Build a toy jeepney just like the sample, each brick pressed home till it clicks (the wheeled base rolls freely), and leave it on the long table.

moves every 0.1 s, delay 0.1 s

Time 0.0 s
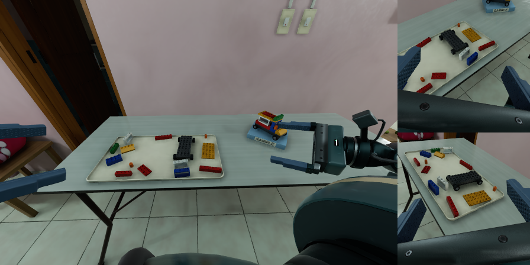C536 R553559323420523556547465581110e595604244 L435540294555540573571523434110e379584230 E478536

hold
B501499496
B504497486
B507494471
B511490457
B514487446
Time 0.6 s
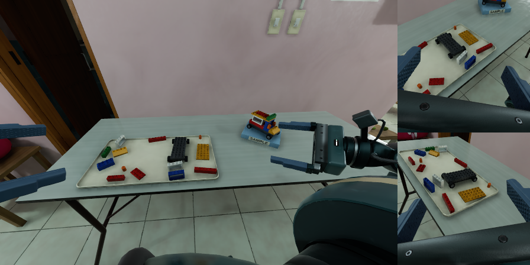C535 R553559323421523556547465581110e595604244 L435540294555540573571523434110e379584230 E478536

B516485437
B517484430
B518483427
B519483427
B518483430
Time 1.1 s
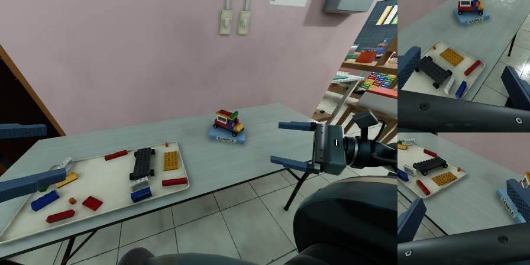C536 R553559323420523556547465581110e595604243 L435540294555540573571523434110e379584230 E478536

B516485434
B513487444
B511490455
B508493468
B505496482
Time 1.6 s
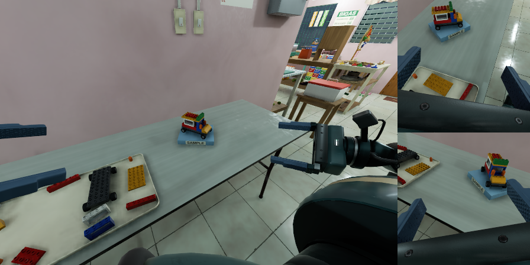C536 R553559323420523556547465581110e595604243 L435540294555540573571523434110e379584229 E478536

hold
hold
hold
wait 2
E506501
E526504
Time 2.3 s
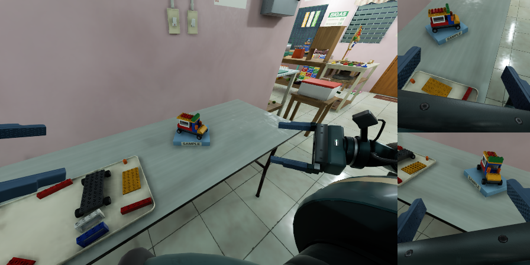C536 R553559323420523556547465581110e595604243 L435540294555540573571523434110e379584230 E478536

E557509
E591515
E620519
E637522
E641522
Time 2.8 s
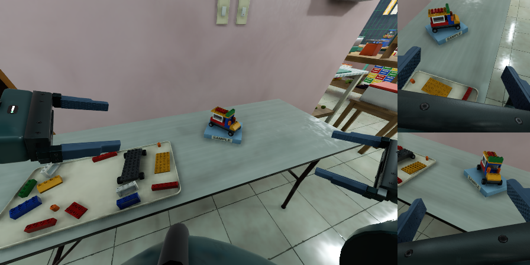C539 R585558294449523583575465556110e593602205 L465538313579540546540523411110e389583276 E501539

E631521
E607517
E574512
hold
hold
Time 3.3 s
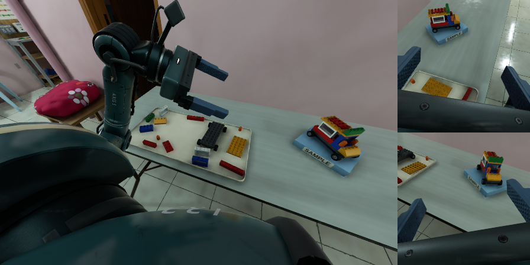C545 R607556234504523597594465504110e563600156 L519536318591540494483523404110e434581330 E535545

hold
hold
hold
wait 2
L502511509499493504470
L504522519498486508500
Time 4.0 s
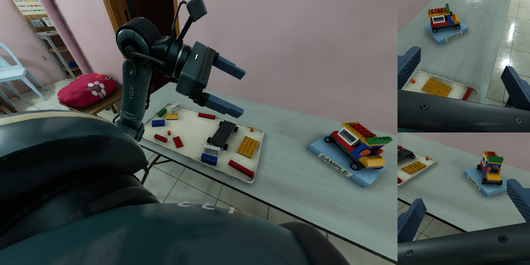C545 R607555231508523597594465501110e560600154 L522536317591541491481523405109e437580332 E537545

L504531526497481511500
L504535529496478513500
L504537531495476513500
L504536530494476512500e506498503
L504536530493476512500e512501503
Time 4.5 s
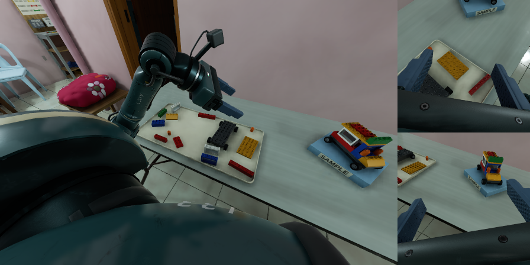C545 R607555231508523597594465501110e560600154 L524554332578560520514515402080e434578333 E537545

L504536529492476512500e515502503
L503536528491475511500e515501503
L502536528490475510500e511495506
L503535528490475509500e508489509
L503535527489475508500e507486510
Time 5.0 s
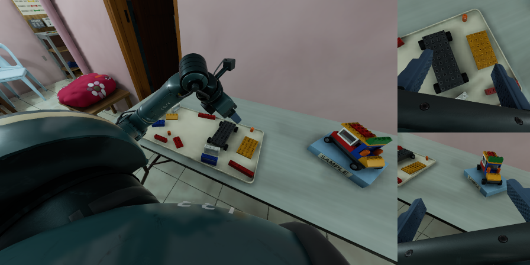C545 R607556231508523597594465501110e560600154 L526574347549578538555506416080e441577335 E537545

L503535526488475507500e510488508
L502534525488476506500e511490507
L503529521491481504500e510496504
L503522516494487502500
L502512508
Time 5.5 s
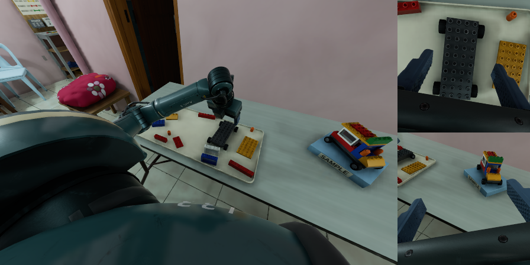C545 R607555231508523597594465501110e560600154 L528591360524590537583500444080e446573338 E537545

L500504502499498500500
hold
hold
hold
L500511498501500500496
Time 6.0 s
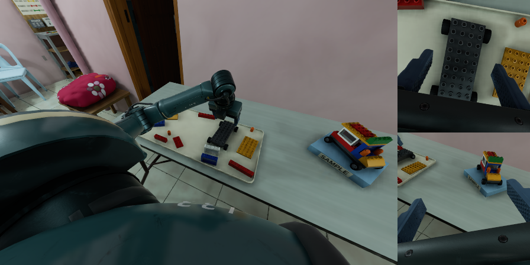C545 R607555231508523597594465501110e560600154 L528593361523590536585500448080e447574338 E537545

L500523496
L500531497500499500500
L500534499
L500531500
L499525500
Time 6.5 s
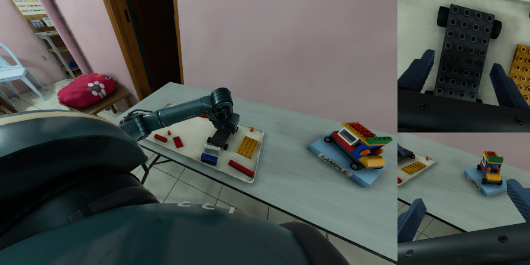C545 R607555230508523597594465501110e560600154 L528609360522590537586500448076e444579334 E537545

L500514500
L500505500
hold
hold
hold
L500500500500500500460
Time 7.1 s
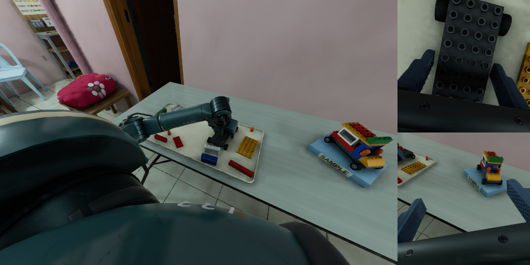C545 R607555231508523597594465501110e560600154 L528612360522590537586500448076e443580333 E537545

L500500500500500500460
L500500500500500500460
L500500500500500500460
L500500500500500500490
L500500500500500500490
L500489500500500500490
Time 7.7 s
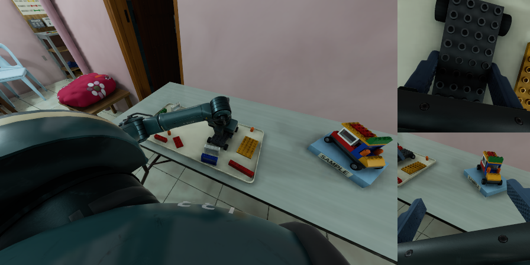C545 R607555231508523597594465501110e560600154 L528612360522590537586500448063e443580333 E537545

L500471500
L507462495
L520468485
L533482476500499501500e537489509
L539496472500498501500e539485509
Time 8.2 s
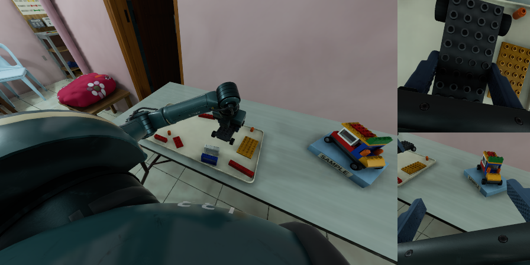C545 R607555231508523597594465501110e560600154 L536598354522590537586500449063e454575337 E537545

L542504470500498500500e540486505
L543507469e542489500
L543507469500499499500e544489497
L543507469500498500500e545490494
L543508469500498500500e545488491
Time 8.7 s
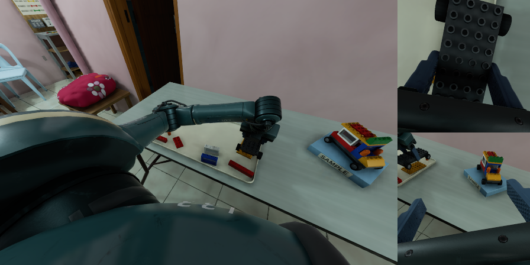C545 R607555231508523597594465501110e560600154 L559601338520590538588501452063e477569337 E537545

L543508469e544491486
L540512470500499499500
L536519473499498499500
L526523481
L513521490
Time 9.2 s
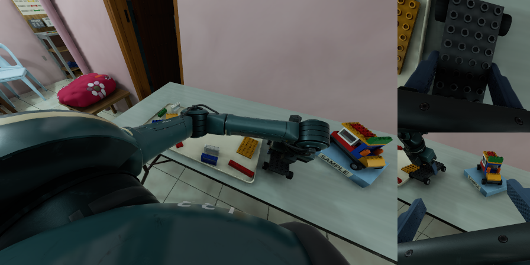C545 R607555231508523597594465501110e560600154 L578610323519590538589500454063e497569327 E537545

L504515497500500500500
L500507500
hold
hold
hold
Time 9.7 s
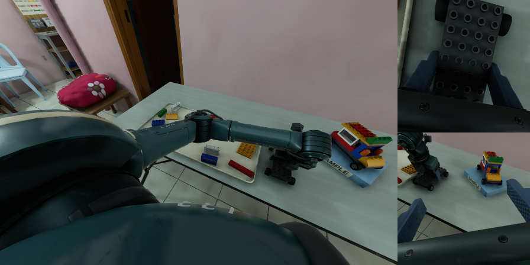C545 R607555231508523597594465501110e560600154 L580613322520590538589500455063e498570326 E537545

hold
hold
L500501500
L500500500500500501515
hold
hold
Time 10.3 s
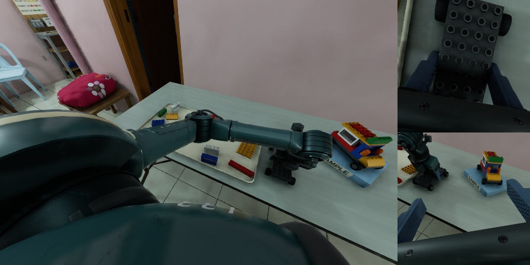C545 R607555231508523597594465501110e560600154 L580613322519590539589500455072e498570326 E537545

hold
L499497500
L500481500
L499465500500501500500
L494465499500506500500
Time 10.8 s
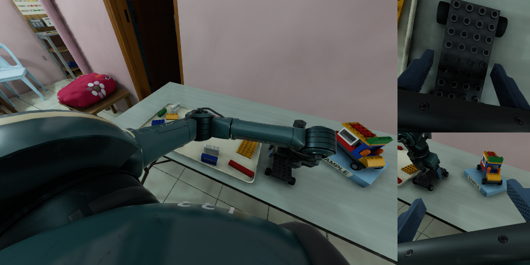C545 R607555231508523597594465501110e560600154 L579605322519590538589500454078e499567327 E537545

L488476499500512500465
L483488498499520500500
L481495497499526500500
L480499496499528501500
L479501496499529501500
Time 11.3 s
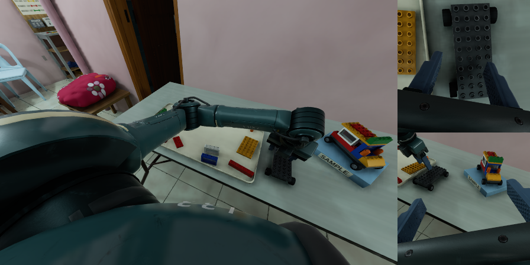C545 R607555230507523597594465501110e560600154 L571598321532591528565500424048e486564335 E537545

L479502496500529500500
L478503496500529500500
L478503495499529501500
L478503495499529501500
L479502495500529501500
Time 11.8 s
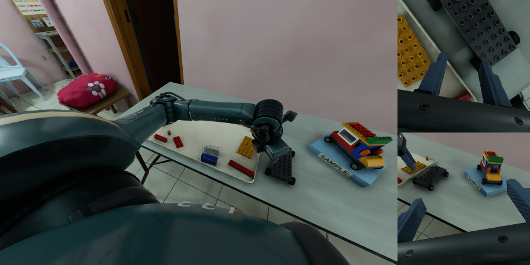C545 R607555231507523597594465501110e560600154 L559600319541591507516500401043e467564341 E537545

L478502495500529501500
L478503496500528500500
L477504496500529500500
L476503495500529501500
L476502496500528501500
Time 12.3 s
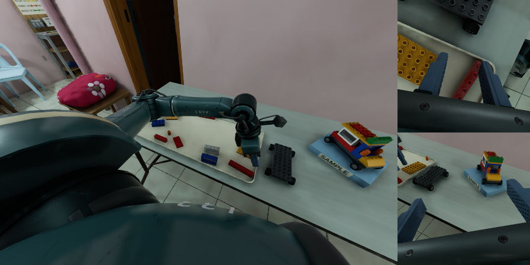C545 R607555230507523597594465501110e560600154 L547601316537592486463500407043e454562343 E537545

L477503497500523500500
L480503497500517500500
L488501498500509500500
hold
hold
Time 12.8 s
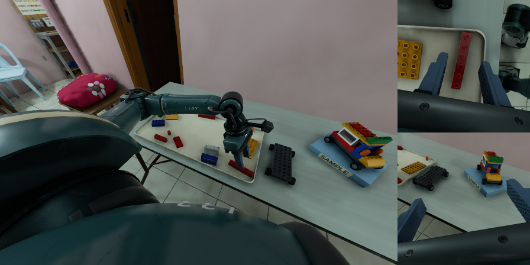C545 R607555231508523597594465501110e560600154 L538602315532592477440500420043e447562343 E537545

L500501500500500501500
hold
hold
hold
L501511500500500500485
L502523500
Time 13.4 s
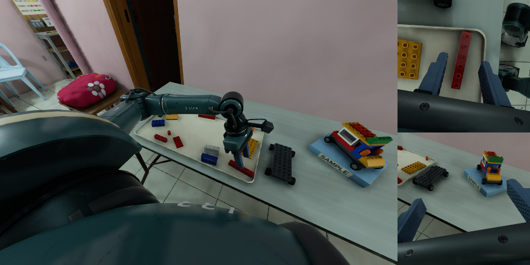C545 R607555231508523597594465501110e560600154 L538603315532592477440500420043e448562342 E537545

L501527500
L500523500
L500514500
hold
hold
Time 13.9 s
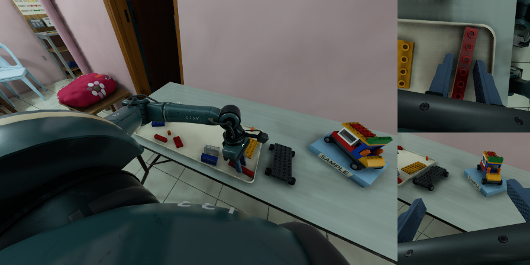C545 R607555231508523597594465501110e560600154 L539614315531592476440500420028e447566341 E537545

hold
L500500500500500500472
hold
hold
hold
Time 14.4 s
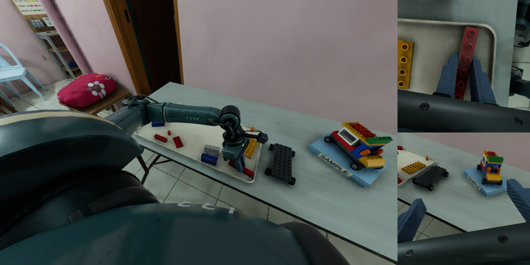C545 R607555231508523597594465501110e560600154 L539614315531592476440500420015e447566341 E537545

hold
hold
L500494500
L500484500
L506479501500495500500
L517481504500485500500
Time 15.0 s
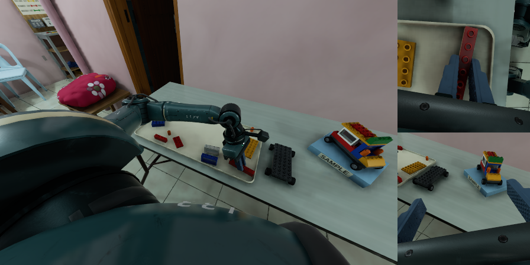C545 R607555231508523597594465501110e560600154 L539609315532592477441500419015e448564342 E537545

L527487506500476500500
L531492507500471500500
L532495507501469500500
L531497508501468500500
L531497508500468500500
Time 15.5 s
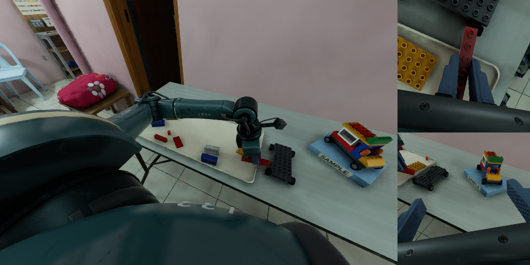C545 R607555231508523597594465501110e560600154 L554604318539592494485500401015e463565342 E537545

L531497508500468500500
L531497508500468500500
L530497507500468500500
L530497507501468500500
L530498507501468500500
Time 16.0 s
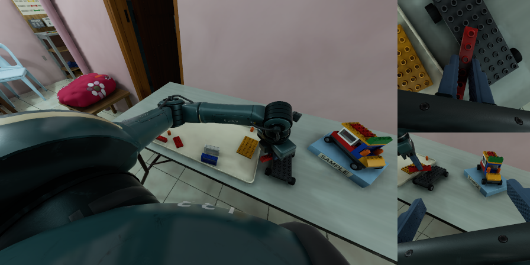C545 R607555231508523597594465501110e560600154 L570602322535592517543500410015e483565336 E537545

L529498507500468500500
L528499507500468499500
L527501506501472499500
L523505505501478500500
L515506504500486500500
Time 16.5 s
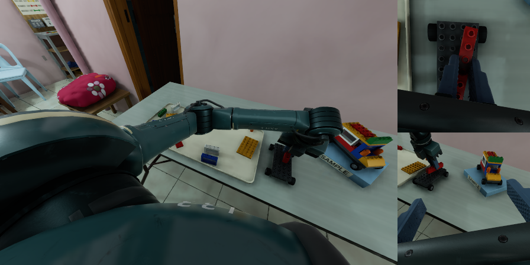C545 R607555231508523597594465501110e560600154 L586602326521592534585500447015e503563325 E537545

L507504502500494499500
hold
L500500499
hold
hold
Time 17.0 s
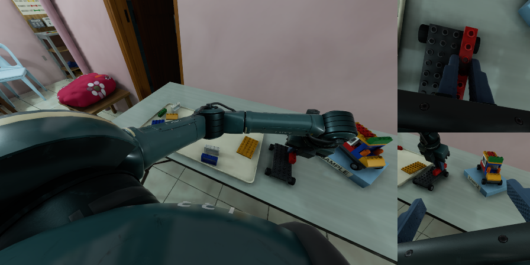C545 R607555231507523597594465501110e560600154 L588603326518592536589500454015e505563323 E537545

hold
L499502500
L499504500500499500500
L499505500
L500504500
L500504500
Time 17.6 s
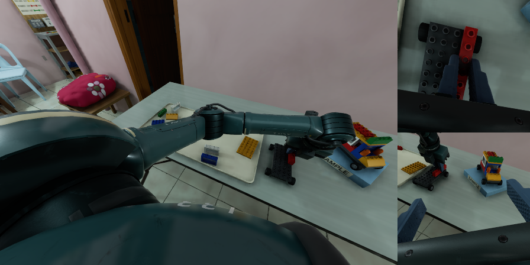C545 R607555231508523597594465501110e560600154 L588605326518592536589500455015e505563323 E537545

L500504500
L499507500499500501500
L498511501
L497514501498500502500
L497517502498499503500
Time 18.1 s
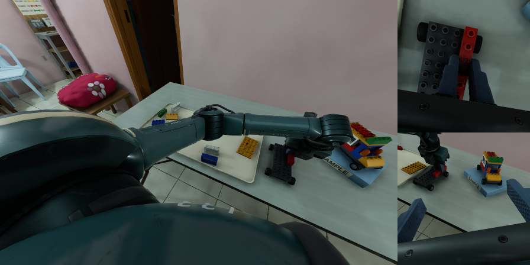C545 R607555231508523597594465501110e560600154 L588607327518592536589500455015e505564323 E537545

L497515502
hold
hold
hold
L498510501499500502500
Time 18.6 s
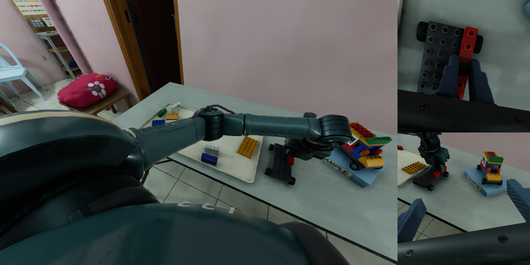C545 R607555231508523597594465501110e561600154 L589607327518592536589500455015e506564323 E537545

L499506501499500501500
L500503501
L500501500500500500510
L500501500500500500509
L500500500
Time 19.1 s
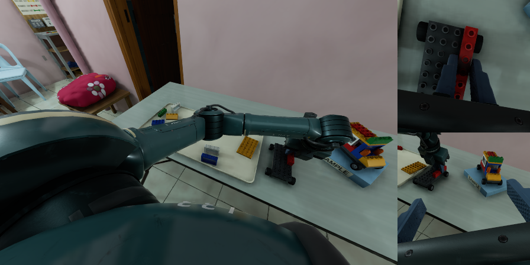C545 R607555231507523597594465501110e560600154 L588607326518592536589500455024e505564323 E537545

hold
L500497500
L500489500
L498481502
L485481512500499500500
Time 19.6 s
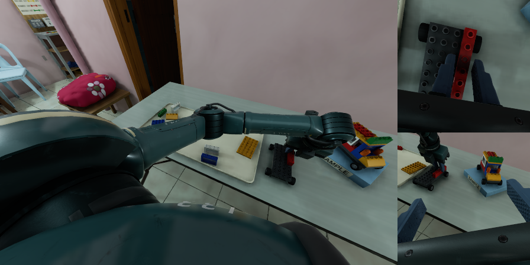C545 R607555231508523597594465501110e560600154 L588602327518592536589500455024e505562323 E537545

L471486525
L461494534501498500500
L458500536501497499540
L456503538501496500540
L455502539501497500540
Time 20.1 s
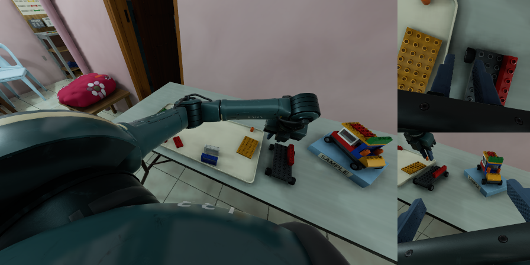C545 R607555230507523597594465501110e560600154 L568599344517591538591500459035e486563336 E537545

L456502538501497500540
L456503538501497500540
L456503537501497500540
L456503537501497500540
L456502538501497500535
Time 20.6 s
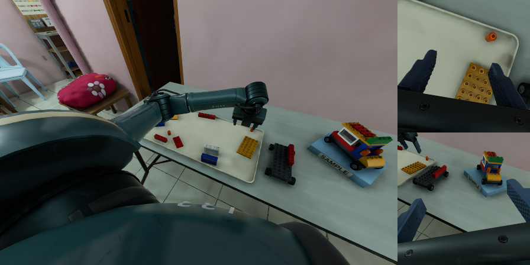C545 R607555230507523597594465501110e560600154 L544600364515590541593500464080e461563342 E537545

L457502538501497499500
L456502538501496499500
L456503537501496500500
L456502538502497500500
L458502536501498500500
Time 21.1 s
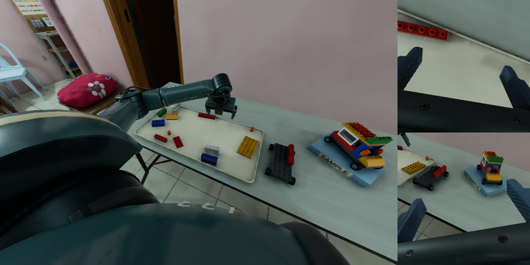C545 R607555230507523597594465501110e560600154 L521602385514589543595500470106e441560342 E537545

L465501530501498500500
L475501522501498500500
L486501512
hold
hold
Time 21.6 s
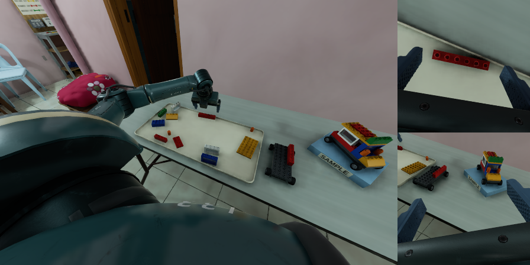C545 R607555231508523597594465501110e560600154 L509602395513589544596500472106e433559341 E537545

hold
hold
L501511502
L502522503500501500500
L502527502
L501523501
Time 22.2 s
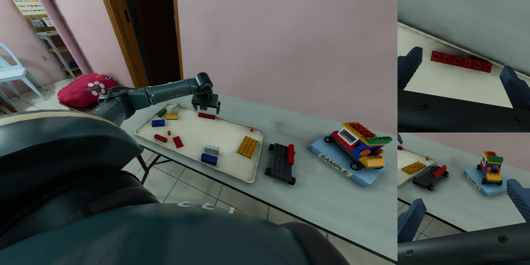C545 R607555230508523597594465501110e560600154 L510608396513589544596500471106e434561340 E537545

L500514500
hold
hold
hold
hold
L500499500500500500460
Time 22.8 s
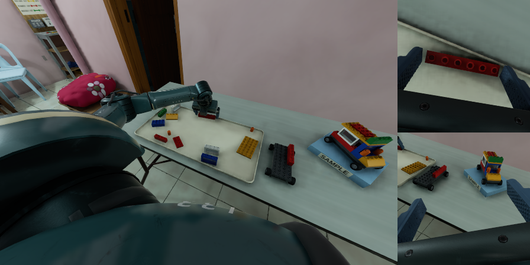C545 R607555231508523597594465501110e560600154 L510613396513589544596500471106e434563340 E537545

L500500500500500500460
L500500500500500500460
L500500500500500500490
L500498500500500500490
L500490500500500500490
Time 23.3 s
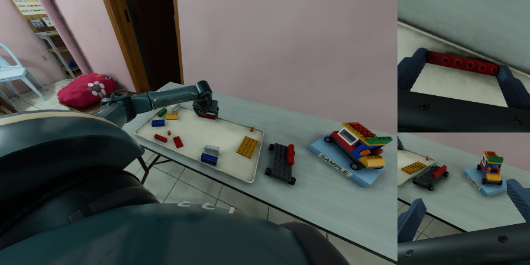C545 R607555231508523597594465501110e560600154 L510613396513589544596500471095e434562340 E537545

L502480498500501500500
L513479489500509500500
L526484478500518500500
L535490470500524500500
L539494466500527500500
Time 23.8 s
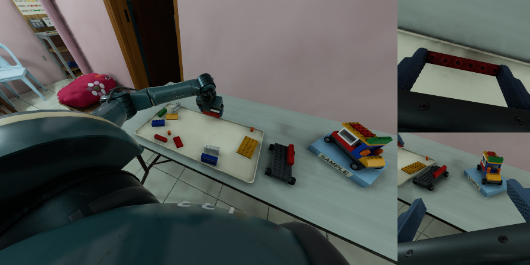C545 R607555231508523597594465501110e560600154 L519604388523589540587500450095e436560341 E537545

L540497464500529500500
L540498464500529500500e515500503
L540498463499529499500e518499504
L539497463499529499500
L539497464500529500500
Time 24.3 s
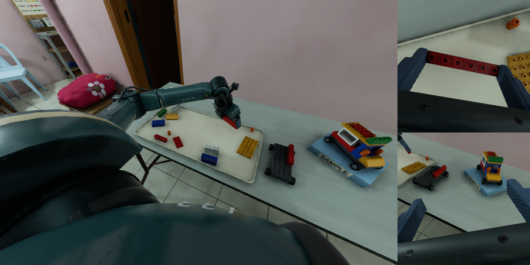C545 R607555231508523597594465501110e560600154 L541602368540589522548500412095e445561343 E537545

L538497464500528500500
L538498463500529500500
L538497463500529499500
L538497463500529499500
L537497463500529500500
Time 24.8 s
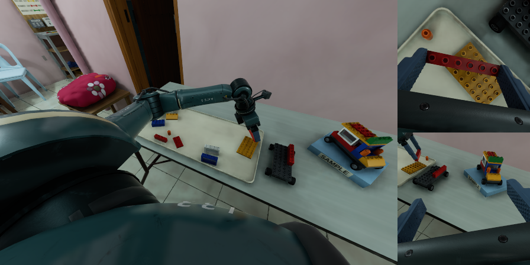C545 R607555231508523597594465501110e560600154 L561601348546589498496500400095e462562343 E537545

L536498464500528500500
L534500465500527500500
L526505473500520499500
L518507483500512499500
L509506492500506500500
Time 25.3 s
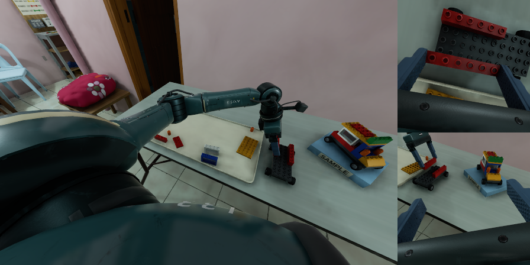C545 R607555231508523597594465501110e560600154 L577602332542589480457500410095e479563339 E537545

hold
hold
L499500500
hold
hold
hold
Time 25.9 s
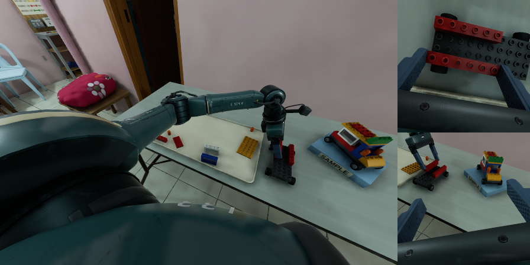C545 R607555231508523597594465501110e560600154 L577603331541589479455500411095e480563338 E537545

L500502500
L500505501
L500505501
L501504500
L501504500
L500505500
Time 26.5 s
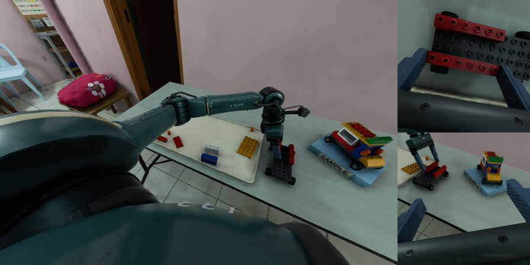C545 R607555231508523597594465501110e560600154 L578605331541589479455500411095e480564338 E537545

L498508500500500501500
L497512500500500502500
L497516500500500503500
L496519501501499504500
L496517501
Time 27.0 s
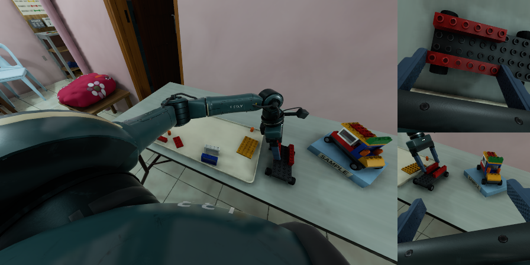C545 R607555231508523597594465501110e561600154 L578606332541589479455500411095e480564338 E537545

L496517501501499504500
hold
hold
hold
L497511501501500503500
L498506501500500502500
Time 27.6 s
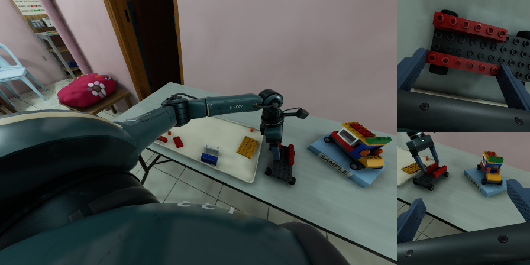C545 R607555231508523597594465501110e560600154 L578606331541589479455500411095e480564338 E537545

L499503501500500501500
L500501500500500501510
L500500500500500500509
hold
hold
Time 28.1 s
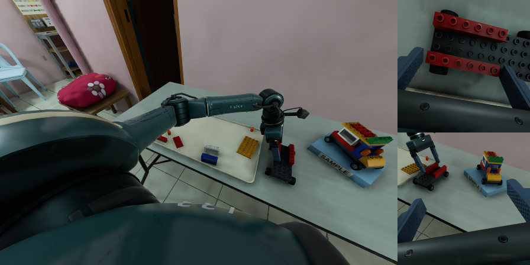C545 R607555231508523597594465501110e561600154 L578606331541589479455500411104e480564338 E537545

L498499501500499501500
L489495505500495501500
L477491509500490500500
L462493515500482500500
L452497519500476501476
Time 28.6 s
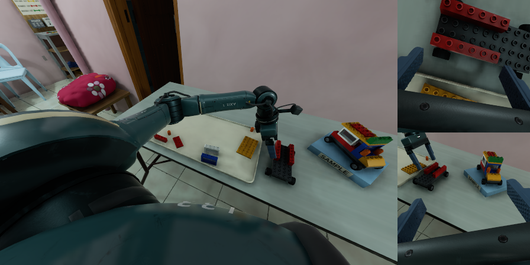C545 R607555231507523597594465501110e560600154 L568603335544589486469500405104e469563341 E537545

L447499522500474501500
L446499522500474501500
L446500521500473501500
L446500521500473501500
L446500522499474501500
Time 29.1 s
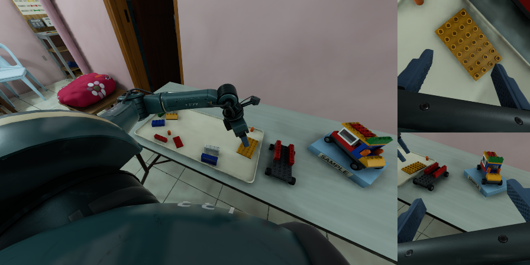C545 R607555231507523597594465501110e560600154 L539603347544589509519501402080e440561342 E537545

L445500522499474501500
L445501521499473501500
L445500521500473501500
L444500521500473501500
L445500521499474501500
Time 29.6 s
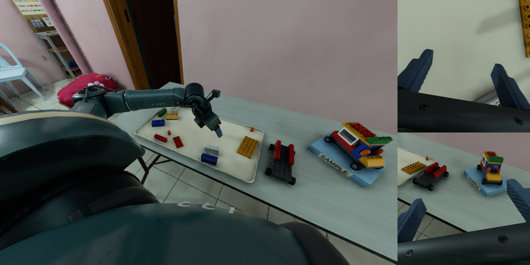C545 R607555231507523597594465501110e560600154 L509602359534590528563500423080e416555334 E537545

L444500521499473501500
L444500521500473501500
L444500520500474501500
L444500519499474500500
L443500519499473500500
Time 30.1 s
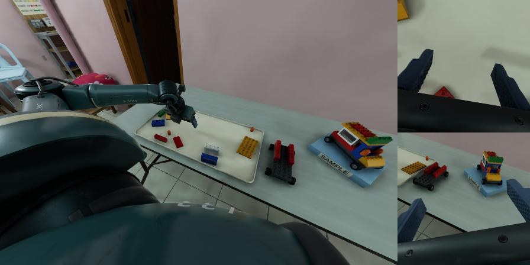C545 R607555231507523597594465501110e560600154 L479602370517590540593500462080e399543323 E537545

L443500519499473501500
L444500519500474501500
L446500518500475500500
L455500515499481500500
L468500511499488501500
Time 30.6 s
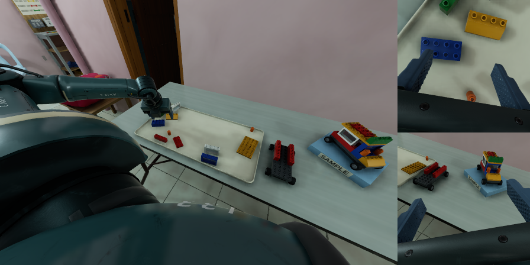C545 R607555231508523597594465501110e560600154 L450602380498591542600499507080e392534314 E537545

L483500506500494501500
hold
hold
hold
hold
L500512501500501500496
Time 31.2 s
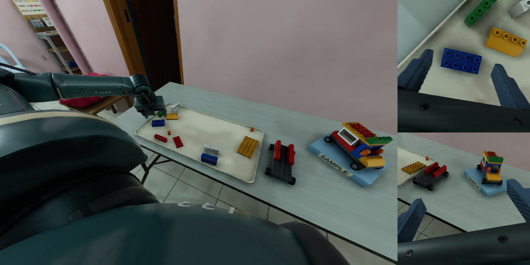C545 R607555231508523597594465501110e560600154 L446602381495591542599500512080e392533313 E537545

L500524503
L500529502
L500526500
L500516500
L500505500
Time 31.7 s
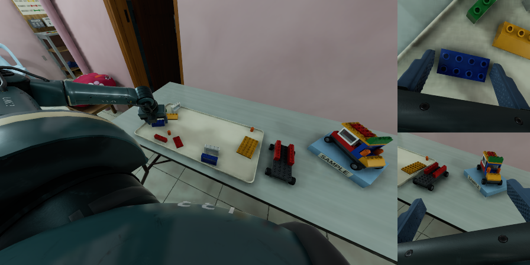C545 R607555230508523597594465501110e560600154 L446614382495591542599500512076e393536316 E537545

hold
hold
hold
L500500500500501500460
L500500500500501500460
L500500500500500500460
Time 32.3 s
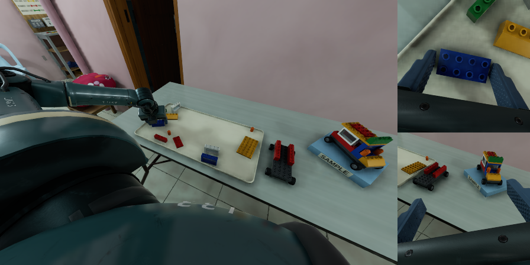C545 R607555231508523597594465501110e560600154 L446614382495591542599500511063e393536316 E537545

L500500500500500500460
L501498500500500500490
L500489500500500500490
L503480499500500500490
L516479492500502500500
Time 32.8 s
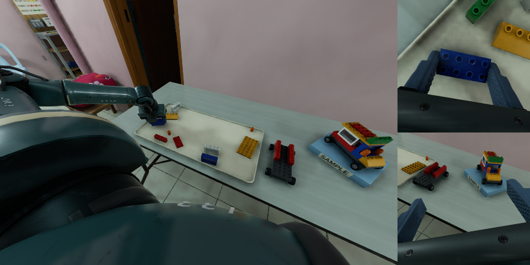C545 R607555231508523597594465501110e560600154 L446610382495591542599500511063e393535315 E537545

L532483484500504500500
L543490478500505500500
L549494475500506500500
L551496474500507500500
L550497474500507500500e524524523
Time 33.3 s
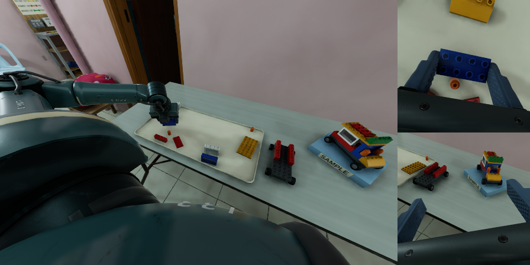C545 R607555231508523597594465501110e560600154 L468604370499591542600500501063e399543322 E537545

L550497474500506500500e530523525
L550497475500506500500
L550497474500507500500
L550497474500507500500
L550496474500506500500
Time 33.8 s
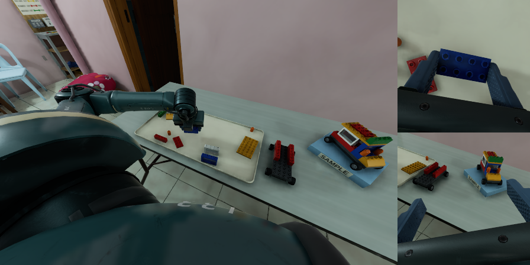C545 R607555231508523597594465501110e560600154 L496602356504590543599500489063e418556335 E537545

L550497474499506500500
L551497474500507500500
L551497474500507500500e555512511
L551497474500507500500e555502510
L550497474500506499500e553494508
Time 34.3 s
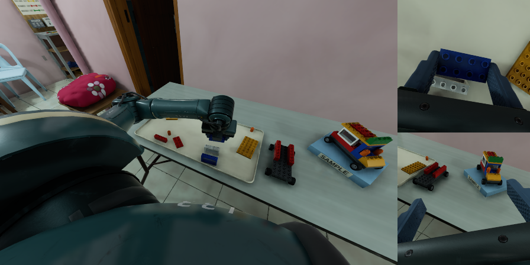C545 R607556231508523597594465501110e560600154 L523601342509591541597501477063e447564342 E537545

L550497474500506499500e554488505
L550496474500507500500e554488500
L549496475500507500500e551485497
L550497474500506499500e552487492
L550497474500506500500
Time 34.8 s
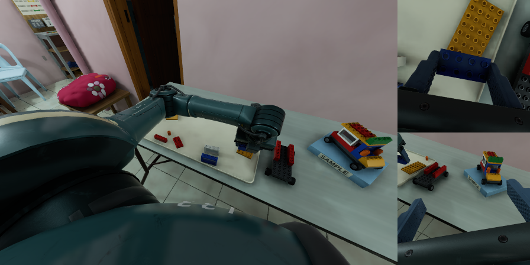C545 R607555231508523597594465501110e560600154 L550599327514590541594501466063e476557341 E537545

L550498474499507500500
L550501475500507499500
L546506476500506499500
L532513483500505499500
L516518492500503499500
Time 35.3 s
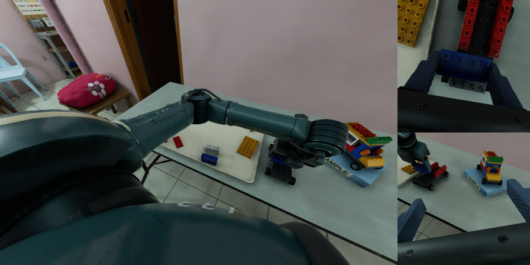C545 R607555231508523597594465501110e560600154 L574601315518590539590501456063e498557331 E537545

L505514498
hold
L500501500
hold
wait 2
L501500502
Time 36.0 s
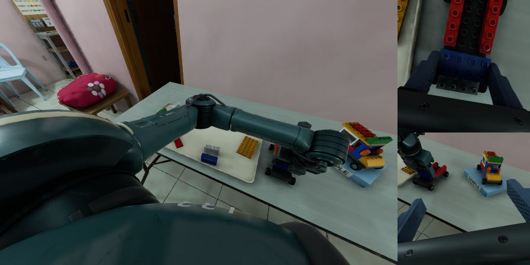C545 R607555231508523597594465501110e560600154 L575605314519590538589500455063e499559330 E537545

L502501503
L502502503499500500500
L501502502
L501502501
L500503500
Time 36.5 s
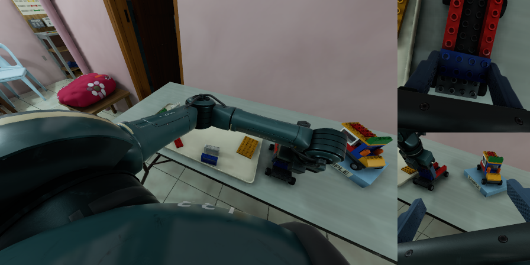C545 R607555231508523597594465501110e560600154 L576605315519591537589500455063e499559330 E537545

L500504500
L500505500
L499507500500500501500
L498512500499500502500
L497516500
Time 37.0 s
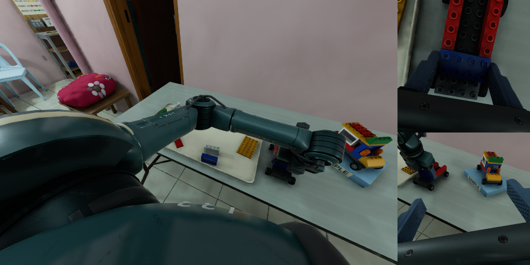C545 R607555231508523597594465501110e561600154 L576607316519590538589500455063e499560330 E537545

L497519500498499503500
L497517501
hold
hold
L498511501499500501500
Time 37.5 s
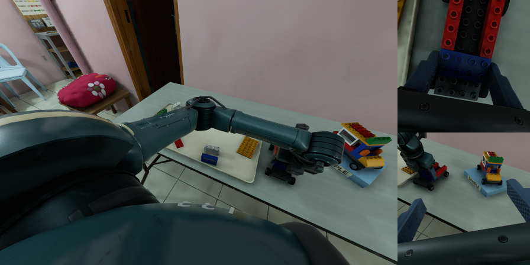C545 R607555231508523597594465501110e561600154 L576607315519591538589500455063e499560330 E537545

L499506501
L500503501500500500500
L500500500500500500510
L500500500500500500509
hold
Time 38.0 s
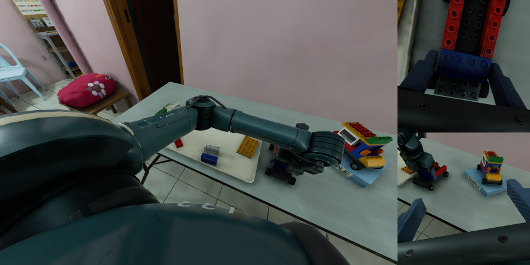C545 R607555231507523597594465501110e560600154 L576607315519591538589500455072e499560329 E537545

hold
L500497500
L500485500
L497475502
L482481513500498500500
L465494525500496500508
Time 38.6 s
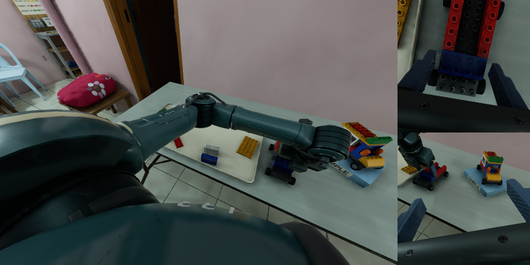C545 R607555231508523597594465501110e560600154 L575600316519591538589500455072e496557332 E537545

L455501532500495500500
L453502532500494500500
L454501532500494500500
L454501532500494500500
L454501532500495501500
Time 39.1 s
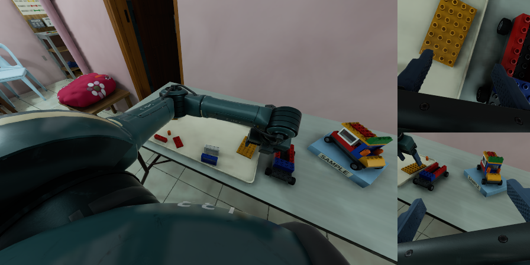C545 R607555230507523597594465501110e560600154 L551600333516590540593499464080e471557343 E537545

L454502532501495501500
L453502533501494500500
L454501532500494500500e448491501
L454501532500494500500
L454501532500495500500
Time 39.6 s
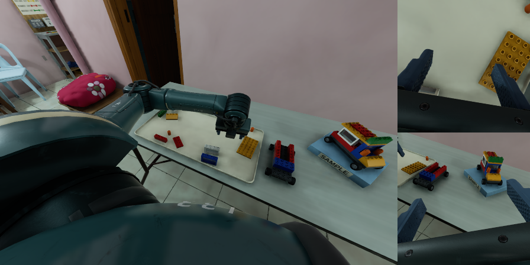C545 R607555230507523597594465501110e560600154 L526601351512590542597499474080e443554344 E537545

L454501532500495500500
L454501532500494501500
L454501532501494500500
L454501533501494500500
L454501532500495500500
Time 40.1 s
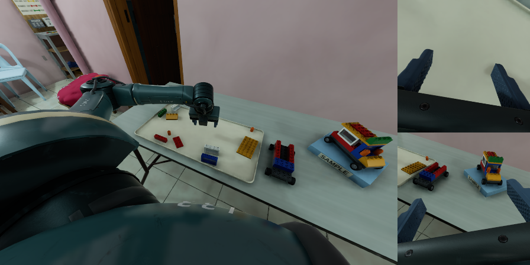C545 R607555231507523597594465501110e560600154 L501602368507590543599500484080e420550337 E537545

L454501532500495500500
L454501532501494500500
L454501532501494500500
L455501532500494500500
L456501531500495500500
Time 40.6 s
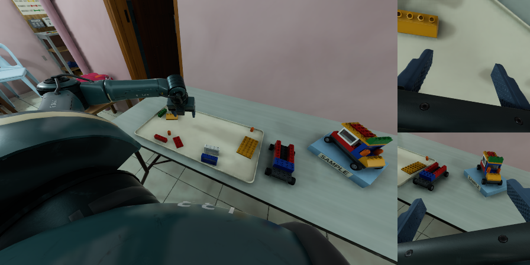C545 R607555231507523597594465501110e560600154 L476602386503590544600500494080e406545329 E537545

L464501525501496500500
L473500518
L486500509
hold
L500500500
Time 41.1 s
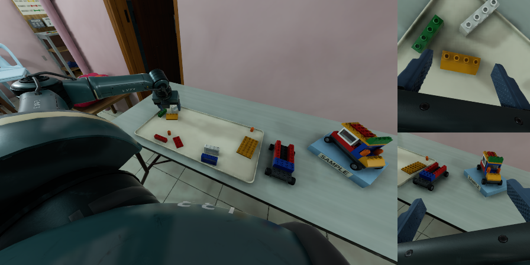C545 R607555231508523597594465501110e560600154 L462602396501589545600500499080e402543325 E537545

hold
hold
L500512500500499500496
L500524500
L500529500
L501525499
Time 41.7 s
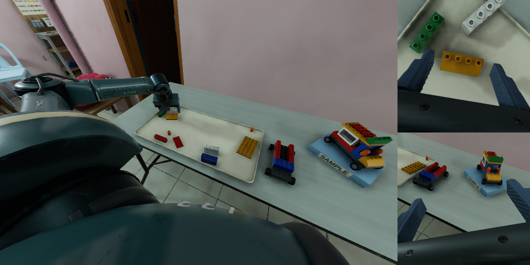C545 R607555230508523597594465501110e560600154 L461609396500590545600500500076e403545326 E537545

L500514499
hold
L500500500
hold
hold
hold
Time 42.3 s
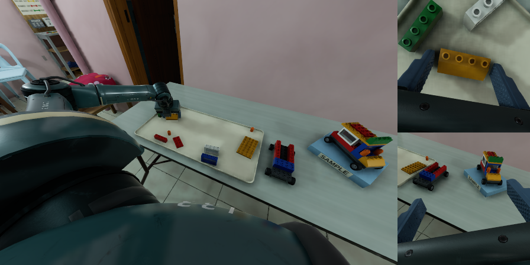C545 R607555231508523597594465501110e560600154 L462614396500589545600500500076e404546327 E537545

L500500500500500500460
L500500500500500500460
L500500500500500500460
L500500500500500500460
L500500500500500500490
L500500500500500500490
L500496500500500500490
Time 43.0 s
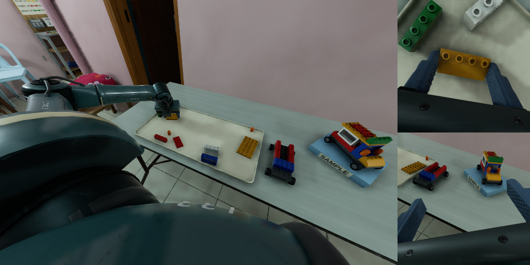C545 R607555231508523597594465501110e560600154 L462614396500589545600500500063e404546327 E537545

L500490501
L505482497
L514477488499501500500
L526478479499503500500
L536486471500505501500e510499509
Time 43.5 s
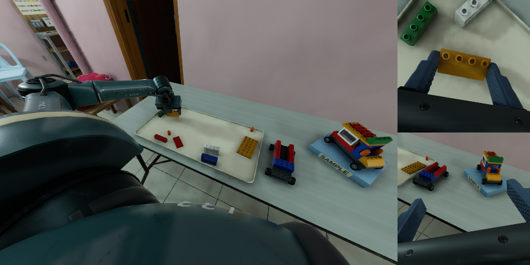C545 R607555231508523597594465501110e560600154 L468605391501590544600500498063e404545327 E537545

L542493467500505501500
L544496465500505500500
L544498465500505500500
L544498465500506500500
L544497466499506500500
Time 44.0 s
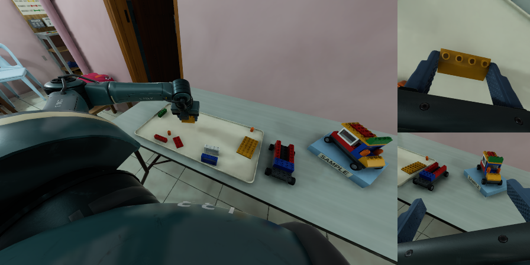C545 R607556231508523597594465501110e560600154 L491602372505589545599500488063e414548334 E537545

L543497466499505500500e532508517
L544497465500505500500e537507517
L544497465500505500500
L544497466500505500500
L544497466500506500500
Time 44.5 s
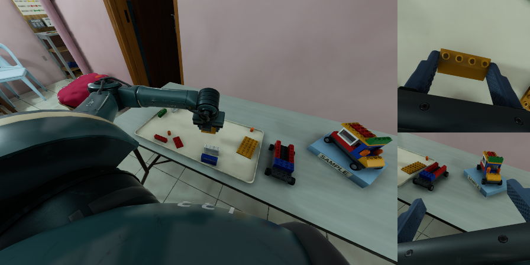C545 R607556231508523597594465501110e560600154 L515601353509590544598500478063e435553343 E537545

L544497465500506500500
L543497465500505499500
L544497465500505499500e551503502
L544497466500506500500
L544497466500506500500
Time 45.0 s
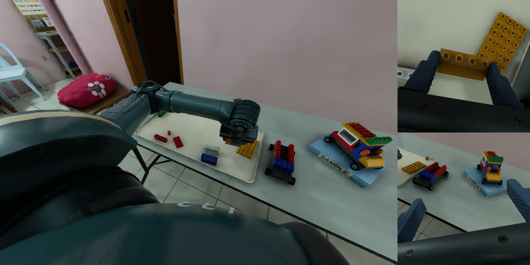C545 R607555231508523597594465501110e560600154 L538599334514589543595500469063e463556344 E537545

L544498465499505500500
L543497465499505500500e550494488
L543497465500505500500e549486486
L544499466500506499500e548489481
L543504467500506499500
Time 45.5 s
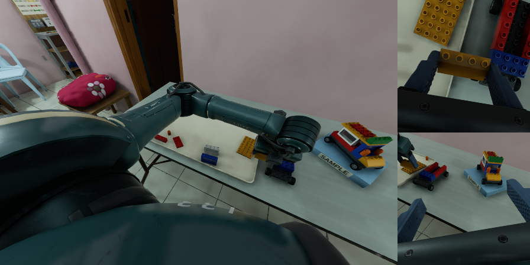C545 R607555231508523597594465501110e560600154 L562598315518590541591500459063e491553336 E537545

L534511473500504499500
L520518483500503499500
L509516493
L502508498500501500500
L500502500
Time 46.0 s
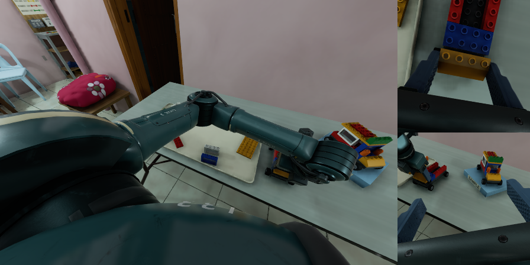C545 R607555231508523597594465501110e560600154 L572604307520589540589500455063e500556329 E537545

hold
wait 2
L501501502
L501502503
L501503503
L501503502
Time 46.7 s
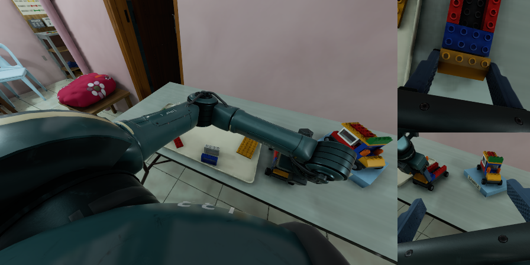C545 R607555231508523597594465501110e560600154 L572605308520589540589500455063e500557330 E537545

hold
L500502500
L500504500
L500505500
L499507500499500501500
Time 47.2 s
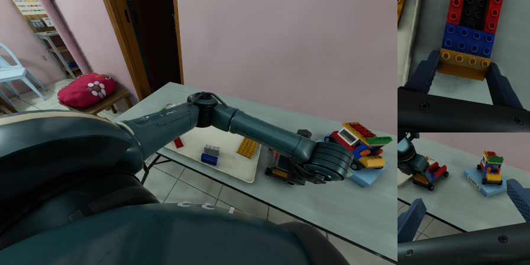C545 R607555231508523597594465501110e560600154 L573606308520589540589500455063e500557330 E537545

L498511500
L497515500498500502500
L497518500498500503500
L497516500498499503500
hold
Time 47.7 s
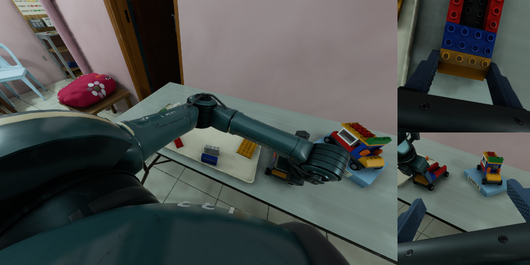C545 R607555231508523597594465501110e560600154 L573607309520589540589500455063e500558330 E537545

hold
hold
hold
L498511500499500502500
L499506500499500501500
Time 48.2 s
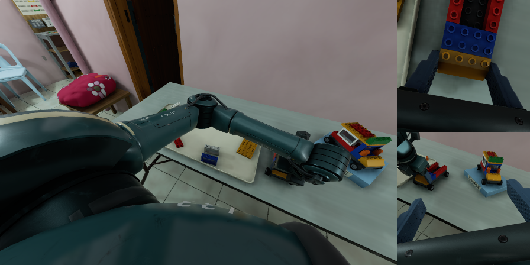C545 R607555231508523597594465501110e560600154 L573607308520589540589500455063e500558330 E537545

L500503501
L500501500500500500510
L500500500500500500509
hold
hold
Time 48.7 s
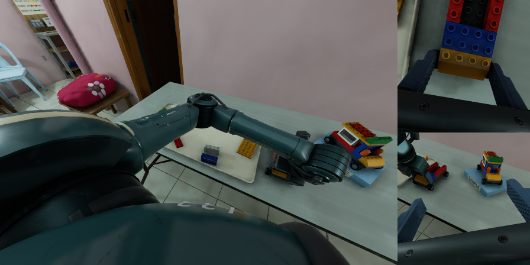C545 R607555231507523597594465501110e560600154 L572607308520589540589500455072e500558329 E537545

L500497500
L500481500
L500466503
L498471520
L495486538501499500469
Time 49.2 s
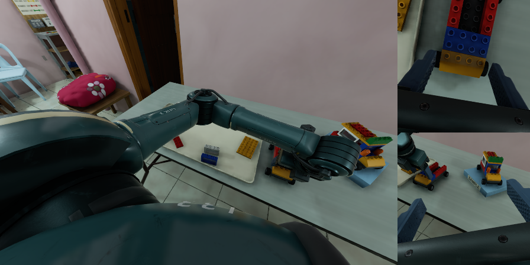C545 R607555231508523597594465501110e560600154 L572598309520589540589500455072e499552332 E537545

L493498549501497500500
L493504551501497499500
L493506553501498499500
L494507552501498500500
L494507552501497500500
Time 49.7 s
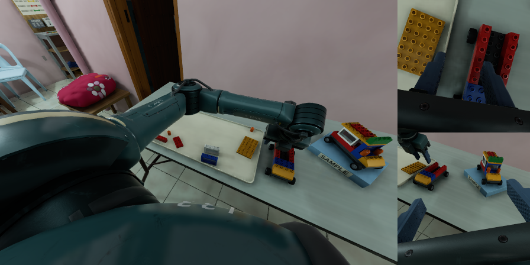C545 R607555230508523597594465501110e560600154 L569598336519589542591500459041e487551339 E537545

L494507552501497499500
L493507552501498499500
L493506549501498499500
L495505540
L497504529501499500500
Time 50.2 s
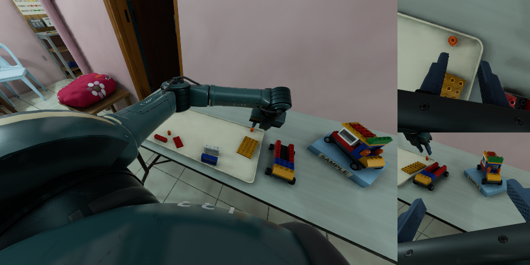C545 R607555230508523597594465501110e560600154 L566601364518588544593500463041e480552341 E537545

L498502515
hold
L500500500
hold
hold
L500512499500500500487
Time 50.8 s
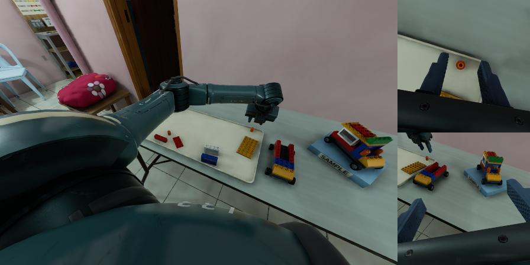C545 R607555231508523597594465501110e560600154 L565602369517588545593500464041e480552341 E537545

L499523498
L499528498
L500524499
L500514500
hold
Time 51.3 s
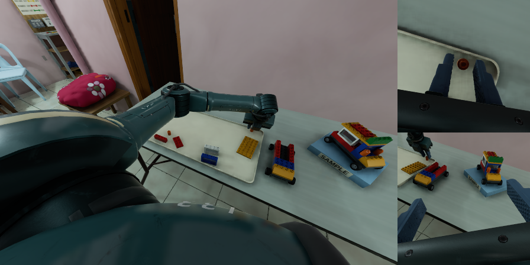C545 R607555231508523597594465501110e560600154 L565613369517588545593500463028e480557340 E537545

hold
hold
hold
L500500500500499500472
hold
L500500500500500500500
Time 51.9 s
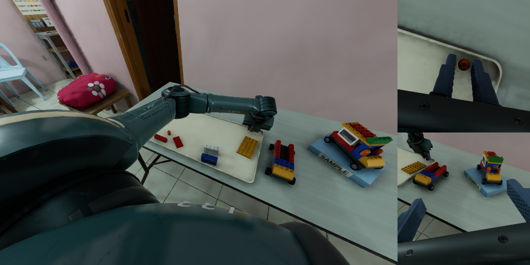C545 R607555231508523597594465501110e560600154 L565614369517588545593500464015e481557340 E537545

hold
L500497500
L500481500
L501465497
L506466481500501500500
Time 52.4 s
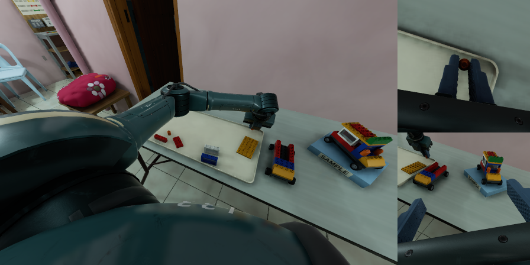C545 R607555231508523597594465501110e560600154 L565606368517588545593500464014e480554341 E537545

L510478464500502500500
L513488452500503500500
L514493449
L514495448500502501500
L514496449500503501500e523496490
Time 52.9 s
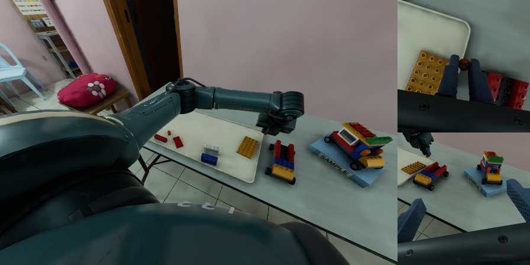C545 R607555231508523597594465501110e560600154 L571598344519588544592500460014e488552338 E537545

L514496448500503500500
L514496448500503500500
L514497449
L514499452499502500500
L510503463499502500500
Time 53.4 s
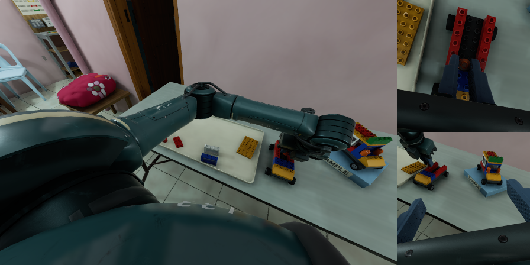C545 R607555231508523597594465501110e560600154 L579597317521588543590500456014e501551330 E537545

L506507476
L503506489500501500500
hold
hold
L500500500
hold
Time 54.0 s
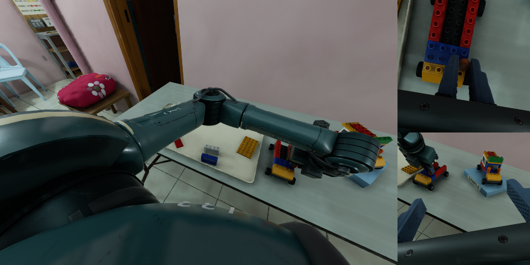C545 R607555231508523597594465501110e560600154 L580599310522588543589500455014e505553327 E537545

hold
L500502501
L501504501500499500500
L500505501
L500504500
L500504500
L500504500
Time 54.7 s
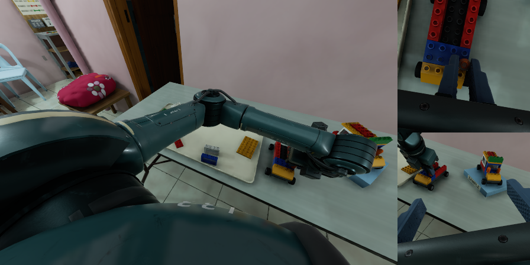C545 R607555231508523597594465501110e560600154 L580600310521588543590500455014e505554327 E537545

L499506500499500501500
L499509500
L499508501
hold
hold
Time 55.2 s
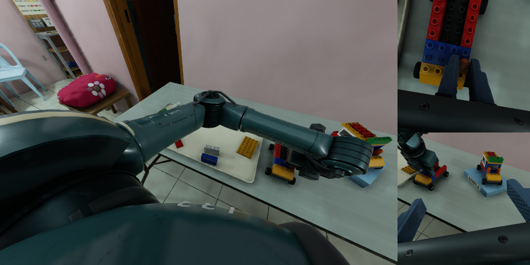C545 R607555231508523597594465501110e560600154 L581602311522588543590500455014e505554327 E537545

L499504500
L499502500500500501500
L500501500
L500500500500500500510
L500500500500500500509
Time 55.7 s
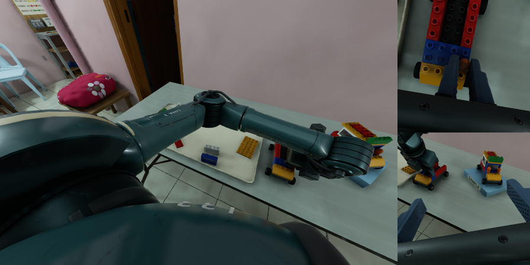C545 R607555231508523597594465501110e560600154 L580602310521588543590500455014e505554327 E537545

hold
hold
L500498500
L500489500
L497481502
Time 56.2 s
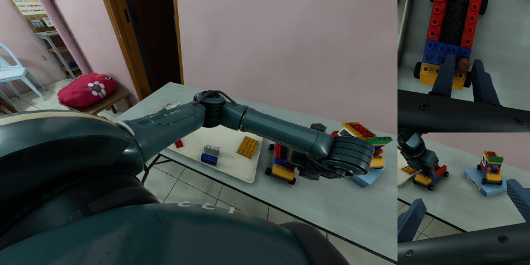C545 R607555231508523597594465501110e560600154 L580600310521588543590500455023e505553327 E537545

L481486509
L462497517499499500518
L451503522
L448503523499499501500
L447503523499498501500
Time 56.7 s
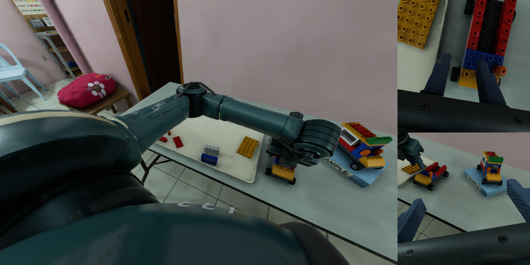C545 R607555230507523597594465501110e560600154 L561597319521588542590500456042e487553338 E537545

L447503523498498501500
L447504523
L447504523499499501500
L447503523499498501500
L447502524499498501500
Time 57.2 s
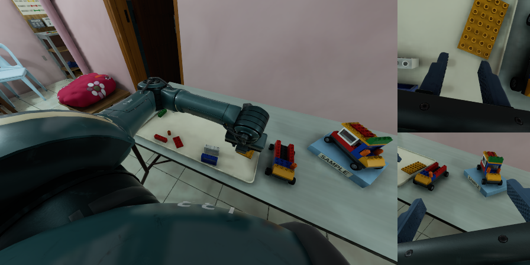C545 R607555230507523597594465501110e560600154 L533599332519589541591499459041e456553345 E537545

L448503523499499501500e438491495
L448503523499499501500e437489489
L448503523498499501500e437488483
L448503523498498501500
L448503523
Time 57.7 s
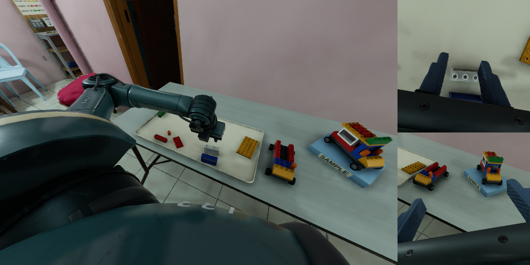C545 R607555230507523597594465501110e560600154 L504600345517591539592500461041e421548338 E537545

L448502523499499501500
L448502524499499501500
L448503524499498500500
L448503523499498500500
L449502522
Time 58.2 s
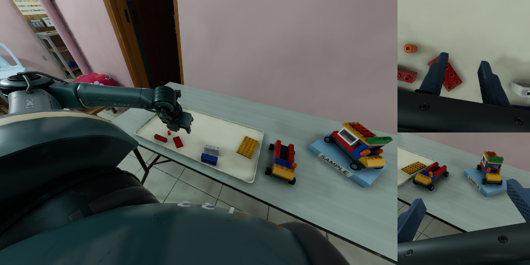C545 R607555231507523597594465501110e560600154 L476602358515592537593500463041e396539319 E537545

L459502519
L470502514499499500500
L483501507
hold
L500500500
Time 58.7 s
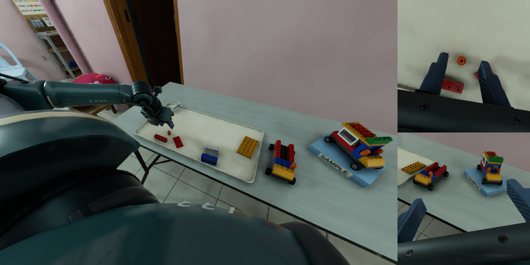C545 R607555231508523597594465501110e560600154 L462602364515592536593499464041e389535310 E537545

hold
hold
L501512500500500500486
L501524500
L500528500
L499524501
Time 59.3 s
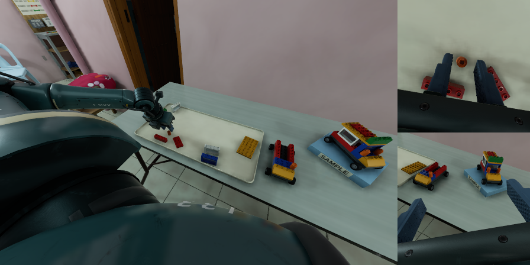C545 R607555230508523597594465501110e560600154 L463610364515592536593499464027e390536312 E537545

L499514500
hold
hold
hold
L500500500500500500473
hold
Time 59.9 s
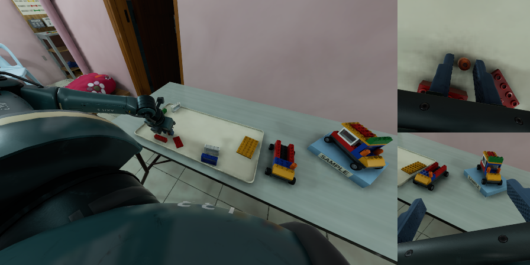C545 R607555231508523597594465501110e560600154 L462614364515592536593499464027e391537313 E537545

hold
hold
L500497500
L501485501
L504474499
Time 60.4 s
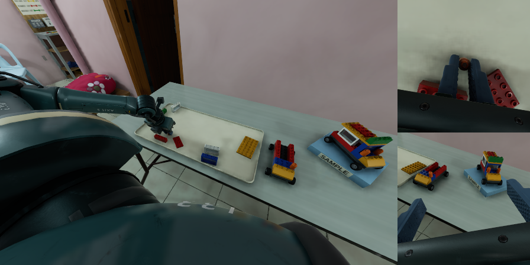C545 R607555231508523597594465501110e560600154 L462613364515592536593499464015e391536312 E537545

L519474491
L536481484500501501500
L548489479
L552494477500502500500
L553495477e541514539
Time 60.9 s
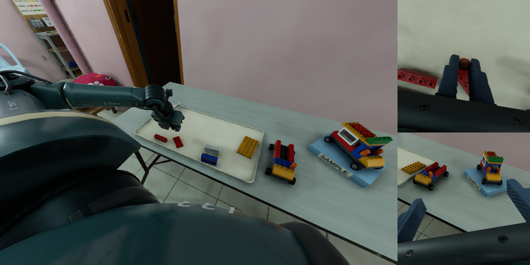C545 R607555231508523597594465501110e560600154 L479602357514592537593500463015e400542323 E537545

L554496476500501500500
L554496476500502500500
L554497476500502500500
L553496477
L554496476500501500500
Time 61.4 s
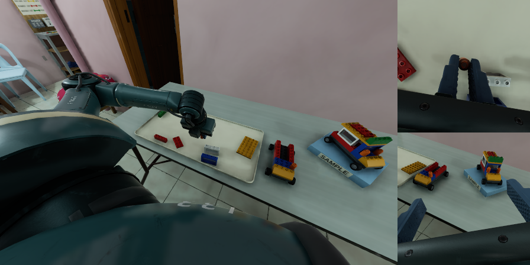C545 R607556231508523597594465501110e560600154 L508600344516592536592500460015e429549341 E537545

L554496476500502500500e565507515
L554496476e566503509
L553497476500502500500e564502503
L554496477
L554496477500502499500
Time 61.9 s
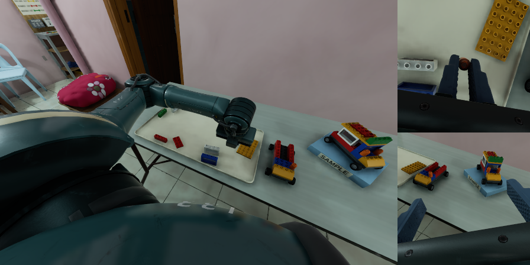C545 R607555231508523597594465501110e560600154 L537598330516592536591501458015e465552345 E537545

L554496476500502499500
L553497476
L550499478500501499500
L540503482
L527507488500501500500
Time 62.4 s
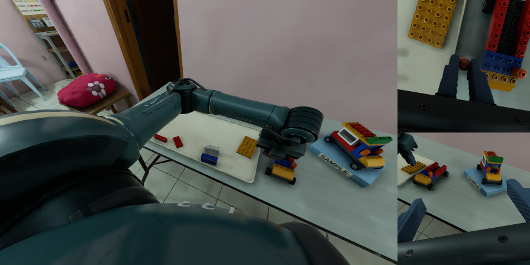C545 R607555231508523597594465501110e560600154 L565597318517592536590500456015e492552336 E537545

L513506494500501500500
hold
hold
hold
hold
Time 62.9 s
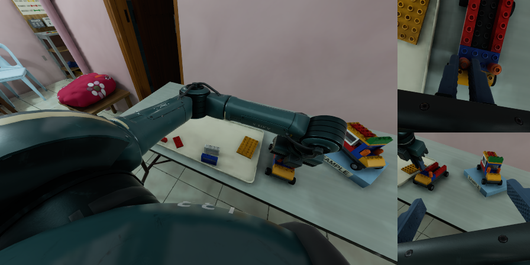C545 R607555231508523597594465501110e560600154 L570598315518592536590500456015e495552334 E537545

L500503501
L500505501
L500505501
L500503500
L500503500
L500505500
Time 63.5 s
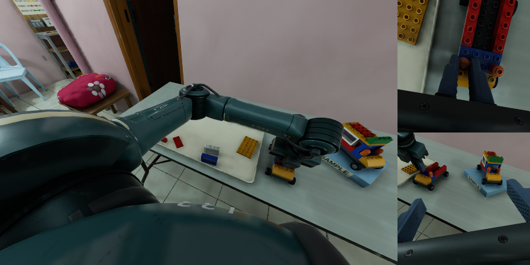C545 R607555231508523597594465501110e560600154 L570600316517592536590500456015e495554334 E537545

L499507500500500501500
L499508500499500502500
L499507500
L498506500
hold
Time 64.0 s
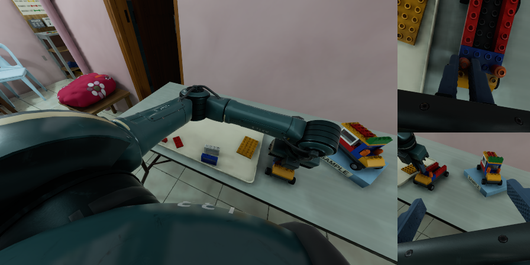C545 R607555231508523597594465501110e560600154 L570602316517592535590501456015e495554334 E537545

hold
L499504500500500501500
L500502500
L500501500500500500500
L500500500500500500510
L500500500500500500509
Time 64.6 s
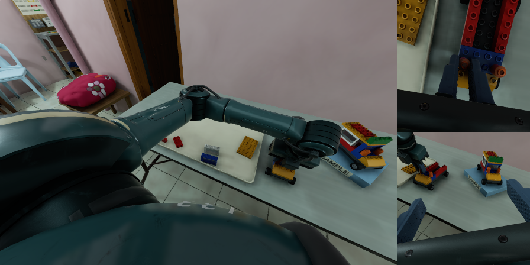C545 R607555231507523597594465501110e560600154 L570602316517592536590500456015e495554334 E537545

hold
hold
L500498500
L500489500
L497481500500502500500
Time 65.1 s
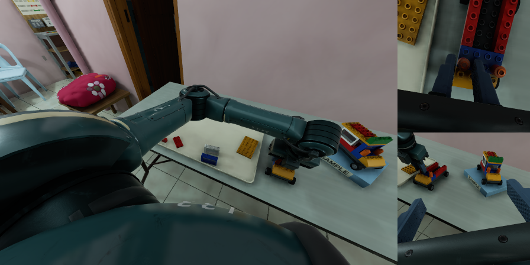C545 R607555231508523597594465501110e560600154 L570600316517592536590501456024e495553334 E537545

L483487502500512500500
L468498505499523500500
L460504506499529500500
L459505505499530500517
L458505504499530501500e440496514
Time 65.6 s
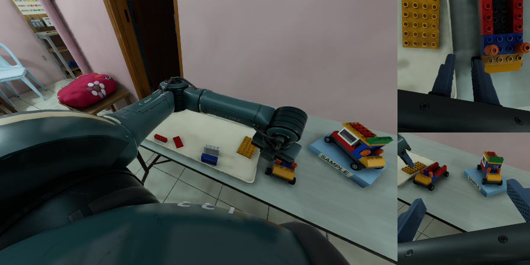C545 R607555231507523597594465501110e560600154 L554598318530592526565500424026e473552343 E537545

L458504505499529501500e439494509
L459504505500529500500e438493504
L458505504500530501500e438494499
L458504504500530501500
L458504504499530501500
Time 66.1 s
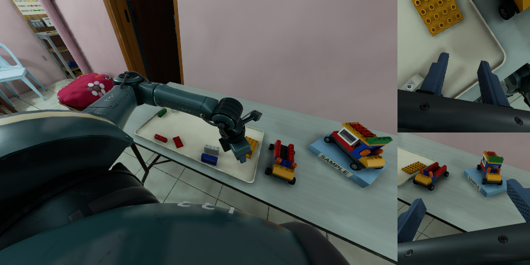C545 R607555230507523597594465501110e560600154 L531600321537593506515501401041e440549344 E537545

L457504505499530501500
L458504505500529500500
L463504504500523500500
L471503503500516500500
L484501502500509501500
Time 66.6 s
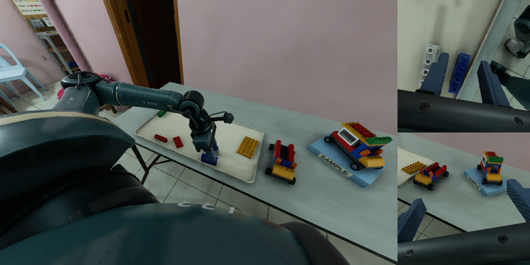C545 R607555231507523597594465501110e560600154 L510602323536593489471500404041e416546336 E537545

L494500501
hold
hold
hold
L501509501500501500487
L502517502
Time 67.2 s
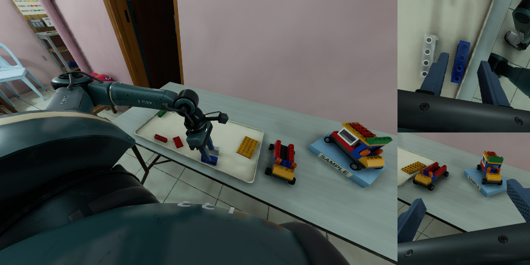C545 R607556231508523597594465501110e560600154 L509603323534593488468500405041e415546335 E537545

L501519502500501500500
L501516501
L500509500
L500503500
hold
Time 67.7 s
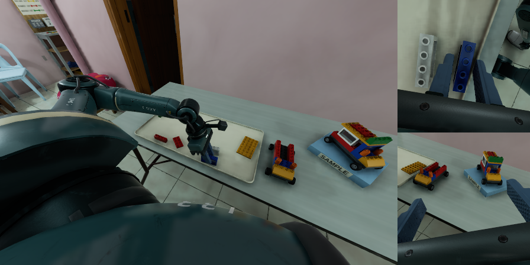C545 R607556231508523597594465501110e560600154 L509610324534593488467500406028e416548335 E537545

hold
L500500500500500500472
hold
hold
hold
L500497500
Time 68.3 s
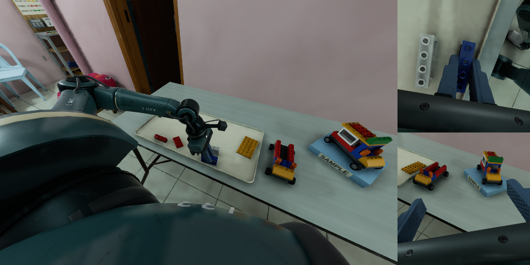C545 R607555231508523597594465501110e560600154 L509610324534593488467500406015e416548335 E537545

L500481500
L503465500
L519466501500501500500
L538477503500502500500e539496520
L549486505500503500500e551498522
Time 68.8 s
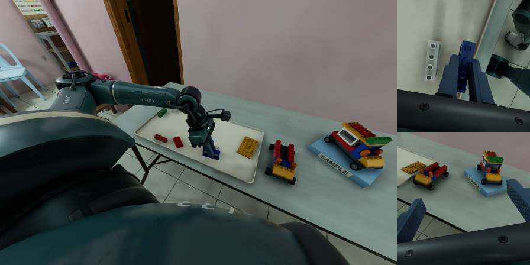C545 R607555231508523597594465501110e560600154 L515598324534593487466500406015e424545340 E537545

L552491505501503500500e555501518
Re500500500 L553494504501502500500e555501514
L554494503500502500500e554498510
L554493500500503499500
L553492497500503499500
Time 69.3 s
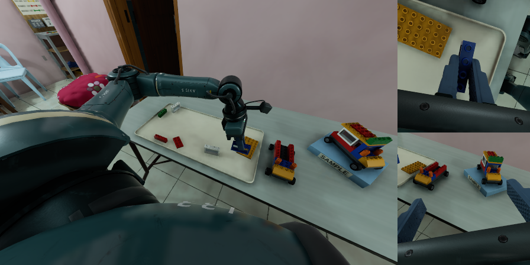C545 R607555231508523597594465501110e561600154 L543593326533593486461499408015e454544346 E537545

L553492494501502500500
L551493490501502500500
L550495485500502499500
L545500483500502499500
L531510488
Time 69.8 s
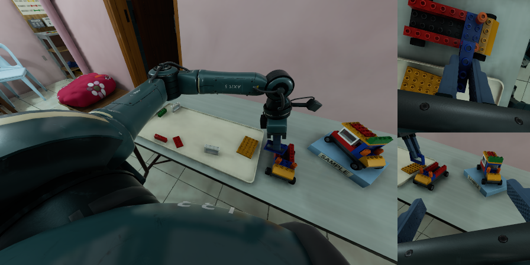C545 R607555231508523597594465501110e561600154 L571590320532593484457499410015e482543342 E537545

L515517495501501499500
L504513499
hold
hold
L500500500
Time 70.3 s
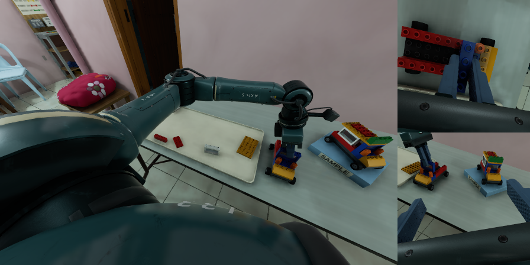C545 R607555231508523597594465501110e561600154 L577595318533593484456500410015e485546340 E537545

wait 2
L501502498
L502505496
hold
L500503499
L499502499
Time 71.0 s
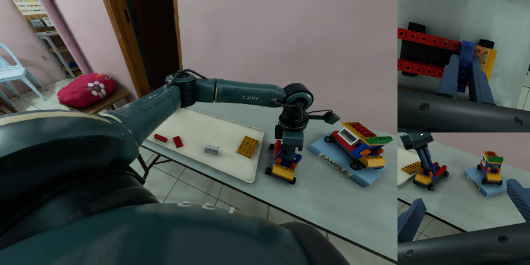C545 R607555231508523597594465501110e561600154 L578596316533593484456501410015e486547340 E537545

L500503500
L500504500
L500505500
L499507500
L498510500500500502500
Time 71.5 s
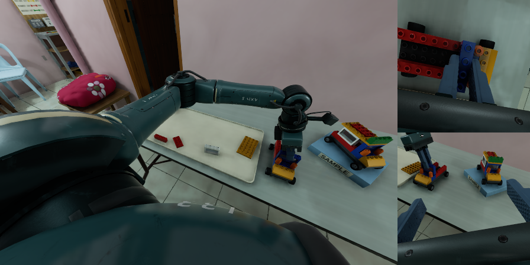C545 R607555231508523597594465501110e561600154 L578597317533593484456501410015e486547340 E537545

L498513500
L497515500
L497516500501500503500
hold
hold
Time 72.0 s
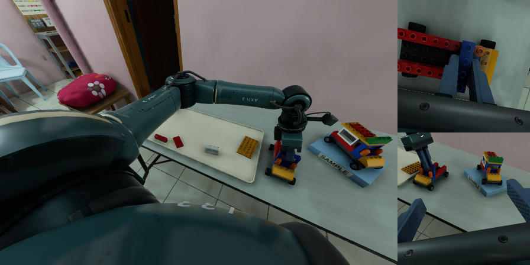C545 R607555231508523597594465501110e561600154 L578597317533593485456501410015e486547340 E537545

hold
hold
L498509500500500502500
L499504500500500501500
L500500501
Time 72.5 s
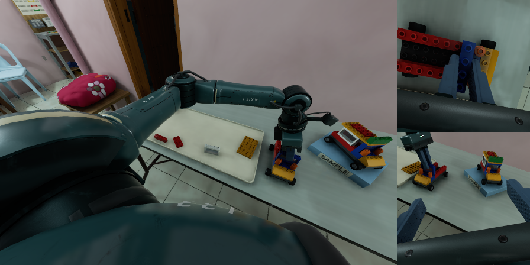C545 R607555231507523597594465501110e561600154 L578597316533593484456500410015e486547340 E537545

L500498501
L500497500
hold
L500499500500500499500
hold
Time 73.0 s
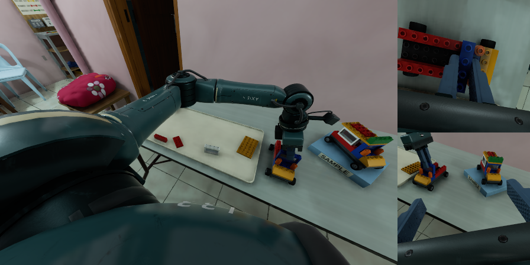C545 R607555231507523597594465501110e561600154 L577596316532593485456501410015e486547340 E537545

hold
hold
L500499499
L499499498500501500500
L499500497
hold
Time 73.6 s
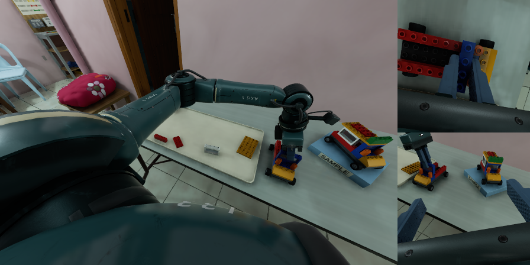C545 R607555231508523597594465501110e561600154 L577596316533593484455501411015e485547340 E537545

L500502499
L500503500
L500504500
L500505500
L499506500
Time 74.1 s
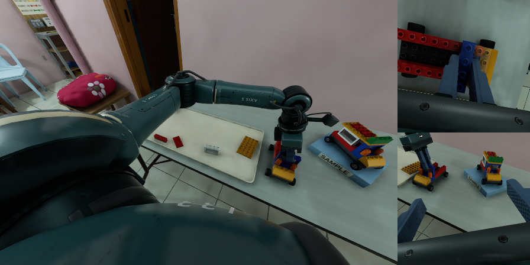C545 R607555231508523597594465501110e561600154 L577598315533593484455501411015e486547340 E537545

L498509500500500501500
L498511500500500502500
L498512501
L498512501501500503500
hold
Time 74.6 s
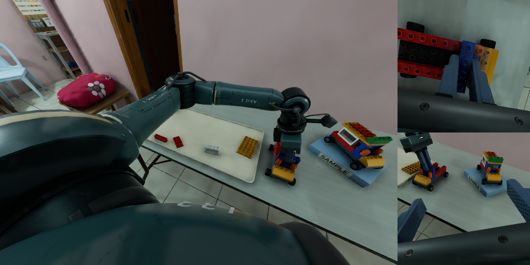C545 R607555231508523597594465501110e561600154 L577598316533593485455501411015e486548340 E537545

hold
hold
hold
L497514500
L496517500500500503500
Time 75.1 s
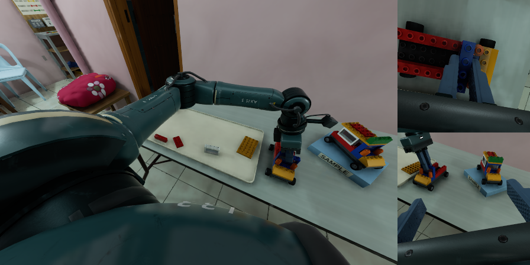C545 R607555231508523597594465501110e561600154 L577598316533593485455501411015e486548340 E537545

hold
L496518501
hold
L496518501500500504500
hold
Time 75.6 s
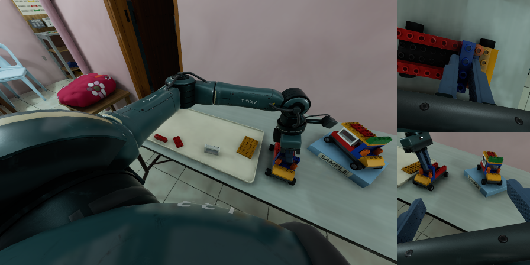C545 R607555231508523597594465501110e561600154 L577598316533593485455501411015e486548340 E537545

hold
L496519501
L496521501
hold
hold
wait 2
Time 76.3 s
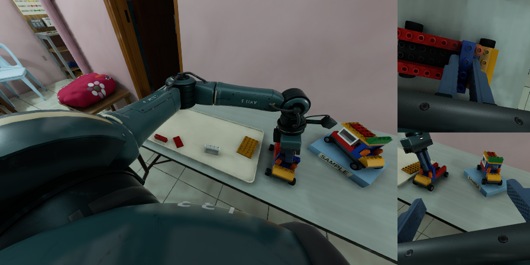C545 R607555231508523597594465501110e561600154 L577599316533593485455501411015e486548340 E537545

hold
L497513501500500503500
L499507501500500501500
L500503501
L500501501500500500510
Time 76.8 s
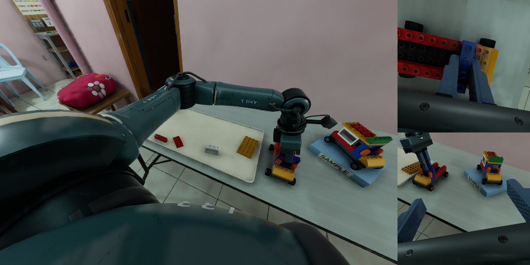C545 R607555231507523597594465501110e561600154 L577599315532593485455501411015e486548340 E537545

L500500501500500500509
hold
hold
L500498500
L500485500
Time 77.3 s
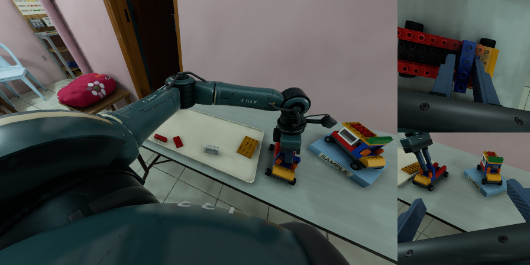C545 R607555231508523597594465501110e561600154 L577599316532593485455501411024e485548340 E537545

L500473500501500501500
L500480500504500509500
L499495500508500518476
L499502500511500522500
L498501501511500521500
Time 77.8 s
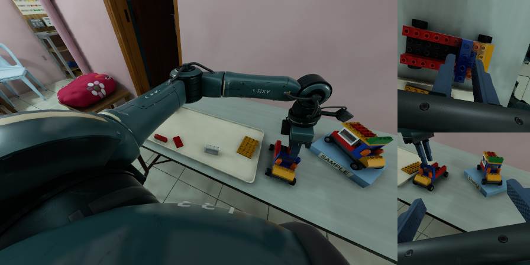C545 R607555231508523597594465501110e561600154 L577591316516598492455500411018e496539334 E537545

L499500501507500513500
hold
L499504501
L499507500500500500500
L499510499500500501500
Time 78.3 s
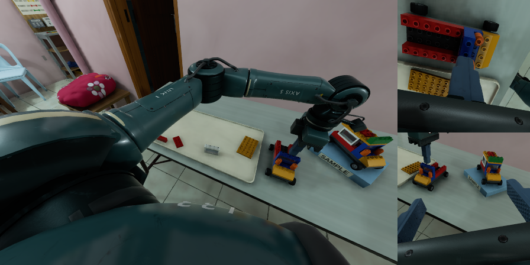C545 R607555231508523597594465501110e561600154 L576592316500600501455501411000e502537330 E537545

L499511499
L499511500
L498515500499500501500
L498519500499500502500
L497523500
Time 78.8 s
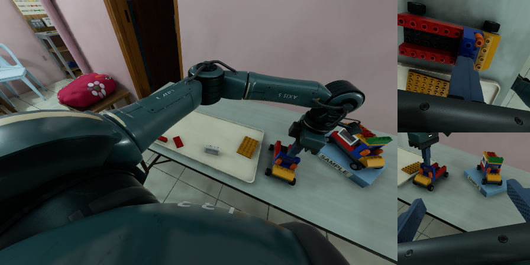C545 R607555231508523597594465501110e561600154 L576594316500600501455501411000e503538331 E537545

hold
L497524500
hold
hold
hold
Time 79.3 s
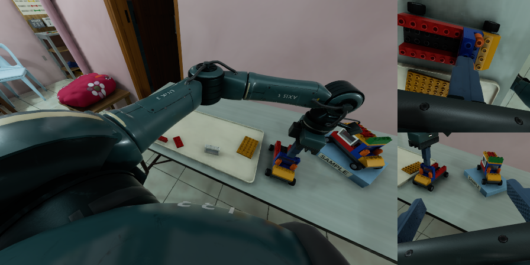C545 R607555231508523597594465501110e561600154 L576594316500600501455501411000e503538331 E537545

L498525501
L497526501
L497527500499500503500
hold
hold
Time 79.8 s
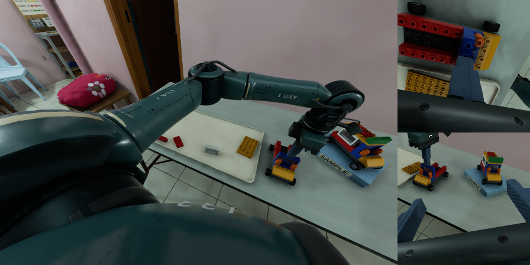C545 R607555231508523597594465501110e561600154 L577594316500600501455501411000e503538331 E537545

hold
L499518501500500502500
L500509501500500501500
L501503501500500500500
L501497501
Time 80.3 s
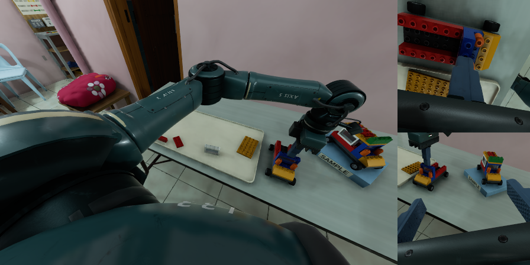C545 R607555231507523597594465501110e561600154 L576594316500600501455501411000e503538330 E537545

L501496500
hold
hold
hold
L500500500498500496528
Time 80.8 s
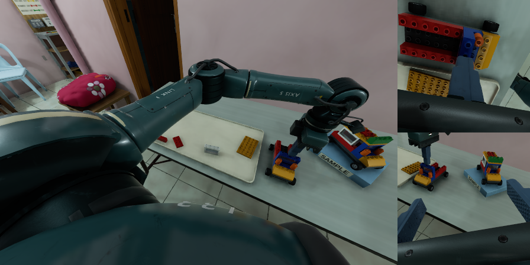C545 R607555231508523597594465501110e561600154 L576593316500600501455501411000e503537330 E537545

L501499500496500492500
L501498500495500489500
L501498500494500487500
L501499500493500486500
L500500500493500487500
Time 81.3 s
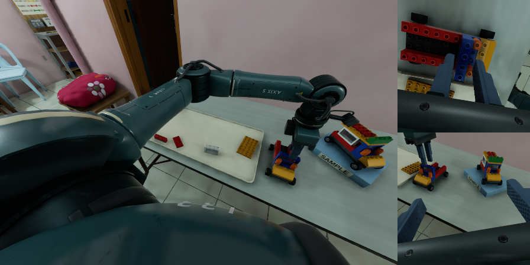C545 R607555231507523597594465501110e561600154 L577592316520598491455501411028e492541337 E537545

L501500499494500489500
L501501499495500491500
L500506500
L500511500
L500513500500500500500
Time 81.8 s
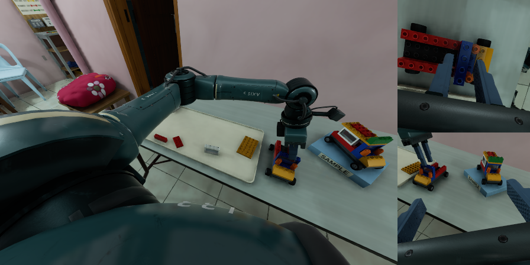C545 R607555231507523597594465501110e561600154 L577594315532593484455501411028e486545340 E537545

L500512500
L500509500
L500506500
L500503500
hold
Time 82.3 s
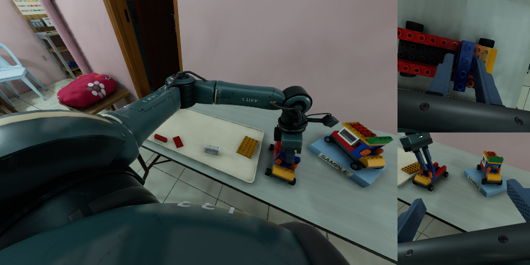C545 R607555231508523597594465501110e561600154 L577598315532593484455501411028e486548340 E537545

L500501500500500500472
hold
L500500500
hold
hold
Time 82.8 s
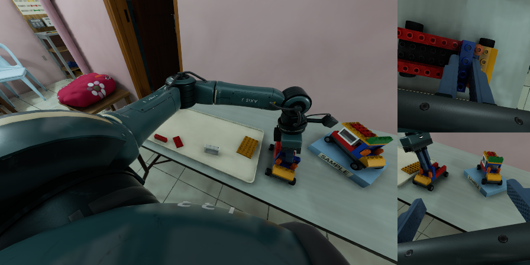C545 R607555231508523597594465501110e561600154 L577598315532593484455501411015e486548340 E537545

L500498500
L500497500
L500497500
L500497500
hold
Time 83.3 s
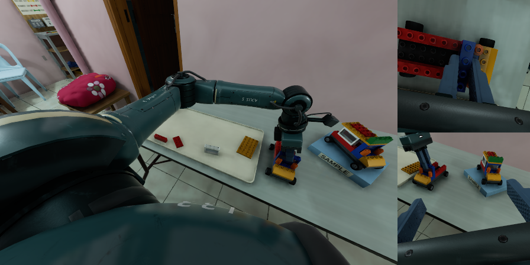C545 R607555231508523597594465501110e561600154 L577597315532593484455500411015e486547340 E537545

hold
hold
L500501500
L500502500
L500503500
L500502500500500500510
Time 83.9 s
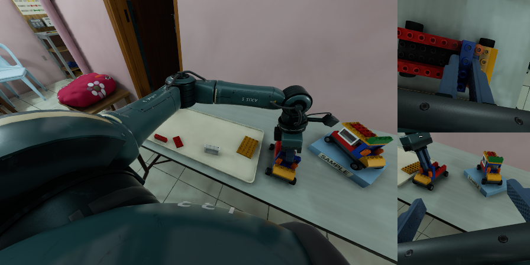C545 R607555231508523597594465501110e561600154 L577598315532593484455500411015e486548340 E537545

L500501500500500500509
hold
hold
L500498500
L500486500
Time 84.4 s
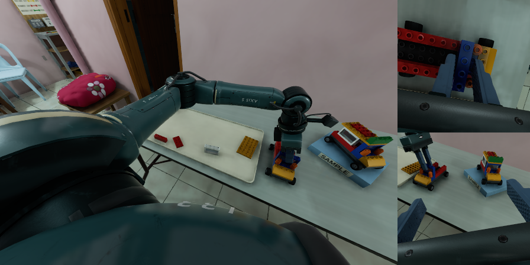C545 R607555231508523597594465501110e561600154 L577598315532593484455500411024e486547340 E537545

L496475501
L478484506500498499500e479489509
L459501512500496499517
L448509517499495500500
L446510516499496500500
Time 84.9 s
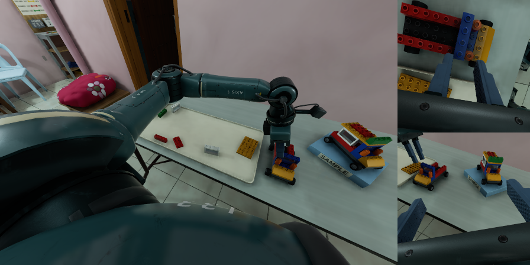C545 R607556230507523597594465501110e560600154 L562594320534593486459501409038e470545345 E537545

L445510516499496500500
L445510516499496500500
L445511516500495500500
L446510516500495500500
L446510517499496500500
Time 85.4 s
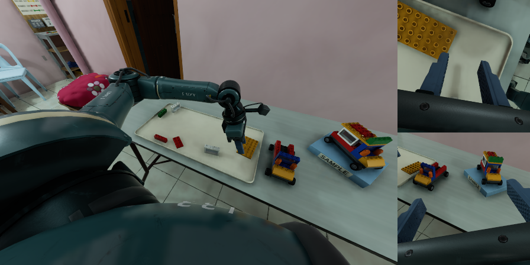C545 R607556230507523597594465501110e560600154 L533599329536593488467501405041e438547344 E537545

L449509516499496500500
L457508513500497500500
L468506509500498500500
L484503505
hold
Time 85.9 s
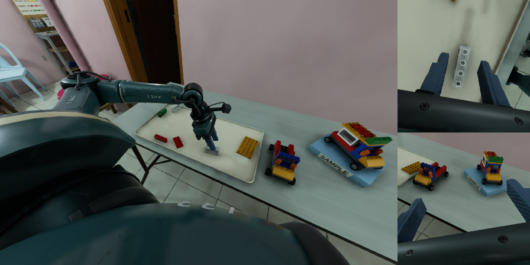C545 R607556231507523597594465501110e560600154 L513602335537592489472500404041e418546336 E537545

L500501500
hold
L500500500
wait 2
L500508500500500500487
L500516500
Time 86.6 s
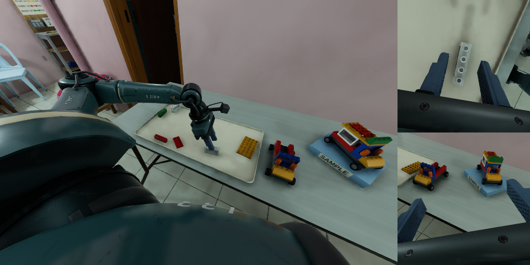C545 R607556231508523597594465501110e560600154 L513604335537592489472500404035e418547337 E537545

L500518500e502501501
L500516500
L500509500
hold
hold
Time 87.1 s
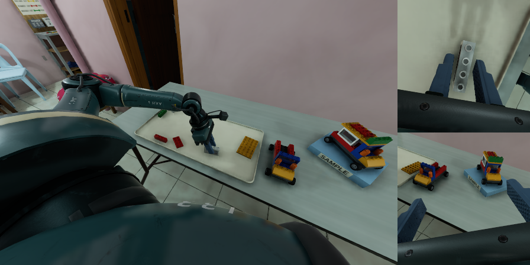C545 R607555231508523597594465501110e560600154 L513610335537592489472500404028e418547337 E537545

L500500500500500500472
hold
hold
hold
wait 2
L500496500
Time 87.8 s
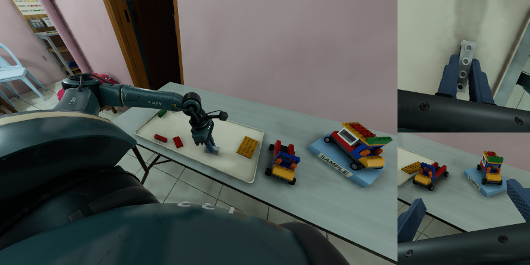C545 R607555231508523597594465501110e560600154 L513610335537592489472500404015e418547337 E537545

L500480500
L503465501500499500500
L519468503500491500500
L538480507500483500500
L550490509500477500500
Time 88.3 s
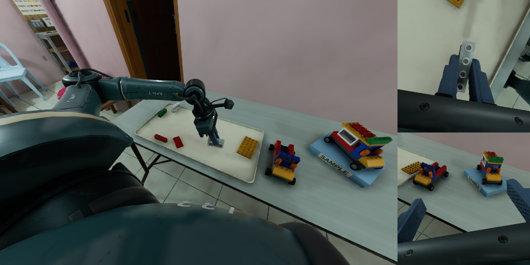C545 R607555231508523597594465501110e560600154 L521598337538592494484500401015e425545340 E537545

L553495510500474500500
L553497510500474500500
L553498510501474500500
L553499508501473500500e558497505
L552498506501473500500
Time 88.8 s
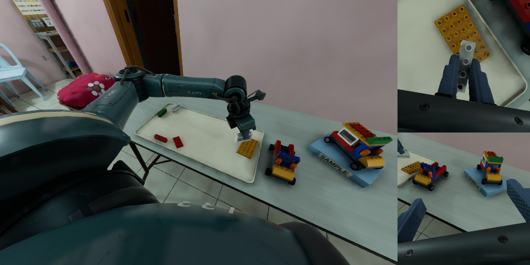C545 R607555231508523597594465501110e560600154 L549596341536592512532500405015e455546346 E537545

L552497503501473500500
L551497498500474500500
L550497491500474499500
L547497483501474499500
L541497474501474500500
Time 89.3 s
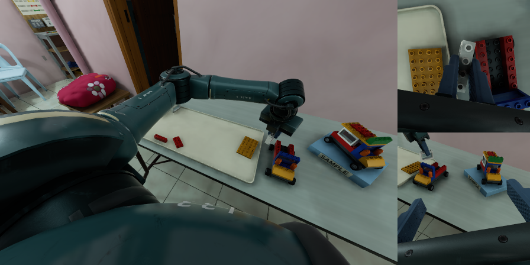C545 R607556231508523597594465501110e560600154 L577594338526592528573500432015e489544339 E537545

L534498469501476500500
L524503473501482500500
L515507482500489500500
L507506492499495500500
hold
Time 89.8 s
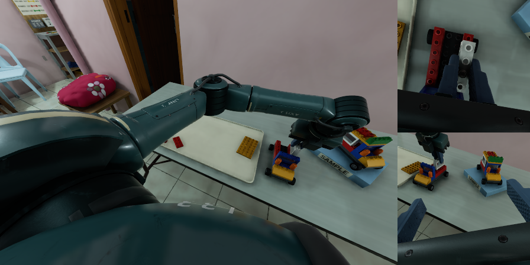C545 R607556231508523597594465501110e560600154 L588595326517592535589501455015e506545327 E537545

hold
hold
hold
L500502500
L501504501
L501504501
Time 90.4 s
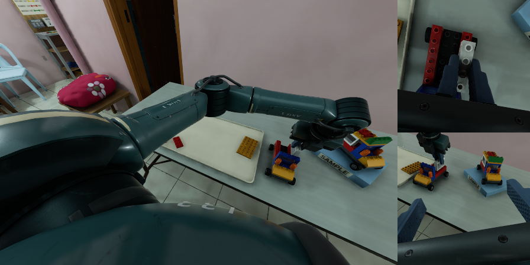C545 R607556231508523597594465501110e560600154 L588596327517592535589501455015e506545327 E537545

L500504500
L500504500
L500504500
L499506500499499500500
L499508500
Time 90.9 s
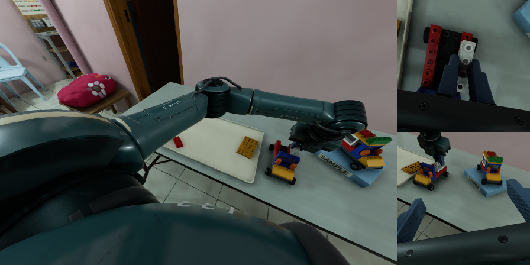C545 R607555231508523597594465501110e560600154 L589598327517592535590500456015e506546327 E537545

L498511500499500501500
L498511500499500502500
L498511500
hold
hold
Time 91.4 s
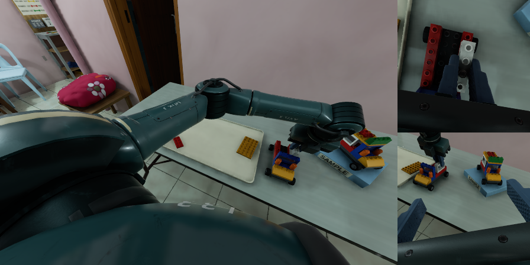C545 R607556231508523597594465501110e560600154 L589598327517592535590500456015e506547327 E537545

hold
L499507500499500501500
L500504500
L500502501
L500501500500500501510
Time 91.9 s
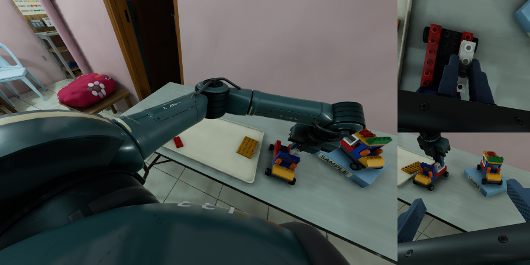C545 R607556231508523597594465501110e560600154 L589598327517592535590500456015e506546327 E537545

L500500500500500500509
L500500500
hold
L500498500
L500485500
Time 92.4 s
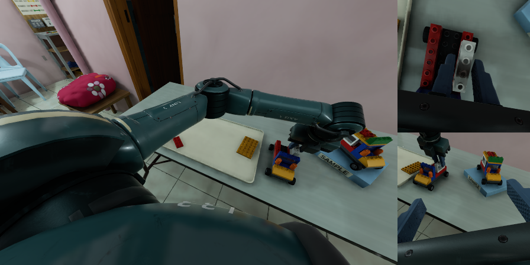C545 R607555231508523597594465501110e560600154 L588598327517592535590500456024e506546327 E537545

L497474502
L482482513500501500500
L465497525500502500517
L456504531501502500500
L454505532501502500500
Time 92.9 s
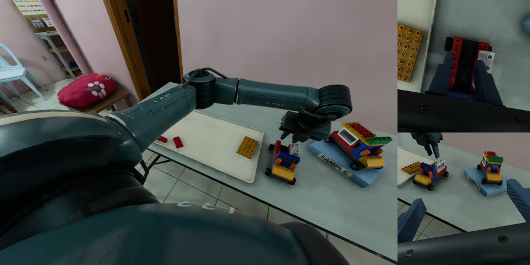C545 R607555230507523597594465501110e560600154 L576592336518592535589500454038e493543336 E537545

L454505532501502500500
L454505532500502500500
L455504532500502500500
L454504532501502500500
L454505532501502499500
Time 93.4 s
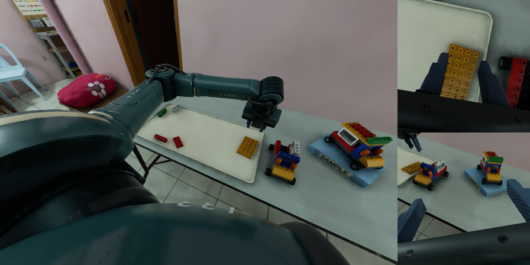C545 R607555230507523597594465501110e560600154 L551594353520591536587500450041e466545345 E537545

L455505532501502499500e449497503
Re500500500 L454504533501502500500
L455503532501502500500
L454504532501502499500
L454506532501502499500
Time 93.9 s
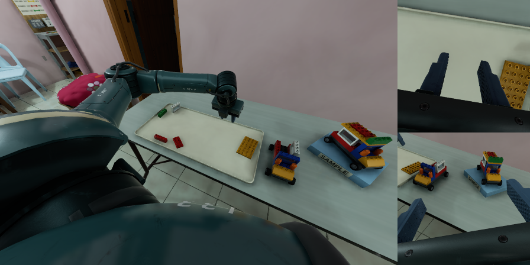C545 R607556230507523597594465501110e560600154 L527597371523590537585500447041e439544345 E537545

L455504533501502500500
L455504533501502500500
L454504532501502499500
L455504532501502499500
L455504532501502499500
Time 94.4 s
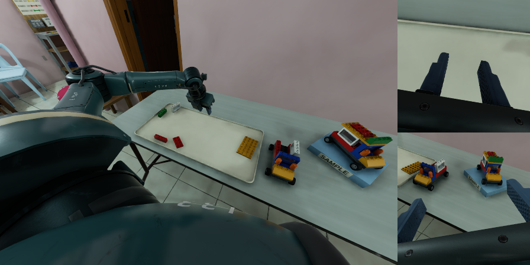C545 R607555231507523597594465501110e560600154 L502599389526589537582500443041e419544338 E537545

L455504532501502500500
L454503533501502500500
L455504533501502499500
L455504532501502499500
L456504531501502500500
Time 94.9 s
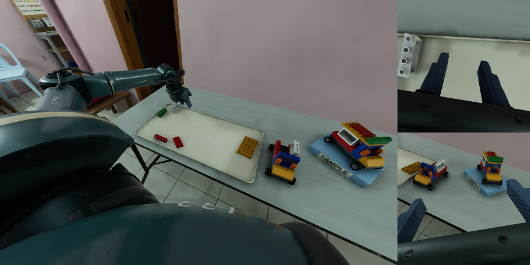C545 R607555230507523597594465501110e560600154 L477601406528589537580500440041e410544332 E537545

L464503525501502500500
L473502519501501500500
L487501510
hold
L500500500
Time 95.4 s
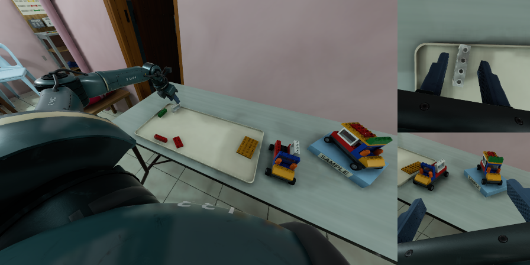C545 R607556231508523597594465501110e560600154 L466602415529588537579500438041e409544331 E537545

hold
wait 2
L501508500500499500487
L500517499
L500520499
L500516500
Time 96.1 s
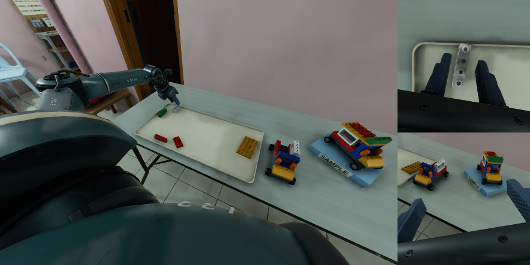C545 R607556231508523597594465501110e560600154 L466607415529588537579500439028e410545332 E537545

L500510500
hold
hold
hold
L500499500500500500472
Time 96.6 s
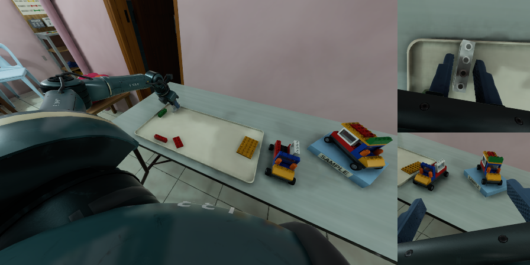C545 R607556231508523597594465501110e560600154 L466610414529588537579500439028e410546332 E537545

hold
hold
hold
hold
hold
L500495500
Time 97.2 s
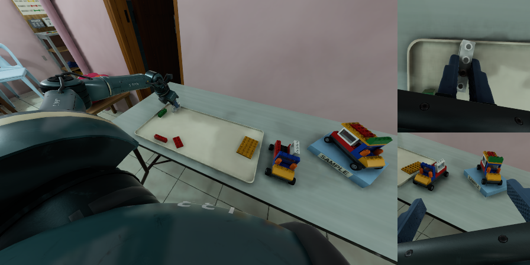C545 R607556231508523597594465501110e560600154 L466610414529588537579500439015e410546332 E537545

L500484500
L508478494500499500500
L523480484e498491500
L536486474500498500500
L543492468
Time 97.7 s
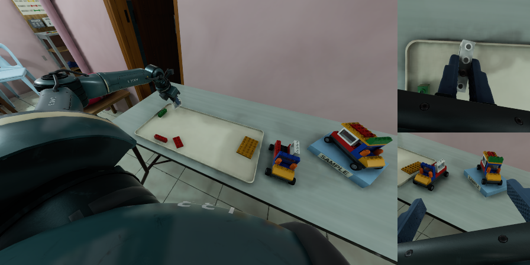C545 R607555231508523597594465501110e560600154 L472602410528588538580500440015e409543331 E537545

L546496466500498500500
L548496466499498500500
L548496466499498500500
L547496466500498500500
L546497466500498500500
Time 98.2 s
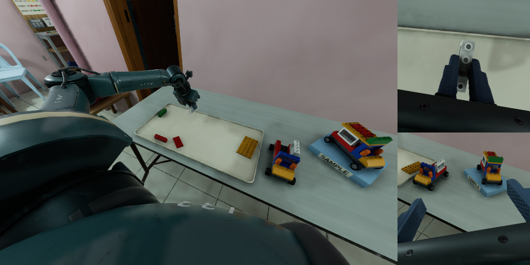C545 R607555231508523597594465501110e560600154 L497599392526588539583500443015e417544336 E537545

L546497466499498500500e530501515
L546496466499498500500e533500515
L547496466500498500500e537502514
L546497467500497500500e541502513
L547497466
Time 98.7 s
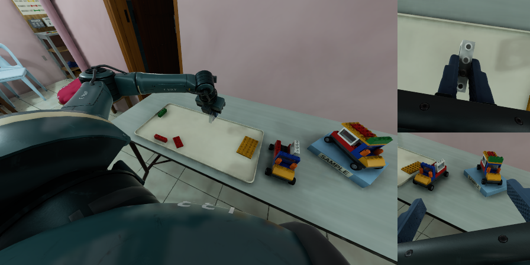C545 R607556231508523597594465501110e560601154 L522597373525588540585500447015e436545344 E537545

L546496467500498500500
L546495467500498500500
L547496467500498500500
L547497466500498500500
L546496466500498500500e555498494
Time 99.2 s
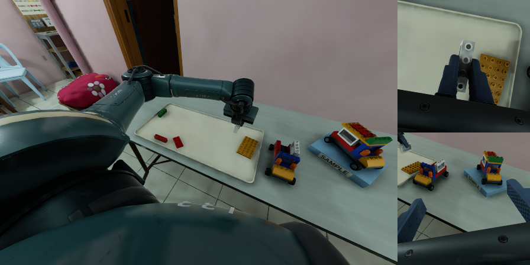C545 R607556231508523597594465501110e560600154 L547595355523588541587500451015e463546346 E537545

L547496466500498500500e555496490
L547496467500498500500
L545498467500498500500
L539501471500498499500
L529506479
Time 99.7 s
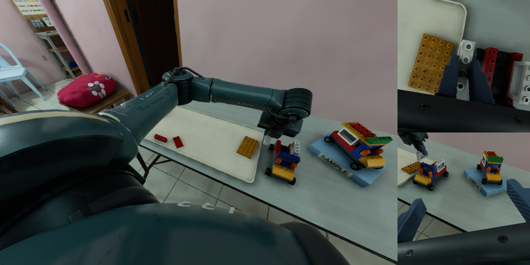C545 R607555231508523597594465501110e560600154 L572593337521588542589501454015e491545337 E537545

L517507488
L507504495500500500500
hold
hold
hold
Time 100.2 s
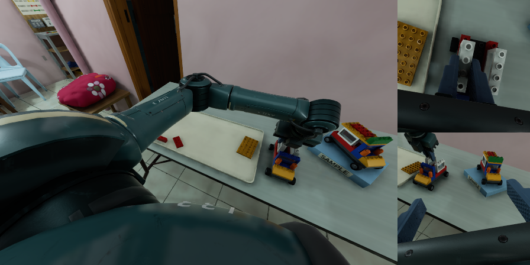C545 R607555231508523597594465501110e560600154 L578595332521588542589500455015e496546335 E537545

hold
L500502501
L500503501
L500504501
L500503501
L500504500
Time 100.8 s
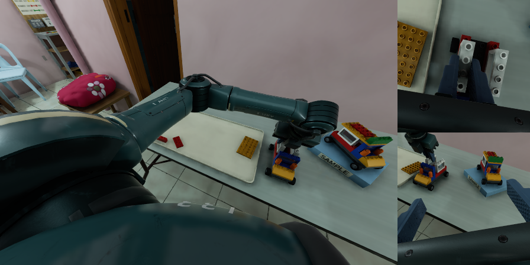C545 R607555231508523597594465501110e560600154 L578596332521588542589500455015e495547335 E537545

L499504500
L499506500
L499509500499500501500
L498511499
L498512500
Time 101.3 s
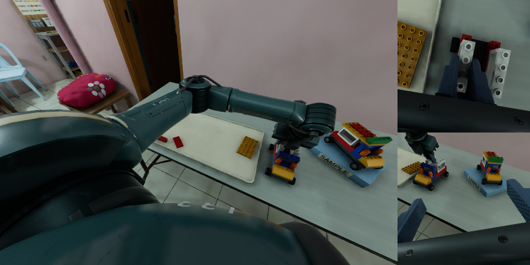C545 R607555231508523597594465501110e560600154 L578598332521588543589500455015e495548335 E537545

L498511500499500502500
hold
hold
hold
L499507500499500501500
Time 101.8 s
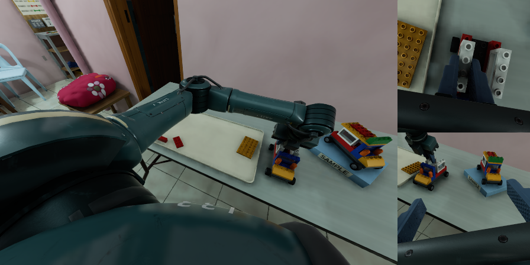C545 R607555231508523597594465501110e561600154 L578598332521588543589500455015e496548335 E537545

L499504500
L500502501500500500500
L500500501500500500510
L500500501500500500509
hold
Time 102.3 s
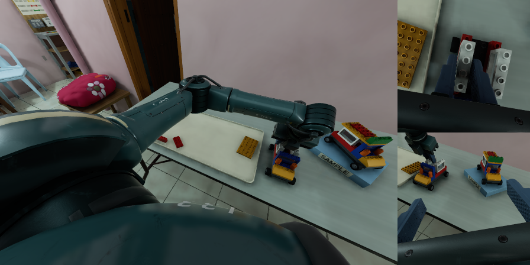C545 R607555231507523597594465501110e560600154 L578598332521588543589500455024e495548335 E537545

hold
L500497500
L500481500
L497468501
L481484506499503500500
L463511513498506501500
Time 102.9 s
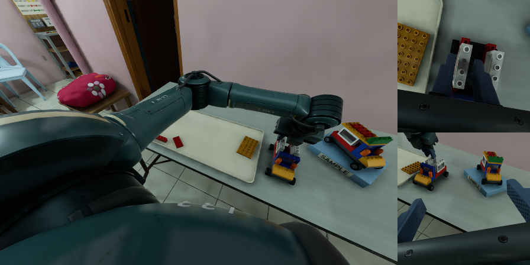C545 R607555231508523597594465501110e560600154 L577589333522588543589500455024e492544337 E537545

L453526518498507502500
L454527517498506501540
L462522513498505501540
L472516509499503501540
L485509505499502501539
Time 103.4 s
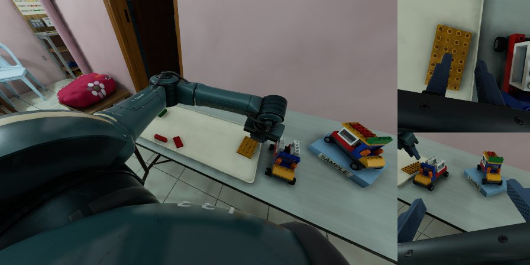C545 R607555230507523597594465501110e561600154 L555601341525590537584500445041e469550344 E537545

hold
L500500500500500500500
hold
hold
hold
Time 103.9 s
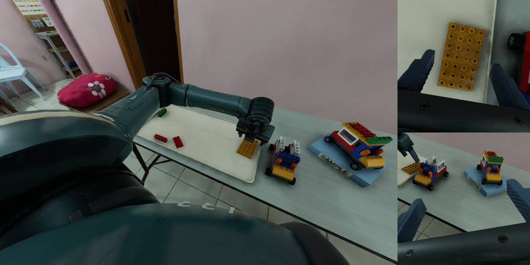C545 R607555231508523597594465501110e560600154 L552602342525590536583500444076e467550345 E537545

L498507498500500500497
L496514497e497503500
L496521498
L498524499
L500522499
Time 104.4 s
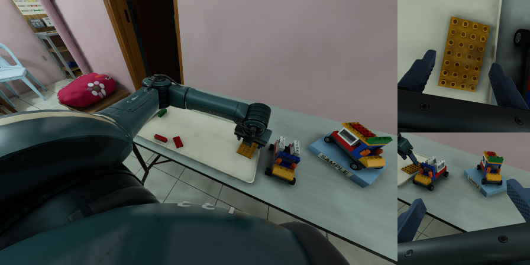C545 R607555231508523597594465501110e560600154 L551609341525590536583500444073e466553344 E537545

L501516500
L500508500
hold
hold
hold
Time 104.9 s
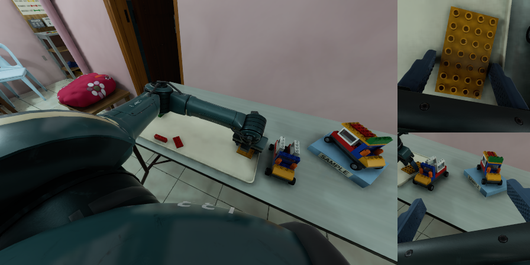C545 R607555231508523597594465501110e560600154 L551615341525590536583500444073e466555344 E537545

L500500500500500500460
L500500500500500500460
L500500500500500500460
L500500500500500500490
L500500500500500500490
L500500500500500500490
L500490500
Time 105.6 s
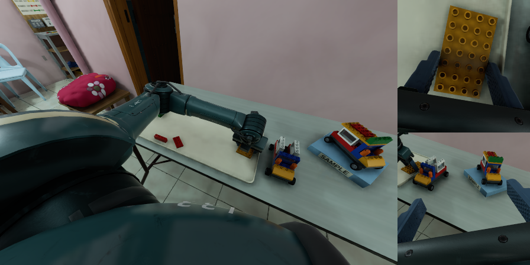C545 R607555231508523597594465501110e560600154 L551615341525590536583500444063e466555344 E537545

L500471500
L503455499
L507449496500499500500
L517455490500497501500e522476499
L531468483500495501500
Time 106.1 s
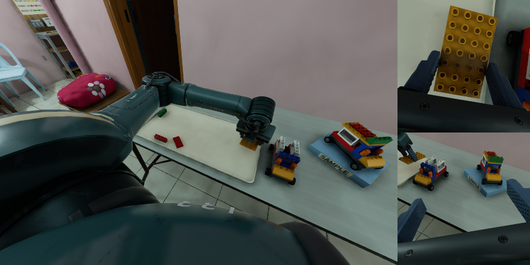C545 R607555231508523597594465501110e560600154 L553596339524590537584500445063e471546345 E537545

L542480478500494500500
L546491475500493500500
L540499478501494500500
L529505484
L517507491500498499500
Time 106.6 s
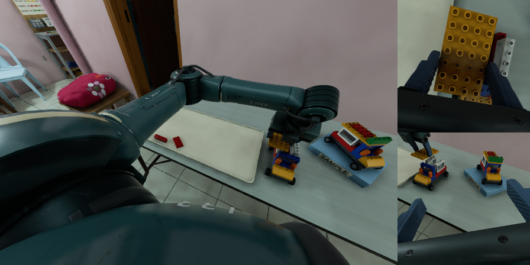C545 R607556231508523597594465501110e560600154 L574589328519590540589501455063e495543335 E537545

hold
hold
hold
L500500500
hold
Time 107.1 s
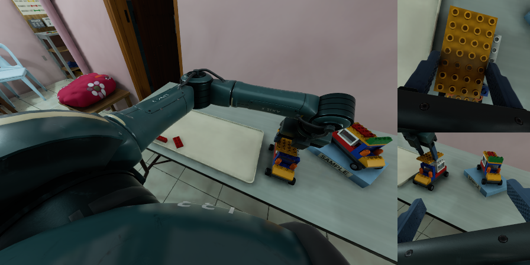C545 R607556231508523597594465501110e560600154 L577590326519590539590500456063e497544334 E537545

hold
L504501498
L508502496
L509503495
L508503496
L505503498
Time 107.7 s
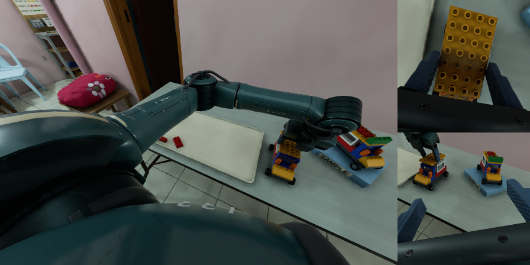C545 R607556231508523597594465501110e560600154 L580591325519590540590500456063e500544332 E537545

L502503499
L500504500
L500504500
L499507500499500500500
L499510499499501501500
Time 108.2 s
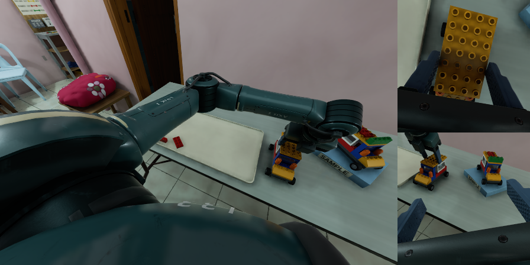C545 R607556231508523597594465501110e560600154 L581593325520590540590500456063e500545332 E537545

L498513499498500502500
L498516500
L498519500497500502500
L498519501497500503500
L497518500
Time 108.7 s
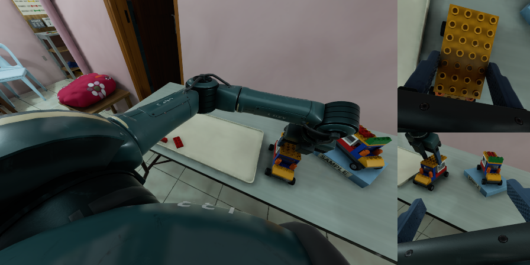C545 R607556231508523597594465501110e560600154 L581594325519590539590500455063e501546332 E537545

hold
hold
hold
hold
L499512501499500501500
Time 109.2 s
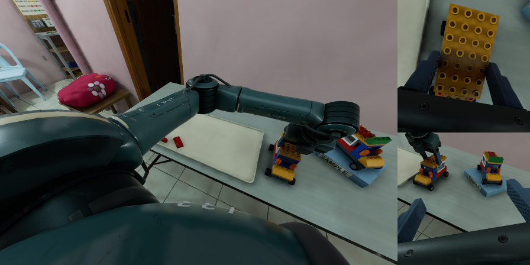C545 R607556231508523597594465501110e560601154 L581594324519590538590500455063e501546332 E537545

L500506501500500500500
L500503502
L501501501501500499510
L501500501501500499509
hold
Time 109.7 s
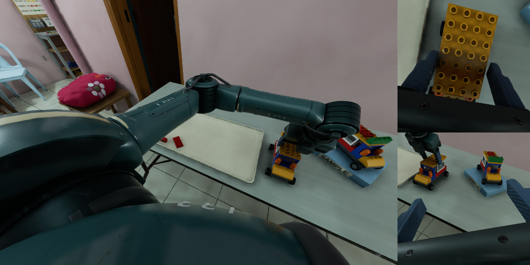C545 R607555231507523597594465501110e560600154 L581594324520590539590500455072e500546332 E537545

hold
L500499500
L500491500
L500484500498500501500
L500488500489500506500
L500497500479500511466
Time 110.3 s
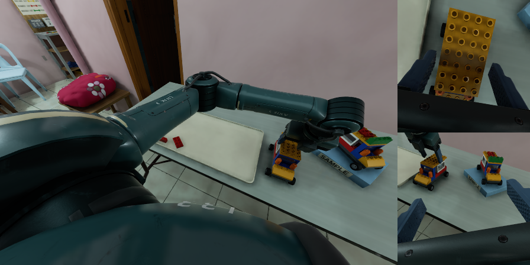C545 R607555231508523597594465501110e560600154 L581590324518591537589500455072e501544331 E537545

L501502500473500513500
L501502500474500512500
L501501500484500507500
L500501500
L500503500
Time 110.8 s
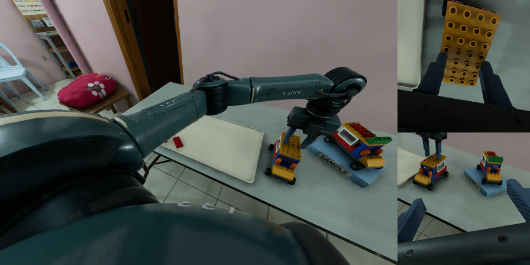C545 R607556231508523597594465501110e560600154 L581590324500600500590500456038e506544327 E537545

L500506501
L499509501500500501500
L498511501
L498512500
L498516500
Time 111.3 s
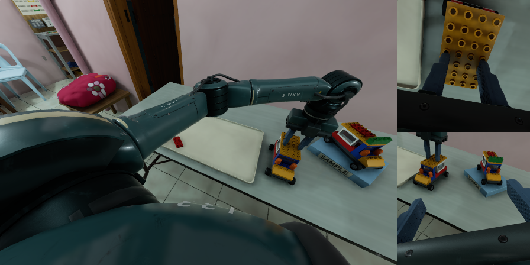C545 R607555231508523597594465501110e560600154 L581592325500600500589500455038e506545327 E537545

L498521501499500502500
L497523501
hold
hold
hold
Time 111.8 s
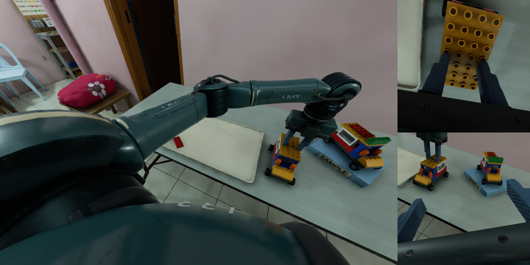C545 R607556231508523597594465501110e560601155 L581593325500600501589501455038e507546327 E537545

L497523502
L498519502
L499512502499500501500
L500505501499500500500
L500499501
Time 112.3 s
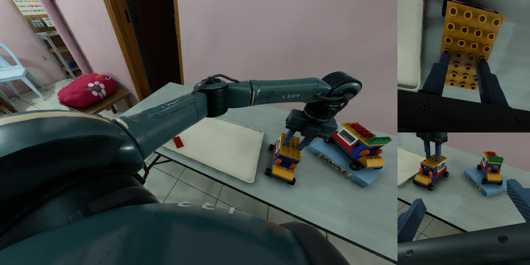C545 R607556231508523597594465501110e560600154 L581593325500600500589501455038e506545327 E537545

L494494504500500499500
L483491510501500499500
L470493518503500499500
L458499525504500498500
L450504529504500498503
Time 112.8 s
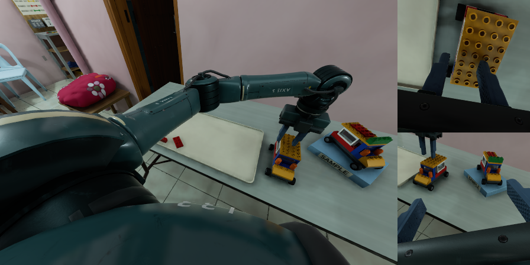C545 R607555231507523597594465501110e560600154 L572590330501600503589500455038e493545336 E537545

L448505530504500498500
L448505530505500498500
L448506530505499498500
L448507531504499498500
L448506531504500498500
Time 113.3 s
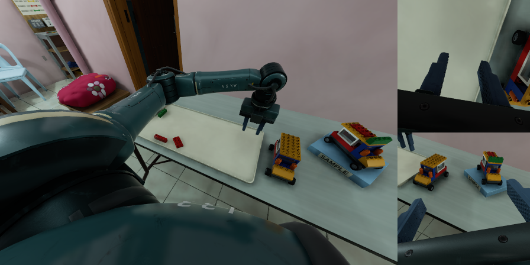C545 R607555230507523597594465501110e560600154 L544593347506599512590500456041e463548346 E537545

L449506530505500498500
L449506529505500498500
L449505530505500498500
L449505530504500498500
L449505530505499498500
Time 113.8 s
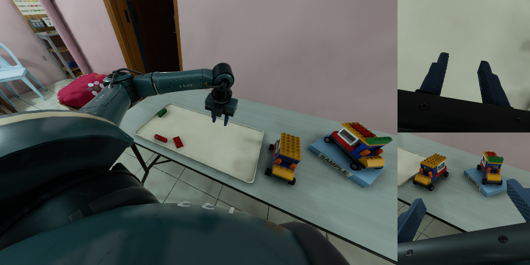C545 R607555230507523597594465501110e560600154 L516595363510597521590500456041e433548343 E537545

L449506530505499498500
L450506530505500498500
L450505530505500498500
L449505530505500498500
L449505530505500497500
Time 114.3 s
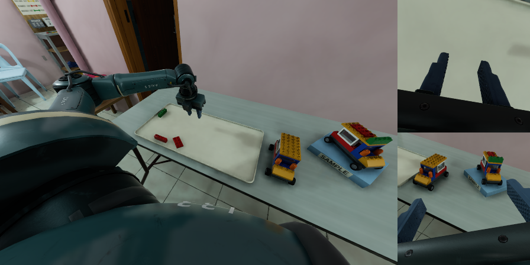C545 R607555230507523597594465501110e560600154 L488598380514594530590500456041e410545332 E537545

L449505530505499497500
L449505530505499498500
L449505530505500498500
L448505531505500498500
L454505527504499498500
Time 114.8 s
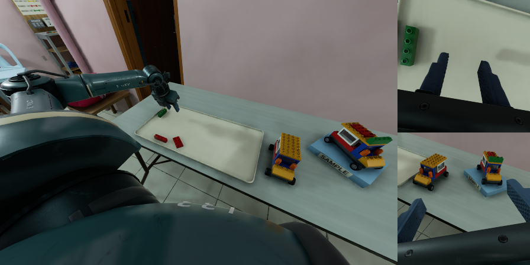C545 R607555231507523597594465501110e560600154 L461601396518591538590500456041e398540321 E537545

L464504521503499499500
L476502514502500499500
hold
L498500501
hold
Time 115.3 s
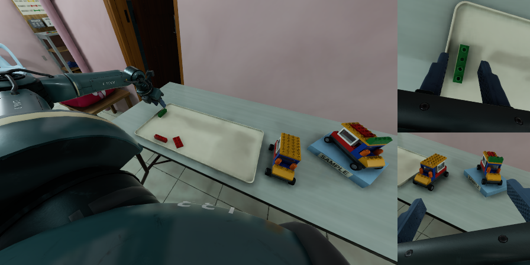C545 R607555231508523597594465501110e560600154 L447602404520589541590499457041e396539319 E537545

hold
hold
L501512500500500501485
L501524499
L501528500
L500523500
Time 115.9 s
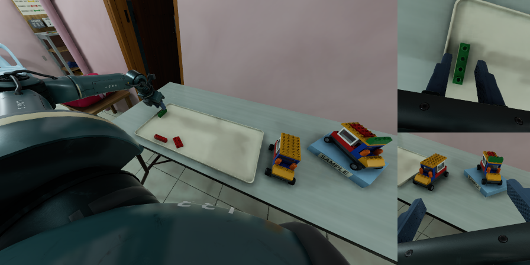C545 R607556230508523597594465501110e560600154 L447609404519589541590500457026e397541321 E537545

L500514500
L500505500
hold
hold
L500500500500500500474
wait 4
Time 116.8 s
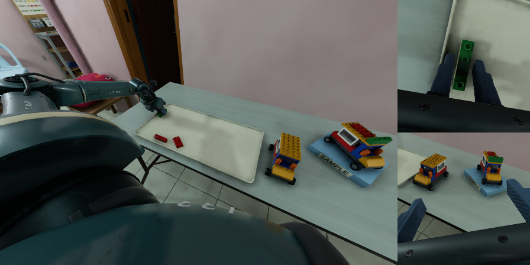C545 R607556231508523597594465501110e560600154 L447614404520589541590500457026e398542321 E537545

hold
hold
hold
L500494500
L500484500
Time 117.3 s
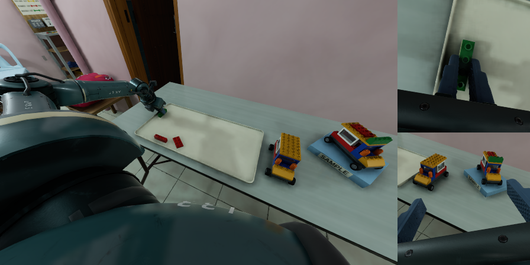C545 R607556230508523597594465501110e560600154 L447613404519589541590500457015e398541321 E537545

L509478494500503499500
L525478484500508500500
L538482475500512500500
L547487470500516500500
L550491468500518500500
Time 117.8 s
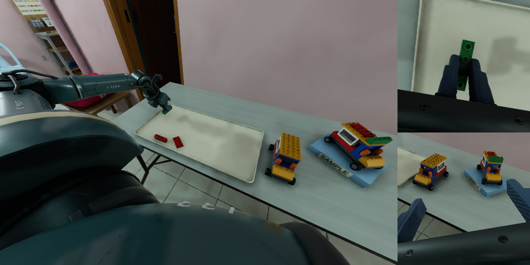C545 R607556231508523597594465501110e560600154 L462603395526589538582500442015e397540320 E537545

L551493467500518500500
L550493467499517500500
L551492467499517499500
L550492467500518499500e515504516
L550492467500518500500e518503517
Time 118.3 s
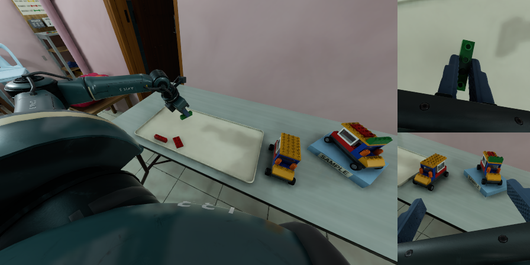C545 R607556231508523597594465501110e560600154 L489599377537589527559500419015e403543326 E537545

L550491467500518500500
L550493466499518500500
L549493467500517500500
L550492466500517500500
L549492467500517500500
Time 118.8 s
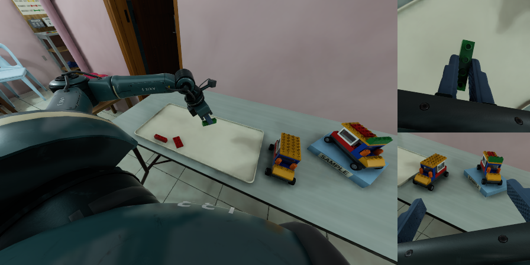C545 R607555231508523597594465501110e560600154 L516594359543589514529500404015e418547337 E537545

L549492466500518499500e541504518
L549492467500517499500e542503516
L549492467500517500500e548501515
L549492467500518500500
L548491467500518500500
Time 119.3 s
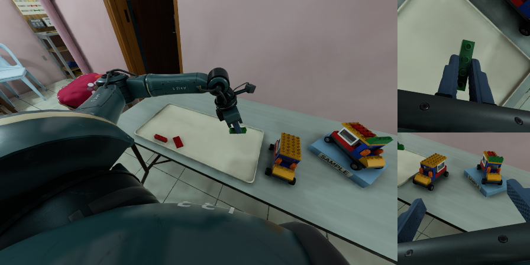C545 R607555231508523597594465501110e561600154 L542590340545589499497500400015e442548345 E537545

L549491467500517499500
L549492466500517499500
L548493466500517500500
L548493467500517500500
L541497472500515499500
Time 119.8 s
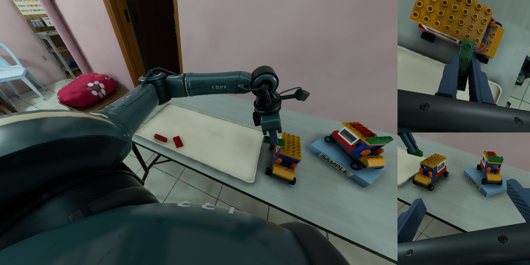C545 R607555231508523597594465501110e561600154 L569585322542589484465500406015e472548344 E537545

L529503480500510499500
L517505488500505499500
L507504495
hold
L500500501
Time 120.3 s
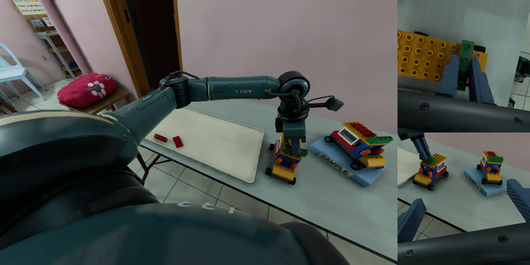C545 R607555231508523597594465501110e561600154 L577587315541589480456500410015e481549341 E537545

hold
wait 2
L499503501
L499505501501501500500
L499506501
L500504500
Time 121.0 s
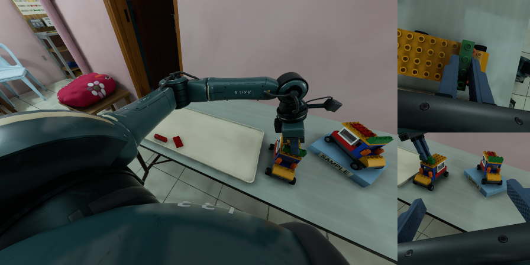C545 R607555231508523597594465501110e561600154 L577588316541589480455501411015e481549341 E537545

L500504500
L500504500
L500506500500500501500
L499508500500500502500
L498511500
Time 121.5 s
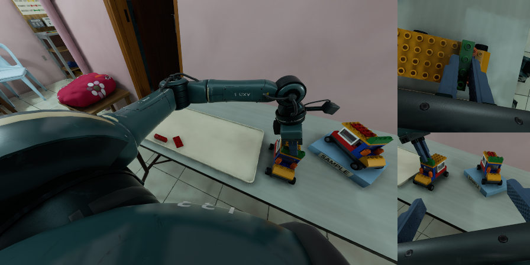C545 R607555231508523597594465501110e561600154 L577590316541589481455501411015e481550341 E537545

L498513500500500503500
L498511500
hold
hold
L499507501500500502500
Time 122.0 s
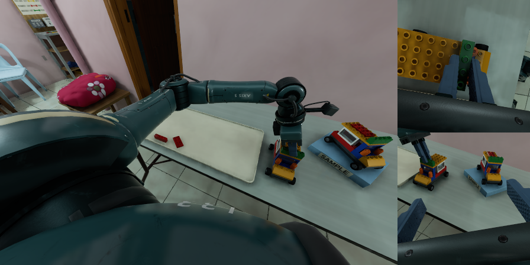C545 R607555231508523597594465501110e561600154 L577590316541589481455501411015e481550341 E537545

L500504501500500501500
L500502500
L500501500500500500510
L500500500500500500509
hold
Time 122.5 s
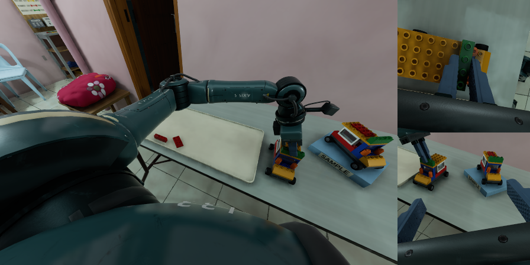C545 R607555231507523597594465501110e561600154 L577590316541589480455501411024e481550341 E537545

hold
L499498500
L492492503500498500500
L482485506500496500500
L466489511500492501500
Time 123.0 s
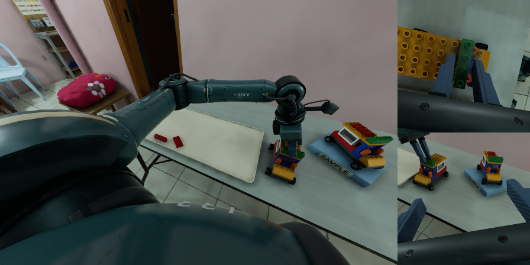C545 R607555231507523597594465501110e561600154 L575588317541589481457501410024e477549342 E537545

L453498516500489502500
L446505518500487502500
L446507518500487501540e442497504
L446508518500486502540e444498499
L447508518500486502540e444497495
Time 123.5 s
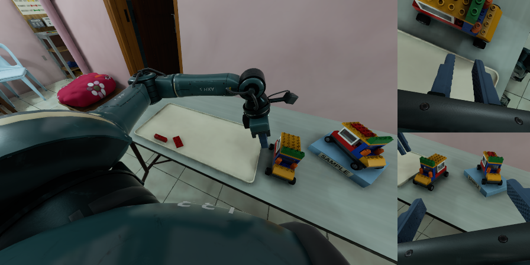C545 R607555231507523597594465501110e560600154 L549588326543590491478501403034e449548346 E537545

L446509518500487502540e445499490
L446508518500487502532e445497486
L446507519500486502500
L447508518499486502500
L446508518499487502500
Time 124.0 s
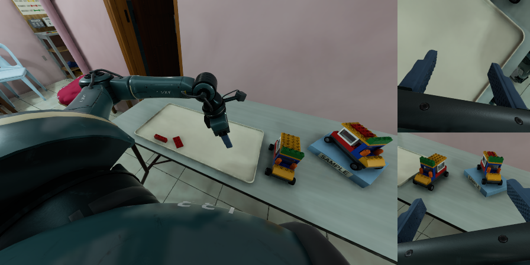C545 R607555230507523597594465501110e560600154 L520592336541591502503501400079e419546337 E537545

L446508518500487501500
L447507518500486501500
L446508518499486502500
L446509518499487502500
L450511517500488501500
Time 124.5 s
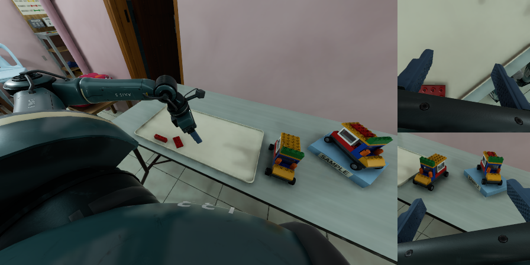C545 R607555231507523597594465501110e560600154 L491597346538592511528500404079e396539319 E537545

L461513514500490501500
L475514509500493501500
L488510504
L496504501
hold
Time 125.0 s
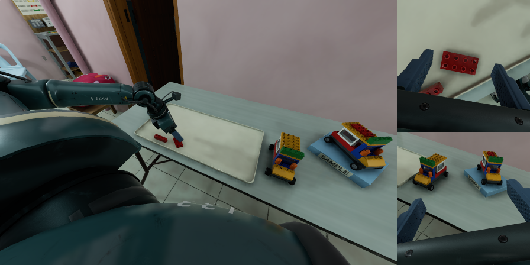C545 R607555231508523597594465501110e560600154 L475602351535592516541500409079e390535311 E537545

hold
hold
L500507500500500500496
L500516501
L500522501
L500524500
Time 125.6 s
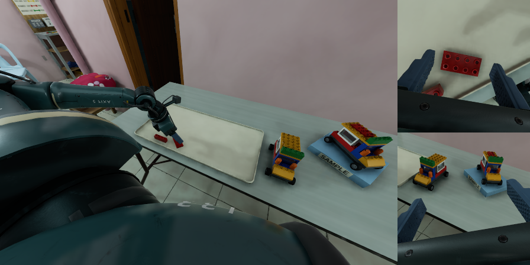C545 R607555230508523597594465501110e560600154 L475608351535593516540500409075e391536312 E537545

L500520499
L500515499
L500507500
hold
L500500500
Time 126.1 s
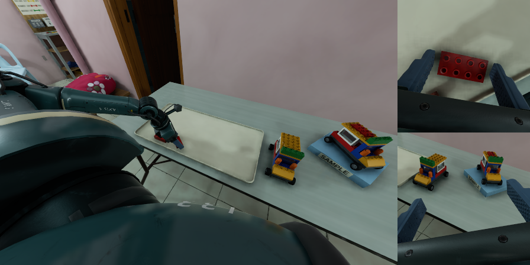C545 R607555231508523597594465501110e560600154 L475615351535592516540500409075e392537314 E537545

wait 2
L500500500499500500460
L500500500499500500460
L500500500500500500460
L500500500501500500460
L500500500500500500490
L500500500500500500490
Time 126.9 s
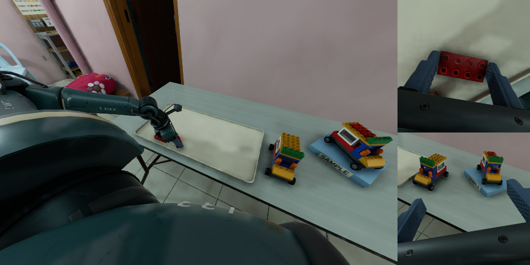C545 R607555231508523597594465501110e560600154 L475615351535593515540500409063e392537314 E537545

L500496500500500500490
L500490500
L509484500500502500500
L525480499500505500500
L541481499500509501500
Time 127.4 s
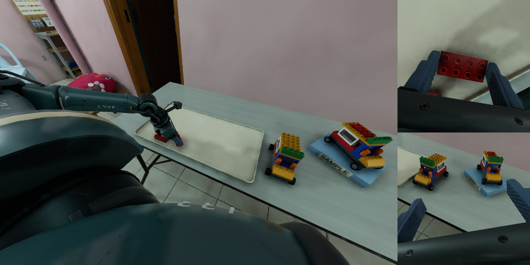C545 R607555231508523597594465501110e560600154 L478610351535593515539500408063e393538316 E537545

L552484498500512501500
L557486498500513500500e540515539
L558487498500513499500e544512536
L559487498501513499500
L558488496500513500500
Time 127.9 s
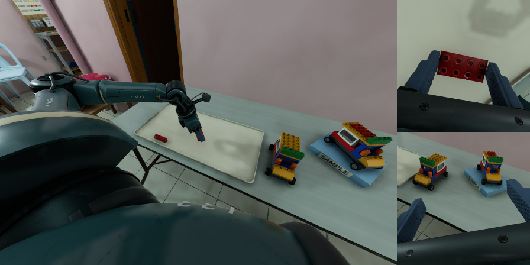C545 R607555231508523597594465501110e560600154 L507602350537593506517500401063e415546335 E537545

L558486495500513500500
L557486493500513500500
L557486490501513499500
L557486488501513499500e557496512
L556485486501513500500
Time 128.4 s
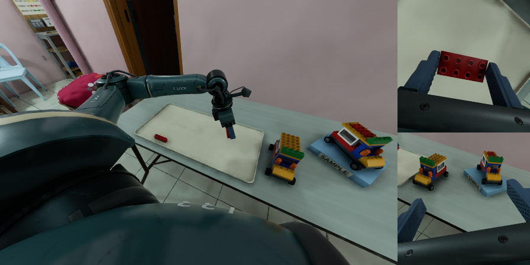C545 R607555231508523597594465501110e561600154 L538594345537593498493500400063e446548345 E537545

L556484484500513500500
L554484481500513499500
L553484479500512499500
L553486477501512499500
L553490477501513499500
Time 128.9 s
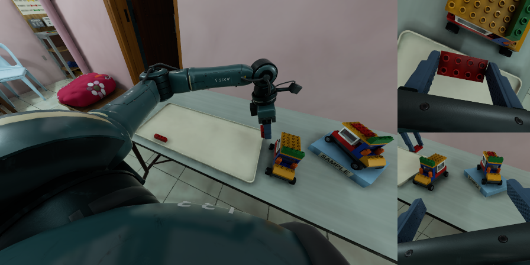C545 R607555231508523597594465501110e561600153 L568585335535593489469500405063e477544343 E537545

L544499481500511500500
L528511488500507500500
L513515495500504499500
L504509499
hold
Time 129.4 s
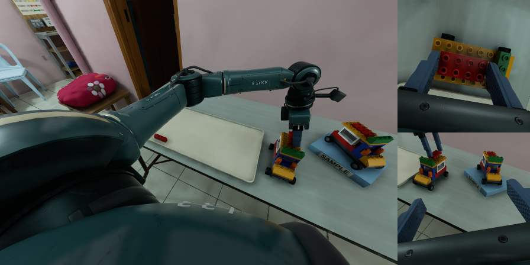C545 R607555231508523597594465501110e561600154 L584588328534593484455501411063e491545337 E537545

hold
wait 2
L499502500
L499505501
L499505501
L499504500
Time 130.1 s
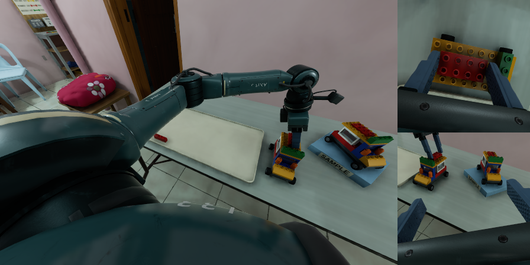C545 R607555231508523597594465501110e561600154 L584589328534593484455501411063e490546338 E537545

L500504500
L500505500
L499507500500500501500
L498512500500500502500
L497517500500500503500
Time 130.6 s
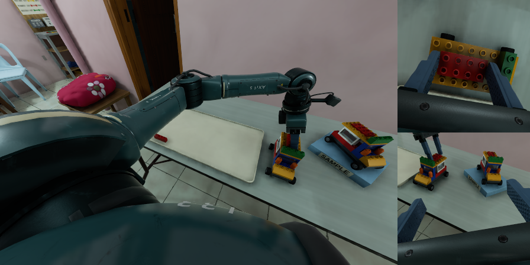C545 R607555231508523597594465501110e561600154 L584591328534593484456501410063e490547338 E537545

L497520500
L497518501501500503500
hold
hold
L497517501500500503500
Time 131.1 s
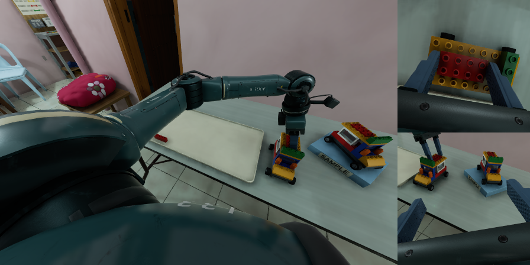C545 R607555231508523597594465501110e561600154 L584592328534593484456501410063e491547338 E537545

hold
L498514501
L499509501500500501500
L500505501
L500501501500500500500
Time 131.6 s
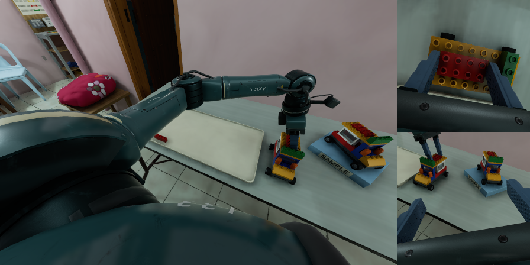C545 R607555231508523597594465501110e561600154 L584592328534593484456501410063e490547338 E537545

L500500500500500500510
L500499500500500500509
hold
hold
L500490500
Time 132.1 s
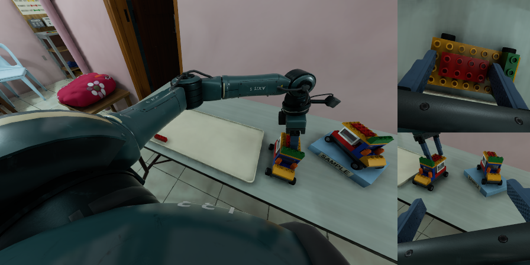C545 R607555231507523597594465501110e561600154 L584591328534593484456501410072e490547338 E537545

L500471500
L495459495500496499500
L485460487499486497500
L476464481498479496508
L471467477498475496500
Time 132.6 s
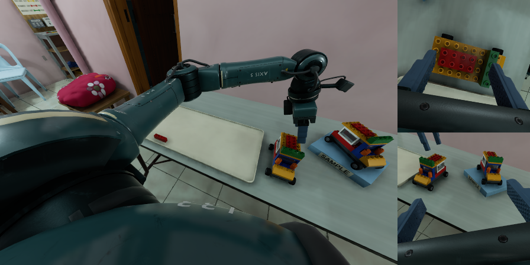C545 R607555231507523597594465501110e561600154 L580575325538592488468501405072e483539341 E537545

L473474478498478496500
L479481482499484497500
L487488489499491499500
L494495495
hold
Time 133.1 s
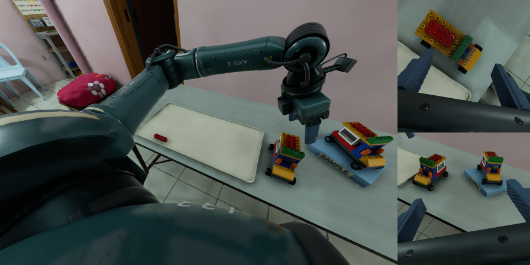C545 R607555231507523597594465501110e561600154 L569564316546589499498500400080e476534343 E537545

hold
hold
hold
hold
hold
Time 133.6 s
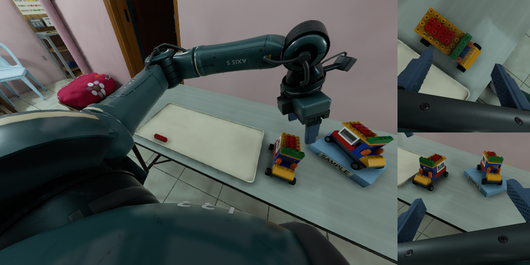C545 R607555231508523597594465501110e561600154 L568564316545589499497500400080e476534343 E537545

hold
hold
hold
hold
hold
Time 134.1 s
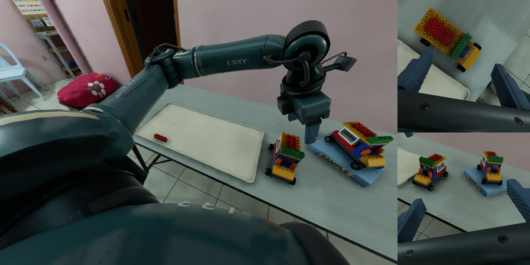C545 R607555231508523597594465501110e561600154 L568564316545589499497500400080e476534343 E537545

done
